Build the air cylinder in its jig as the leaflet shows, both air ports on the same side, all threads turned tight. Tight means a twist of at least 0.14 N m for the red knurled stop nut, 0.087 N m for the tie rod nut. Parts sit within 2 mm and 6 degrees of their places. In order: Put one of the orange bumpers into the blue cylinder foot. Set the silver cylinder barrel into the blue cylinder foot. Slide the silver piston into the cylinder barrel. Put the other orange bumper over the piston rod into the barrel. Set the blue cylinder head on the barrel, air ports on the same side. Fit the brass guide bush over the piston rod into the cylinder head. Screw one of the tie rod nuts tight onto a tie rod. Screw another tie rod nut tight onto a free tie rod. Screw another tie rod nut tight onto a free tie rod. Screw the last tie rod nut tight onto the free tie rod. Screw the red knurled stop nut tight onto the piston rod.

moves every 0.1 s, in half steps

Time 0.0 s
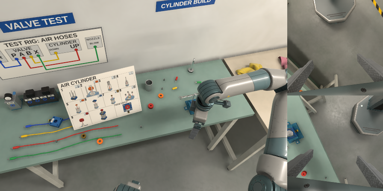C556 R563724359500600500471500404128e646661375 L491727270500600500470500405128e472673188

R502498496 L501498497
B501499497
B505498491
R502498499 B511496481
B517493471
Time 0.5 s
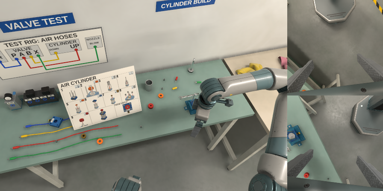C556 R566724362500600500467500406128e649661375 L491727276500600500467500406128e470673193

B522491462
B527489453
B531487445
B534484438
B537483432
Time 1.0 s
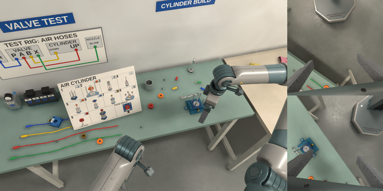C556 R582724380500600500449500414128e665661376 L492727310500600500449500414128e457673229

B541481426
B543480422
B545479419
B546479417
B546478416
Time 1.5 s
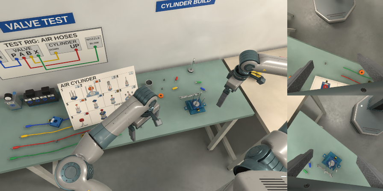C556 R613724400500600500427500432128e691661372 L506727359500600500426500432128e449673290

B545478416
B545479418
B544480421
B541481425
B538482429
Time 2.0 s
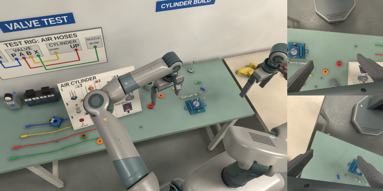C556 R648724409500600500410500456128e715661360 L534727401500600499410500456128e460672352

B535484435
B532486443
B528488451
B523490459
B518493468
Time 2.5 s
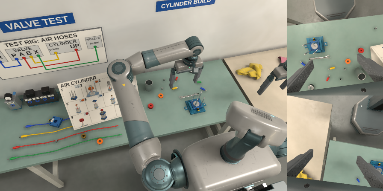C556 R672724410500600500404500473128e730661348 L558727423500600500404500474128e478672391

B512495478
B507497487
hold
hold
hold
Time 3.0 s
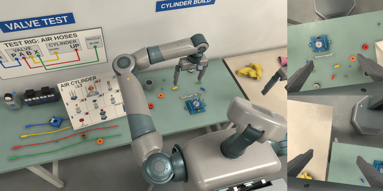C556 R676724409500600500403500477128e732661345 L563727425500600500403500477128e483672399

hold
hold
hold
hold
hold
hold
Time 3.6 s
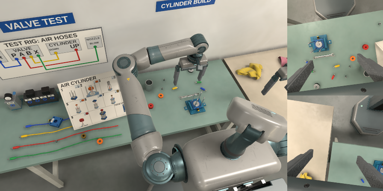C556 R676724409500600500403500477128e732661345 L563727425500600500403500477128e483673399

Re505528513
Re512556521
Re514578529
Re512584532
Re508582534
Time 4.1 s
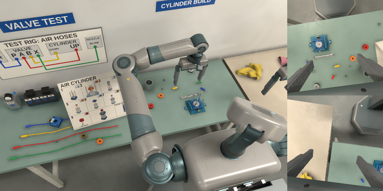C556 R676724409500600500403500477128e734671348 L563727426500600500403500477128e483673399

Re505572532
Re503562529
Re501552525
Re500542521
hold
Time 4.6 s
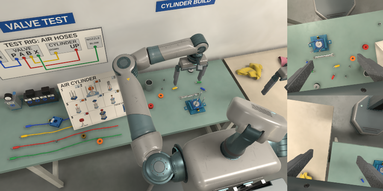C556 R676724409500600500403500477128e735682353 L563727426500600500403500477128e483673399

Re498524517
Re501522513
hold
hold
Re499512510
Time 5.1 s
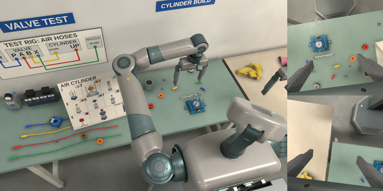C556 R676724409500600500403500477128e735686355 L563727426500600500403500477128e483673399

hold
hold
hold
Re500506504
hold
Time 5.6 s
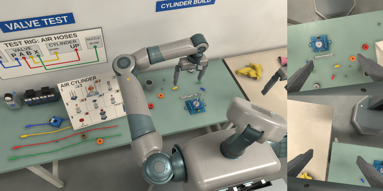C556 R676724409500600500403500477128e735687355 L563727426500600500403500477128e483673399

hold
Re500504504
Re500504504
Re500504504
Re500504504
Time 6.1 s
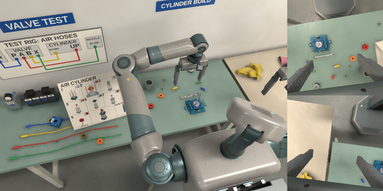C556 R676724409500600500403500477128e735687355 L563727426500600500403500477128e483673399

Re500504504
Re500504504
Re500504504
Re500504504
Re500504504
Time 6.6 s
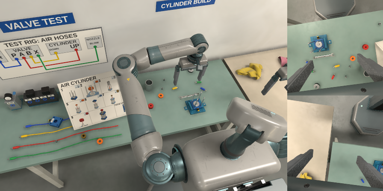C556 R676724409500600500403500477128e735687356 L563727426500600500403500477128e483673399

R498498497e500502504
Re500502504
Re500502504
Re500504504
Re500504504
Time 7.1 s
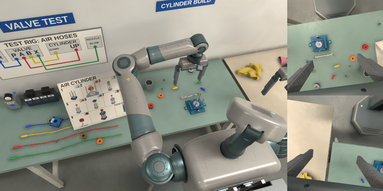C556 R676724409500600500403500477128e735688356 L563727426500600500403500477128e483673399

Re500502504
Re500502504
R487498501500500500460 L489498493500504500500
R458498508500500500460e482514549 L466496478500516500500
R421496515500500500460 L435490459500528500500
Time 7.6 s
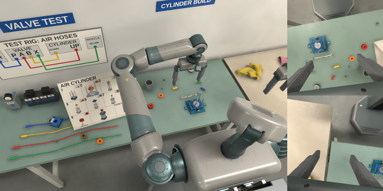C556 R673724410500600500403500477074e734689358 L560727424500600500402500482128e481673399

R383494526500500500468 L402488441500542500500
R358494531e443434618 L379486431500552500500e383496445
R346492533e436360597 L371486424500558500500e375484431
R337492534e427322590 L370482418500560500500e376484421
R311492537e401310613 L372480414500560500500e378496416
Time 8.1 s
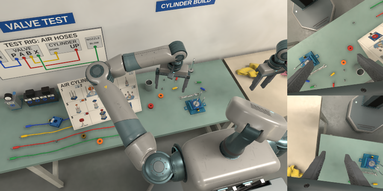C556 R652724415499600500403499474056e725690380 L535724409500600501402500520128e458671387

R284498546e368310639 L371482417498560501500
R268506553 L370486423498558501500e386508402
R266516554 L378488429498552501500e400494398
R285528548e318400644 L399488441498544501500e420490410
R320540537e339462616 L430490455498532501500
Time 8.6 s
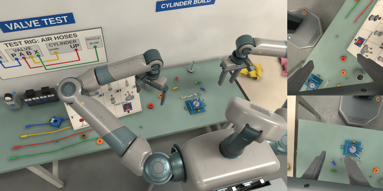C556 R611727424501600499403501476056e697664406 L510722395501600501417500555128e434671366

R349552530e361508596 L466492473
R358560531e363516583
R361568532e363526575
R361576532e365536566
R365584530e369542557
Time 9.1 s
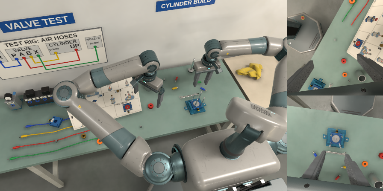C556 R581741431501600500403501477056e668666424 L508721393500600500420500560128e431671362

R368590528e369552550
R372594526
R374596526
R374598526 L501498497
R377596527
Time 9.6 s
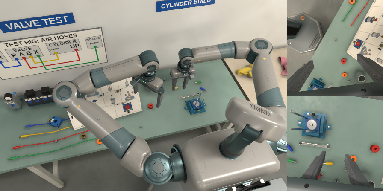C556 R554761437501600499403501477056e640677432 L508721393500600500420500560128e431671362

R376594525
R387588524
R407574519
R435554512
R464530505
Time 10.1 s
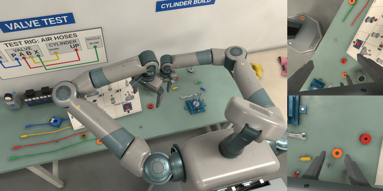C556 R534776442501600500403500477056e617689433 L507721393500600500420500560128e431671362

hold
hold
hold
hold
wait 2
R503498498 L503498498
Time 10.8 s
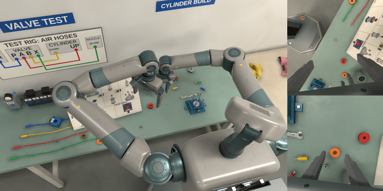C556 R532777442500600500403500476056e615691433 L507721393500600500420500560128e431671362

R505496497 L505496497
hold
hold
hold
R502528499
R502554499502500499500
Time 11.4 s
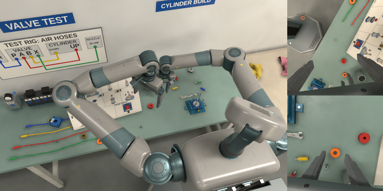C556 R533778442500600500403500477056e616691433 L508721392500600500420500560128e431670362

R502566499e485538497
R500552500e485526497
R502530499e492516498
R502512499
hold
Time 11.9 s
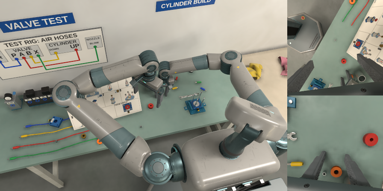C556 R533787442500600501403500476056e614696432 L508720392500600500420500560128e431670362

hold
hold
hold
R502478499500506500500
R501454502500518500500
R499444505500548500500
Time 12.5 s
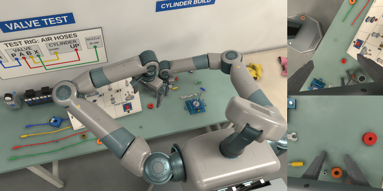C556 R532785442500600500402500480056e614695432 L508721393500600500420500560128e431670362

R497452506500580500500
R498468508500604500500
R496478509500610500500
R496484509500598500500
R498490508500578500500
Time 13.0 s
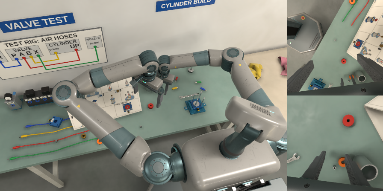C556 R531778444500600500411500545056e614691432 L508721392500600500420500560128e431670362

R500492504500558500500
R502494503500546500500
R499494503500546500500
R499494505502554499500e492492498 Le500504500
R498494508503574501500
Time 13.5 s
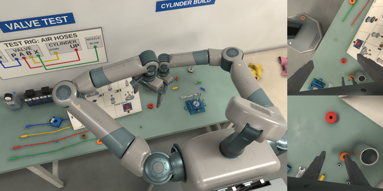C556 R531777445500600500435500576056e613690432 L508721392500600500420500560128e431670362

R495492512503594501500
R492492518501608502500
R489494525500606500500
R485502534500582500500
R483508538500552500500
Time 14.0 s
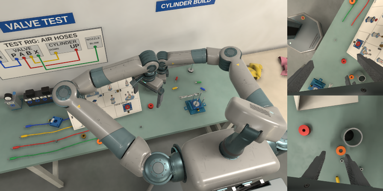C556 R529776450501600500500500600056e609689432 L508721392500600500420500560128e431670362

R486506529501526502500
R495502515
hold
hold
hold
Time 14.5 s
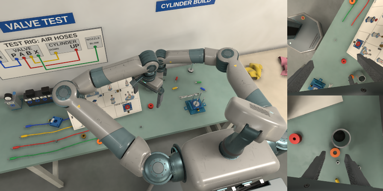C556 R527777454500600500511500599056e607690431 L508721392500600500420500560128e431670362

hold
R502526499
R503552498
R502562496
R502550496
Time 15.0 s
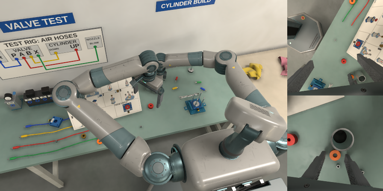C556 R527785454500600500511500599056e606695431 L508721392500600500420500560128e431670362

R502528496
R503512498
hold
hold
hold
R502502499500500500470
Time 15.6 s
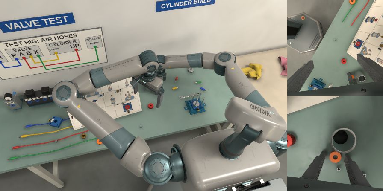C556 R527787454500600500511500599056e606697431 L508721392500600500420500560128e431670362

hold
hold
hold
R505484497
R507450496
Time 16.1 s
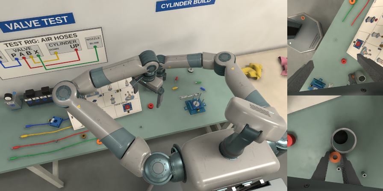C556 R527787453500600500511500599032e606697431 L508721393500600500420500560128e431670362

R524414489500496500500
R549386474500492500500e554420510
R581386456500486500500
R605394442499482498500
R622406434497480499500
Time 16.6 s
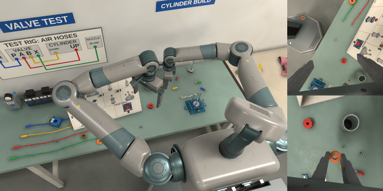C556 R540765447500600502503498600032e620681433 L508721392500600500420500560128e431670362

R628412430497478499500
R630416429497478499500
R630418429497478499500
R634426427498478497500
R637440425498478497500
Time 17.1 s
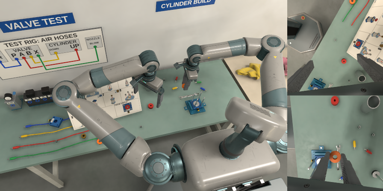C556 R567748433499600501487499599032e649670430 L508721392500600500420500560128e431670362

R630460429498480497500e620476463
R613480439497482499500
R582504455497486499500
R550530471
R523538484
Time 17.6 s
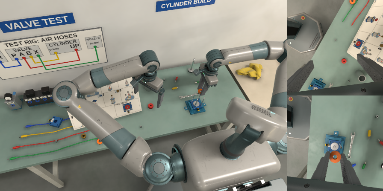C556 R587748423500600501477499597032e670668423 L508721392500600500420500560128e431670362

R508528493
hold
hold
hold
hold
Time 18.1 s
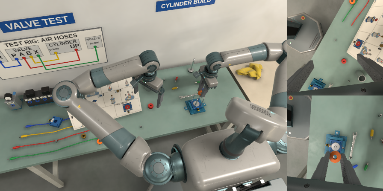C556 R587750422500600500476500597032e671670424 L508721392500600500420500560128e431670362

R500522500
R498548501
R498576501e486540512
R499590498e489550513
R499594498
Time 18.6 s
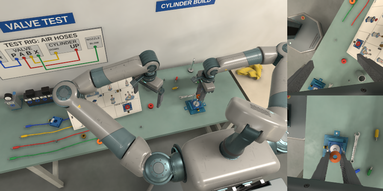C556 R587763423500600500477500597032e670676425 L508721393500600500420500560128e431670362

R501590497
R501572497
R501552497
R501536497
R501526497
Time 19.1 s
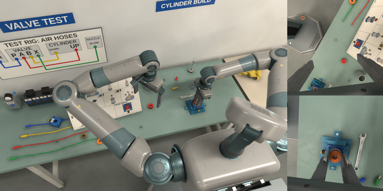C556 R587776422500600500476500597032e668685427 L508721392500600500420500560128e431670362

R502516499
hold
hold
hold
R501500497500500500515
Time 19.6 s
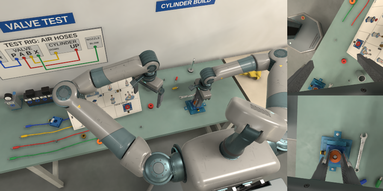C556 R587778423500600500476500597033e668687427 L508721392500600500420500560128e431670362

hold
hold
hold
R499478498
R499448498
R500408500e505442493
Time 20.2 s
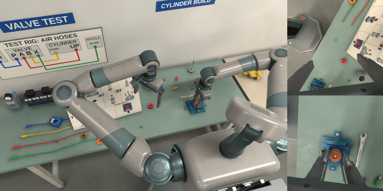C556 R586775423500600500476500597046e669685427 L508721393500600500420500560128e431670362

R501374497e506420487
R497362499e507412484
R495376499500498500500
R479410508499494498500
R455452519499488498500
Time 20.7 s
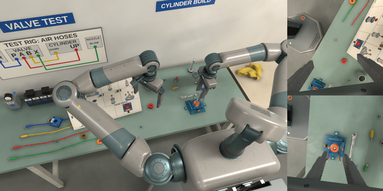C556 R586751423500600501475499597046e670670424 L508721392500600500420500560128e431670362

R423488535499478498500
R393516550500470500500
R371528561500464500500
R360532565501462502500e359530533
R357532564503462501500
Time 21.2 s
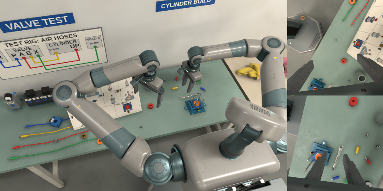C556 R564752433501600499456501590046e647672431 L508721393500600500420500560128e431670362

R357534564503462501500
R358534566503462501500
R358534566501460502500
R359534568502460503500
R361534567502460503500
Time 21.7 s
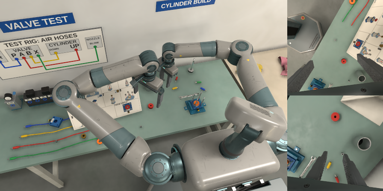C556 R533759447501600499432502574046e616680432 L508721392500600500420500560128e431670362

R375530560504466502500
R398522547504472502500
R433514532504480502500
R466506517
hold
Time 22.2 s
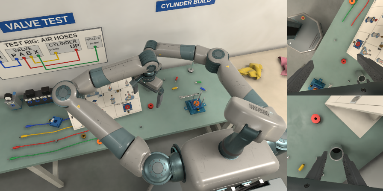C556 R513764456501600499419501559046e592687426 L507721392500600500420500560128e431670362

hold
hold
hold
R502526499500500500524
R502552499
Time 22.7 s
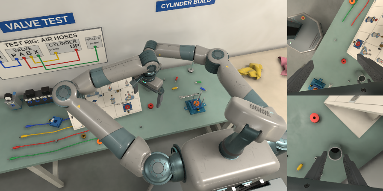C556 R513765457500600500419500559063e592688426 L508721392500600500420500560128e431670362

R502572499
R502568499
R503546498
R504522500
hold
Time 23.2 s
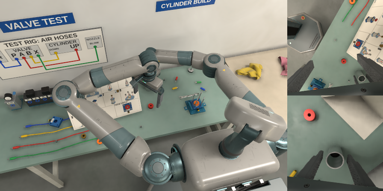C556 R513777457500600500419501559070e591695426 L508721393500600500420500560128e431670362

hold
hold
R503498498500500500460
R503498498500500500460
R502498496502500499460
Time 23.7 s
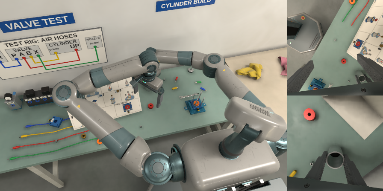C556 R513777457501600500419501559046e591695426 L508721392500600500420500560128e431670362

R501498497503500501490
R503492498501500502490
R507470496501502502490
R517442493500506500500
R544424477500512500500
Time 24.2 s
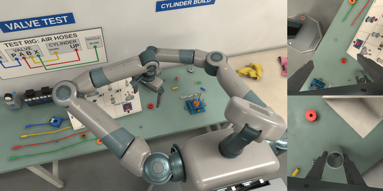C556 R514772457500600501420500560046e593693427 L508721393500600500420500560128e431670362

R575420461500520500500e588436525
R606420448498528501500
R623418441497534499500
R631416438497536499500
R631416436497536499500
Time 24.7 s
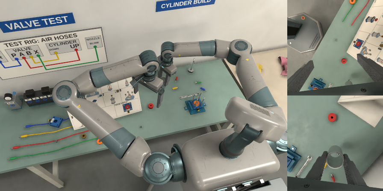C556 R536755446500600502435499576046e617678432 L508721392500600500420500560128e431670362

R631416436497536499500
R632416433497536499500
R635420434497536499500
R638428434497536499500e629448472
R641444432497536499500
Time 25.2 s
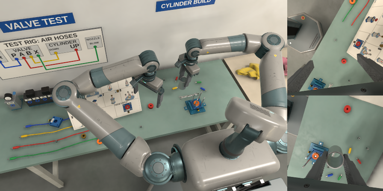C556 R564739433499600501457499590046e646666430 L508721392500600500420500560128e431670362

R640458431499536498500
R624478438499532498500
R600496449498526497500
R566520466496516498500
R536538482
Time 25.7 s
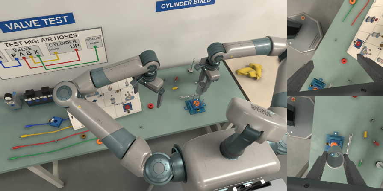C556 R586737423500600501475499597046e670663422 L508721392500600500420500560128e431670362

R514534492
R505520497500502500500
hold
hold
hold
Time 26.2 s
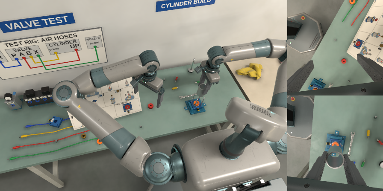C556 R587741422500600500476500597046e671666422 L508721392500600500420500560128e431670362

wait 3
R499498498
hold
hold
R499516498e495504503
R499534498
R501558497
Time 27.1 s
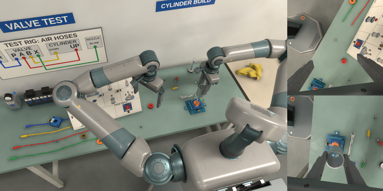C556 R586744422500600500476500597046e671666423 L508721392500600500420500560128e431670362

R502572499
R502584499
R502588499
R501582497e491548512
R501568497
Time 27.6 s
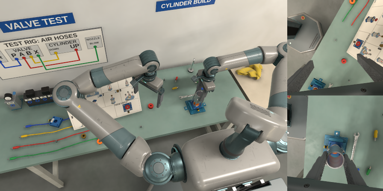C556 R586761423500600500476500597046e670676426 L508721393500600500420500560128e431670362

R501548497
R501532497
R502522499
R501516497
R501510497
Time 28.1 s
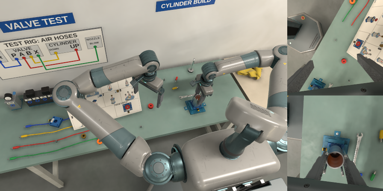C556 R587769423500600500476500597046e669681426 L508721392500600500420500560128e431670362

hold
hold
R499500498500500500514
hold
hold
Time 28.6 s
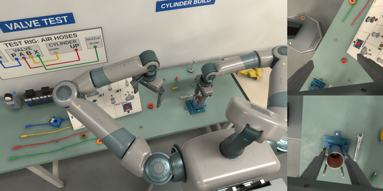C556 R586770423500600500476500597060e669682427 L508721393500600500420500560128e431670362

R502498499
R502494499
R502470499
R501444497
R501414497
R501400497e505440488
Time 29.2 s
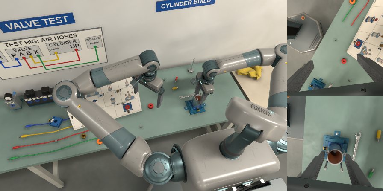C556 R587762423500600500476500597060e670678426 L508721393500600500420500560128e431670362

R499404503500496500500e502440487
R501422513500492500500
R501448534500484500500
R503470558500474500500
R504488588500460500500
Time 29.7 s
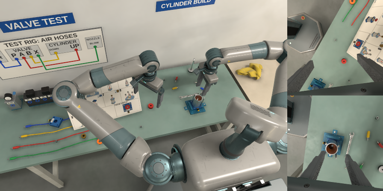C556 R586747427500600500468500595060e671669424 L508721392500600500420500560128e431670362

R506498614500446500500
R507500637502436499500
R506500651502430499500e468520516
R508500657502426499500e458522520
R507500660503424501500e444518523
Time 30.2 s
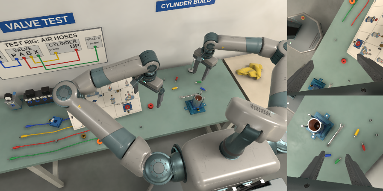C556 R587747456500600499430501571060e667673426 L508721393500600500420500560128e431670362

R507500660503424501500
R506500658503426501500
R506500647504432500500
R505500629504440500500
R504500599504452500500
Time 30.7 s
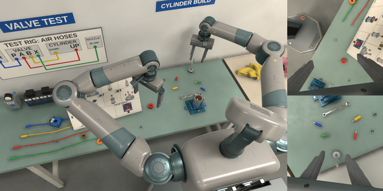C556 R588747488500600499404500527060e652678431 L508721393500600500420500560128e431670362

R504500571503464498500
R503498542503478498500
hold
R500498504
hold
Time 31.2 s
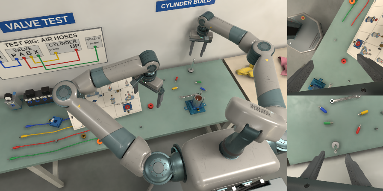C556 R589748498501600500401501511060e644680432 L508721392500600500420500560128e431670362

hold
R499522498501500502480
R499548498
R501572497
R501580497
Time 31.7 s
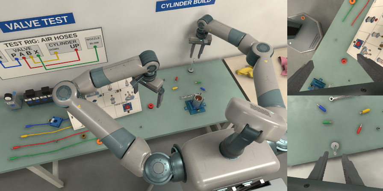C556 R589754498500600500401500511040e645683433 L508721392500600500420500560128e431670362

R501574497
R501564497
R501540497
hold
R501504497
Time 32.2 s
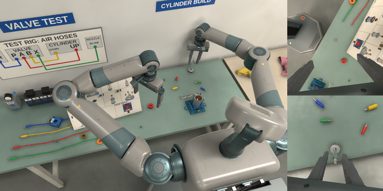C556 R589766498500600500401500511040e645690433 L508721393500600500420500560128e431670362

hold
hold
hold
R501498497500500500460
hold
hold
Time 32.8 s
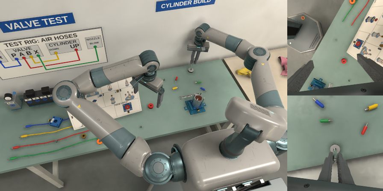C556 R589767498500600500401500511011e645690433 L508721393500600500420500560128e431670362

hold
R501484497
R501462495
R500442484500498500500
R500436463500496500500
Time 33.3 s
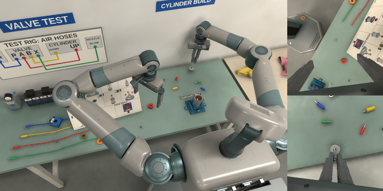C556 R589761497500600500401500510011e646688433 L508721393500600500420500560128e431670362

R498434437500492500500e537458492
R497432411500488500500e553456488
R497426391500484500500e561448481
R497422375498482501500
R498420365497482499500
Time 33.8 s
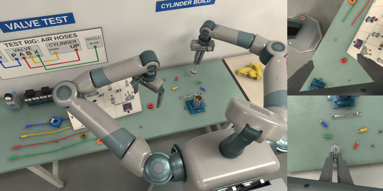C556 R588747477500600502400500500011e658677429 L508721392500600500420500560128e431671362

R496418361497482499500
R495418360497480499500
R495418360497480499500
R496424357497480499500e529452479
R495436355497482499500
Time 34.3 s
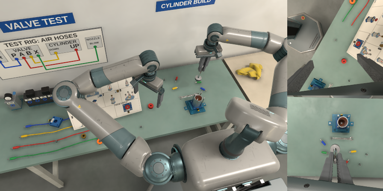C556 R587730448500600501401501486011e668667424 L508721393500600500420500560128e431671362

R495454360498482501500
R497470370497484499500
R497486395497486499500
R498500420497490499500e501492497
R497522446e499506503
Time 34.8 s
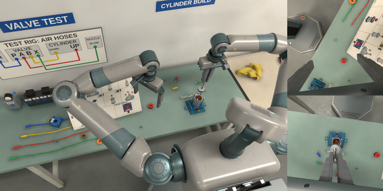C556 R586726425501600501403501476011e671662422 L508721392500600500420500560128e431670362

R498544469e501520506
R500558484498498501500e499532510
R501560495
R501546497
R501526497
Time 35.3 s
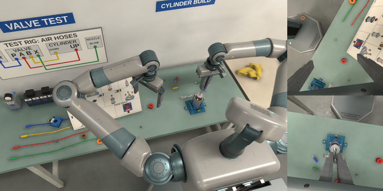C556 R586737422500600500403500475011e671667423 L508721393500600500420500560128e431670362

hold
hold
hold
hold
R500508500
R501516502
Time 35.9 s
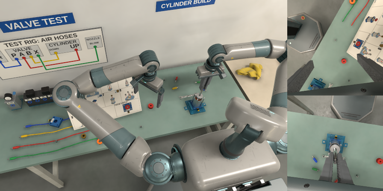C556 R586739423500600500403500475011e671668423 L508721392500600500420500560128e431670362

R501522502
R500520500
R502522499
R501528497
R501538497
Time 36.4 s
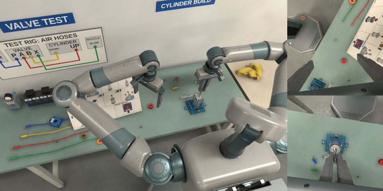C556 R586743423500600501403500475011e671671424 L508721392500600500420500560128e431670362

R501554497
R502562499e495532507
R502562499
R502554499
R502546496
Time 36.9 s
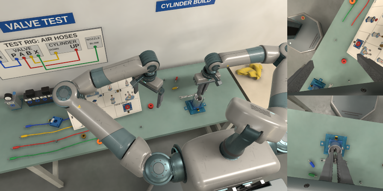C556 R586753423500600500403500475011e671676425 L508721392500600500420500560128e431671362

R502534496
R502522496
R502506499
R502500499
R502498499
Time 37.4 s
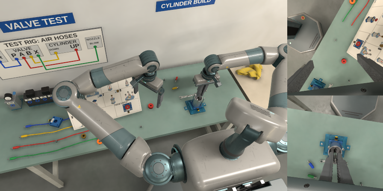C556 R586755423500600500403500475011e671678425 L508721392500600500420500560128e431671362

hold
hold
hold
R502498496500500500517 L501498497500500500460
L501498497500500500460
R501498497 L501498497500500500460
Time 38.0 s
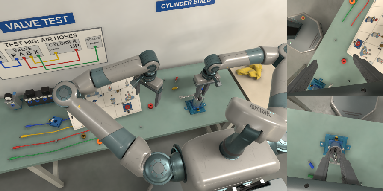C556 R586755423500600500403500475028e671678425 L508721392500600500420500560089e431670362

L501500497500500500467
hold
hold
R501480497 L489508493500496500500
R501446497 L469526483500490500500
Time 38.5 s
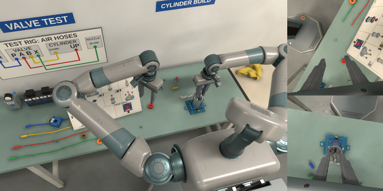C556 R586755423500600500403500475028e671678425 L508721392500600500419500559056e430671362

R503416498 L441550469500482500500
R508402498 L416572458500474500500
R530416499500502500500e528454477 L398586451500470500500
R563444501500504500500 L392592449500466500500
R603472503500508500500 L391592447500466500500
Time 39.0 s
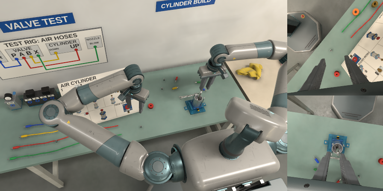C556 R590738423500600500403500476028e676669421 L490736385501600500410501544056e418682343

R638490503500510500500 L394592448501466502500
R660496505500510500500e639528413 L394592448501466502500
R669500504500510500500e640532398 L391592447501466502500
R669500504499510498500e632534392 L391592447500466500500
R666500503501510497500e620538387 L389592448500466500500
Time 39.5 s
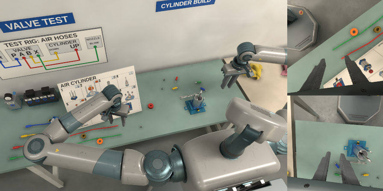C556 R622737425499600500401499483028e705674403 L467756374501600500402501520056e408693312

R650500504501510497500e597534396 L391592447501466502500
R624500502501508497500 L392590449501466502500
R584500502499506498500 L404580454499470503500
R545500502 L422566464499476503500
L447544475501484502500
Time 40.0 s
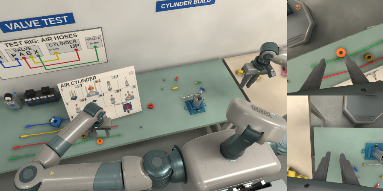C556 R646737425499600500401499488028e720680385 L446774364500600500400500497056e408695289

hold
R502498499
L499500498
hold
hold
hold
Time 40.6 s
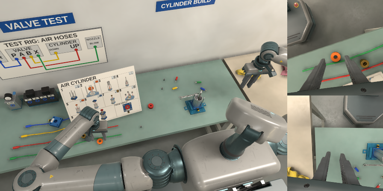C556 R646737426500600500401500489028e721680385 L443777362500600500400500493056e408695286

hold
L501526497
L499550498
L499562498
L499552498500500500500
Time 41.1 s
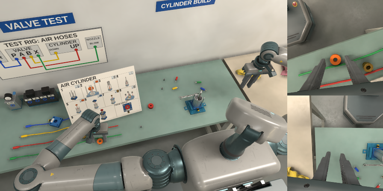C556 R646737426500600500401500489028e720680385 L442785362500600500400500493056e408696287

L499532498
hold
hold
hold
hold
L502502499500500500470
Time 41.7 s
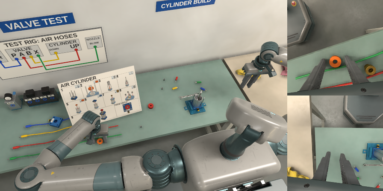C556 R646737426500600500401500489028e720680385 L442788362500600500400500493056e408697288

hold
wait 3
L499502498500500500493
L502488499500500500504
L507462500
L527442510
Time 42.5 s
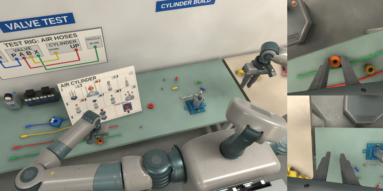C556 R646737426500600500401500489028e720680385 L443786363500600500400500493033e408697288

L556434521500498500500
L589438534
L614442545500496500500e498504612
L628442551500496500500e504498639
L635442554500494500500
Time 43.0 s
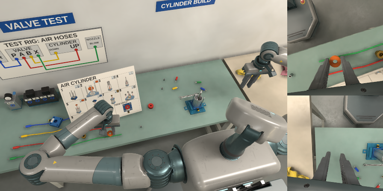C556 R646737426500600500401500489028e720680385 L460773370500600500400500491033e408697304

L637440553
L637440553499496498500
L637440553499496498500
L637440553499494498500
Re499502503 L637440553e577470666
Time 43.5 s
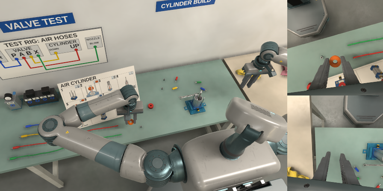C556 R646737426500600500401500489028e720680385 L489761382499600500401499488033e416695340

L637442553502494499500e586464656
Re498498501 L637442553e596458650
L636444551502496499500
L637444553501496497500
L637448553501494497500
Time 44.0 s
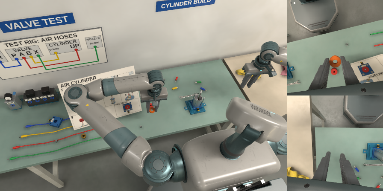C556 R647737426500600500401500489028e721680385 L518749394499600500401499484033e437687372

L639454553
L640458555500494500500
L641464557
L643470556502494499500
L642476554
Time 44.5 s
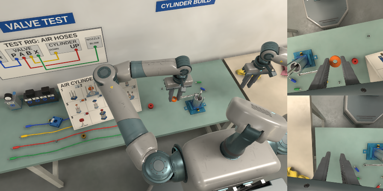C556 R647737426500600500401500489028e721680385 L548740406499600499402499480033e465680393

L643482556502494496500
L641488557e640488546
L639494556502496499500e642490538
L624498551502496499500e627496528
L602500540e605498518
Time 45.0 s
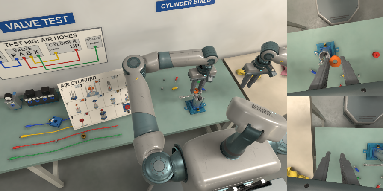C556 R647737426500600500401500489028e720680385 L578738418499600499403499477033e495677403

L566502527e570502510
L533500513
hold
hold
hold
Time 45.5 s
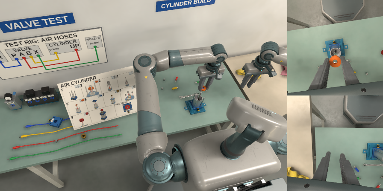C556 R647737426500600500401500489028e720680385 L587738422500600500403500476033e504677404

hold
hold
hold
L496498498
L494498497
hold
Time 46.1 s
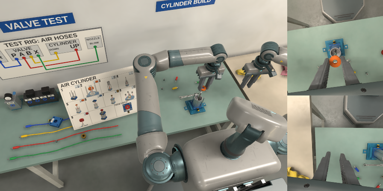C556 R647737426500600500401500489028e720680385 L587738422500600500403500476033e504677404

hold
hold
hold
L499518498
L497538499
L497548499
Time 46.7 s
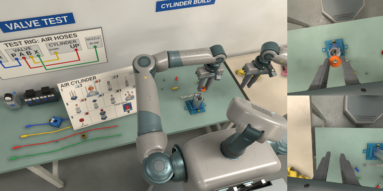C556 R647737426500600500401500489028e720680385 L586741422500600500403500476033e503678405

L497546499
L499540498
L499540498
L501550497
L499560498
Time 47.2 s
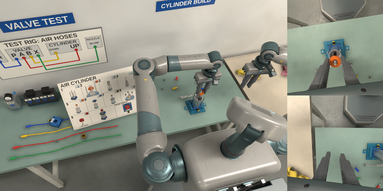C556 R647737426500600500401500489028e720680385 L586751423500600500403500476033e503685405

L498566497
L498558497
L498538497
hold
hold
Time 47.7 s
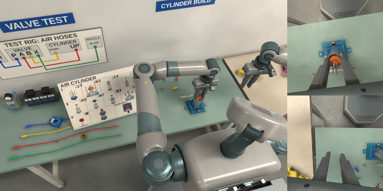C556 R647737426500600500401500489028e720680385 L586761422500600500403500476033e503692406

hold
L499498498500498500513
hold
hold
hold
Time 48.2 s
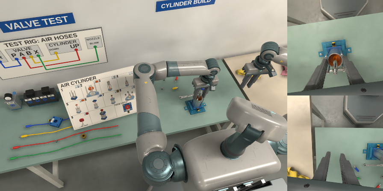C556 R647737426500600500401500489028e720680385 L586762423500600500403500475046e503692406

L498494497
L498464497
L498428497
L499390498e502430496
L495376496503502501500
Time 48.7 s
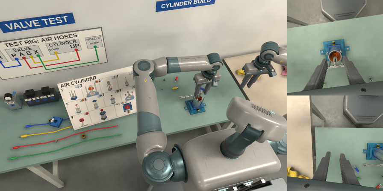C556 R647737426500600500401500489028e720680385 L586750422500600500403500475046e503686405

L478390490503506501500
L451420480500514500500
L412450468498524501500
L379466454498534501500
L357474444500538500500
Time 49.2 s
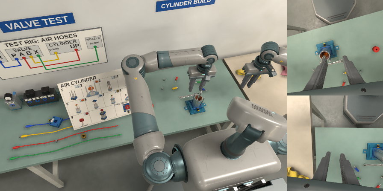C556 R647737426500600500401500489028e720680385 L572735417500600501401500490046e491676402

L348476440500542500500
L344476438498542501500
L342476439498544501500
L342478439498544501500e357502421
L342478439498544501500
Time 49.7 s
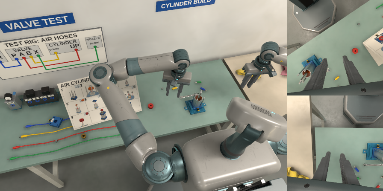C556 R647737426500600500401500489028e721680385 L539730405501600501402500521046e460677390

L342478439499544503500
L342478439499544503500e369494384
L342478439499544503500e374488370
L342476439498542501500e381492358
L342476439498542501500
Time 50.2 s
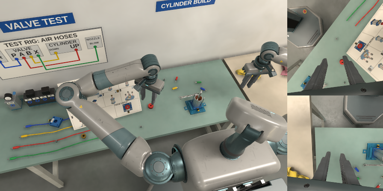C556 R647737426500600500401500489028e721680385 L506726392501600501414500551046e431676364

L342476439498544501500
L342478439499544503500
L342478439499544503500
L342480443499544503500
L339484450498544501500
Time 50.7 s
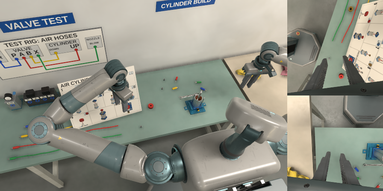C556 R646737426500600500401500489028e721680385 L473721380501600501434500575046e413681331

L337492458499546503500
L333500467499546503500
L333510479499546503500
L333518490499546503500e492518410
L334528504499548503500e496512433
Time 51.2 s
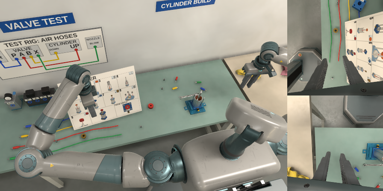C556 R646737426500600500401500489028e721680385 L439722375501600500463500593046e408687304

L336536516499548503500
L340546527501546502500
L344554537502546503500
L347560547502544503500
L350562552500544504500
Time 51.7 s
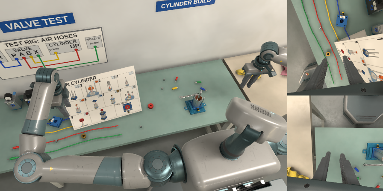C556 R646737426500600500401500489028e721680385 L406733381502600500496500600046e407690299

L356570555500542504500
L361578555502542503500
L374596550502538503500
L391614542502532503500
L419634531501524506500
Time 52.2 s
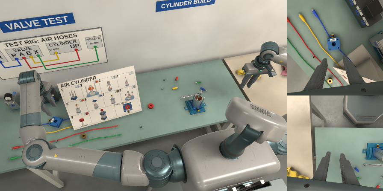C556 R646737426500600500401500489028e721680385 L379752392502600500524500597046e408694312

L446642522500516504500
L469630511
L487604505502504503500
L496564500
hold
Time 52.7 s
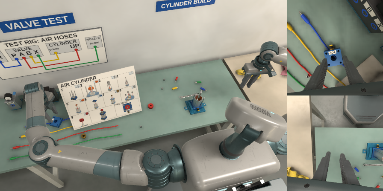C556 R646737426500600500401500489028e721680385 L373774394500600500529500596046e409702317

hold
hold
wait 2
L503498501
L505496501
hold
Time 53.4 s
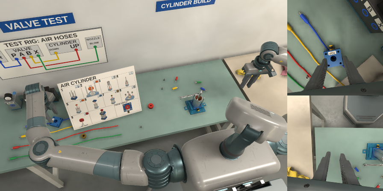C556 R646737426500600500401500489028e721680385 L373775394500600500529500596046e409702316

L504496500
hold
hold
hold
L501518490500494500534
L500538484500490500500e499508498
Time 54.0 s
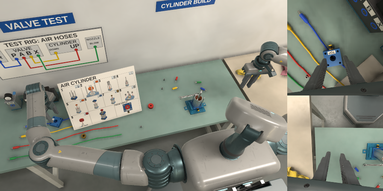C556 R646737426500600500401500489028e721680385 L374775394500600500529500596063e409702316

L500558484500490500500e501514497
L500562488e502516503
L500552493e502518508
L501536497500498500500e503512510
L501520497
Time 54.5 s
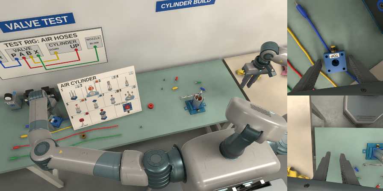C556 R646737426500600500401500489028e721680385 L373787392500600500524500597080e410705316

hold
hold
hold
L502500499500500500460
L502500499500500500460
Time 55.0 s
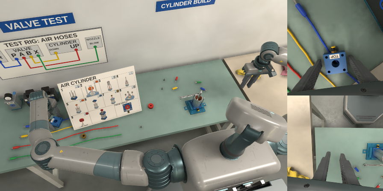C556 R646737426500600500401500489028e721680385 L373788392500600500524500597078e410705316

L502500499500500500460
L502500499500500500490
L502496499500500500490
L504468495500500500490
L506434487500498500500
L517404462500490500500
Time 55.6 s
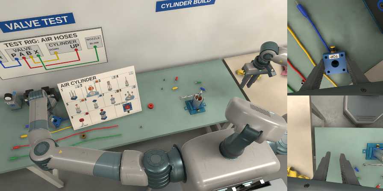C556 R646737426500600500401500489028e721680385 L374784392500600500523500597057e409704315

L533396430500482500500
L549406398500472500500
L565422377502464499500
L587436378501458497500
L608442396500454496500
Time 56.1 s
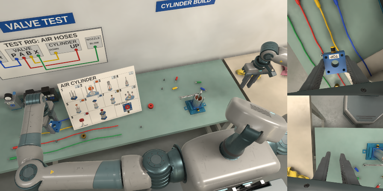C556 R646737426500600500401500489028e721680385 L384766372499600501503499600057e408695289

L631450436498454497500
L649458474498454497500
L659466512499456498500
L662472533499456498500
L662476545499458498500
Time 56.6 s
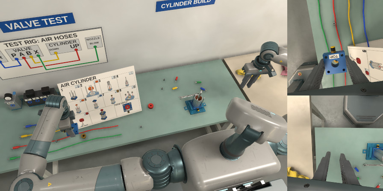C556 R646737426500600500401500489028e720680385 L414757367499600501471499596057e409692282

L661476548499460498500
L662476549501460497500e491516604
L662476549501460497500
L661474550501460497500
L661474550499460498500
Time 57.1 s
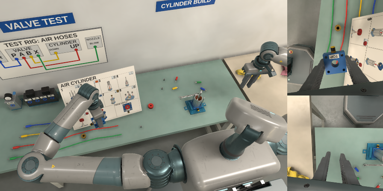C556 R646737426500600500401500489028e720680385 L447753378499600501444499583057e408695303

L660476549499460498500
L660476549499460498500e532504664
L660476549501460497500
L659474547501460497500
L659476547499460498500
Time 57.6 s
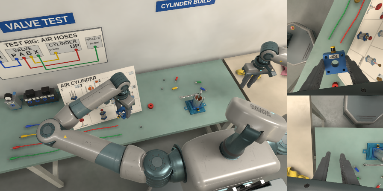C556 R646737426500600500401500489028e721680385 L481748389500600500422500563057e415697338

L659476547500460500500
Re499502503 L659478547500460500500e599476660
Re498502504 L659478547502460499500e606454644
L657480548502460499500e611450632
L656480546501460497500e621460622
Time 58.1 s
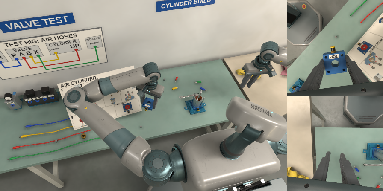C556 R647737426500600500401500489028e721680385 L514744400499600500408499538057e436690372

L656482546501460497500
L656482546501460497500
L657484548502460499500
L657484548502460499500
L657486548502460499500
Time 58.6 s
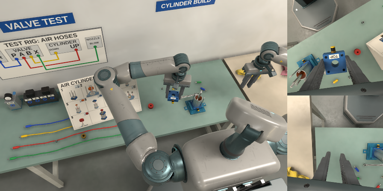C556 R647737426500600500401500489028e721680385 L547741410499600499400499510057e466685394

L656486546502460499500
L654488547502462499500
L649488546503464498500
L626490538503468498500
L596492530502474496500
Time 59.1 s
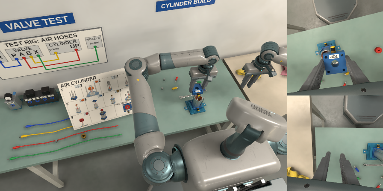C556 R647737426500600500401500489028e720680385 L580739420499600499402499482057e498681404

L556494516
hold
L504496502502498499500
hold
hold
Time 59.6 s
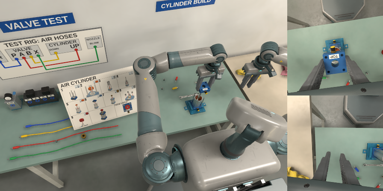C556 R646737426500600500401500489028e720680385 L587738423500600500403500476057e504681405

hold
L498498497
L498500497
L495516496
L497532495
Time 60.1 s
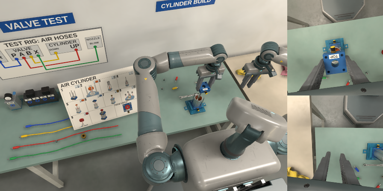C556 R647737426500600500401500489028e720680385 L587739423500600500403500476057e504681405

L497548495e499528503
L498554497e499532503
L498556497e497532502
L498556497
L499542498
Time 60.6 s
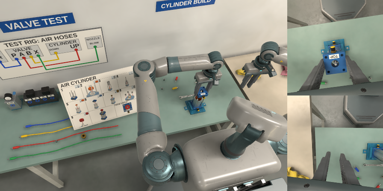C556 R647737426500600500401500489028e720680385 L587751422500600500403500476057e504688406

L499530498
L499522498
L498520497
L498526497
L498530497
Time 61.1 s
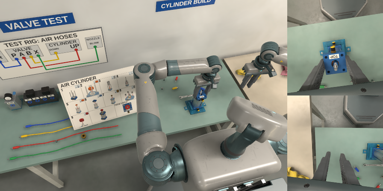C556 R647737426500600500401500489028e720680385 L587757422500600500403500476057e503692406

L499530498
L499524498
hold
L498504497
hold
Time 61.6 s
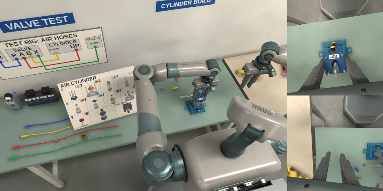C556 R647737426500600500401500489028e720680385 L587762422500600500403500476057e503695406

hold
hold
hold
L496498498
L495498496
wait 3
L498500497500500500513
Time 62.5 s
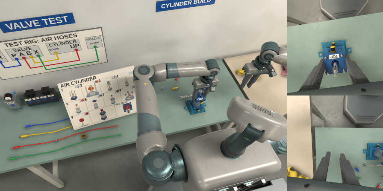C556 R647737426500600500401500489028e720680385 L586762422500600500403500476057e503695406

hold
hold
L499498498
L499478498
L499446498
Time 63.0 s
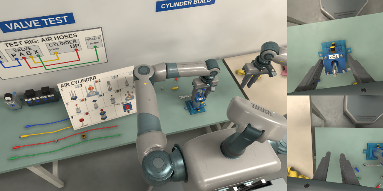C556 R647737426500600500401500489028e720680385 L586761422500600500403500475070e503695405

L499406498
L498378497
L489380493e493426495
L471408489
L437446479
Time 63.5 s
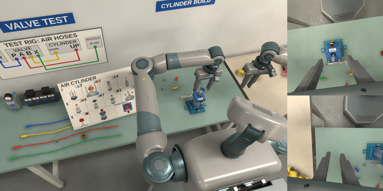C556 R647737426500600500401500489028e720680385 L584740421500600500403500475070e502682405

L400476467
L368496459
L347504452
L341508449
L340512447
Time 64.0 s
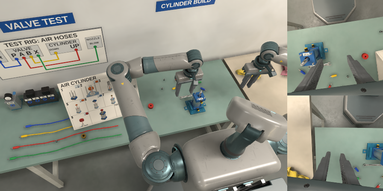C556 R646737426500600500401500489028e720680385 L556739413500600501403501476070e476682398

L340516447
L340522447
L340528447e356526403
L340532447e361528391
L341538449e368528380
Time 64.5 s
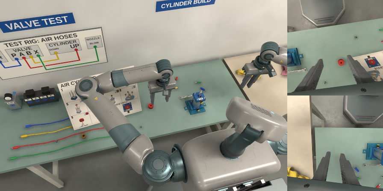C556 R647737426500600500401500489028e721680385 L522744402501600501403501476070e444687380

L343540448498502501500
L344544449
L345544448
L345546448
L346544450
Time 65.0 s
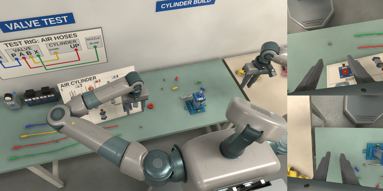C556 R647737426500600500401500489028e721680385 L489754392501600500403501477070e420694349

L346544450
L346544450
L344546449
L345546451e470498349
L345544451
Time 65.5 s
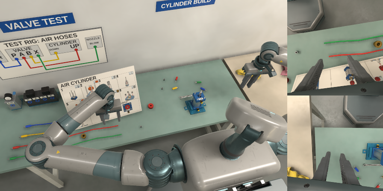C556 R646737426500600500401500489028e721680385 L457764381501600500403501476070e409697314

L346544450
L346544450
L349544451
L364538456
L388530463
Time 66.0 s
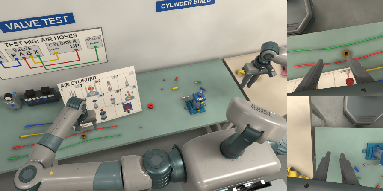C556 R646737426500600500401500489028e721680385 L426773372501600500403501476070e408695290

L425520474
L460510486
hold
hold
hold
hold
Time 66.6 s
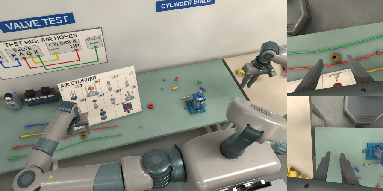C556 R646737426500600500401500489028e721680385 L418775369500600500403500476070e408694286

hold
L504498500
hold
L504498500
hold
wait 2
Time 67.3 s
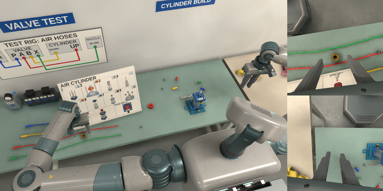C556 R646737426500600500401500489028e721680385 L419775369500600500403500476070e408694286

L502518499500500500480
L502536499
L502550499
L501546497
L502530499
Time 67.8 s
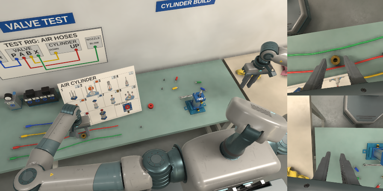C556 R646737426500600500401500489028e721680385 L419783369500600500403500476050e408696287

hold
hold
hold
L501498497500500500460
L501498497500500500460
L501498497500500500460
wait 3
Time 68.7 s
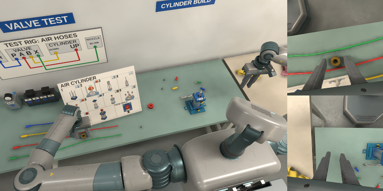C556 R646737426500600500401500489028e721680385 L419784369500600500403500476039e408696287

L502498499500500500461
hold
L502494499
L505472501
L515450503
L545440513
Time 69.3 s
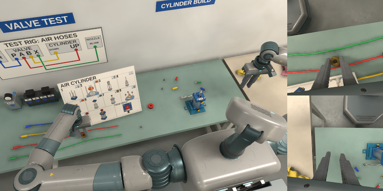C556 R646737426500600500401500489028e721680385 L420781370500600500403500476026e408695287

L577444522
L614452533
L635454542500500500500e495508584
L648456544e499506602
L651454545
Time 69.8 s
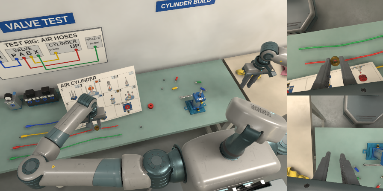C556 R646737426500600500401500489028e720680385 L442770377499600500403500476026e408697299

L652454544
L650454543
L651456545
L651456545
L651456545e553492659
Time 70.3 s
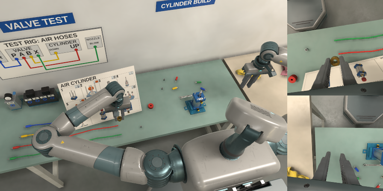C556 R646737426500600500401500489028e720680385 L474761387499600500403499476026e412698329

L650456543e568482662
L651454545
L651456542
L651454545
L650454543
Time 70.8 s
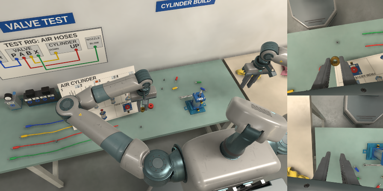C556 R647737426500600500401500489028e721680385 L505752397499600500403499476026e429694363

L651454545
L650456543e625466617
L650456543e633460606
L648456544
L648454544
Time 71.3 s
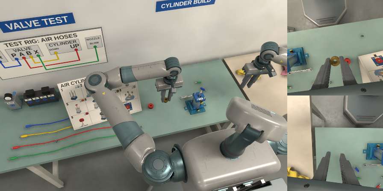C556 R647737426500600500401500489028e721680385 L537743407499600499403499476026e456686388

L648454544
L648454544
L648456544
L647456542
L639458540
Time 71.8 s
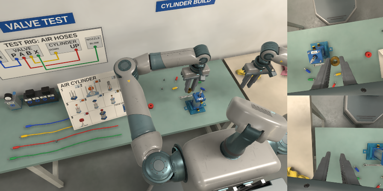C556 R647737426500600500401500489028e720680385 L569734417499600499403499476026e487679402

L617464534
L589472527
L550482515
L522490506
L503496501502498499500
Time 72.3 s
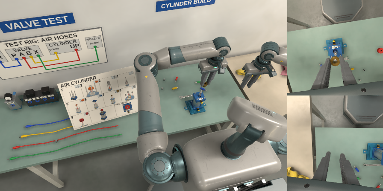C556 R647737426500600500401500489028e720680385 L587728423500600500403500476026e505675404

L499498498
hold
hold
L496520498
L494544497
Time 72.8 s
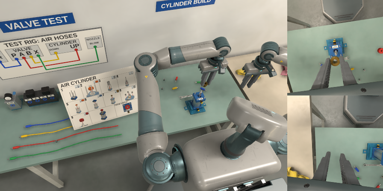C556 R647737426500600500401500489028e720680385 L587729423500600500403500475026e505675404

L493564495
L495566496
L498558497
L499546498
L498538497
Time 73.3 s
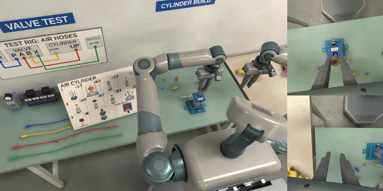C556 R647737426500600500401500489028e720680385 L587742423500600500403500475026e504683405

L498536497
L498538497e498520501
L499538498
L499538498
L499536498
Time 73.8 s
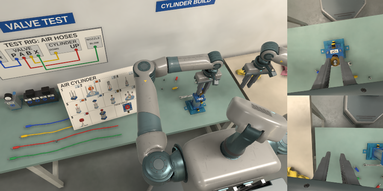C556 R647737426500600500401500489028e720680385 L587750423500600500403500475025e504688406

L498526497
hold
hold
hold
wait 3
L495498496
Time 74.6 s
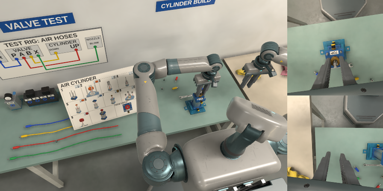C556 R647737426500600500401500489028e720680385 L586754423500600500403500475025e503690406

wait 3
L498498497
L498500497
L498504497
L498508497
L498514497
L498518497
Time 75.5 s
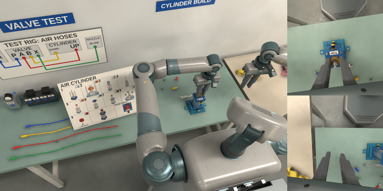C556 R647737426500600500401500489028e720680385 L586754422500600501403500475025e503690406

L498524497
L497528495
hold
hold
L497520495
L497516495
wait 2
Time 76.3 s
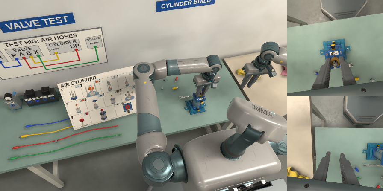C556 R647737426500600500401500489028e720680385 L586755422500600501403500476025e503691406

L497504495
L497492495
L497490495
hold
hold
hold
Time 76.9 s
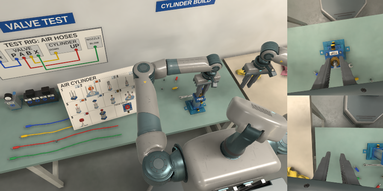C556 R647737426500600500401500489028e720680385 L586754422500600500403500475025e503690406

hold
hold
L500498500
L500500500
L500504500
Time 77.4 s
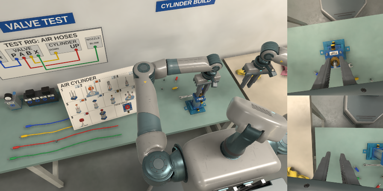C556 R647737426500600500401500489028e720680385 L586754422500600500403500475025e503690406

L499508498
L499512498
L499514498
L499516498
L499522498
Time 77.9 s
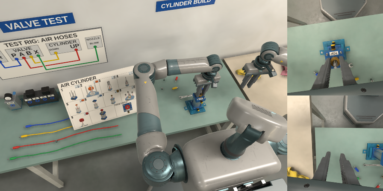C556 R647737426500600500401500489028e720680385 L586755422499600500403500475025e504691406

L499526498
L499530498
L498530497
hold
L499504498
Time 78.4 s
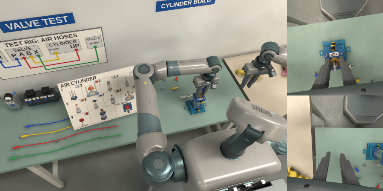C556 R647737426500600500401500489028e720680385 L587757422500600500403500476025e503692406

L499498498
hold
hold
hold
L498498497500500500511
hold
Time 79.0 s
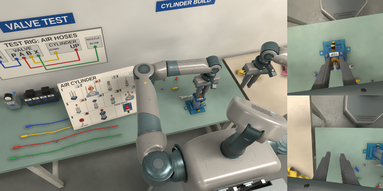C556 R647737426500600500401500489028e720680385 L587757423500600500403500475026e503692406

hold
hold
L499490498
L499476498
L499464498
L498460497
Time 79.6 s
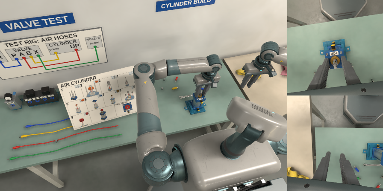C556 R647737426500600500401500489028e720680385 L587754423500600500403500476036e503691406

L498468497
hold
hold
L499496498
hold
hold
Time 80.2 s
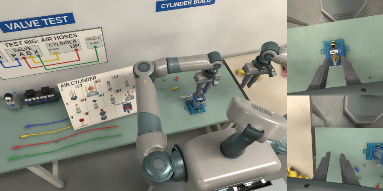C556 R647737426500600500401500489028e720680385 L586750423500600500403500476036e503688406

L498498497502500499480
hold
hold
hold
L499502498
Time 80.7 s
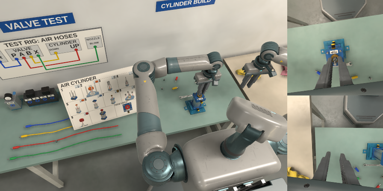C556 R647737426500600500401500489028e720680385 L586750422500600500403500475016e503688405

L499510498
L499518498
L499520498
L499520498
L498520497e500508500
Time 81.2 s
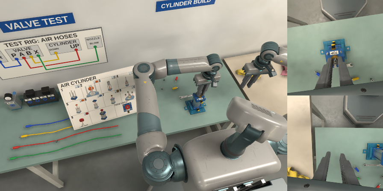C556 R647737426500600500401500489028e720680385 L587754423500600500403500476016e503690406

L498522497
L498522497
hold
L498510497
L498506497
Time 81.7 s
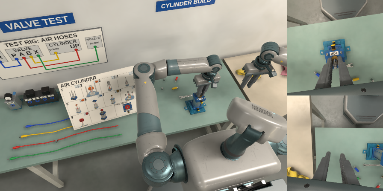C556 R647737426500600500401500489028e720680385 L587755423500600501403500476016e503690406

hold
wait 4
L499498498
hold
hold
hold
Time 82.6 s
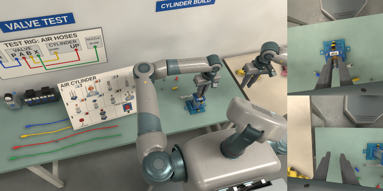C556 R647737426500600500401500489028e720680385 L587755423500600500403500476016e503690406

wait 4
L498498497500500500508
hold
hold
hold
L499492498
L499466498
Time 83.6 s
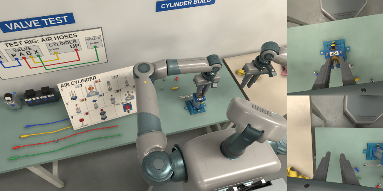C556 R647737426500600500401500489028e720680385 L587755422500600500403500476024e503690406

L497436499
L497414499
L492414502
L479444516500498500500
L463484535
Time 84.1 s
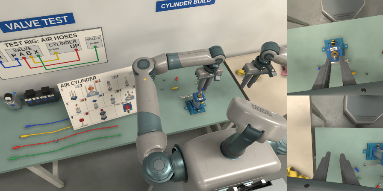C556 R647737426500600500401500489028e720680385 L586740424500600500403500475024e503682405

L441528562500494500500
L425556582500492500500
L414572596500490500500
L408576601500490500500e460544495
L405578603501490502500e464542493
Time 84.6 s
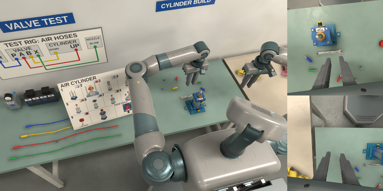C556 R647737426500600500401500489028e720680385 L571751441500600499405500470024e494689404

L405578603503492501500e471540494
L405580603503492501500
L405578603503490501500
L407576602503490501500
L410572596502490499500
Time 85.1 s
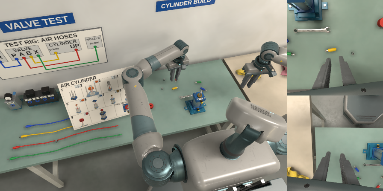C556 R647737426500600500401500489028e720681385 L551768463500600499407500464024e490698403

L426560580503492501500
L444546560
L469526534
L486510515
hold
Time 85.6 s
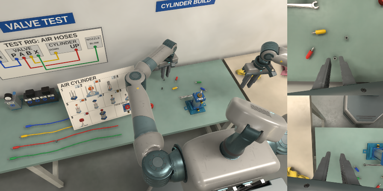C556 R647737426500600500401500489028e721681385 L540777475500600499408500460024e493704404

hold
hold
hold
L499516498500500500503
L500532500e519516501
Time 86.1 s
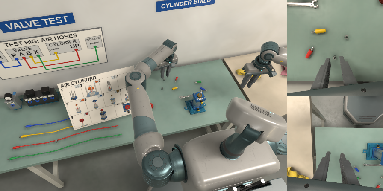C556 R647737426500600500401500489028e720681385 L540778475499600500408500460027e494704404

L502544499e521522500
L502540499e518520499
L501528497
L499512498502502499500
hold
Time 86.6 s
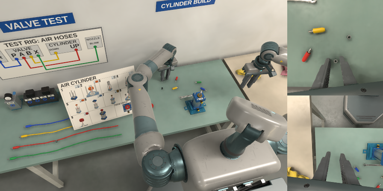C556 R647737426500600500401500489028e721680385 L540785476500600500408500461027e496707403

hold
hold
hold
L498498497500500500473
hold
hold
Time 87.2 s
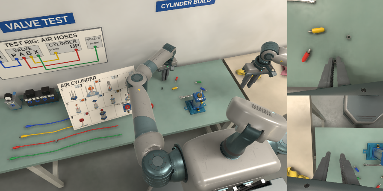C556 R647737426500600500401500489028e721680385 L540785476500600500408500461009e495707403

hold
L501482495500498500500
L505454493
L519428477500492500500
L539414455500484500500
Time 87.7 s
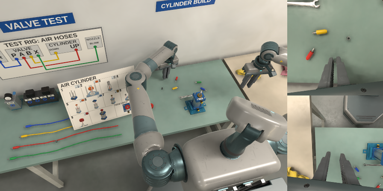C556 R647737426500600500401500489028e721680385 L542778474500600500409500459009e494705403

L558410429499474498500e482456501
L572406417499468498500e486452499
L580404407499464498500e497448502
L583404404497462499500
L585404403497462499500
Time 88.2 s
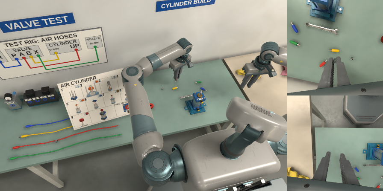C556 R647737426500600500401500489028e721680385 L558758457500600501421500438009e490694403

L585402403497462499500
L586402402497464499500
L586406402497464499500
L589416398500462500500e551446505
L595432392500462500500e560450504
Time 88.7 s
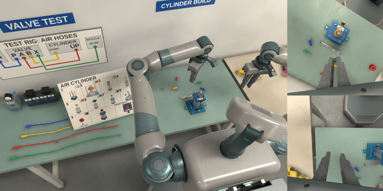C556 R647737426500600500401500489028e720680385 L576739437500600501441500419009e497683404

L593452393500464500500e562460503
L587470399497468499500
L569496419497474499500
L545526446499482498500
L524552470
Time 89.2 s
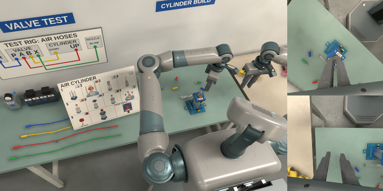C556 R647737426500600500401500489028e720680385 L592737419499600500458500409009e509678405

L508564486
L501556495
L500534496
hold
hold
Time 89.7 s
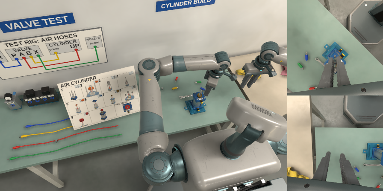C556 R647737426500600500401500489028e720680385 L593746419500600500459500409009e509684406

hold
hold
L497516499
L497532499
L497538499
L499530498
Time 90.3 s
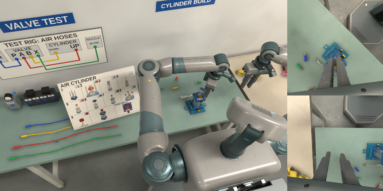C556 R647737426500600500401500489028e720680385 L593750419500600500459500409009e509687406

L499522498
L498516497
L498510497
hold
hold
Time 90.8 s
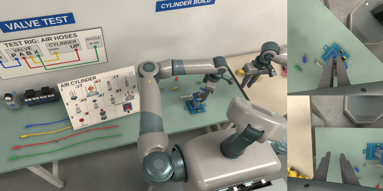C556 R647737426500600500401500489028e720680385 L593754419500600500459500409009e509689406

L497500499500546500500
L497500499500592500500
L497500499500628500500e500500500
L496500498500638500500
L496500498500642500500
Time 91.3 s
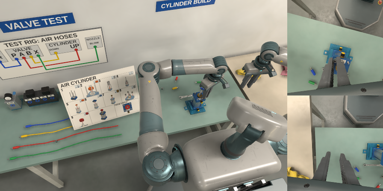C556 R647737426500600500401500489028e720680385 L593754419500600500414500449009e509689406

L496500498500642500500
L497500499501642502500
L497500499501642502500
L497500499501642502500
L497500499500642500500e504498500
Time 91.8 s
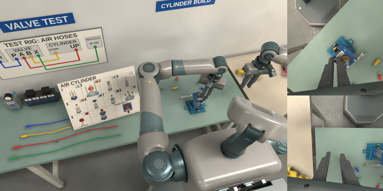C556 R647737426500600500401500489028e720680385 L593754419500600500412500548009e509691406

L497498499500642500500
L497498499500642500500
L497498499502642499500
L496500498502642499500
L498500497502642499500e503502501
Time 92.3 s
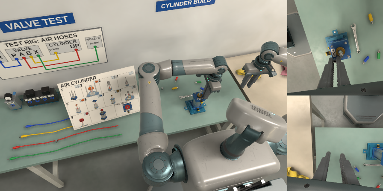C556 R647737426500600500401500489028e720681385 L593754419500600500497500600009e509691406

L498500497501642502500
L499498498501642502500
L499498498500642500500
L497498499500642500500
L497498499500642500500
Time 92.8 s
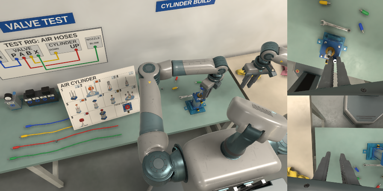C556 R647737426500600500401500489028e720680385 L593754419500600500584501554009e509691406

L499498498502642499500e497498499
L499498498502642499500
L499498498500642500500
L498498497500642500500
L498498497500640500500
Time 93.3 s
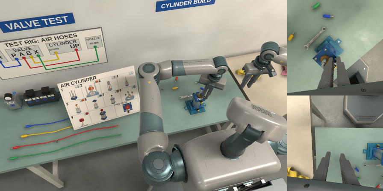C556 R647737426500600500401500489028e720680385 L593754419500600500589500454009e509691406

L498498497500606500500
L498498497500560500500
hold
hold
hold
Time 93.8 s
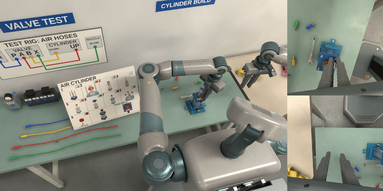C556 R647737426500600500401500489028e720680385 L593754419500600500559500419009e509692406

L499498498500454500510e503498501
L499498498500408500506
L499496498500372500500
L498498497500362500500e502498499
L499496498500358500500
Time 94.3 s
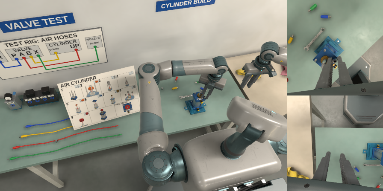C556 R647737426500600500401500489028e720680385 L593754419500600500595500467015e509692406

L497496499500358500500
L499496498500358500500
L498498497500358500500e497496499
L498498497500358500500
L499498498500358500500
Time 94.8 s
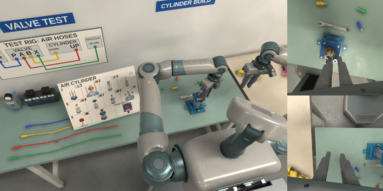C556 R647737426500600500401500489028e720680385 L593754419500600500576500565015e509691406

L499498498500358500500
L499498498500358500500
L498498497501358502500
L498498497501358502500e504494500
L498498497500358500500
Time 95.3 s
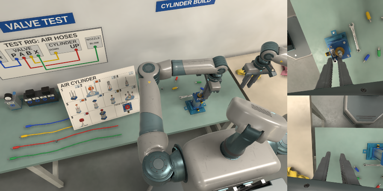C556 R647737426500600500401500489028e720680385 L593754419500600500483500598015e509691406

L499498498500358500500
L497498499500358500500
L499498498500358500500
L498498497500358500500
L498498497500358500500e500494500
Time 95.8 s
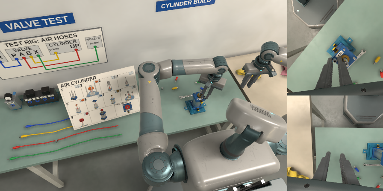C556 R647737426500600500401500489028e720681385 L593754419500600500406500535015e509690406

L498498497500358500500
L499498498500358500500
L499498498502358499500
L499498498502358499500
L498498497500362500500
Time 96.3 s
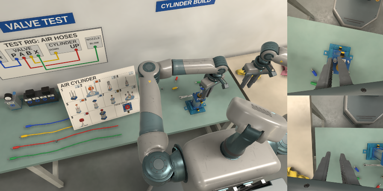C556 R647737426500600500401500489028e720680385 L593754419500600500422500437015e509689406

L498498497500396500500
L498498497500440500500
hold
hold
L499498498
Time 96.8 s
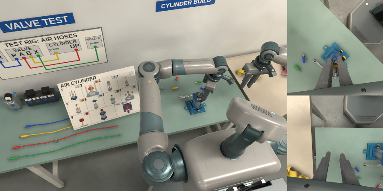C556 R647737426500600500401500489028e720680385 L593754419500600500459500409015e509689406

hold
L499498498500518500485e500498500
L499498498500560500500
L498498497500602500500
L498498497500630500500
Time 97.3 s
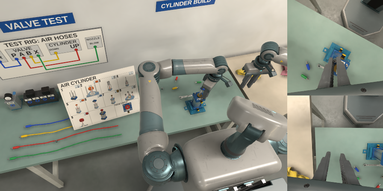C556 R647737426500600500401500489028e720679385 L593754419500600500429500430009e509689406

L498498497500638500500
Re500502500 L498498497500642500500e502502499
L498498497500642500500
L498498497500642500500
L498498497500642500500
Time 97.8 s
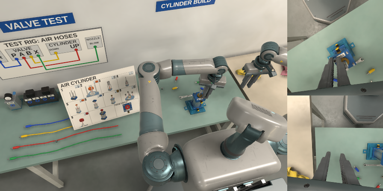C556 R647737426500600500401500489028e720679385 L593754419500600500403500525009e509690406

L499498498500642500500
L499498498500642500500e507500500
L498498497500642500500
L496498498500642500500
L497498499500642500500
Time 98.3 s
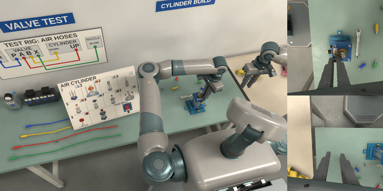C556 R647737426500600500401500489028e720680385 L593754419500600500473500596009e509691406

L497498499500642500500
L497498499501642502500e507500500
L496500498501642502500
L496500498502642499500
L496500498500642500500
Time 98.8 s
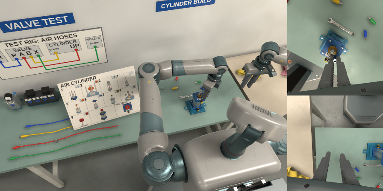C556 R647737426500600500401500489028e720679385 L593754419500600500569500572009e509691406

L497498499500642500500e500500500
Re501508502 L497500499500642500500
L499500498500642500500
L499500498502642499500
L499500498502642499500
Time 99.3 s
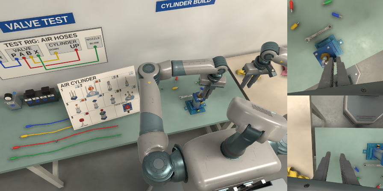C556 R647737426500600500401500489028e720680385 L593754419500600500597500477009e509692406

L499498498502642499500e500500500
L499498498500632500500
L499498498500592500500
hold
hold
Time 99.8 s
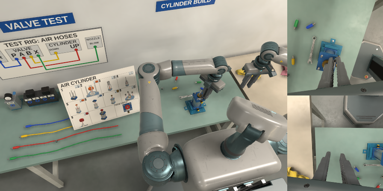C556 R647737426500600500401500489028e720680385 L593754419500600500559500419009e509692406

hold
hold
L499498498500454500510
L499498498500408500506
L499498498502372499500e497498499
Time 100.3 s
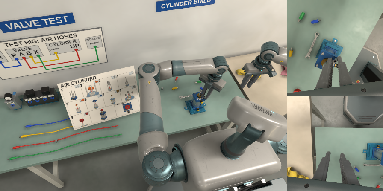C556 R647737426500600500401500489028e720680385 L593754419500600500580500441015e509692406

L498498497502362499500
L498498497500358500500
L498498497500358500500
L499498498500358500500e500498500
L499498498500358500500
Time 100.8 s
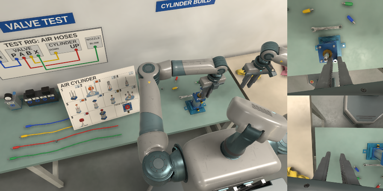C556 R647737426500600500401500489028e720680385 L593754419500600500592500538015e509691406

L499498498500358500500
L498500497500358500500
L498498497500358500500e503498498
L498498497500358500500
L499496498500358500500
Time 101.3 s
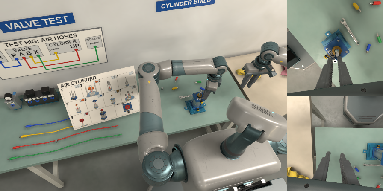C556 R647737426500600500401500489028e720680385 L593754419500600500514500599015e509691406

L499498498500358500500
L499498498500358500500e500496500
L498498497500358500500
L498498497500358500500
L498500497500358500500
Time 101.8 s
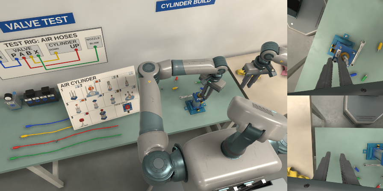C556 R647737426500600500401500489028e720680385 L593754419500600500421500562015e509690406

L499498498500358500500e504498500
L499498498500358500500
L498498497500358500500
L498496497500358500500
L498496497500358500500
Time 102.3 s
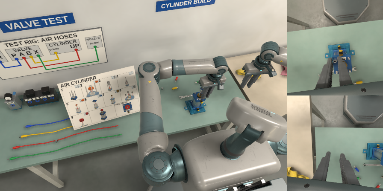C556 R647737426500600500401500489028e720681385 L593754419500600500407500464015e509690406

L499498498500358500500e497494499
L499498498502360499500
L499498498502396499500
L498498497500440500500
hold
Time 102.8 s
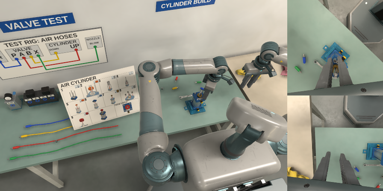C556 R647737426500600500401500489028e720681385 L593754419500600500458500409015e509689406

hold
hold
L499498498
L499498498502518499485
L499498498502560499500
L499498498500602500500
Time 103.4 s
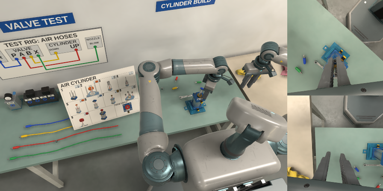C556 R647737426500600500401500489028e720681385 L593754419500600500450500414009e509689406

L499498498500630500500
L499498498500640500500e500504500
L498498497500642500500
L498498497500642500500
L498498497500642500500
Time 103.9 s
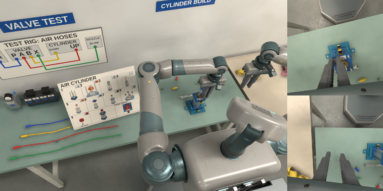C556 R647737426500600500401500489028e720680385 L593754419500600500400500494009e509690406

L498498497500642500500
L498498497500642500500e500500500
L496498498500642500500
L496498498500642500500
L497498499500642500500
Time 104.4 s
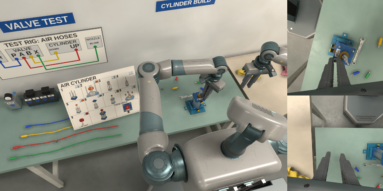C556 R647737426500600500401500489028e720680385 L593754419500600500444500583009e509690406

L497500499501642502500
L499500498501642502500
L499500498502642499500
L496498498500642500500e502500499
L497498499500642500500
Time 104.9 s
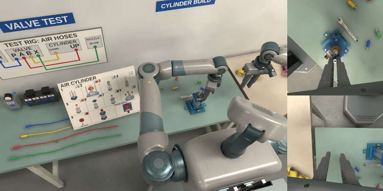C556 R647737426500600500401500489028e720680385 L593754419500600500543500590009e509691406

L497498499500642500500
L497500499502642499500
L497500499502642499500e500502500
L499500498502642499500
L499500498500642500500
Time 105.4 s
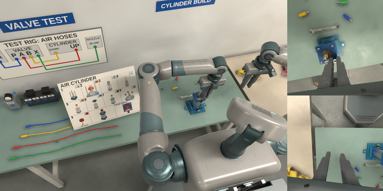C556 R647737426500600500401500489028e720680385 L593754419500600500600500508009e509692406

L499500498500642500500
L499500498500642500500e503502501
L499500498500632500500
L499500498502592499500
hold
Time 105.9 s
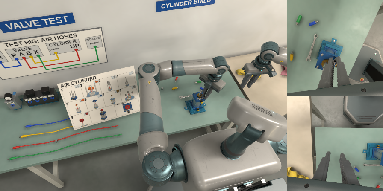C556 R647737426500600500401500489028e720680385 L593754419500600500564500423009e509692406

hold
hold
L499498498500500500500
hold
hold
L499498498500492500510
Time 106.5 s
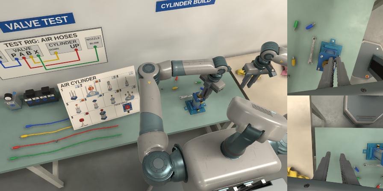C556 R647737426500600500401500489028e720680385 L593754419500600500558500419009e509692406

L499498498500454500506
L499498498500408500500
L498498497500376500500e501500502
L498498497500362500500
L498498497500360500500
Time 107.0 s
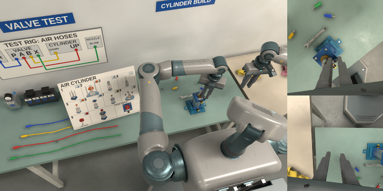C556 R647737426500600500401500489028e720680385 L593754419500600500597500477015e509692406

Re498500501 L498498497500358500500e502496499
L499498498500358500500
L499498498500358500500
L499498498500358500500
L498498497501358502500
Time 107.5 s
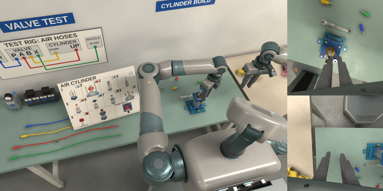C556 R647737426500600500401500489028e720680385 L593754419500600500569500572015e509691406

L498498497501358502500e500496500
Re499504503 L498498497500358500500
L499498498500358500500
L498500497500358500500
L499498498500358500500e507494500
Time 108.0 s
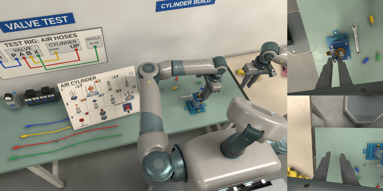C556 R647737426500600500401500489028e720680385 L593754419500600500473500596015e509691406

L498498497500358500500
L498498497500358500500
L498498497500358500500
L499498498500358500500
L499498498500358500500e500496500
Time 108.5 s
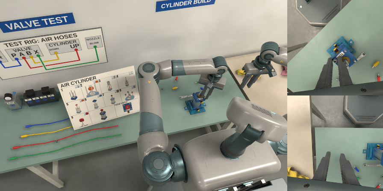C556 R647737426500600500401500489028e720680385 L593754419500600500403500525015e509691406

L499498498500358500500
L499498498500358500500
L498498497500358500500
L498498497500358500500e502498499
Re500504500 L499498498500360500500
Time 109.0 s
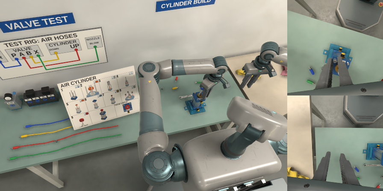C556 R647737426500600500401500489028e720680385 L593754419500600500429500429015e509690406

L499498498502394499500
L499494498502440499500
hold
hold
hold
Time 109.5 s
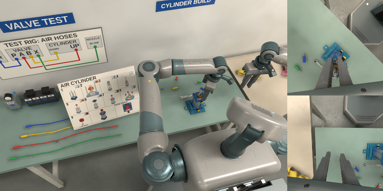C556 R647737426500600500401500489028e720680385 L593754419500600500459500409015e509688406

L499500498500546500485
L498498497500592500500
L498498497500628500500
L498498497500640500500
L498498497500642500500
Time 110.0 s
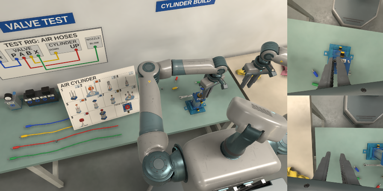C556 R647737426500600500401500489028e720680385 L593754419500600500409500458009e508690406

L498498497500642500500
L498498497500642500500
L499498498500642500500e507500500
L499498498501642502500
L498498497501642502500
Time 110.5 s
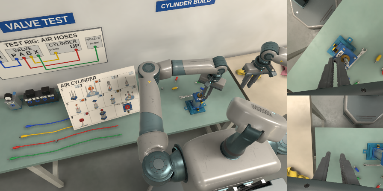C556 R647737426500600500401500489028e720680385 L593754419500600500418500557009e509690406

L498498497500642500500
L496500498500642500500
L496500498500642500500e500504500
L497500499500642500500
L497500499500642500500
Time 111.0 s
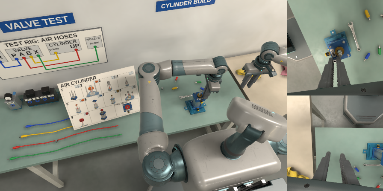C556 R647737426500600500401500489028e720680385 L593754419500600500507500600009e509691406

L497500499500642500500
L497500499502642499500e500500500
L497500499502642499500
L497500499502642499500
L497500499500642500500
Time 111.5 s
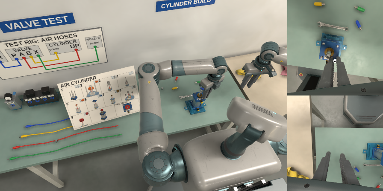C556 R647737426500600500401500489028e720680385 L593754419500600500590500544009e509691406

L497500499500642500500
L497500499500642500500
L499500498502642499500e504498500
L499500498502642499500
L499500498502638499500
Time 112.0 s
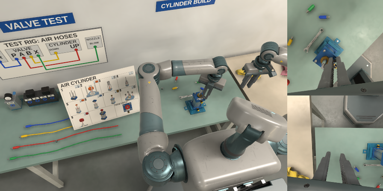C556 R647737426500600500401500489028e720680385 L593754419500600500584500445009e509692406

L499500498500604500500
L499500498500560500500
hold
hold
hold
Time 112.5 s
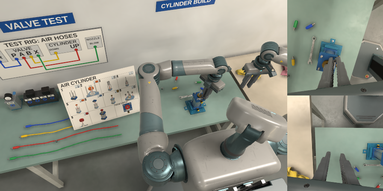C556 R647737426500600500401500489028e720680385 L593754419500600500558500419009e509692406

hold
L499500498502454499510
L499500498502406499506
L499498498500370500500e497498499
L498496497500360500500
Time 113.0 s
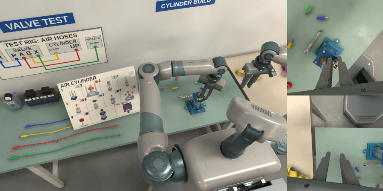C556 R647737426500600500401500489028e720680385 L593754419500600500591500458015e509692406

L498496497500358500500
L498498497500358500500
L499498498500358500500
L499498498500358500500e500496500
L499498498500358500500
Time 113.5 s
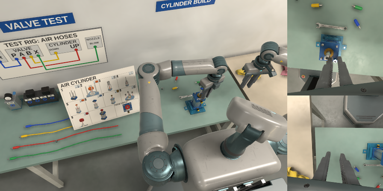C556 R647737426500600500401500489028e720680385 L593754419500600500582500557015e509692406

L498498497500358500500
L498498497500358500500
L498498497500358500500
L499498498500358500500e504494500
L499498498500358500500
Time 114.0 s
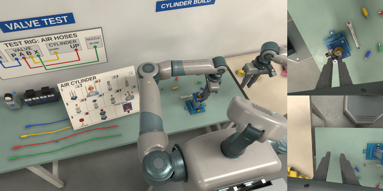C556 R647737426500600500401500489028e720679385 L593754419500600500493500600015e509691406

L499498498500358500500
L498498497500358500500
L498498497500358500500
L498498497500358500500
L499498498500358500500e507496500
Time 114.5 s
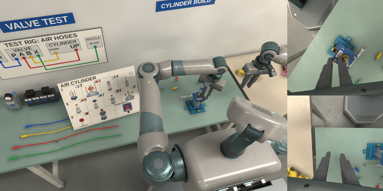C556 R647737426500600500401500489028e720680385 L593754419500600500410500544015e509691406

L499498498500358500500
L499498498500358500500
L498498497500358500500
L498498497500358500500e500498500
Re499506503 L498498497500358500500
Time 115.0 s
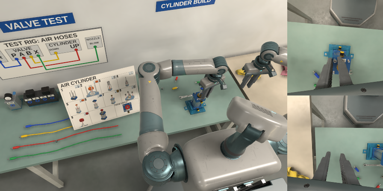C556 R647737426500600500401500489028e720679385 L593754419500600500416500445015e509690406

L499498498502362499500
L499498498502396499500
L499496498502440499500
hold
hold
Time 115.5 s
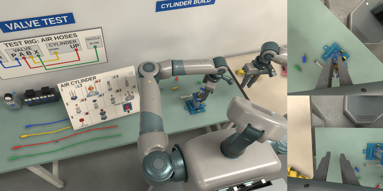C556 R647737426500600500401500489028e720680385 L593754419500600500459500409015e509690406

hold
hold
L499500498500546500485e500498500
L499500498500592500500
L499498498500628500500
L498498497500638500500
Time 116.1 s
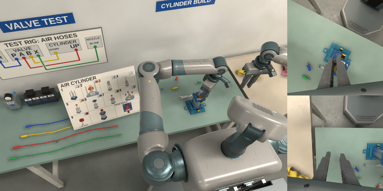C556 R647737426500600500401500489028e720680385 L593754419500600500426500432009e509690406

L498498497500640500500
L498498497500642500500
L498498497500642500500
L498500497500642500500
L498500497500642500500e506498499
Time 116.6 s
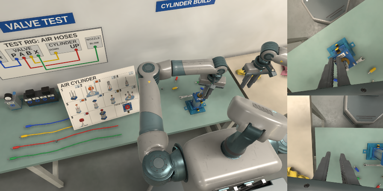C556 R647737426500600500401500489028e721680385 L593754419500600500404500528009e508691406

L498500497501642502500
L498500497501642502500
L499500498501642502500
L499500498500640500500
L499500498500640500500
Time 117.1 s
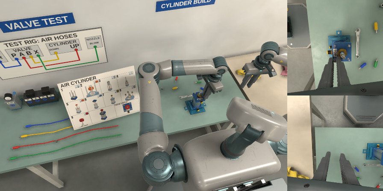C556 R647737426500600500401500489028e720681385 L593754419500600500476500597009e509691406

L498500497500640500500e500504500
L497500499500642500500
L497500499500642500500
L497500499500642500500
L499500498500642500500e504502500
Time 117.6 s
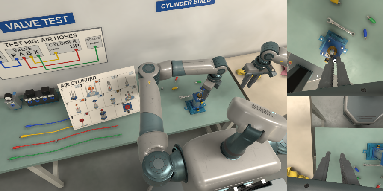C556 R647737426500600500401500489028e720680385 L593754419500600500571500571009e509692406

L499500498500638500500
L499500498502620499500
L499500498502596499500
L499500498502560499500
L499500498500530500500
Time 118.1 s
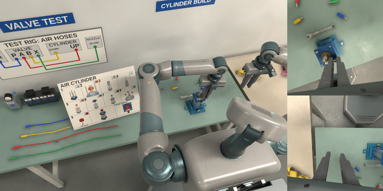C556 R647737426500600500401500489028e720681385 L593754419500600500600500497009e509692406

hold
hold
hold
L499500498500514500500
L499500498500528500500
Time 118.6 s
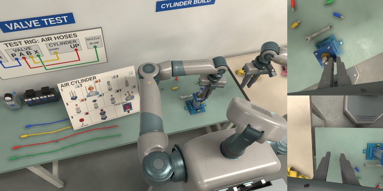C556 R647737426500600500401500489028e720681385 L593754419500600500599500489009e509692406

L499500498500538500500
L499500498500538500500
L499500498502528499500
hold
hold
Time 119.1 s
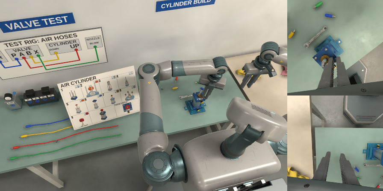C556 R647737426500600500401500489028e720681385 L593754419500600500595500469009e509692406

L499500498500502500500
hold
hold
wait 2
L499500498500512500500e497494499
L499500498500526500500
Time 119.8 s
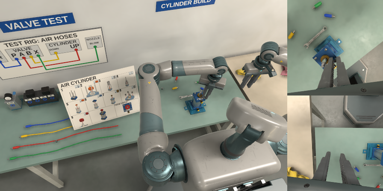C556 R647737426500600500401500489028e720681385 L593754419500600500594500467009e509692406

L499500498500538500500
L499500498500540500500
L499500498500530500500
hold
hold
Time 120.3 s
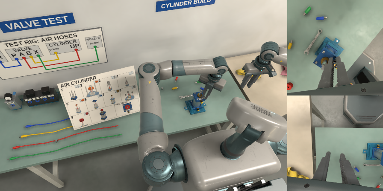C556 R647737426500600500401500489028e720681385 L593754419499600500584500446009e509691406

hold
hold
L499498498502500499510
L499498498502500499506
hold
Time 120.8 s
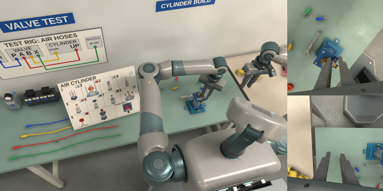C556 R647737426500600500401500489028e720681385 L593754419500600500584500446015e509691406

L498498497
L498482497
L498450497
L496422498500498500500
L495408496500496500500
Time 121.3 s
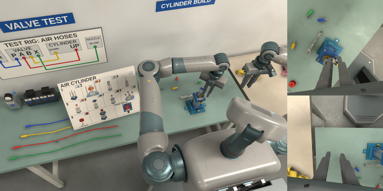C556 R647737426500600500401500489028e720681385 L593746419500600500584500446015e509688406

L481426490500488500500
L461458485500474500500
L430498475500456500500
L401526465500436500500e403512489
L379546454499420498500e381524481
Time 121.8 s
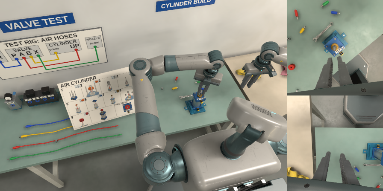C556 R647737426500600500401500489028e720681385 L581742415500600501596500472015e499684405

L367554450499410498500
L363558447497406499500
L362558448498406501500
L362560448498406501500
L362560448498406501500
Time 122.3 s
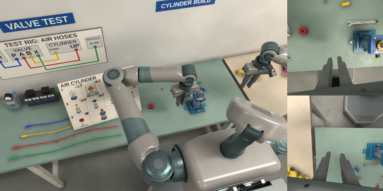C556 R647737426500600500401500489028e721681385 L552755404501600501592499539015e470691396

L361558447498406501500
L361558447498406501500
L362558448498406501500
L362558448498404501500
L363558450498406501500e381534382
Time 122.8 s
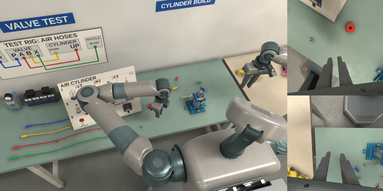C556 R647737426500600500401500489028e721681385 L523767394501600500546500589015e442700378

L364558449498408501500e390530374
L379550454501418502500
L402542462501434502500
L434526473501454502500
L464514486
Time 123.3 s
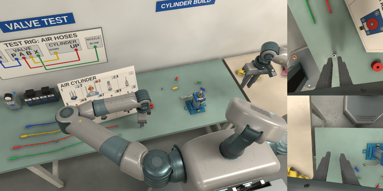C556 R646737426500600500401500489028e721681385 L501777386500600500497500600015e423705354

hold
hold
hold
hold
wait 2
L502500499
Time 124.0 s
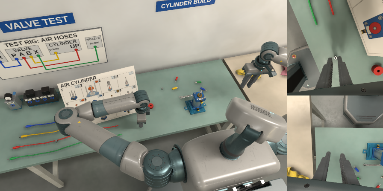C556 R647737426500600500401500489028e721681385 L500777385500600500495500600015e422705352

hold
hold
L500498500
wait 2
L499516498500498500511
L499534498
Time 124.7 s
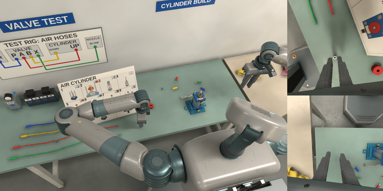C556 R647737426500600500401500489028e721681385 L501778386500600500495500600020e423706353

L500546496
L500542496500498500500
L498528497
hold
hold
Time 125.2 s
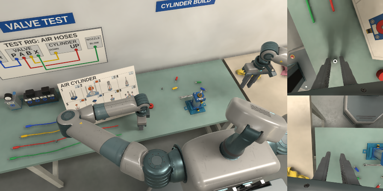C556 R647737426500600500401500489028e721681385 L500785386500600500493500600026e423710352

hold
L501498497500500500474
hold
hold
hold
L500494500
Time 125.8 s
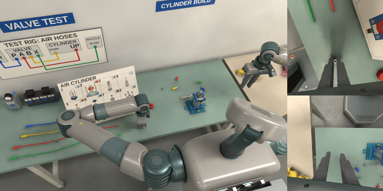C556 R647737426500600500401500489028e721681385 L501785385500600500493500600009e423710352

L503472501500496500500
L512448505500486500500
L538434517502462499500
L566432531500438500500e548470579
L594432547500412500500
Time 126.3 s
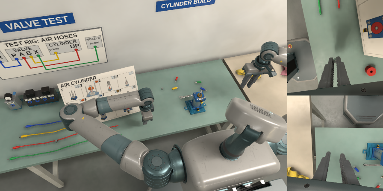C556 R646737426500600500401500489028e721681385 L508775389500600500469500595009e426706358

L611432556499394498500
L622430559499384498500
L625430560499382498500
L625428560500380500500
L625430560502380499500
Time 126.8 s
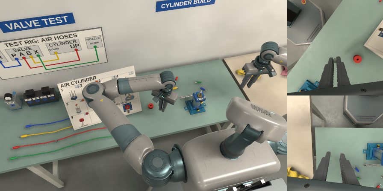C556 R647737426500600500401500489028e721681385 L533760403500600499409500541009e448700383

L623430561502380499500
L623430561502380499500e621448573
L623428561502380499500
L623428561502380499500
L623430561502382499500
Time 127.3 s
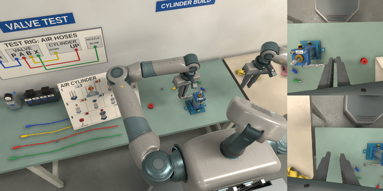C556 R647737426500600500401500489028e721680385 L559745416499600499410499456009e475689398

L619432558502384499500
L606440552502398499500
L587456542502414499500
L557490527503442498500
L532524516503464498500
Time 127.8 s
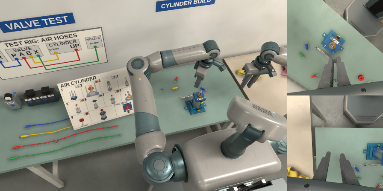C556 R647737426500600500401500489028e720680385 L579737426500600500455499411009e497681404

L513552506
L504560500
L499544498
L498524497500500500500
hold
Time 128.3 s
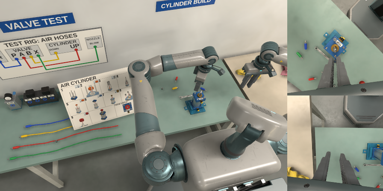C556 R647737426500600500401500489028e720680385 L580746427500600500459500409009e498687405

hold
hold
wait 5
L498514497e500504500
L498530497
L498536497
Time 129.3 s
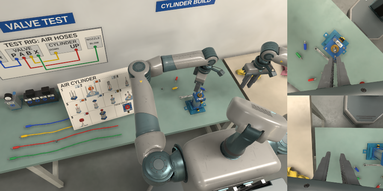C556 R647737426500600500401500489028e720681385 L580748427500600500459500409009e498687405

L498530497
L498522497
L498518497
hold
hold
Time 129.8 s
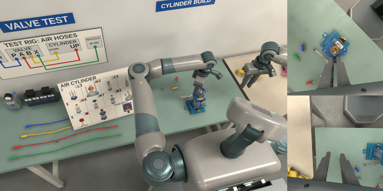C556 R647737426500600500401500489028e720681385 L580754426500600500459500409009e498691405

L499500498
hold
hold
L498498497500546500500
L498498497500592500500
L498498497500628500500
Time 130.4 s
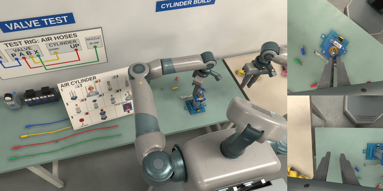C556 R647737426500600500401500489028e720681385 L580754426500600500441500420009e498691405

L498498497500638500500e503502501
L496498498500640500500
L497498499500642500500
L497498499500642500500
L497498499500642500500
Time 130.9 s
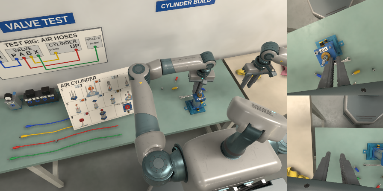C556 R647737426500600500401500489028e721680385 L580754426500600500400500509009e498692405

Re498500501 L497498499500642500500e503498501
L497498499500642500500
L497498499503642501500
L497498499503642501500
L497498499502642499500
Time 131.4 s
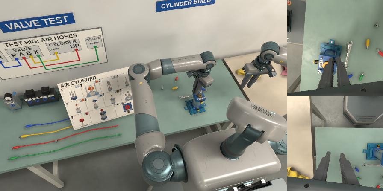C556 R647737426500600500401500489028e720680385 L580754426500600500457500590009e498692405

L497498499500642500500e503500501
L498498501500642500500
L498498501502642499500
L499498498502642499500
L499498498502642499500
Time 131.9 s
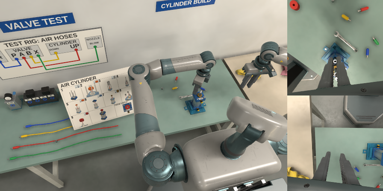C556 R647737426500600500401500489028e720679385 L580754427500600499556500583009e498692405

L499498498503642501500e505498501
L499498498502642499500
L499498498502642499500
L499498498500642500500
L499498498500642500500e505498501
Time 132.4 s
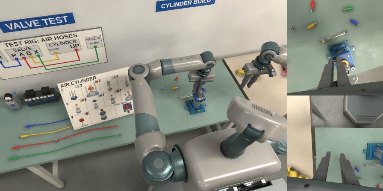C556 R647737426500600500401500489028e720680385 L580754427500600500600500494009e498692405

L499498498500642500500
L499496498502638499500
L499496498502604499500
L499496498500560500500
hold
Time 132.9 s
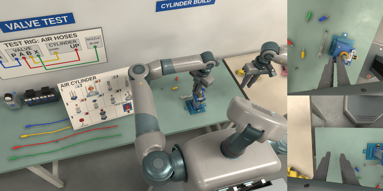C556 R647737426500600500401500489028e720680385 L580754427500600500561500421009e498692405

hold
hold
hold
L499496498502454499510
L499496498502408499506e501496502
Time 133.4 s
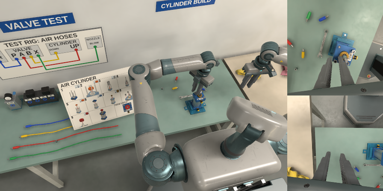C556 R647737426500600500401500489028e720680385 L580754427500600500568500427019e498692405

L498498497500372500500
L498498497500362500500
L498498497500358500500
Re498500501 L499498498500358500500e503496501
L498498497500358500500
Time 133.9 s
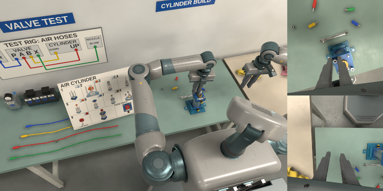C556 R647737426500600500401500489028e721679385 L580754427500600500598500519015e498692405

L496496498500358500500
L498496497500358500500
L499498498500358500500
L499500498500358500500
L499498498500358500500e503500501
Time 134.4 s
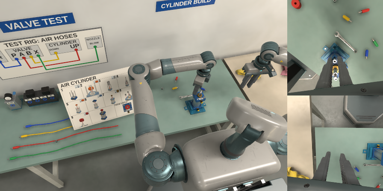C556 R647737426500600500401500489028e720679385 L580754427500600500534500594015e498692405

Re499504503 L498498497500358500500
L498498497500358500500
L498500497500358500500e503498501
L499498498500358500500
L499496498500358500500
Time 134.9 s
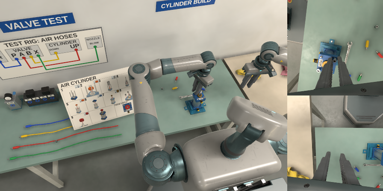C556 R647737426500600500401500489028e721679385 L580754427500600500436500577015e498691405

Re498500501 L498498497500358500500e503498501
L498498497500358500500
L499498498500358500500
L499498498500358500500
L499498498502358499500e497498499
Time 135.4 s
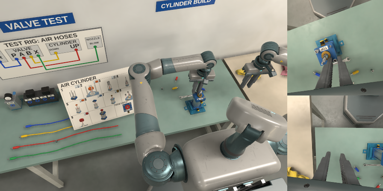C556 R647737426500600500401500489028e720679385 L580754427500600500401500484015e498691405

Re501506502 L498498497502358499500
L498498497502358499500
L498498497499360498500
L499498498499396498500
L499498498500440500500
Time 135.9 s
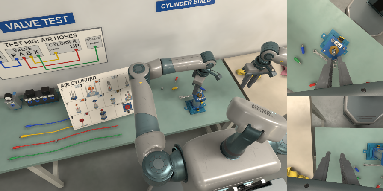C556 R647737426500600500401500489028e720680385 L580754427500600500454500411015e498691405

hold
hold
hold
hold
L498498497500546500485
L498498497500592500500e497500499
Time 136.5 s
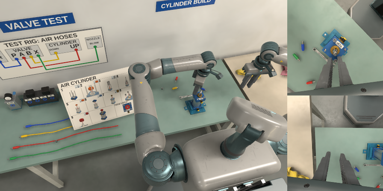C556 R647737426500600500401500489028e720680385 L580754427500600500455500411011e498691405

L499498498500628500500
L499498498500640500500
L499500498500642500500
L499500498500642500500
L499500498500642500500e503502501
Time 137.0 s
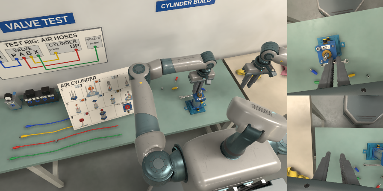C556 R647737426500600500401500489028e720679385 L580754427500600500401500488009e498691405

L499500498500642500500
L499500498500642500500
L499500498500642500500
L497500499500642500500
Re498500501 L497500499500642500500e502500499
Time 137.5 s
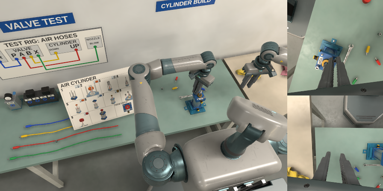C556 R647737426500600500401500489028e721679385 L580754427500600500439500579009e498692405

Re498510504 L497500499500642500500
L497500499502642499500
L497500499502642499500
L497500499502642499500
L497500499503642501500
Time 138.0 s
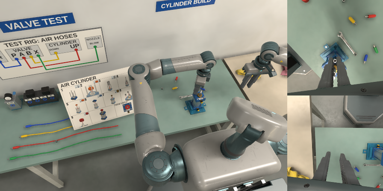C556 R647737426500600500401500489028e720680385 L580754427500600499538500593009e498692405

L497500499503642501500e503500501
L497500499503642501500
L497500499500642500500
L497502499500642500500
L497502499500642500500e504502502
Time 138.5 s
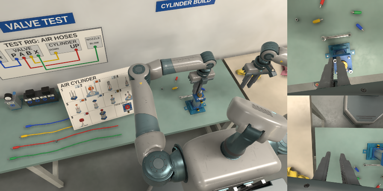C556 R647737426500600500401500489028e720680385 L580754427500600500599500515009e498692405

L499502498502642499500
L499502498502642499500
L499502498502640499500
L499502498500604500500
L500502500500560500500
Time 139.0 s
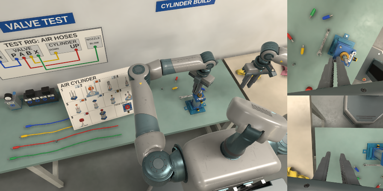C556 R647737426500600500401500489028e720680385 L580754426500600500566500425009e498692405

hold
hold
L499502498
hold
L499498498500500500500
hold
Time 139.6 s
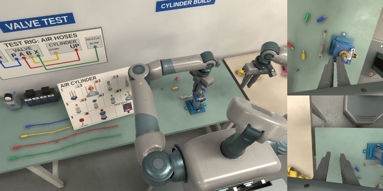C556 R647737426500600500401500489028e720680385 L580754427500600500558500419009e498692405

hold
hold
L499498498500500500500
hold
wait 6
L499500498502460499510
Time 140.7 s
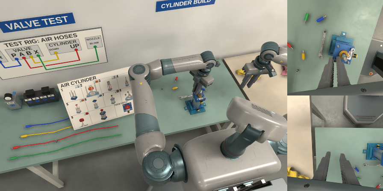C556 R647737426500600500401500489028e720680385 L580754427500600499558500419009e498692405

L499500498502422499506
L499502498502390499500
L499500498500376500500
L498498497500366500500e503500501
L499498498500360500500
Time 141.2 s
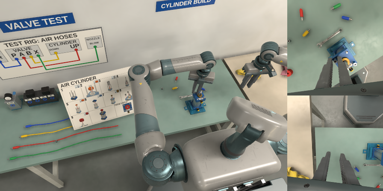C556 R647737426500600500401500489028e720680385 L580754427500600500599500488015e498693405

L498498497500358500500
L499498498500358500500
L498498497500358500500
L499498498500358500500e503496501
L498498497500358500500
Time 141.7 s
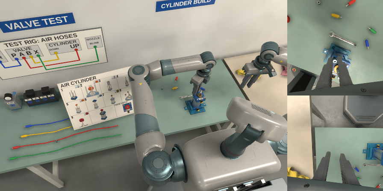C556 R647737426500600500401500489028e720680385 L580754427500600500561500579015e498694405

L499498498500358500500
L498498497500358500500
L499498498500358500500
L499498498500358500500
L499498498500358500500
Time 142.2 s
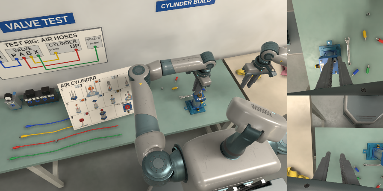C556 R647737426500600500401500489028e720680385 L580754427500600500462500593015e498694405

L498498497500358500500e503498501
L498498497500358500500
L498498497500358500500
L499498498499358498500
L499498498499358498500
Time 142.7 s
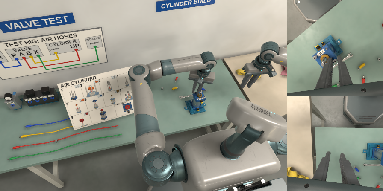C556 R647737426500600500401500489028e720681385 L580754427500600500401500515015e498694405

L499498498500358500500
L498498497500358500500
L498498497500358500500e500500500
L498498497500358500500
L499498498500376500500
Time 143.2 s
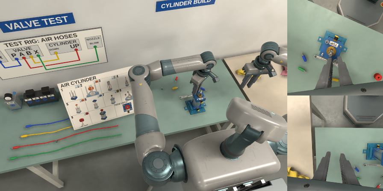C556 R647737426500600500401500489028e720681385 L580754427500600500437500422015e498694405

L499498498500418500500
hold
L498498497502488499500
hold
hold
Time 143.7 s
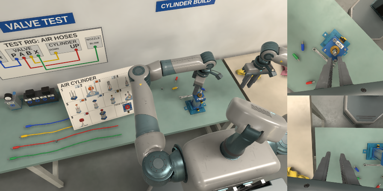C556 R647737426500600500401500489028e720681385 L580754427500600500459500409015e498695405

L499498498500546500485
L499498498500592500500
L499498498500628500500
L499498498500640500500e500496500
L499498498500642500500
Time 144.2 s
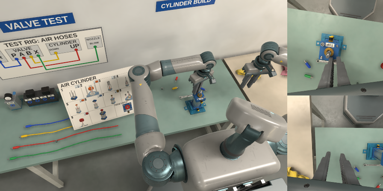C556 R647737426500600500401500489028e720681385 L580754427500600500409500458009e498695405

L499500498500642500500
L498500497500642500500
L498500497500642500500e503494501
L498500497500642500500
L496500498500642500500
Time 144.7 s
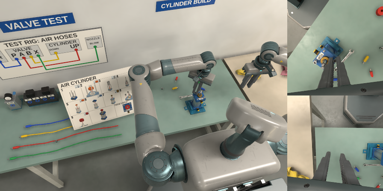C556 R647737426500600500401500489028e720681385 L580754427500600500418500557009e498694405

L496500498500642500500
L496500498500642500500
L497500499503642501500e503496501
L497500499503642501500
L497500499503642501500
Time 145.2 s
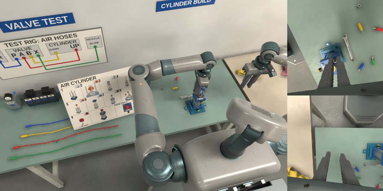C556 R647737426500600500401500489028e720681385 L580754426500600500507500600009e498693405

L497500499500642500500
L497500499500642500500
L497500499500642500500e503496501
L497500499502642499500
L497500499502642499500
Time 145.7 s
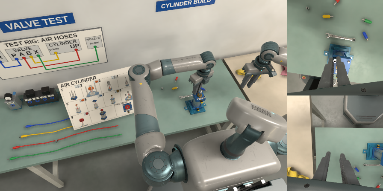C556 R647737426500600500401500489028e720681385 L580754426500600499590500544009e498693405

L497500499503642501500
L497500499503642501500
L497500499502642499500
L497500499500642500500e503496501
L498500501500640500500
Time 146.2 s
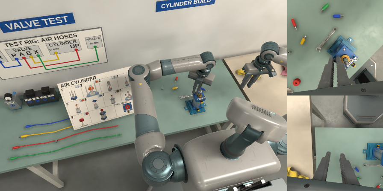C556 R647737426500600500401500489028e720681385 L580754426500600500584500445009e498693405

L500500500500604500500
L499500498502560499500
hold
hold
hold
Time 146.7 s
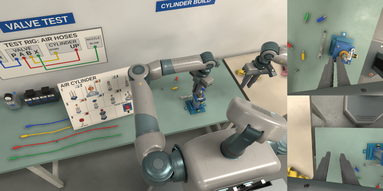C556 R647737426500600500401500489028e720680385 L580754426500600500558500419009e498693405

hold
L499498498500500500500
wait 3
L499498498500456500510
L500498500500414500506
L500500500500378500500
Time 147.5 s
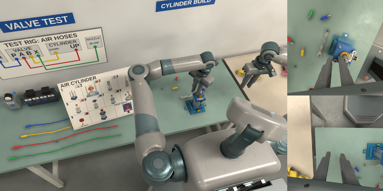C556 R647737426500600500401500489028e720680385 L580754427500600500573500432018e498693405

L499498498500366500500
L498498497500360500500e503498501
L498498497500360500500
L498498497500358500500
L499498498500358500500
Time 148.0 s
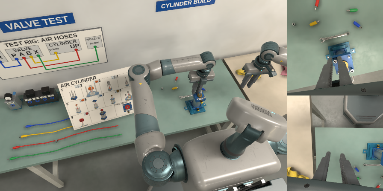C556 R647737426500600500401500489028e720680385 L580754427500600500597500525015e498693405

L499498498500358500500
L499498498500358500500e505498501
L498498497500358500500
L498498497500358500500
L498498497500358500500
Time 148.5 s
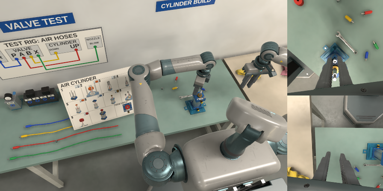C556 R647737426500600500401500489028e720681385 L580754427500600500528500596015e498693405

L499498498500358500500
L499498498500358500500
L499498498500358500500e503498501
L498498497500358500500
L498498497500358500500
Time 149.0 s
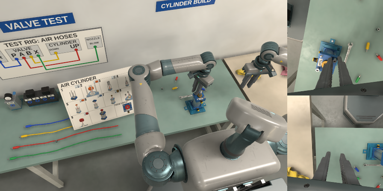C556 R647737426500600500401500489028e720681385 L580754427500600500431500573015e498694405

L498498497500358500500
L499498498499358498500
L499498498499358498500
L499498498500358500500e500498500
L499498498500358500500
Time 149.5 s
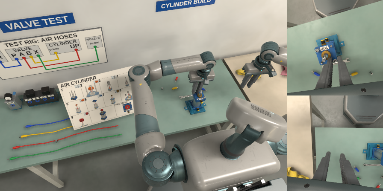C556 R647737426500600500401500489028e720681385 L580754427500600500403500478015e498694405

L499498498500358500500
L498498497500358500500
L498498497500386500500
L498498497502432499500
L499498498502472499500
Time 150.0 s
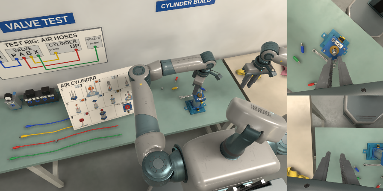C556 R647737426500600500401500489028e720681385 L580754427500600500456500410015e498694405

hold
hold
hold
L498498497500546500485
L498498497500592500500
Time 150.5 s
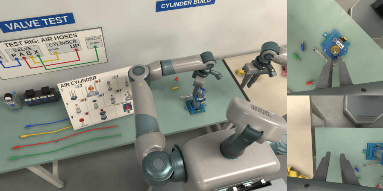C556 R647737426500600500401500489028e720681385 L580754427500600500455500411015e498695405

L498498497500628500500e503496501
L499500498500640500500
L499498498500642500500
L499498498500642500500
L498498497500642500500
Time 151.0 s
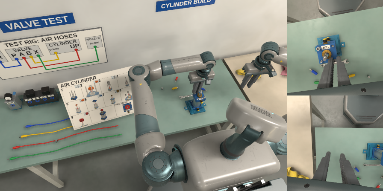C556 R647737426500600500401500489028e720681385 L580754427500600500401500488010e498694405

L498498497500642500500e503494501
L498498497500642500500
L498500497500642500500
L496500498501642502500
L496500498502642499500
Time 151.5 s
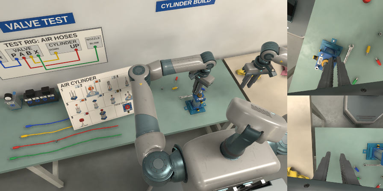C556 R647737426500600500401500489028e720681385 L580754427500600500439500579010e498694405

L497500499502642499500e500498500
L497500499500642500500
L497500499501642502500
L497500499501642502500
L497500499503642501500
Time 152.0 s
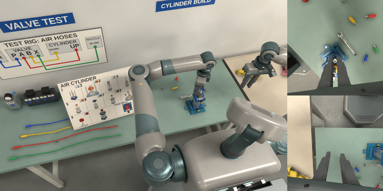C556 R647737426500600500401500489028e720680385 L580754427500600500538500593010e498694405

L497500499502642499500
L497500499502642499500e503496501
L497500499502642499500
L497500499502642499500
L497500499502642499500
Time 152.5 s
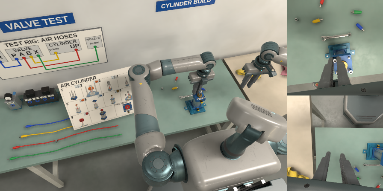C556 R647737426500600500401500489028e720680385 L580754426500600500599500514010e498693405

L498500501500642500500
L498500501500642500500
L500500500502638499500e503496501
L499500498503604501500
L499500498503560501500
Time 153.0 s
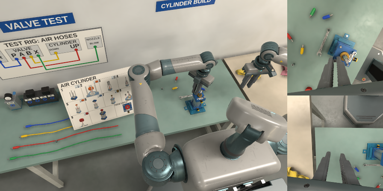C556 R647737426500600500401500489028e720680385 L580754427500600500567500425010e498693405

hold
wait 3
L499498498500500500500
hold
hold
hold
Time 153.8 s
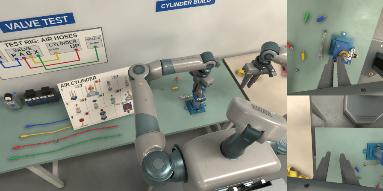C556 R647737426500600500401500489028e720680385 L580754426500600499558500419010e498693405

hold
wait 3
L499498498502458499510
L500498500502418499505
L500500500502384499500
L499500498500370500500
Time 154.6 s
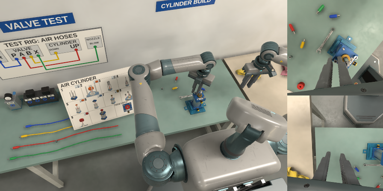C556 R647737426500600500401500489028e720680385 L580755427500600500588500453015e498693405

L499498498500362500500e503500501
L498498497500358500500
L499498498500358500500
L498498497500358500500
L499498498500358500500e503498501
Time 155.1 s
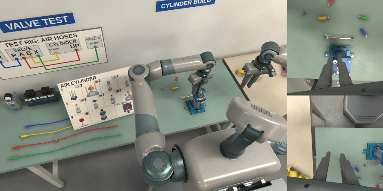C556 R647737426500600500401500489028e720680385 L580755427500600500586500552015e498693405

L498498497500358500500
L498498497500358500500
L498498497500358500500
L499498498500358500500
L499498498500358500500
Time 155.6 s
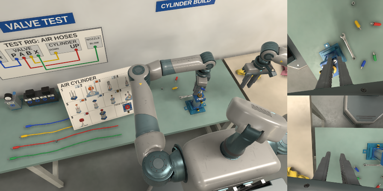C556 R647737426500600500401500489028e720680385 L580755427500600500499500600015e498693405

L499498498500358500500e503496501
L498498497500358500500
L498498497500358500500
L499498498500358500500
L499498498500358500500
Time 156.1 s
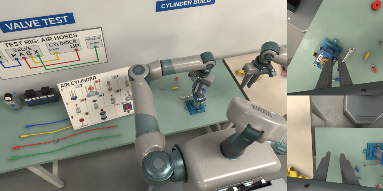C556 R647737426500600500401500489028e720680385 L580755427500600500413500550015e498693405

L499498498500358500500
L498498497500358500500e503500501
L498498497500358500500
L498498497500358500500
L499498498500358500500
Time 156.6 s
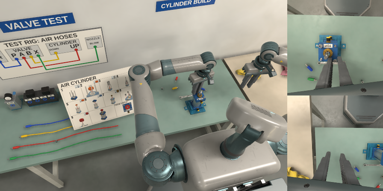C556 R647737426500600500401500489028e720681385 L580755427500600500413500451015e498693405

L499498498502358499500
L499498498502384499500
L498498497502428499500
L498498497499468498500
hold
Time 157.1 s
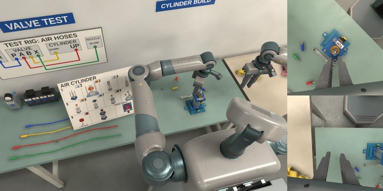C556 R647737426500600500401500489028e720681385 L580754427500600500459500409015e498694405

hold
hold
L499498498500546500485e503492501
L499498498500592500500
L499498498502628499500
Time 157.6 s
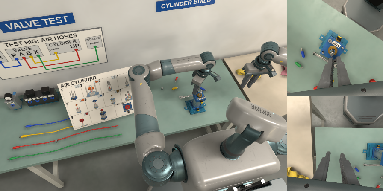C556 R647737426500600500401500489028e720681385 L580755427500600500434500425010e498694405

L499498498502638499500
L499498498502640499500
L499498498501642502500
L499498498501642502500e503492501
L498498497501642502500
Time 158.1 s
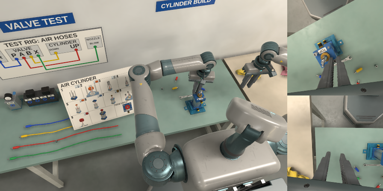C556 R647737426500600500401500489028e720681385 L580755427500600500402500518009e498694405

L498498497500642500500
L496498498500642500500
L496498498500642500500
L496498498500640500500
L497498499500640500500e503494501
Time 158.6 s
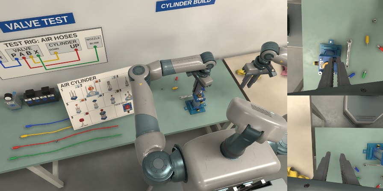C556 R647737426500600500401500489028e720681385 L580755427500600500465500594009e498694405

L497498499500642500500
L497498499503642501500
L497498499503638501500
L497498499502612499500
L497496499500582500500
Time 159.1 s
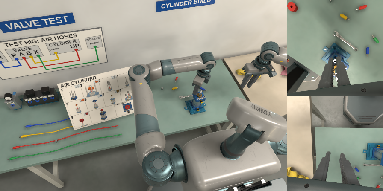C556 R647737426500600500401500489028e720680385 L580755427500600500556500583009e498693405

L497496499500558500500
L497496499502550499500
L497496499503548501500
L497496499503552501500
L497496499503578501500
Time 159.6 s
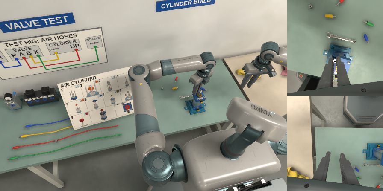C556 R647737426500600500401500489028e720680385 L580755427500600500583500556009e498694405

L497496499500604500500e503494501
L497496499500608500500
L499496498500594500500
L499496498502560499500
hold
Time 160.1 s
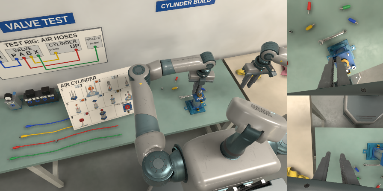C556 R647737426500600500401500489028e720680385 L580755427500600500600500495009e498693405

hold
hold
hold
L499496498501522502500
L499496498501542502500
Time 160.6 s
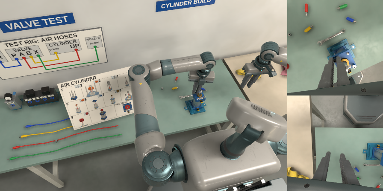C556 R647737426500600500401500489028e720680385 L580755427500600500599500487009e498693405

L499496498500558500500
L497498499502558499500
L497498499502542499500
hold
hold
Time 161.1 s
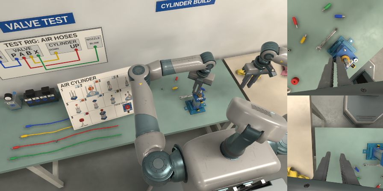C556 R647737426500600500401500489028e720680385 L580755427500600500591500458009e498694405

hold
hold
L499496498500516500500
L499496498500530500500
L499496498500542500500
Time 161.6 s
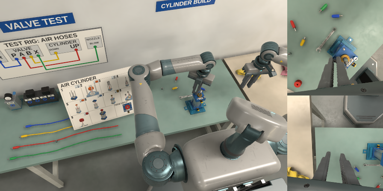C556 R647737426500600500401500489028e720680385 L580755427500600500586500448009e498694405

L499496498500544500500
L499496498500532500500
hold
L499498498502506499500e503494501
hold
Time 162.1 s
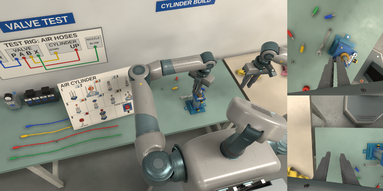C556 R647737426500600500401500489028e720680385 L580755427500600500576500434009e498694405

hold
hold
L499496498500524500500
L499496498500544500500
L499496498500542500500
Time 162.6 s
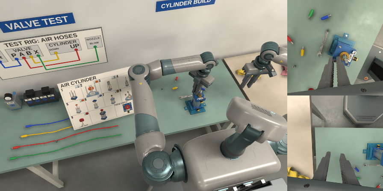C556 R647737426500600500401500489028e720680385 L580755427500600500565500424009e498693405

hold
hold
hold
hold
L499498498502502499510
L499498498502502499506
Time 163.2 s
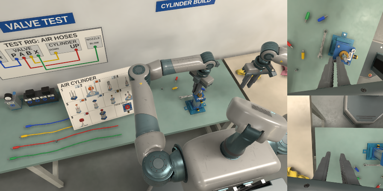C556 R647737426500600500401500489028e720680385 L580755427500600500560500420017e498693405

hold
L498498497500500500500
L498480497
L498448497
L497422499500498500500
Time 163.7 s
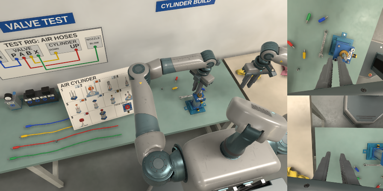C556 R647737426500600500401500489028e720680385 L580750427500600500560500420015e498691405

L495412499500496500500
L487432505500486500500
L471468514500468500500
L449514532500442500500e464502493
L424552548500414500500
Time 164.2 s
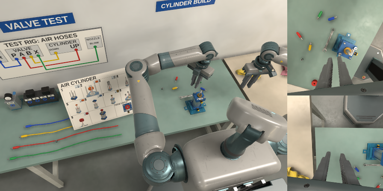C556 R647737426500600500401500489028e720680385 L575742430500600500576500435015e495685404

L406578561500394500500
L396590567500382500500
L392594569500378500500
L392596569500374500500
L394594568500376500500
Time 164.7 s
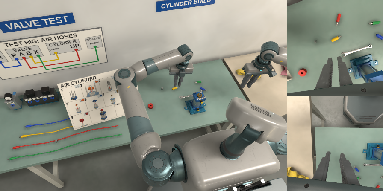C556 R647737426500600500401500489028e720681385 L553761445501600499599500516015e482696401

L394592568501378502500e459554482
L404582562501390502500e470544485
L422566549503410501500
L447546533503438501500
L472522516
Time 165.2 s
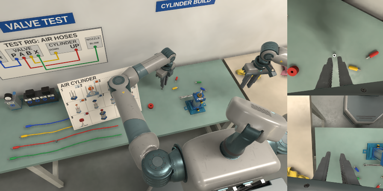C556 R647737426500600500401500489028e721680385 L536777456500600500566500575015e475705398

L490508506
hold
hold
L498498497500500500500
L498500497500500500511
L498514497500498500500
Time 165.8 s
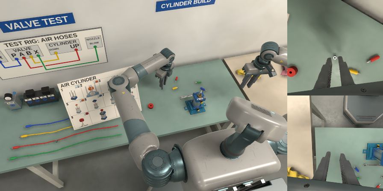C556 R647737426500600500401500489028e721680385 L536778457500600500564500577026e474706397

L498532497
L498542497500496500500
L498540497
L498526497
hold
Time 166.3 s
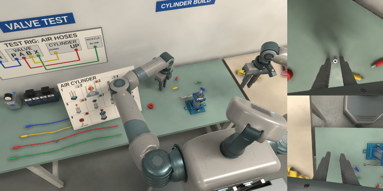C556 R647737426500600500401500489028e721680385 L535785457500600500563500578026e475710397

hold
hold
L498498497502500499474
hold
hold
L499498498500500500500
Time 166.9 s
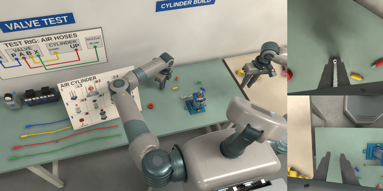C556 R647737426500600500401500489028e721680385 L535785456500600500563500578009e474711397

L501494497500498500500
L503470494500490500500
L509442488500478500500
L525426476500446500500e504464507
L540428461500414500500e510464510
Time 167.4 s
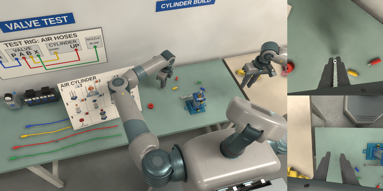C556 R647737426500600500401500489028e721680385 L537778455500600501552499585009e474707397

L551436452500392500500
L554442450497386499500
L556444449497384499500
L556446449497382499500
L556444449500380500500
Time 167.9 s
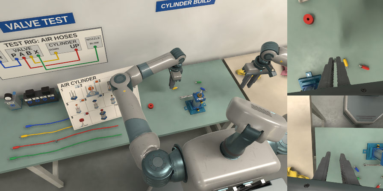C556 R647737426500600500401500489028e721680385 L549766445500600500474500597009e477702399

L555444447500378500500e530480513
L557444446499378498500e533476513
L557444446499378498500
L557444446499378498500
L558442448499376498500
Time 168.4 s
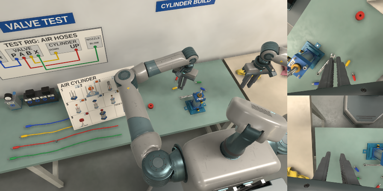C556 R647737426500600500401500489028e721680385 L561754435500600501409500541009e483698401

L557442446499376498500e540454514
L559442445499376498500e540408509
L557442446500376500500e540392505
L557444446497376499500e543406503
L556446449499380498500e545434502
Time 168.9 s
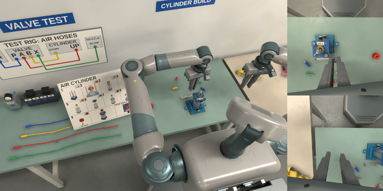C556 R647737426500600500401500489028e720681385 L574742424500600501412500453009e491681403

L551452452499390498500e543454503
L542466460499408498500
L529494470499434498500
L519524480500458500500
L507552489500478500500
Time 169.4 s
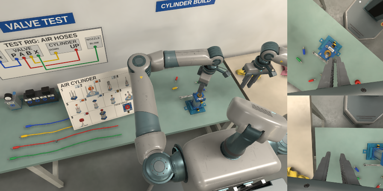C556 R647737426500600500401500489028e720680385 L582738417500600500455500410009e498675404

L503560494
L499544498
hold
hold
hold
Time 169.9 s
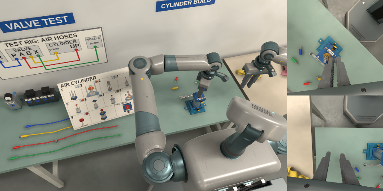C556 R647737426500600500401500489028e720680385 L583746416500600500459500409009e498680404

hold
L498502497
L498516497
L498532497
L499536498
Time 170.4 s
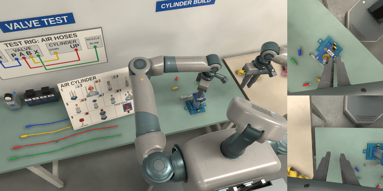C556 R647737426500600500401500489028e720680385 L583749416500600500459500409009e498682404

L499530498
L499520498
L499516498
L498510497
hold
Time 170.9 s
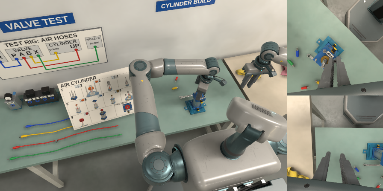C556 R647737426500600500401500489028e720680385 L583754416500600500459500409009e498685405

hold
hold
L499500498500546500500
L499500498500592500500
L497500499500628500500e503506501
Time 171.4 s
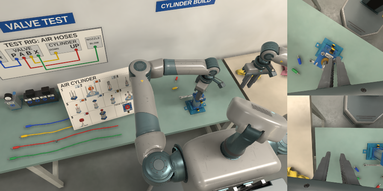C556 R647737426500600500401500489028e720680385 L583754416500600500434500425009e498686405

L497500499500640500500
L497498499500642500500
L497498499500642500500
L497498499500642500500
L497498499502642499500
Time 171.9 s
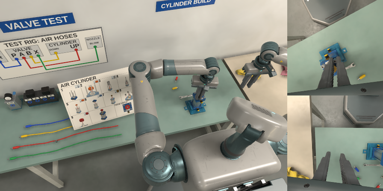C556 R647737426500600500401500489028e720680385 L583754416500600499402500519009e498688405

L496500498502642499500e500504500
L496500498503642501500
L497498499503642501500
L497498499501642502500
L497498499500642500500
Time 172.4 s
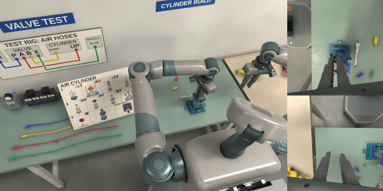C556 R647737426500600500401500489028e720681385 L582754416500600500466500594009e498689405

L497498499500642500500
L497498499500642500500e503504501
L499498498503642501500
L499498498503642501500
L499498498503642501500
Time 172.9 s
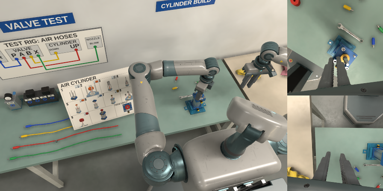C556 R647737426500600500401500489028e720680385 L583754416500600500564500577009e498690405

L497498499500642500500
L497498499500642500500e500500500
L499498498500642500500
L499498498502642499500
L499498498502642499500
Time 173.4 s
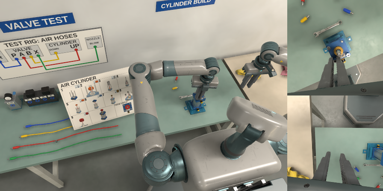C556 R647737426500600500401500489028e720680385 L583754416500600500599500484009e498690405

L499498498502642499500
L499498498500640500500
L499498498500606500500
L499498498500560500500
hold
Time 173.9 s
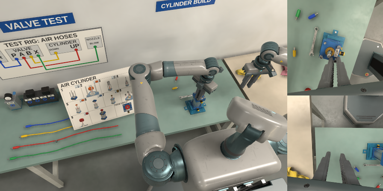C556 R647737426500600500401500489028e720680385 L583754416500600500559500420009e499692405

hold
hold
L499498498502454499510
Re500500500 L499498498502408499506e500492500
L499498498500372500500
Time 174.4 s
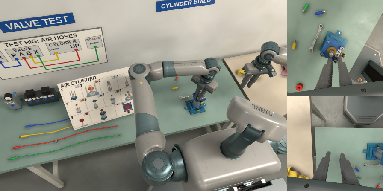C556 R647737426500600500401500489028e720680385 L583754417500600500580500441015e498691405

L498498497500362500500
L498498497500358500500
L496498498500358500500
L496498498500358500500e500496500
L496498498500358500500
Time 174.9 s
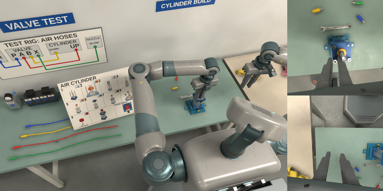C556 R647737426500600500401500489028e720680385 L582754417500600500592500538015e498690405

L498498497500358500500
L499498498500358500500
L499498498500358500500e500494500
Re499508503 L499498498500358500500
L498496497500358500500
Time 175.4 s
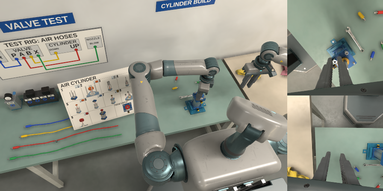C556 R647737426500600500401500489028e720680385 L582754417500600500514500599015e498689405

L500498496500358500500
L501496497500358500500
L501498497500358500500e500492500
L499498498500358500500
L498498497500358500500
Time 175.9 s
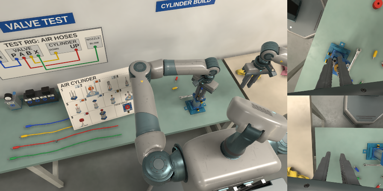C556 R647737426500600500401500489028e720680385 L583754417500600500422500562015e499688405

L498500497500358500500
L498498497500358500500e497494499
L498498497502358499500
L496498498502358499500
L499498498502358499500
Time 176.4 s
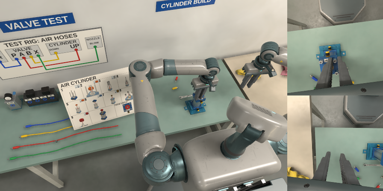C556 R647737426500600500401500489028e720680385 L582754416500600500407500464015e498686405

L499498498499358498500e497494499
L499498498499360498500
L499498498500396500500
L499498498500440500500
hold
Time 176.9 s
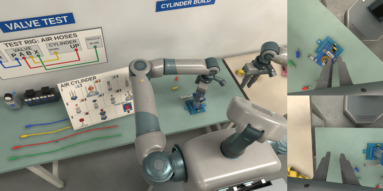C556 R647737426500600500401500489028e720680385 L583754417500600500458500409015e498685405

L498498497
hold
hold
L498498497500546500485
L499498498500592500500
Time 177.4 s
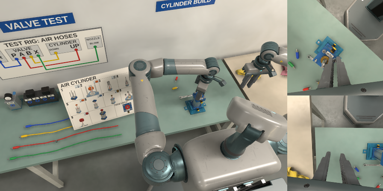C556 R647737426500600500401500489028e720680385 L582754416500600500448500414009e498685405

L499498498500628500500
L499498498502640499500
L499498498502642499500e500506500
L499498498500642500500
L498498497500642500500
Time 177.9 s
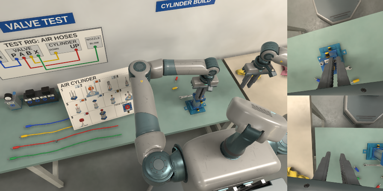C556 R647737426500600500401500489028e720680385 L583754416500600500400500498009e498687405

L498498497500642500500
L498498497500642500500
L496498498501642502500e503506501
L496498498501642502500
L496500498500642500500
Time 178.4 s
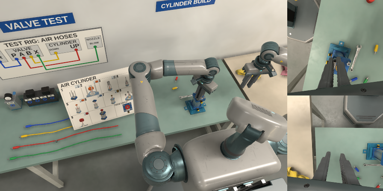C556 R647737426500600500401500489028e720680385 L583754416500600500448500585009e498689405

L497500499500642500500e500502500
L497500499500642500500
L497500499501642502500
L497500499503642501500
L497500499502642499500
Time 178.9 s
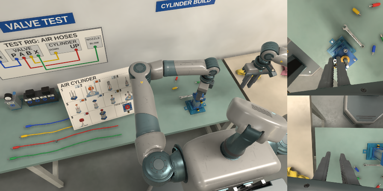C556 R647737426500600500401500489028e720681385 L583754416500600500547500588009e498689405

L497500499502642499500
L497500499500642500500e503504501
L497500499501642502500
L497500499503642501500
L497500499502642499500
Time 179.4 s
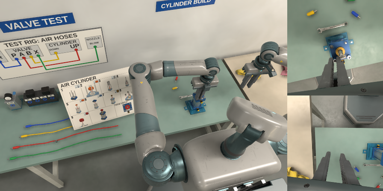C556 R647737426500600500401500489028e720680385 L583754416500600500600500504009e498690405

L497500499502642499500
L498500501500642500500
L498500501500638500500e500500500
L498500501500604500500
L497500499502560499500
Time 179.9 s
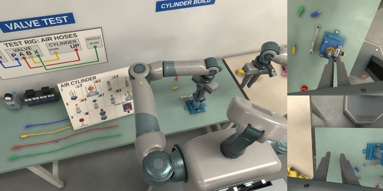C556 R647737426500600500401500489028e720680385 L582754416500600499563499422009e498691405

hold
hold
hold
hold
L500500500500452500510
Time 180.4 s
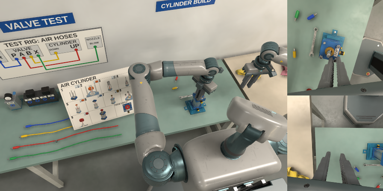C556 R647737426500600500401500489028e720680385 L582754416500600500559500419010e498691405

L500500500501406502506
L499498498500370500500
L498498497500362500500e500494500
L498496497502360499500
L498498497500358500500
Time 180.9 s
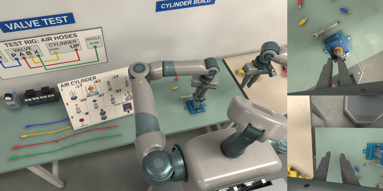C556 R647737426500600500401500489028e721680385 L582754416500600500600500498015e498690405

L499498498500358500500
L499498498500358500500
L499498498500358500500e507494500
L498498497500358500500
L498498497500358500500
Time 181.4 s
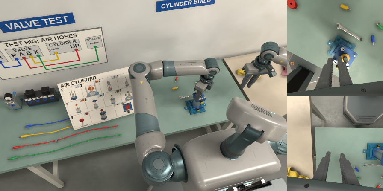C556 R647737426500600500401500489028e720681385 L582754416500600500553500585015e498690405

L499496498500358500500
L499498498500358500500
L501498497500358500500
L500498496500358500500e500494500
L498498497500358500500
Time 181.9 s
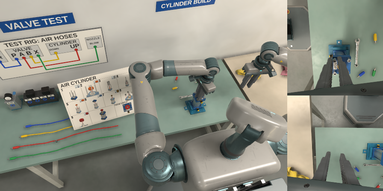C556 R647737426500600500401500489028e720681385 L583754416500600500453500588015e498689405

L498498497500358500500
L498498497500358500500
L499498498500358500500e497494499
L499498498500358500500
L499498498500358500500
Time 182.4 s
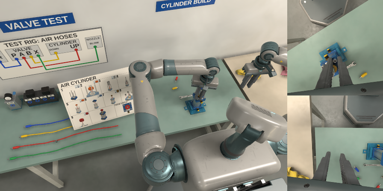C556 R647737426500600500401500489028e720681385 L582754416500600500400500505015e498687405

L499498498502358499500
L498498497502358499500
L498498497502358499500e497492499
L499498498500360500500
L499498498500394500500
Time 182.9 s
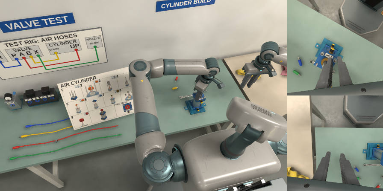C556 R647737426500600500401500489028e720681385 L583754416500600500444500417015e498686405

hold
hold
hold
hold
L498498497500546500485
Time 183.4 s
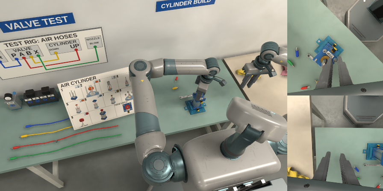C556 R647737426500600500401500489028e720681385 L582754416500600500458500409015e499685405

L499498498500592500500
L499498498500628500500e503506501
L499498498500638500500
L499498498500640500500
L499498498500642500500
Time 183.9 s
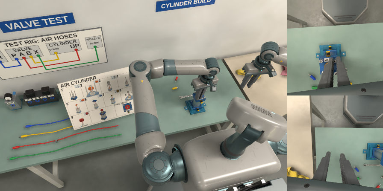C556 R647737426500600500401500489028e720681385 L583754416500600500403500478009e499687405

L499498498500642500500
L499498498500642500500e503506501
L496498498500642500500
L496498498500642500500
L496498498500642500500
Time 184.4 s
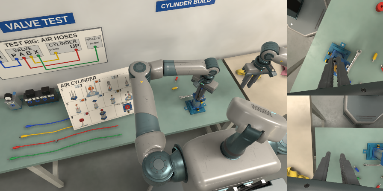C556 R647737426500600500401500489028e720680385 L583754416500600500431500573009e498688405

L496498498500642500500
L497498499500642500500e500502500
L497498499501642502500
L497498499501642502500
L499498498503642501500
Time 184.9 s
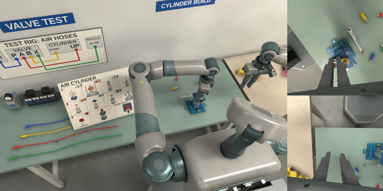C556 R647737426500600500401500489028e720681385 L583754416500600500528500596009e498689405

L499498498502642499500
L497500499500642500500
L497498499500642500500e500498500
L497500499500642500500
L497500499502642499500
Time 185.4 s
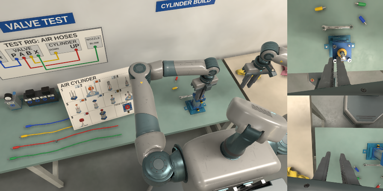C556 R647737426500600500401500489028e720681385 L583754416500600500597500525009e498690405

L497500499502642499500
L497500499502642499500
L497500499503642501500
L499500498503640501500
L499500498501604502500
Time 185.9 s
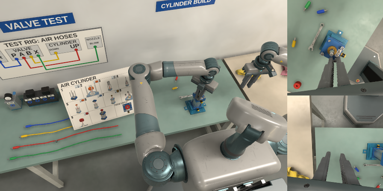C556 R647737426500600500401500489028e720681385 L582754416500600500571500430009e498691405

L499500498500560500500
hold
hold
hold
hold
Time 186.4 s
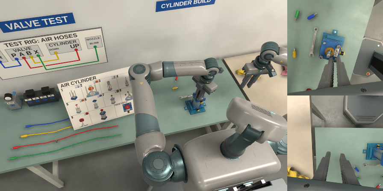C556 R647737426500600500401500489028e720681385 L582754416500600500558500419009e498692405

L499498498500454500510e500496500
L499498498500408500506
L499498498500372500500
L498498497500360500500e500496500
L498498497500358500500
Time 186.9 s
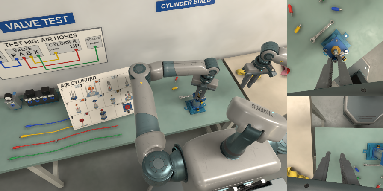C556 R647737426500600500401500489028e720680385 L583754416500600500597500477015e498691405

L498498497500358500500
L499498498500358500500
L499498498500358500500e500494500
L499498498501358502500
L498498497501358502500
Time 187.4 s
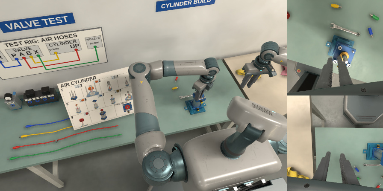C556 R647737426500600500401500489028e721680385 L582754416500600500569500573015e498690405

L498498497500358500500
L499498498500358500500
L499498498500358500500e497496499
L499498498500358500500
L499496498500358500500
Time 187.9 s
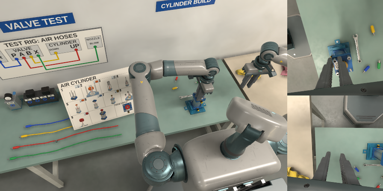C556 R647737426500600500401500489028e720680385 L582754417500600500472500596015e498689405

L499496498500358500500
L498498497500358500500
L498500497500358500500e500496500
L498498497500358500500
L498498497500358500500
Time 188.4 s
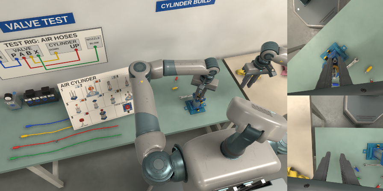C556 R647737426500600500401500489028e720680385 L582754416500600500403500525015e498688405

L498498497500358500500
L499498498502358499500e497492499
L499498498502358499500
L499498498500358500500
L499498498500362500500
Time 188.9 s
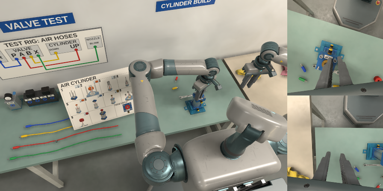C556 R647737426500600500401500489028e720680385 L582754416500600500429500429015e498686405

L499498498500396500500
L499498498502440499500
hold
hold
L498498497
hold
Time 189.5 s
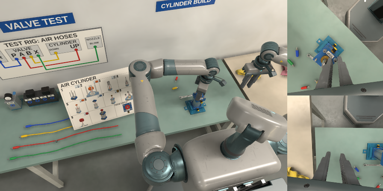C556 R647737426500600500401500489028e720680385 L582754417500600500459500409015e498686405

L498498497500518500485
L499498498500560500500e500498500
L499498498500602500500
L499498498500630500500
L499498498500640500500
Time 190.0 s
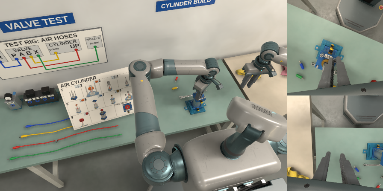C556 R647737426500600500401500489028e720680385 L583754416500600500422500437009e498686405

L499498498500642500500
L499498498500642500500
L498498497500642500500
L498498497500642500500e500502500
L496498498501642502500
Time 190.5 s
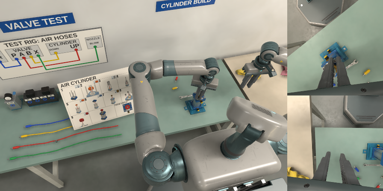C556 R647737426500600500401500489028e720680385 L583754416500600500406500535009e498688405

L496498498501642502500
L496498498501642502500
L497498499500642500500
L497498499500642500500
L497498499500642500500e500502500
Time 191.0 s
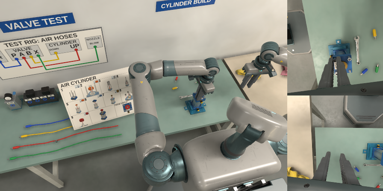C556 R647737426500600500401500489028e720680385 L583754416500600500483500599009e498690405

L497498499503642501500
L497498499503642501500
L497498499503642501500
L497498499500642500500
L497500499500642500500
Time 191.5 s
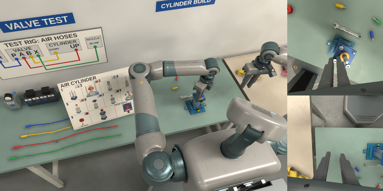C556 R647737426500600500401500489028e720681385 L583754416500600500576500565009e498690405

L497500499500642500500e500502500
L497500499502642499500
L497500499503642501500
L497500499503642501500
L497500499503642501500
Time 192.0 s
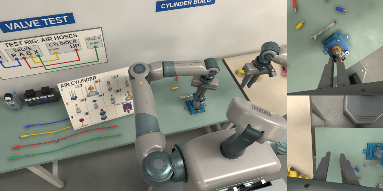C556 R647737426500600500401500489028e720681385 L582754416500600500594500467009e498691405

L497500499500630500500
L499500498500590500500
L499500498500548500500
hold
hold
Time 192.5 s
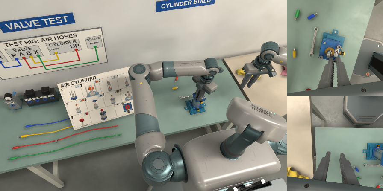C556 R647737426500600500401500489028e720681385 L582754416500600500559500419009e498692405

hold
L499498498500492500510
L497498499500452500506e500492500
L497498499500408500500
L499498498500376500500
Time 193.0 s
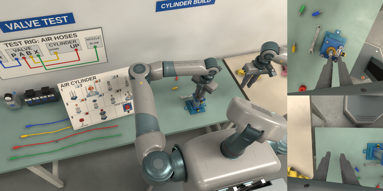C556 R647737426500600500401500489028e720680385 L582754417500600500575500434015e498691405

L498498497500364500500
L499498498500360500500
L499498498500358500500
L499498498500358500500e500494500
L498498497501358502500
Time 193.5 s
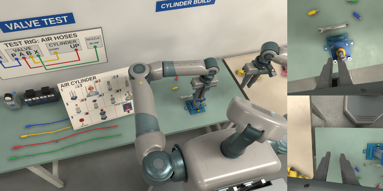C556 R647737426500600500401500489028e720680385 L582754417500600500596500529015e498691405

L498498497501358502500
L500498496500358500500
L499498498502358499500
L499498498500358500500e500496500
L499498498500358500500
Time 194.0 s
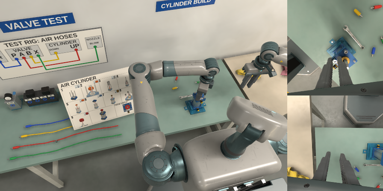C556 R647737426500600500401500489028e721680385 L582754417500600500524500597015e498690405

L499498498500358500500
L498498497500358500500
L498498497500358500500e502494499
L498498497500358500500
L499498498500358500500
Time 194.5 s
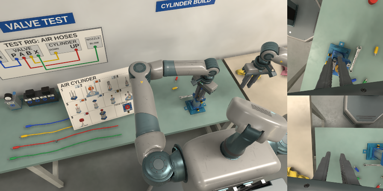C556 R647737426500600500401500489028e720681385 L582755416500600500429500570015e498689405

L499496498500358500500
L499498498500358500500
L498498497502358499500
L498498497502358499500e500490500
L498498497502358499500
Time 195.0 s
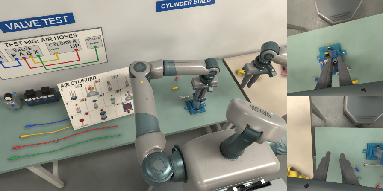C556 R647737426500600500401500489028e720681385 L582754416500600500403500474015e498688405

L499498498499358498500
L499498498499360498500
L499498498499394498500
L499498498500440500500
hold
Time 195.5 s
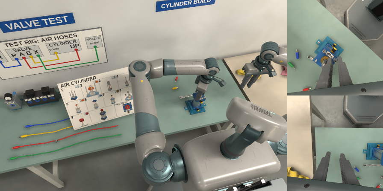C556 R647737426500600500401500489028e720681385 L582754417500600500457500410015e498686405

hold
L498498497
hold
L498498497500518500485
L498498497500560500500
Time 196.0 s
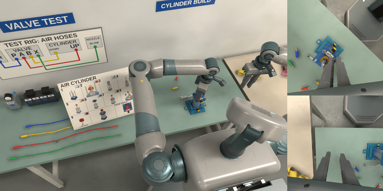C556 R647737426500600500401500489028e720681385 L582754416500600500454500411009e498686405

L499498498500602500500e503504501
L499498498500628500500
L499498498500638500500
L499498498500640500500
L498498497500642500500e503506501
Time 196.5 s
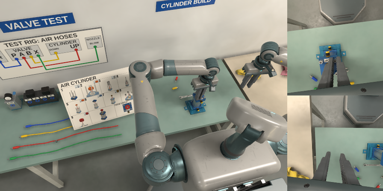C556 R647737426500600500401500489028e720681385 L583754417500600500401500483009e498688405

L498498497500642500500
L498498497500642500500
L498498497500642500500
L496498498500640500500
L496498498500640500500e500502500
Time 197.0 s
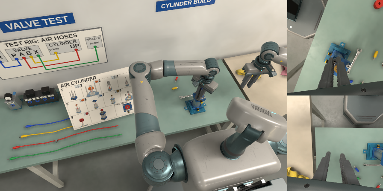C556 R647737426500600500401500489028e720681385 L583754416500600500435500576009e498689405

L496498498500640500500
L497498499500642500500
L497498499501642502500
L497498499501642502500
L497500499501642502500e503504501
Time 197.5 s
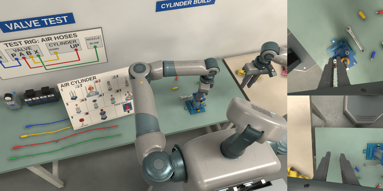C556 R647737426500600500401500489028e720681385 L583754416500600500533500595009e498690405

L497500499500642500500
L497500499500640500500
L497500499502640499500
L497500499502634499500
L497500499502614499500e497498499
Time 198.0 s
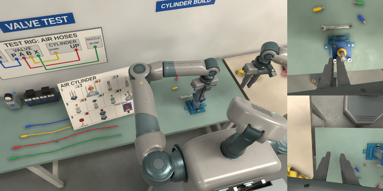C556 R647737426500600500401500489028e720680385 L583754416500600500597500522009e498691405

L497500499500586500500
L497500499501550502500
hold
hold
L498498501502502499500
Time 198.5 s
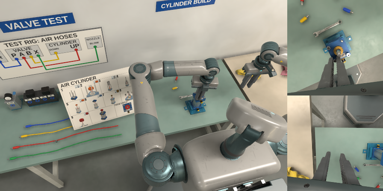C556 R647737426500600500401500489028e720681385 L583755416500600500600500493009e498690405

hold
hold
L497500499502522499500
L497500499502542499500
L497500499500542500500
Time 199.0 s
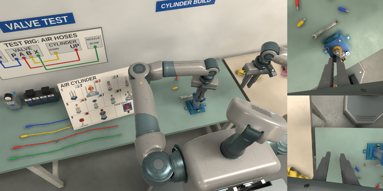C556 R647737426500600500401500489028e720681385 L582754416500600500598500479009e498691405

hold
hold
hold
hold
L499500498503500501510
L499500498503500501506
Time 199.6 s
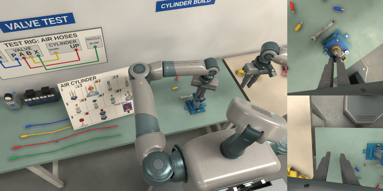C556 R647737426500600500401500489028e720681385 L582754416500600500596500472011e498691405

hold
L499498498
L499490498
L499462498
L498432497
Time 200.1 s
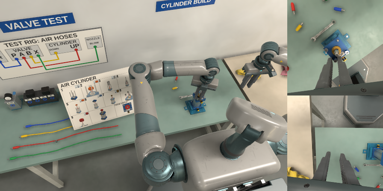C556 R647737426500600500401500489028e720681385 L582753416500600500596500472015e498690405

L494412497
L484412493500496500500
L457440486500490500500
L427474477500484500500
L388504470500476500500e394506476
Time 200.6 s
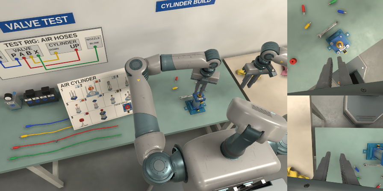C556 R647737426500600500401500489028e720681385 L577739415500600501597500476015e493681403

L362520464499470498500e368514463
L347528459497466499500
L342530455498464501500
L342530455498464501500
L342530455498464501500
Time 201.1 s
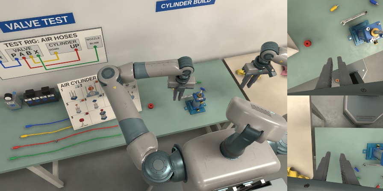C556 R647737426500600500401500489028e721681385 L546744407500600501600500500015e463685392

L341530456498464501500
L341530456498464501500e364524392
L341530456498466501500e371520380
L342530455498466501500e376520369
L342530455501466502500e387520360
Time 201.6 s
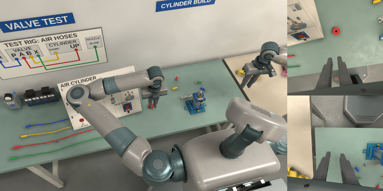C556 R647737426500600500401500489028e721681385 L513751398501600500597499526015e433691368

L342530455501464502500e397520349
L342532455501464502500e411518346
L342530458498464501500
L342530458498464501500
L342530458498466501500
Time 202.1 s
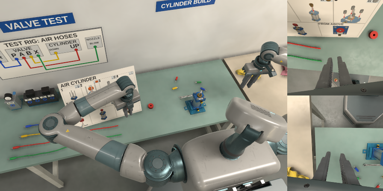C556 R647737426500600500401500489028e721681385 L480758389501600500587499550015e414694335

L342530458501466502500
L343530457501466502500
L343528457501464502500
L342528455499464503500
L343530457501464502500
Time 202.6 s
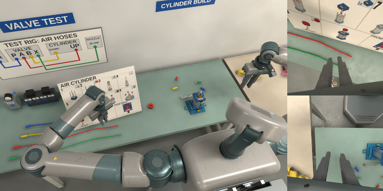C556 R646737426500600500401500489028e721681385 L446764380501600500571499571015e408696304

L343530457501464502500
L342530458501464502500
L342528458499466503500
L343528457499466503500
L344528458501466502500
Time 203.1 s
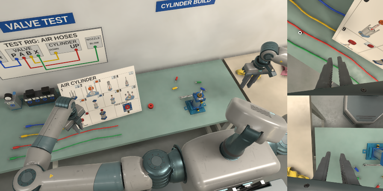C556 R646737426500600500401500489028e721681385 L413771371501600500550500586015e408694287

L347528459501464502500
L352528460501466502500
L374524466501472502500
L402518474501478502500
L443510485
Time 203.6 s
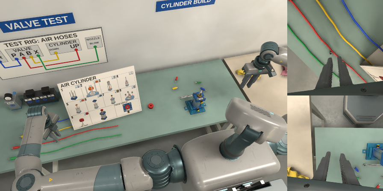C556 R646737426500600500401500489028e720681385 L383777363501600500530499596015e409694283

hold
hold
hold
hold
hold
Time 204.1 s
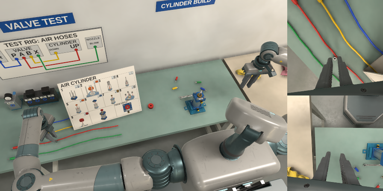C556 R646737426500600500401500489028e720681385 L380778362500600500527499596015e409694283

hold
L505496501
hold
hold
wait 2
L502516496500500500511
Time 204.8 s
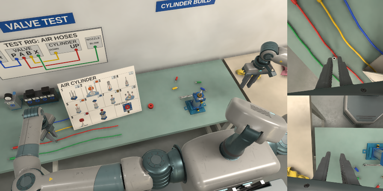C556 R646737426500600500401500489028e720681385 L380778363500600500527499596015e409694283

L503534494
L503544494
L503540494500498500500
L502524496
hold
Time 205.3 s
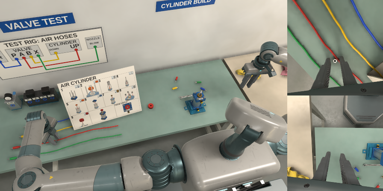C556 R646737426500600500401500489028e720681385 L381785362500600500526500596026e408695284

hold
hold
L502498499500500500474
hold
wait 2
L502494499
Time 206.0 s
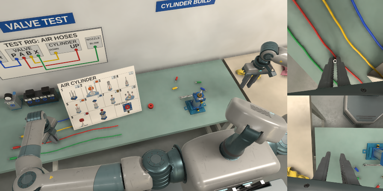C556 R646737426500600500401500489028e720681385 L381785362500600500526500596009e408696284

L507472500500498500500
L518450503500494500500
L549442513500480500500
L583450524500466500500
L619460535500452500500
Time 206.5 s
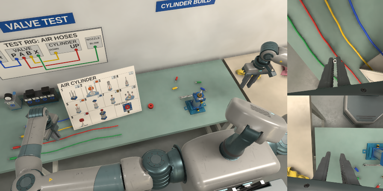C556 R646737426500600500401500489028e720681385 L387778364500600500517500599009e409694283

L641462544500444500500
L654464547500438500500
L658464550499436498500
L660466549499436498500
L660466549501436497500e495512579
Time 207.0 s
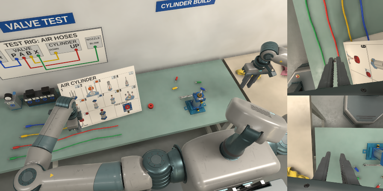C556 R646737426500600500401500489028e720681385 L418770374499600500474500597009e408696290

L659466547501434497500e498510589
L659464547501434497500
L659464547499434498500
L659466547499436498500
L660466549499436498500
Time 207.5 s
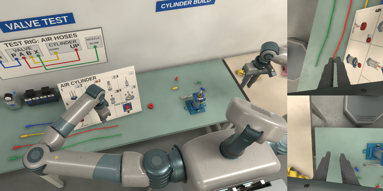C556 R646737426500600500401500489028e720680385 L452763385499600500433499574009e408699312

L659466547499436498500e535508653
L657466548499434498500e545498659
L657464548501434497500
L657466548501434497500
L657464548502434499500
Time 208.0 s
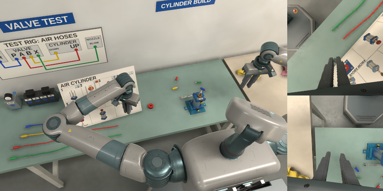C556 R646737426500600500401500489028e720681385 L485756396500600500406500535009e418699345

L658464545500434500500
L656466546500436500500
L656466546501436497500
L656466546501436497500
L656464546502434499500
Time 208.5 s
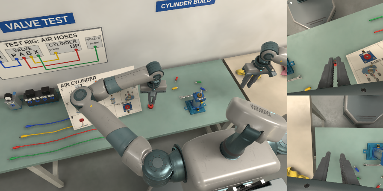C556 R647737426500600500401500489028e721681385 L518749406500600500401500488009e440696376

L656464546502434499500e636468608
Re499500503 L656466546502434499500e640464595
L656466546502436499500
R498498497 L654466547502436499500
L654466547502436499500
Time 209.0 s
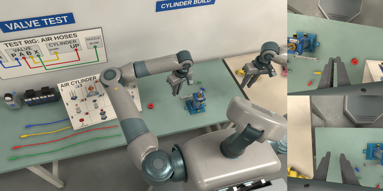C556 R647737426500600500401500489028e721681385 L552742417499600499417499444009e471688397

L654466547503436498500
L654466547503436498500
L643468544503440498500
L626474538503446498500
L590500529502460496500
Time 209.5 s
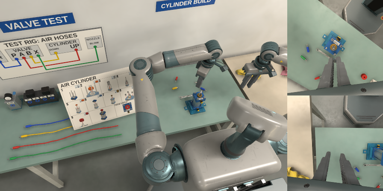C556 R647737426500600500401500489028e720680385 L583736427499600499450499414009e503682405

L555528519502474496500
L524554509
L506564503e506538503
L500550500e501526502
L499526498500500500500
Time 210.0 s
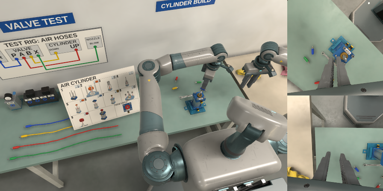C556 R647737426500600500401500489028e720680385 L591745430500600500460500408009e509687406

hold
hold
hold
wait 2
L496496498
L494496497
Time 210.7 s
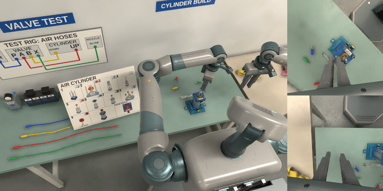C556 R647737426500600500401500489028e721680385 L591746430500600500460500408009e509687406

hold
L495498496
hold
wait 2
L500516496
L499532494
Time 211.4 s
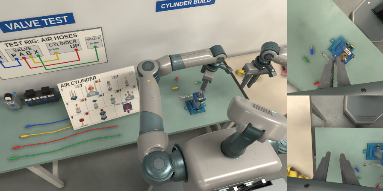C556 R647737426500600500401500489028e721680385 L590747429500600500460500408009e509688406

L499538494
L498530497
L498522497
L498518497
hold
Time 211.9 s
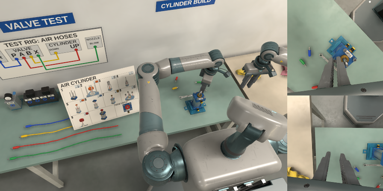C556 R647737426500600500401500489028e721680385 L590753429500600500460500408009e508692406

L499504498
hold
hold
L498500497500546500500
L499500498500592500500
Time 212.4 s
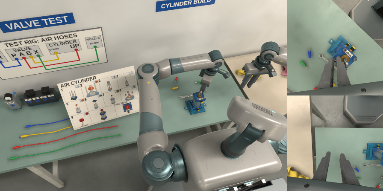C556 R647737426500600500401500489028e721680385 L590754429500600500449500414009e508692406

L499500498500628500500
L499500498500640500500
L499500498500642500500e503498501
L499500498500642500500
L499500498500642500500
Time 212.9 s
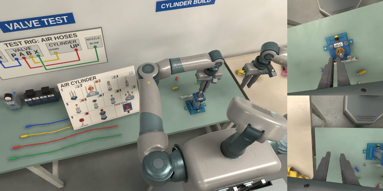C556 R647737426500600500401500489028e720681385 L590754429500600500400500497009e508692406

L499500498500642500500
L498500497500642500500e503500501
L498500497500642500500
L498500497500642500500
L498500497500642500500
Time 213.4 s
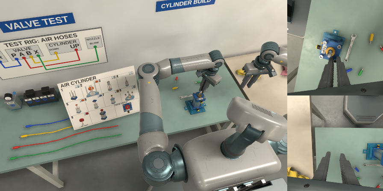C556 R647737426500600500401500489028e720681385 L591754429500600500447500585009e509692406

L498498497500642500500e503500501
L496498498500642500500
L496498498500642500500
L496498498500642500500e503500501
L498498497500642500500
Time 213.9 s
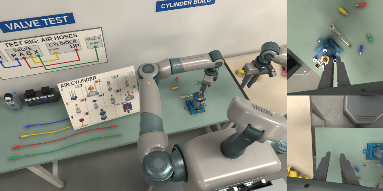C556 R647737426500600500401500489028e720681385 L590754429500600500546500589009e509692406

L498498497500642500500
L498498497502642499500e502496499
L498498497502642499500
L498498497500642500500
L499498498500642500500
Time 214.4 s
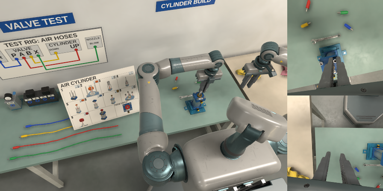C556 R647737426500600500401500489028e720681385 L590754429500600500600500505009e508692406

L499498498500642500500
L498498497500642500500e502502499
L498498497500640500500
L498498497500606500500
L498498497500560500500
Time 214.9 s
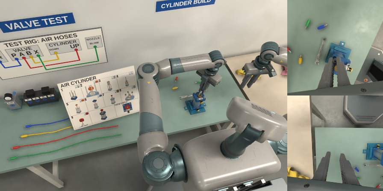C556 R647737426500600500401500489028e720681385 L590754429500600500563500422009e508692406

hold
hold
hold
L499498498500454500510
L499498498500408500506e502496499
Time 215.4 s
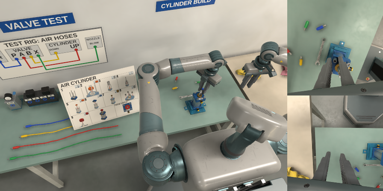C556 R647737426500600500401500489028e720681385 L590754429500600500569500427017e508692406

L499496498500372500500
L499496498502362499500
L499496498502358499500
L499498498500358500500
L499498498500358500500e504500500
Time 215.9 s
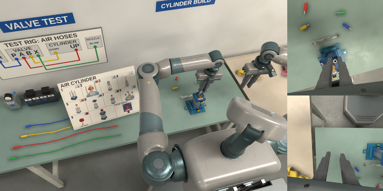C556 R647737426500600500401500489028e720681385 L590754429500600500598500519015e508692406

L499498498500358500500
L498496497500358500500
L498496497500358500500
L498498497500358500500e500500500
L499498498500358500500
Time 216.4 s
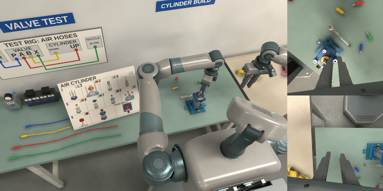C556 R647737426500600500401500489028e720681385 L590754429500600500533500594015e508692406

L499498498500358500500
L499498498500358500500e503502501
L498498497500358500500
L498498497500358500500
L498498497500358500500e501500502
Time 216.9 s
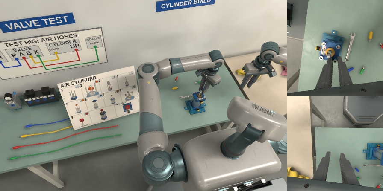C556 R647737426500600500401500489028e720680385 L590754429500600500435500576015e508692406

L499498498500358500500
L499498498500358500500
L499498498500358500500e503502501
L498498497500358500500
L498498497500358500500
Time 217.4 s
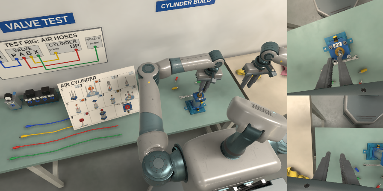C556 R647737426500600500401500489028e720680385 L590754429500600500401500483015e509692406

L498498497500358500500e503500501
L499498498502358499500
L497498499502360499500
L499498498500394500500
L498498497500440500500
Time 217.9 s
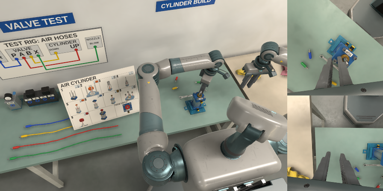C556 R647737426500600500401500489028e720680385 L590754429500600500455500410015e508692406

hold
hold
hold
hold
L499498498500546500485
L499498498500592500500e501496502
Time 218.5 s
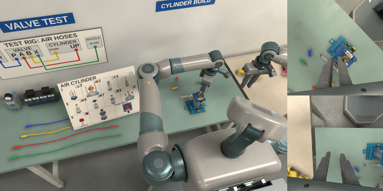C556 R647737426500600500401500489028e720680385 L590754429500600500455500410009e508692406

L498498497500628500500
L498498497500640500500
L498498497500642500500
L498498497500642500500
L498498497500642500500e504498502
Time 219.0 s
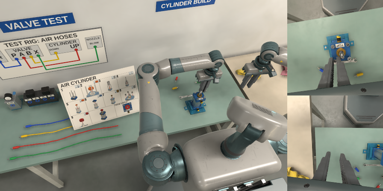C556 R647737426500600500401500489028e720680385 L590754429500600500401500487009e508692406

L498498497500642500500
L498498497500642500500
L498498497501642502500
L498498497501642502500
L498498497500642500500e504498502
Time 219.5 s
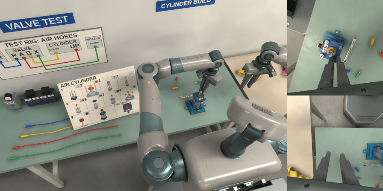C556 R647737426500600500401500489028e720680385 L590754429500600500439500579009e508692406

L498498497500642500500
L498498497500642500500
L498498497500642500500
L499498498500642500500
Re498500501 L499498498500642500500e504498500
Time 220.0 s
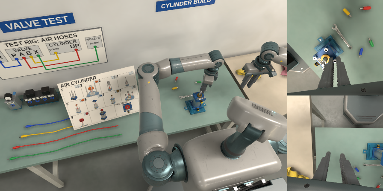C556 R647737426500600500401500489028e720680385 L590754429500600500537500593009e508692406

L499498498500642500500
L499498498502642499500
L499498498502642499500
L499498498502642499500
L499498498500642500500e504498500
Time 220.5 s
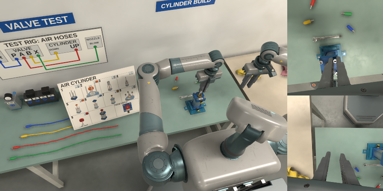C556 R647737426500600500401500489028e720680385 L590754429500600500599500515009e508692406

L499498498500642500500
L499498498500642500500
L498498497502638499500
L499498498502604499500
L499498498500560500500
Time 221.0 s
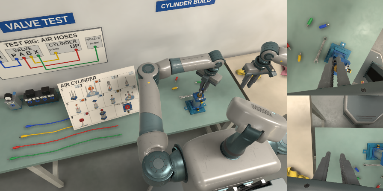C556 R647737426500600500401500489028e720680385 L590754429500600500567500426009e508692406

hold
L499498498500506500500
hold
hold
L498498497500454500510e500496500
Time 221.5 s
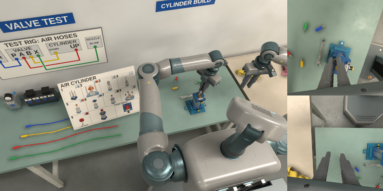C556 R647737426500600500401500489028e720680385 L590754429500600500559500419009e509692406

L499498498500408500506
L498498497500372500500
L498498497502362499500e501502502
L498498497502358499500
L497498499502358499500e503500501
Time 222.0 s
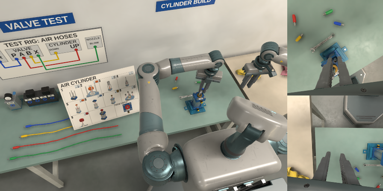C556 R647737426500600500401500489028e721680385 L590754429500600500599500488015e508692406

L499498498500358500500
L499498498500358500500e505500501
L500498496500358500500
L498498497500358500500
L498498497500358500500e501500502
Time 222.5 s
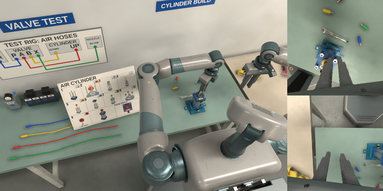C556 R647737426500600500401500489028e721680385 L590754429500600500560500580015e509692406

L499498498500358500500
L499496498500358500500
L499498498500358500500e503500501
L498498497500358500500
L496498498500358500500
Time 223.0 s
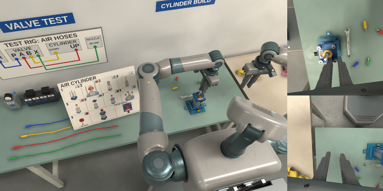C556 R647737426500600500401500489028e720680385 L590754429500600500462500592015e509692406

L498498497502358499500
L499498498502358499500e501500502
L499498498500358500500
L499498498500358500500
L498498497500358500500e503502501
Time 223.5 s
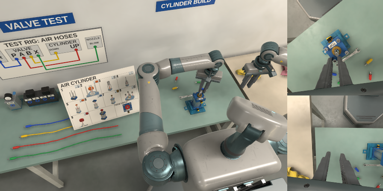C556 R647737426500600500401500489028e720680385 L590754429500600500401500514015e509692406

L498498497500358500500
L498498497500358500500
L499498498502358499500e503502501
L499498498502360499500
L499498498502396499500
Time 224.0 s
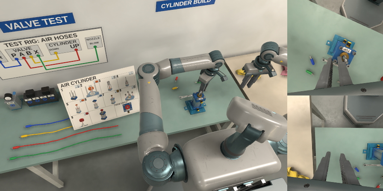C556 R647737426500600500401500489028e720680385 L590754429499600500437500422015e509692406

L498496497499440498500
L498498497
hold
hold
hold
hold
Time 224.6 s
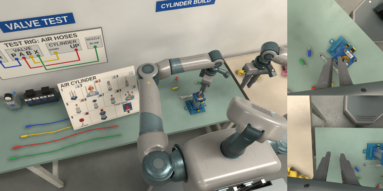C556 R647737426500600500401500489028e720680385 L590754429500600500460500408015e508693406

L499498498500546500485e505496501
L499498498500592500500
L498498497500628500500
L498498497502638499500
L498498497502642499500e504498502
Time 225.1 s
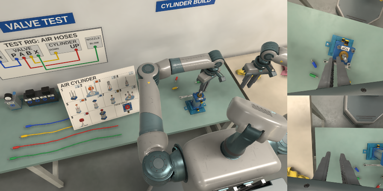C556 R647737426500600500401500489028e720680385 L590754429500600500415500448009e508692406

L498498497500642500500
L498498497501642502500
L498498497501642502500
L498498497500642500500
L498498497500642500500e505498501
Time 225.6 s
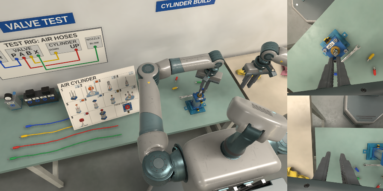C556 R647737426500600500401500489028e720680385 L590754429500600500412500547009e508692406

L498498497500642500500
L498498497500642500500
L498498497500642500500
L498498497501642502500
L498498497501642502500e505498501
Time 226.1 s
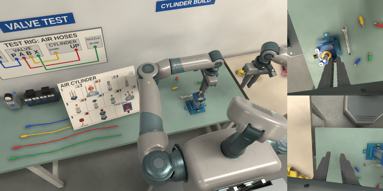C556 R647737426500600500401500489028e720680385 L590754429500600500496500600009e508692406

L496498498500642500500
L496498498500642500500
L496498498500642500500
L499498498500642500500e503498501
L499498498500642500500
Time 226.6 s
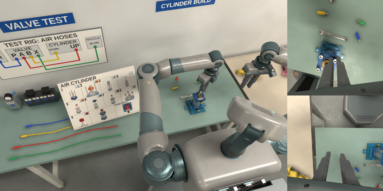C556 R647737426500600500401500489028e720680385 L590754429500600500584500554009e508692406

L499498498500642500500
L499498498500642500500
L499498498500642500500
L499498498500642500500e503500501
L499498498502640499500
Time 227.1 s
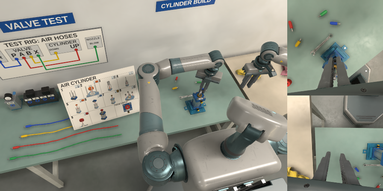C556 R647737426500600500401500489028e720680385 L590754429500600500589500455009e509692406

L499498498502606499500
L499498498500560500500
L499498498500522500500
hold
hold
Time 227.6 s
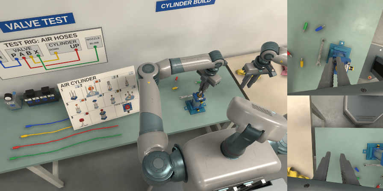C556 R647737426500600500401500489028e720680385 L590754429500600500559500419009e509692406

hold
L499498498500454500510
L499498498500408500506e503498501
L498498497500372500500
L498498497502362499500
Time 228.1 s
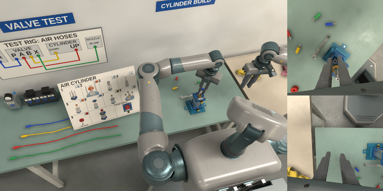C556 R647737426500600500401500489028e721680385 L590754429500600500591500458015e509692406

L498498497502358499500e501500502
L498498497502358499500
L499496498500358500500
L499498498500358500500e505502501
L499498498500358500500
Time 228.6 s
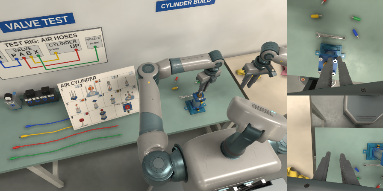C556 R647737426500600500401500489028e721680385 L590754429500600500582500557015e508692406

L498498497500358500500
L498498497500358500500e503500501
L498498497500358500500
L499498498500358500500
L499498498502358499500e504502502
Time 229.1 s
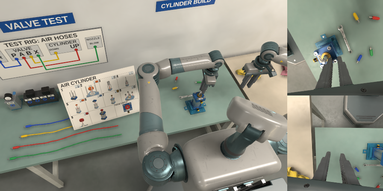C556 R647737426500600500401500489028e721680385 L590754429500600500492500600015e509692406

L499498498502358499500
L498498497500358500500e503500501
L498496497499358498500
L498498497500358500500
L499498498500358500500e503500501
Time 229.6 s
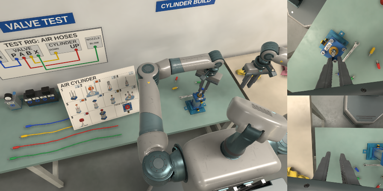C556 R647737426500600500401500489028e720680385 L590754429500600500410500544015e508692406

L499498498500358500500
L499498498500358500500
L498498497500358500500e503502501
L498498497502358499500
L498498497502358499500
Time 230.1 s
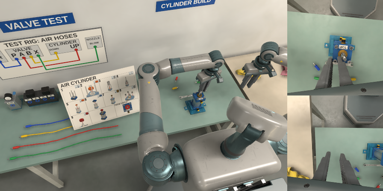C556 R647737426500600500401500489028e720680385 L590754429500600500417500445015e509692406

L499498498502360499500e503502501
L499498498499396498500
L499498498500440500500
hold
L498498497
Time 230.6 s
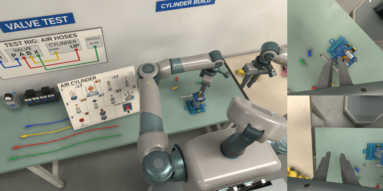C556 R647737426500600500401500489028e720680385 L590754429500600500460500408015e509692406

hold
hold
L498498497500546500485
L499498498500592500500
L498498497500628500500e503500501
L498498497500640500500
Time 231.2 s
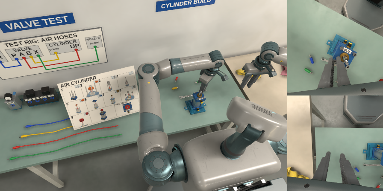C556 R647737426500600500401500489028e720680385 L590754429500600500427500432009e509692406

L498498497500642500500
L498498497500642500500
L498498497500642500500e505500501
L498498497500642500500
L498498497500642500500
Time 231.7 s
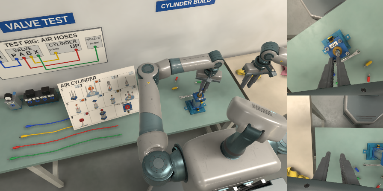C556 R647737426500600500401500489028e720680385 L590754429500600500404500528009e508692406

L498498497500642500500
L499498498501642502500e508498502
L499498498501642502500
L499498498501642502500
L499498498500642500500
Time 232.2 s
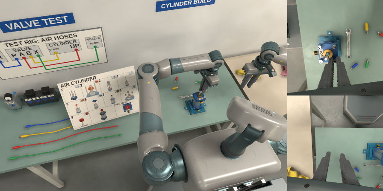C556 R647737426500600500401500489028e720680385 L590754429500600500476500597009e508692406

L498498497500642500500e503498501
L498498497500642500500
L498498497500642500500
L498498497500642500500
L498498497500642500500
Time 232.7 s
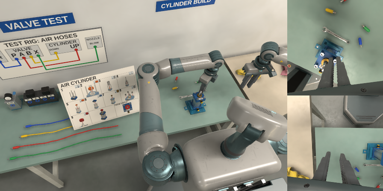C556 R647737426500600500401500489028e720680385 L590754429500600500571500570009e508692406

L499498498500642500500e503500501
L499498498500642500500
L499498498500642500500
L499498498500642500500e503500501
L498498497500642500500
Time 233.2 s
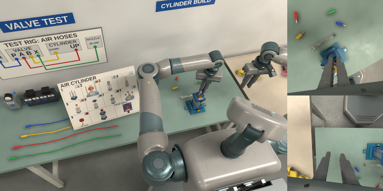C556 R647737426500600500401500489028e720680385 L590754429500600500597500474009e509692406

L498498497500640500500
L498498497500604500500
L498498497500560500500
hold
hold
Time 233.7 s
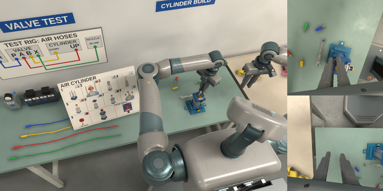C556 R647737426500600500401500489028e720680385 L590754429500600500560500420009e508692406

hold
hold
L499498498500454500510e503498501
L499498498500408500506
L499498498500372500500
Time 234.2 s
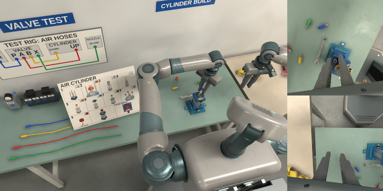C556 R647737426500600500401500489028e720680385 L590754429500600500575500434015e508692406

L498498497500360500500e503500501
L498498497502358499500
L499498498502358499500
L499498498500358500500e503500501
L499498498500358500500
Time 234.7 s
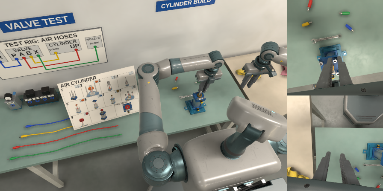C556 R647737426500600500401500489028e720680385 L590755429500600500596500530015e508692406

L499496498500358500500
L498498497500358500500
L498498497500358500500e501500502
L498498497500358500500
L499498498500358500500
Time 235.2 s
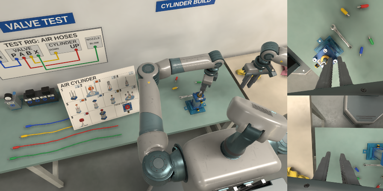C556 R647737426500600500401500489028e721680385 L590754429500600500523500597015e508692406

L499498498500358500500
L499498498500358500500e503500501
L498498497500358500500
L498498497500358500500
L498498497500358500500
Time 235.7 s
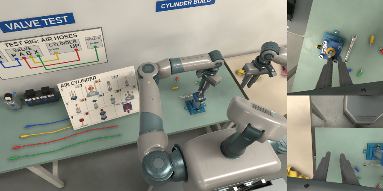C556 R647737426500600500401500489028e721680385 L590754429500600500428500569015e508692406

L499498498502358499500e504502502
L499498498502358499500
L498498497500358500500
L498498497500358500500e503500501
L498498497500358500500
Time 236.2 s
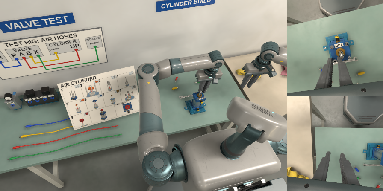C556 R647737426500600500401500489028e720680385 L590755429500600500404500473015e508693406

L499498498500358500500
L499498498500362500500e503502501
L499498498502396499500
L498498497502440499500
hold
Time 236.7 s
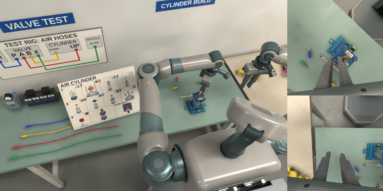C556 R647737426500600500401500489028e720680385 L590755429500600500458500409015e509692406

hold
L499498498
hold
hold
L498496497
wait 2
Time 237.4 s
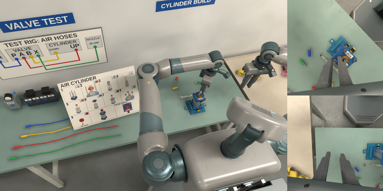C556 R647737426500600500401500489028e720680385 L590754429500600500460500408015e508692406

L499496498
hold
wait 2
L498498497500546500485
L498498497500592500500
L498498497500628500500e503502501
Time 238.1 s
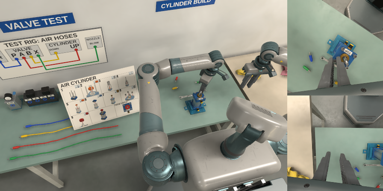C556 R647737426500600500401500489028e720680385 L590754429500600500434500425009e508692406

L498498497500638500500
L498498497500640500500
L498498497500640500500e505500501
L498498497500642500500
L498498497500642500500
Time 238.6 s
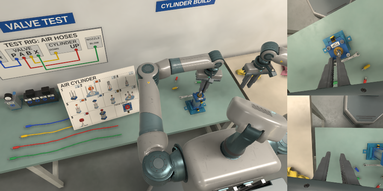C556 R647737426500600500401500489028e720680385 L590754429500600500402500518009e508692406

L498500497500642500500e505500501
L498500497501642502500
L498500497501642502500
L499500498501642502500
L499500498500640500500e505500501
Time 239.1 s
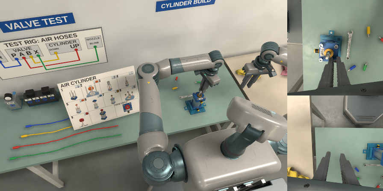C556 R647737426500600500401500489028e720680385 L590754429500600500465500594009e508692406

L498500497500640500500
L498500497500640500500
L498500497500642500500
L498500497500642500500
L498500497500642500500e505500501
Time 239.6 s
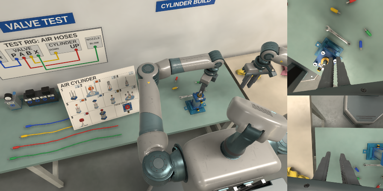C556 R647737426500600500401500489028e720680385 L590754429500600500562500578009e508692406

L498500497500642500500
L498500497500638500500
L498500497500620500500
L498500497500596500500
L498500497500560500500
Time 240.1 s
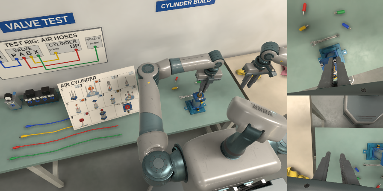C556 R647737426500600500401500489028e720680385 L590754429500600500600500502009e508692406

L498500497500530500500
hold
hold
hold
L498500497500500500510
L498500497500500500506
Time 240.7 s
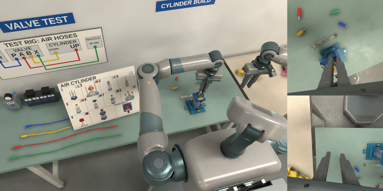C556 R647737426500600500401500489028e720680385 L590754429500600500600500494019e508692406

hold
hold
L499492498
L499464498e504474500
L499432498
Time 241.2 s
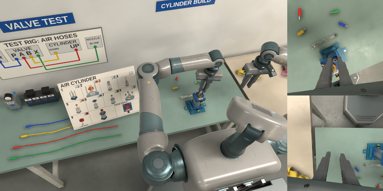C556 R647737426500600500401500489028e720680385 L590752429500600500600500494015e508692406

L494410497500496500500
L483410494500488500500
L454438492500466500500
L421470490500442500500
L384504486500414500500e390504485
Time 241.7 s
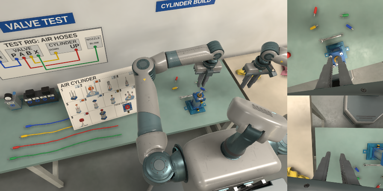C556 R647737426500600500401500489028e720680385 L582739428500600500599500516015e503683405

L359526484500394500500e369512477
L351548482500382500500
L353568481498378501500
L358580483498378501500
L364588484498378501500
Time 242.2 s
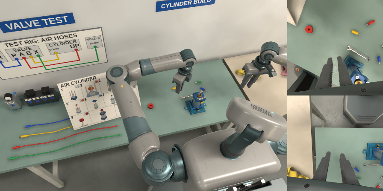C556 R647737426500600500401500489028e721680385 L552751425500600500553500585015e474688398

L364592484500378500500
L364590484500378500500e390554437
L365590483500380500500e393550430
L371586484500386500500
L392574484500402500500
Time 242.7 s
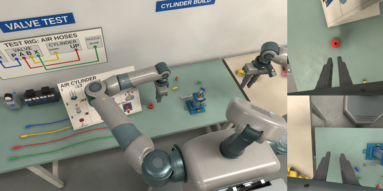C556 R647737426500600500401500489028e721681385 L524770422500600501469500595015e450700384

L417554488500424500500
L449532492500454500500
hold
hold
hold
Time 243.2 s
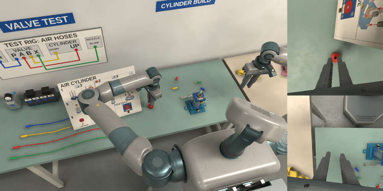C556 R647737426500600500401500489028e721681385 L515776421500600500444500583015e442705377

hold
hold
L499520498500500500540
L502540499500500500540
L502554499500500500533
L500550500
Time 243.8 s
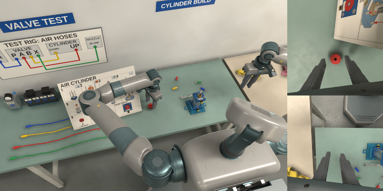C556 R647737426500600500401500489028e721681385 L516781421500600500445500583056e443708377

L499534498500500500500
hold
hold
hold
hold
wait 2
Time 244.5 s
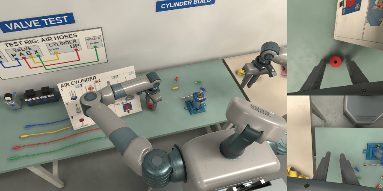C556 R647737426500600500401500489028e721681385 L516786421500600500445500583056e443710377

L499498498500500500460
L499498498500500500460
L499498498500500500460
L499498498500500500490
L502482499500498500490
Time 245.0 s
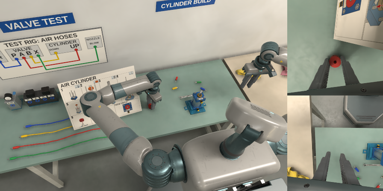C556 R647737426500600500401500489028e721681385 L516786421500600500444500583032e444710377

L508456498500492500490
L530428499502474499500
L562414499500444500500
L592406500500416500500e566456559
L615404499500396500500
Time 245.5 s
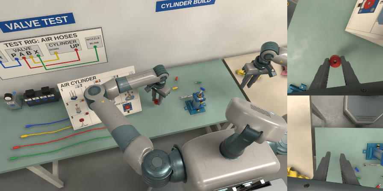C556 R647737426500600500401500489028e721681385 L527771422500600500420500560032e449705383

L625402500500388500500
L628402498499384498500
L628400498499382498500
L628400498502382499500
L629400499502380499500e621432550
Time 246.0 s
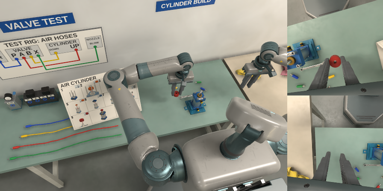C556 R647737426500600500401500489028e721680385 L554750422499600500402499479032e471694397

Re499502503 L631400498502380499500e622424540
L629400499501382497500
L626404499501384497500
L612412498501396497500
L590428496500414500500e592422503
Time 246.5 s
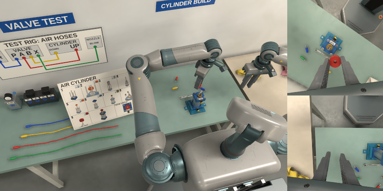C556 R647737426500600500401500489028e720680385 L580730423500600500449500414032e497678404

L561450497502442499500e561426495
L531472498502468499500e531450494
Le510482497
hold
hold
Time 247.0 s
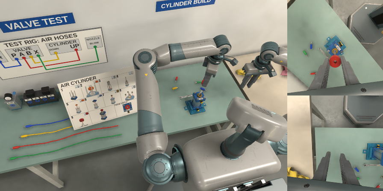C556 R647737426500600500401500489028e720680385 L586726423500600500467500405032e504668403

hold
hold
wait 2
L500498496
hold
hold
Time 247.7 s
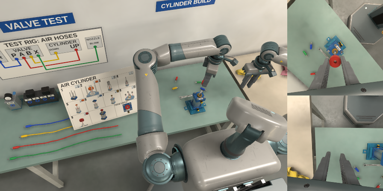C556 R647737426500600500401500489028e720680385 L587726422500600500467500406032e504668403

L499520498
L499544498
L499566498
L499572498
L498566497
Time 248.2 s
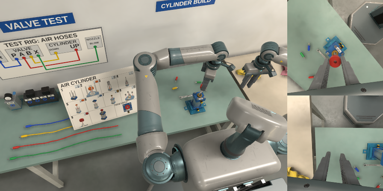C556 R647737426500600500401500489028e720680385 L587736423500600500467500406032e504674404

L498554497
L498538497
L498528497
L499522498
L499520498
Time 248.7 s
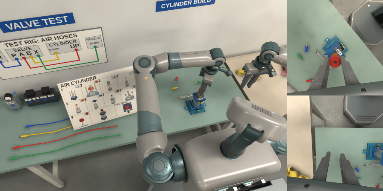C556 R647737426500600500401500489028e720680385 L587745422500600500467500406032e504679405

hold
hold
hold
L498504497500546500500
L498504497500594500500e498510501
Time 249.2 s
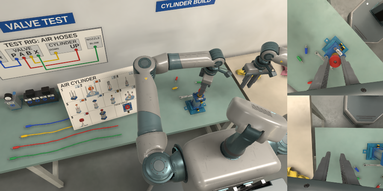C556 R647737426500600500401500489028e720680385 L587745422500600500456500410032e504680405

L498504497500632500500
L498504497500642500500
L498504497500646500500
L496504498500646500500
L496504498500646500500e498516501
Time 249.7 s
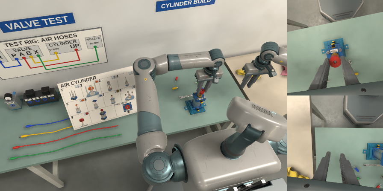C556 R647737426500600500401500489028e720680385 L586745422500600500400500491032e504683405

L497504499500646500500
L497504499500646500500
L497504499500646500500
L499504498500646500500e505512501
L499504498500646500500
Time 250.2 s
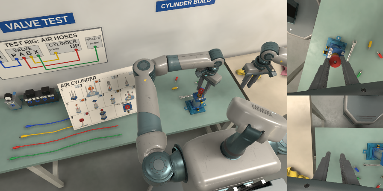C556 R647737426500600500401500489028e720680385 L586745423500600500443499582032e503685405

L499504498500646500500
L499504498500646500500
L499504498500646500500e505510501
L500504500500648500500
L502504499500648500500
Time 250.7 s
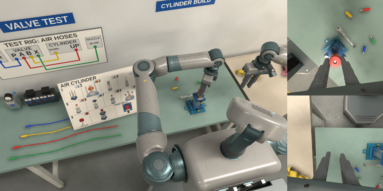C556 R647737426500600500401500489028e720680385 L586745423500600500544500590032e504686405

L501504497500646500500
L501504497500646500500
L501504497500646500500e503508501
L501504497500646500500
L501504497500646500500
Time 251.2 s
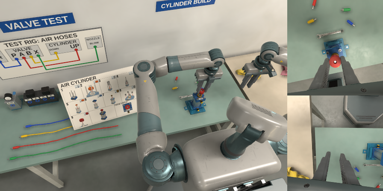C556 R647737426500600500401500489028e720680385 L586746423500600500600500505032e504688406

L501504497500646500500
L500504496500646500500
L500504496500644500500
L500504496500610500500
hold
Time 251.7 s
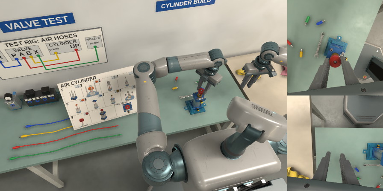C556 R647737426500600500401500489028e720680385 L587746423500600501562501421032e504689406

hold
hold
hold
L499498498
hold
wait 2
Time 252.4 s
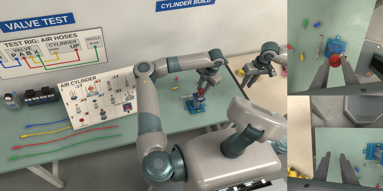C556 R647737426500600500401500489028e720680385 L587746423500600500558500418032e504689406

L498498497500492500510
L498500497500454500500
L500502496500410500500
L500502496500376500500
L498500497500360500500
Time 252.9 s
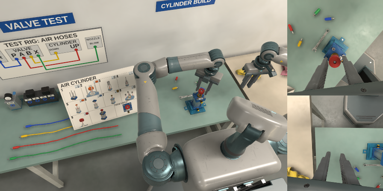C556 R647737426500600500401500489028e720680385 L587746423500600500590500457042e504690406

L498498497500356500500e497496499
L496496498502354499500
L498496497502356499500
L498496497502356499500
L499496498500356500500
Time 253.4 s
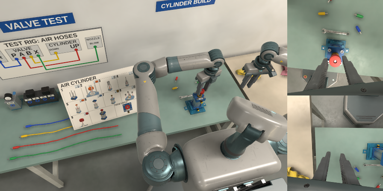C556 R647737426500600500401500489028e720680385 L587746422500600500582500558042e504689406

L499498498500354500500e504492500
L499498498500354500500
L499498498500356500500
L498496497500356500500
L498498497500356500500
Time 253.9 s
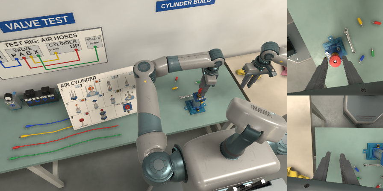C556 R647737426500600500401500489028e720681385 L587746423500600500490500599042e504688405

L498498497500354500500
L498500497500354500500
L499498498502354499500
L499498498502356499500e503494501
L499498498500356500500
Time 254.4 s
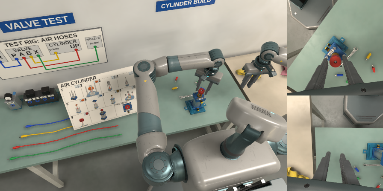C556 R647737426500600500401500489028e720681385 L587746423500600500408500539042e504687405

L498498497500356500500
L498500497499356498500e500496500
L498498497502356499500
L499498498502354499500
L499498498500354500500
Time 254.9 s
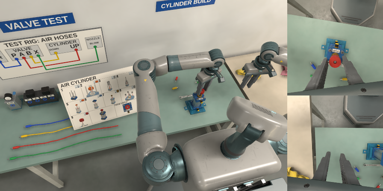C556 R647737426500600500401500489028e720680385 L587746422500600500421500439042e504685405

L499498498500358500500e504492500
L498498497500394500500
L498498497502440499500
hold
hold
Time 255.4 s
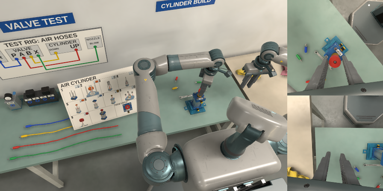C556 R647737426500600500401500489028e720680385 L587746422500600500467500406042e504684405

hold
hold
L499498498500546500460
L499500498500594500460
L498500497500630500460
L498500497500642500500
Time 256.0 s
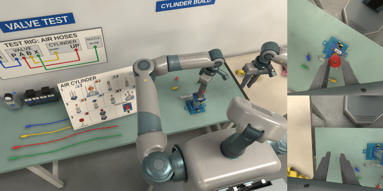C556 R647737426500600500401500489028e720680385 L587746423500600500432500427031e504685405

L498502497500644500500e505508501
L499502498500646500500
L499502498500646500500
L499502498500646500500
L499504498500644500500
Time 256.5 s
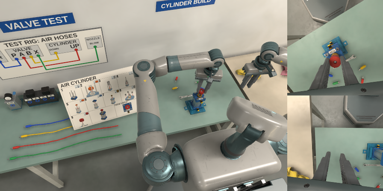C556 R647737426500600500401500489028e720680385 L586746422500600500403500524031e504687406

L499504498500644500500
L501504497500644500500e500506500
L501504497500646500500
L501504497500646500500
L501504497499646498500
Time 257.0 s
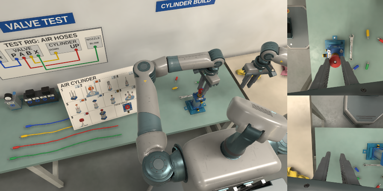C556 R647737426500600500401500489028e720680385 L586746423499600500473500596031e504688406

L501504497499644498500
L501504497499644498500
L500504496500646500500e500506500
L500504496500646500500
L500504496499646498500
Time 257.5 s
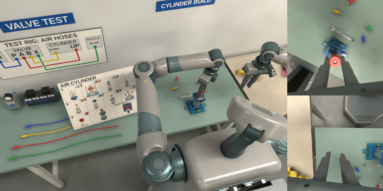C556 R647737426500600500401500489028e721680385 L586746423499600500571500571031e504689406

L500504496499644498500
L500504496499644498500
L500504496499646498500e500502500
L500504496499646498500
L500504496499646498500
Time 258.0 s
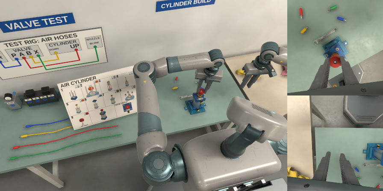C556 R647737426500600500401500489028e720680385 L586746423499600501596501473031e504689406

L500504496497642499500
L500504496497606499500
L500504496497562499500
hold
hold
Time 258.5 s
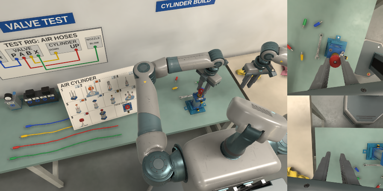C556 R647737426500600500401500489028e720680385 L587746423500600501557501418031e504690406

hold
hold
L499498498500500500500
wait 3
L498500497499454498511
L500502496499408498500
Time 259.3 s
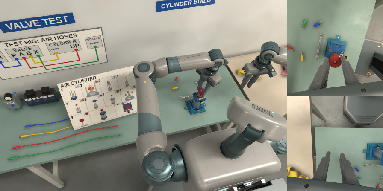C556 R647737426500600500401500489028e720680385 L587746423500600500560501420042e504690406

L498502497499372498500
L498500497500360500500
L498496497500356500500e500494500
L498496497500356500500
L499496498500356500500
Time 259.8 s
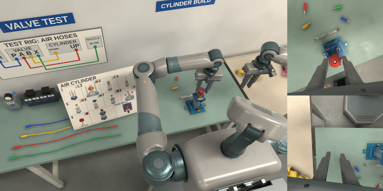C556 R647737426500600500401500489028e721680385 L587746422500600500600500507042e504689406

L499498498500356500500
L499498498500354500500
L499496498500354500500e507494500
L498498497500356500500
L498498497500356500500
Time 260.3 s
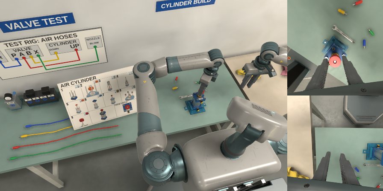C556 R647737426500600500401500489028e720680385 L587746423500600500543500590042e504689406

L498496497500356500500
L498498497500354500500
L499498498500354500500e507492500
L499498498500356500500
L499498498500356500500
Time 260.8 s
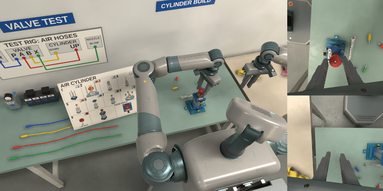C556 R647737426500600500401500489028e720681385 L587746423500600500442500582042e504688405

L498498497500356500500
L498498497500354500500
L498498497500354500500e500492500
L499498498500356500500
L499498498500356500500
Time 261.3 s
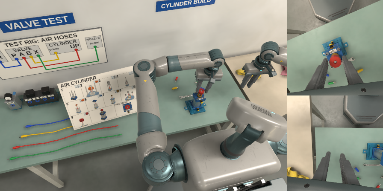C556 R647737426500600500401500489028e720680385 L587746423500600500401500490042e504686405

L499500498502356499500
L498498497502354499500
L498498497502356499500e497492499
L498498497500388500500
L499498498500434500500
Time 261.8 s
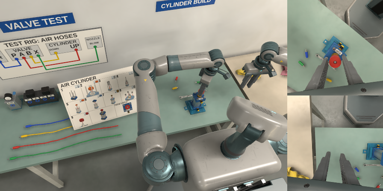C556 R647737426500600500401500489028e720680385 L587746423500600500457500410042e504685405

hold
hold
hold
hold
L498498497500548500460
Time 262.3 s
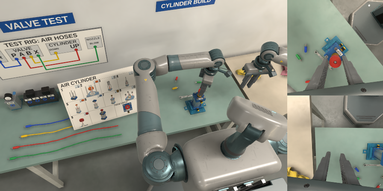C556 R647737426500600500401500489028e721680385 L587746423499600500467500406042e504685405

L498500497500596500460
L498500497500632500467
L498500497500642500500
L498502497500644500500
L499502498500644500500e500508500
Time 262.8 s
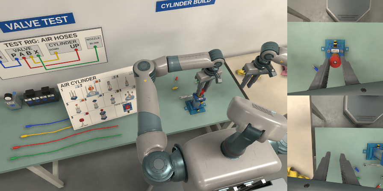C556 R647737426500600500401500489028e721680385 L586746422500600500404500471032e504687406

L499502498500644500500
L499502498500644500500
L499504498500646500500
L499504498500646500500
L501504497500646500500e500506500
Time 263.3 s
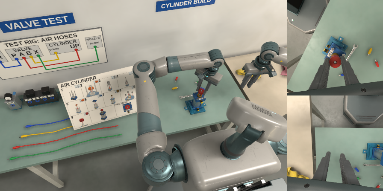C556 R647737426500600500401500489028e720680385 L586746423500600500428500569032e504688406

L501504497500644500500
L501504497500644500500
L501504497500644500500
L501504497500646500500
L500504496500646500500
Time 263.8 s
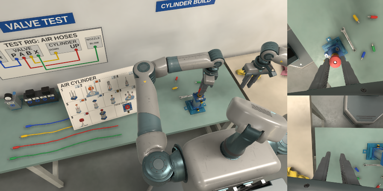C556 R647737426500600500401500489028e720680385 L586746423500600500525500597032e504689406

L500504496500646500500e500504500
L500504496500646500500
L500504496498646501500
L500504496498644501500
L500504496498644501500
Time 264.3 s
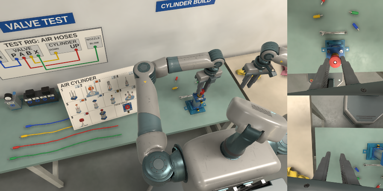C556 R647737426500600500401500489028e720680385 L587746423499600501597500526032e504689406

L500504496499644498500
L498504497499646498500e503506501
L498504497499646498500
L498504497498642501500
L498504497500606500500
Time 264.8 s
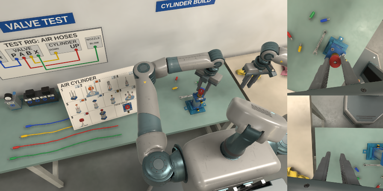C556 R647737426500600500401500489028e720680385 L587746423500600501570501429032e504690406

L498504497500562500500
hold
hold
hold
hold
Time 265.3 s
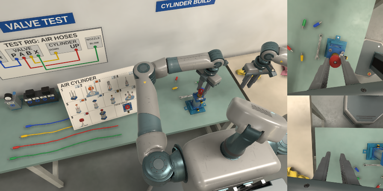C556 R647737426500600500401500489028e720680385 L587746423500600501557501418032e504690406

L498502497499452498510
L498500497499404498500e503500501
L499496498500368500500
L499492498500358500500
L501494497500356500500e507492500
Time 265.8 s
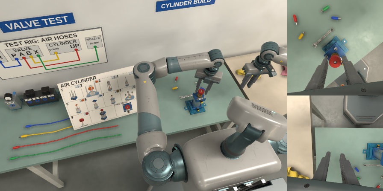C556 R647737426500600500401500489028e720680385 L587746423500600500597500477042e504690406

L499494498500354500500
L499492498500354500500
L498492497500356500500
L498492497500356500500
L498494497500356500500e497492499
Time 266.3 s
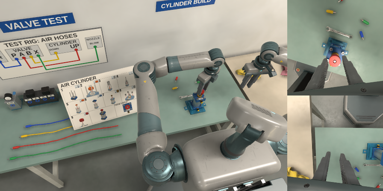C556 R647737426500600500401500489028e720680385 L587745423500600500568500574042e504689406

L498494497500354500500
L498496497500354500500
L498496497500356500500
L499496498500356500500
L499496498500356500500e504490500
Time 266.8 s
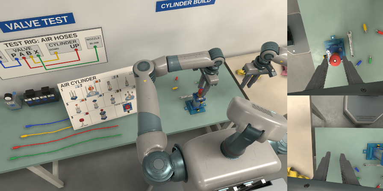C556 R647737426500600500401500489028e720680385 L587744423500600500469500595042e504687406

L499496498500354500500
L498496497500354500500
L498494497500354500500
L498494497500356500500
L499494498500356500500
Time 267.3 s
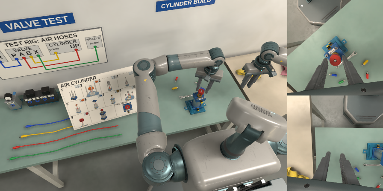C556 R647737426500600500401500489028e720680385 L586744423500600500402500519042e504685405

L499494498500356500500e504486500
L499494498500356500500
L498496497502356499500
L498496497502356499500e499480498
L498496497500358500500e501454495
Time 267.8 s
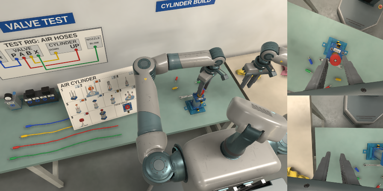C556 R647737426500600500401500489028e720680385 L587743422500600500435500424042e504682405

L499494498500392500500
L499496498500438500500
hold
hold
hold
hold
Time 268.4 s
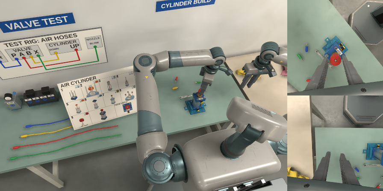C556 R647737426500600500401500489028e720680385 L587743423500600500467500405042e504676404

L498498497500500500481
hold
hold
hold
L499500498
L499506498
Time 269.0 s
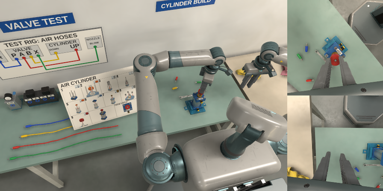C556 R647737426500600500401500489028e720680385 L587743423500600500467500405023e504676404

L498514497
L498522497
L498528497500506500500
L498534497500520500500
L498538497498546501500
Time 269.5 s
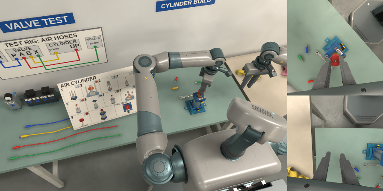C556 R647737425500600500401500489028e720680385 L587744423500600501462501408024e504677405

L496540498498586501500e498530504
L496540498498618501500e498532504
L496540498498638501500e498532504
L496540498498644501500
L496540498498646501500
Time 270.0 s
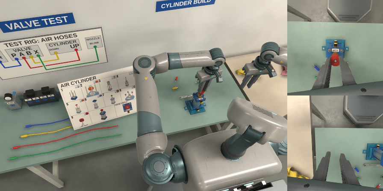C556 R647737425500600500401500489028e720680385 L587744423500600501405500469024e504679405

L498540497498646501500
L498540497498646501500
L498538497498644501500
L499538498498624501500e504528502
L499538498498598501500
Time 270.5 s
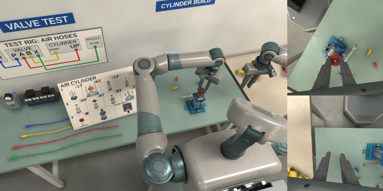C556 R647737425500600500401500489028e720680385 L587744423500600501422500563024e504682405

L499538498498578501500
L496538498500570500500
L496538498500568500500
L498538497500568500500
L499538498498566501500
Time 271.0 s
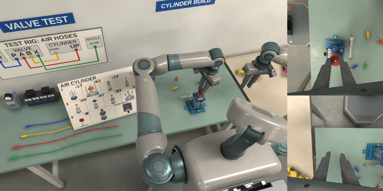C556 R647737425500600500401500489028e720680385 L587744422500600501463499593024e504683405

L499538498498566501500
L499538498498566501500
L499538498500568500500e501520502
L499538498500568500500
L499538498500566500500
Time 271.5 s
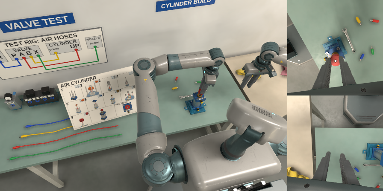C556 R647737425500600500401500489028e720680385 L587744422500600500510500600024e504683405

L499538498500554500500
L498500501500496500500
hold
L500500500
hold
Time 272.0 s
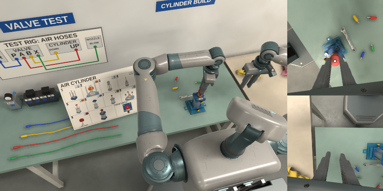C556 R647737426500600500401500489028e720680385 L587744423500600500513501599023e504683405

hold
L498476492502500499540
L495454484502500499540
L492436463502500499540
L488434435500500500517
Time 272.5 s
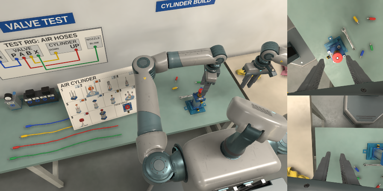C556 R647737426500600500401500489028e720680385 L586737420500600501513499599070e503680405

L485432407
L483432390500500500500e482450489
L481432384
L482436388
L484446405
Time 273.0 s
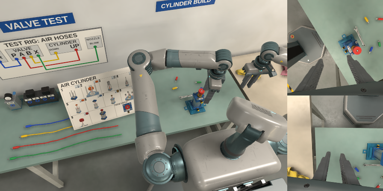C556 R647737426500600500401500489028e720680385 L583723398500600502513498599070e499669402

L488460426
L492476454
hold
hold
hold
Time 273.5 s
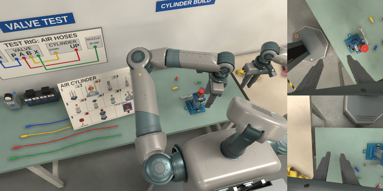C556 R647737426500600500401500489028e720680385 L582719391500600501513499599070e499665401

hold
hold
hold
hold
hold
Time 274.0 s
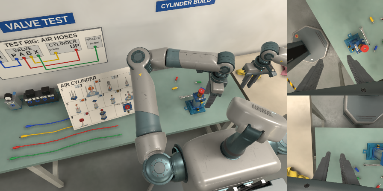C556 R647737426500600500401500489028e720680385 L582719391500600501513499599070e499665401

hold
hold
hold
hold
hold
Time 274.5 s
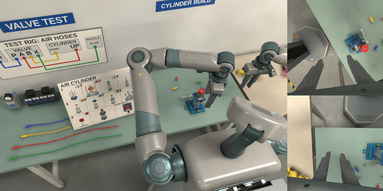C556 R647737426500600500401500489028e720680385 L582719391500600501513499599070e499665401

done
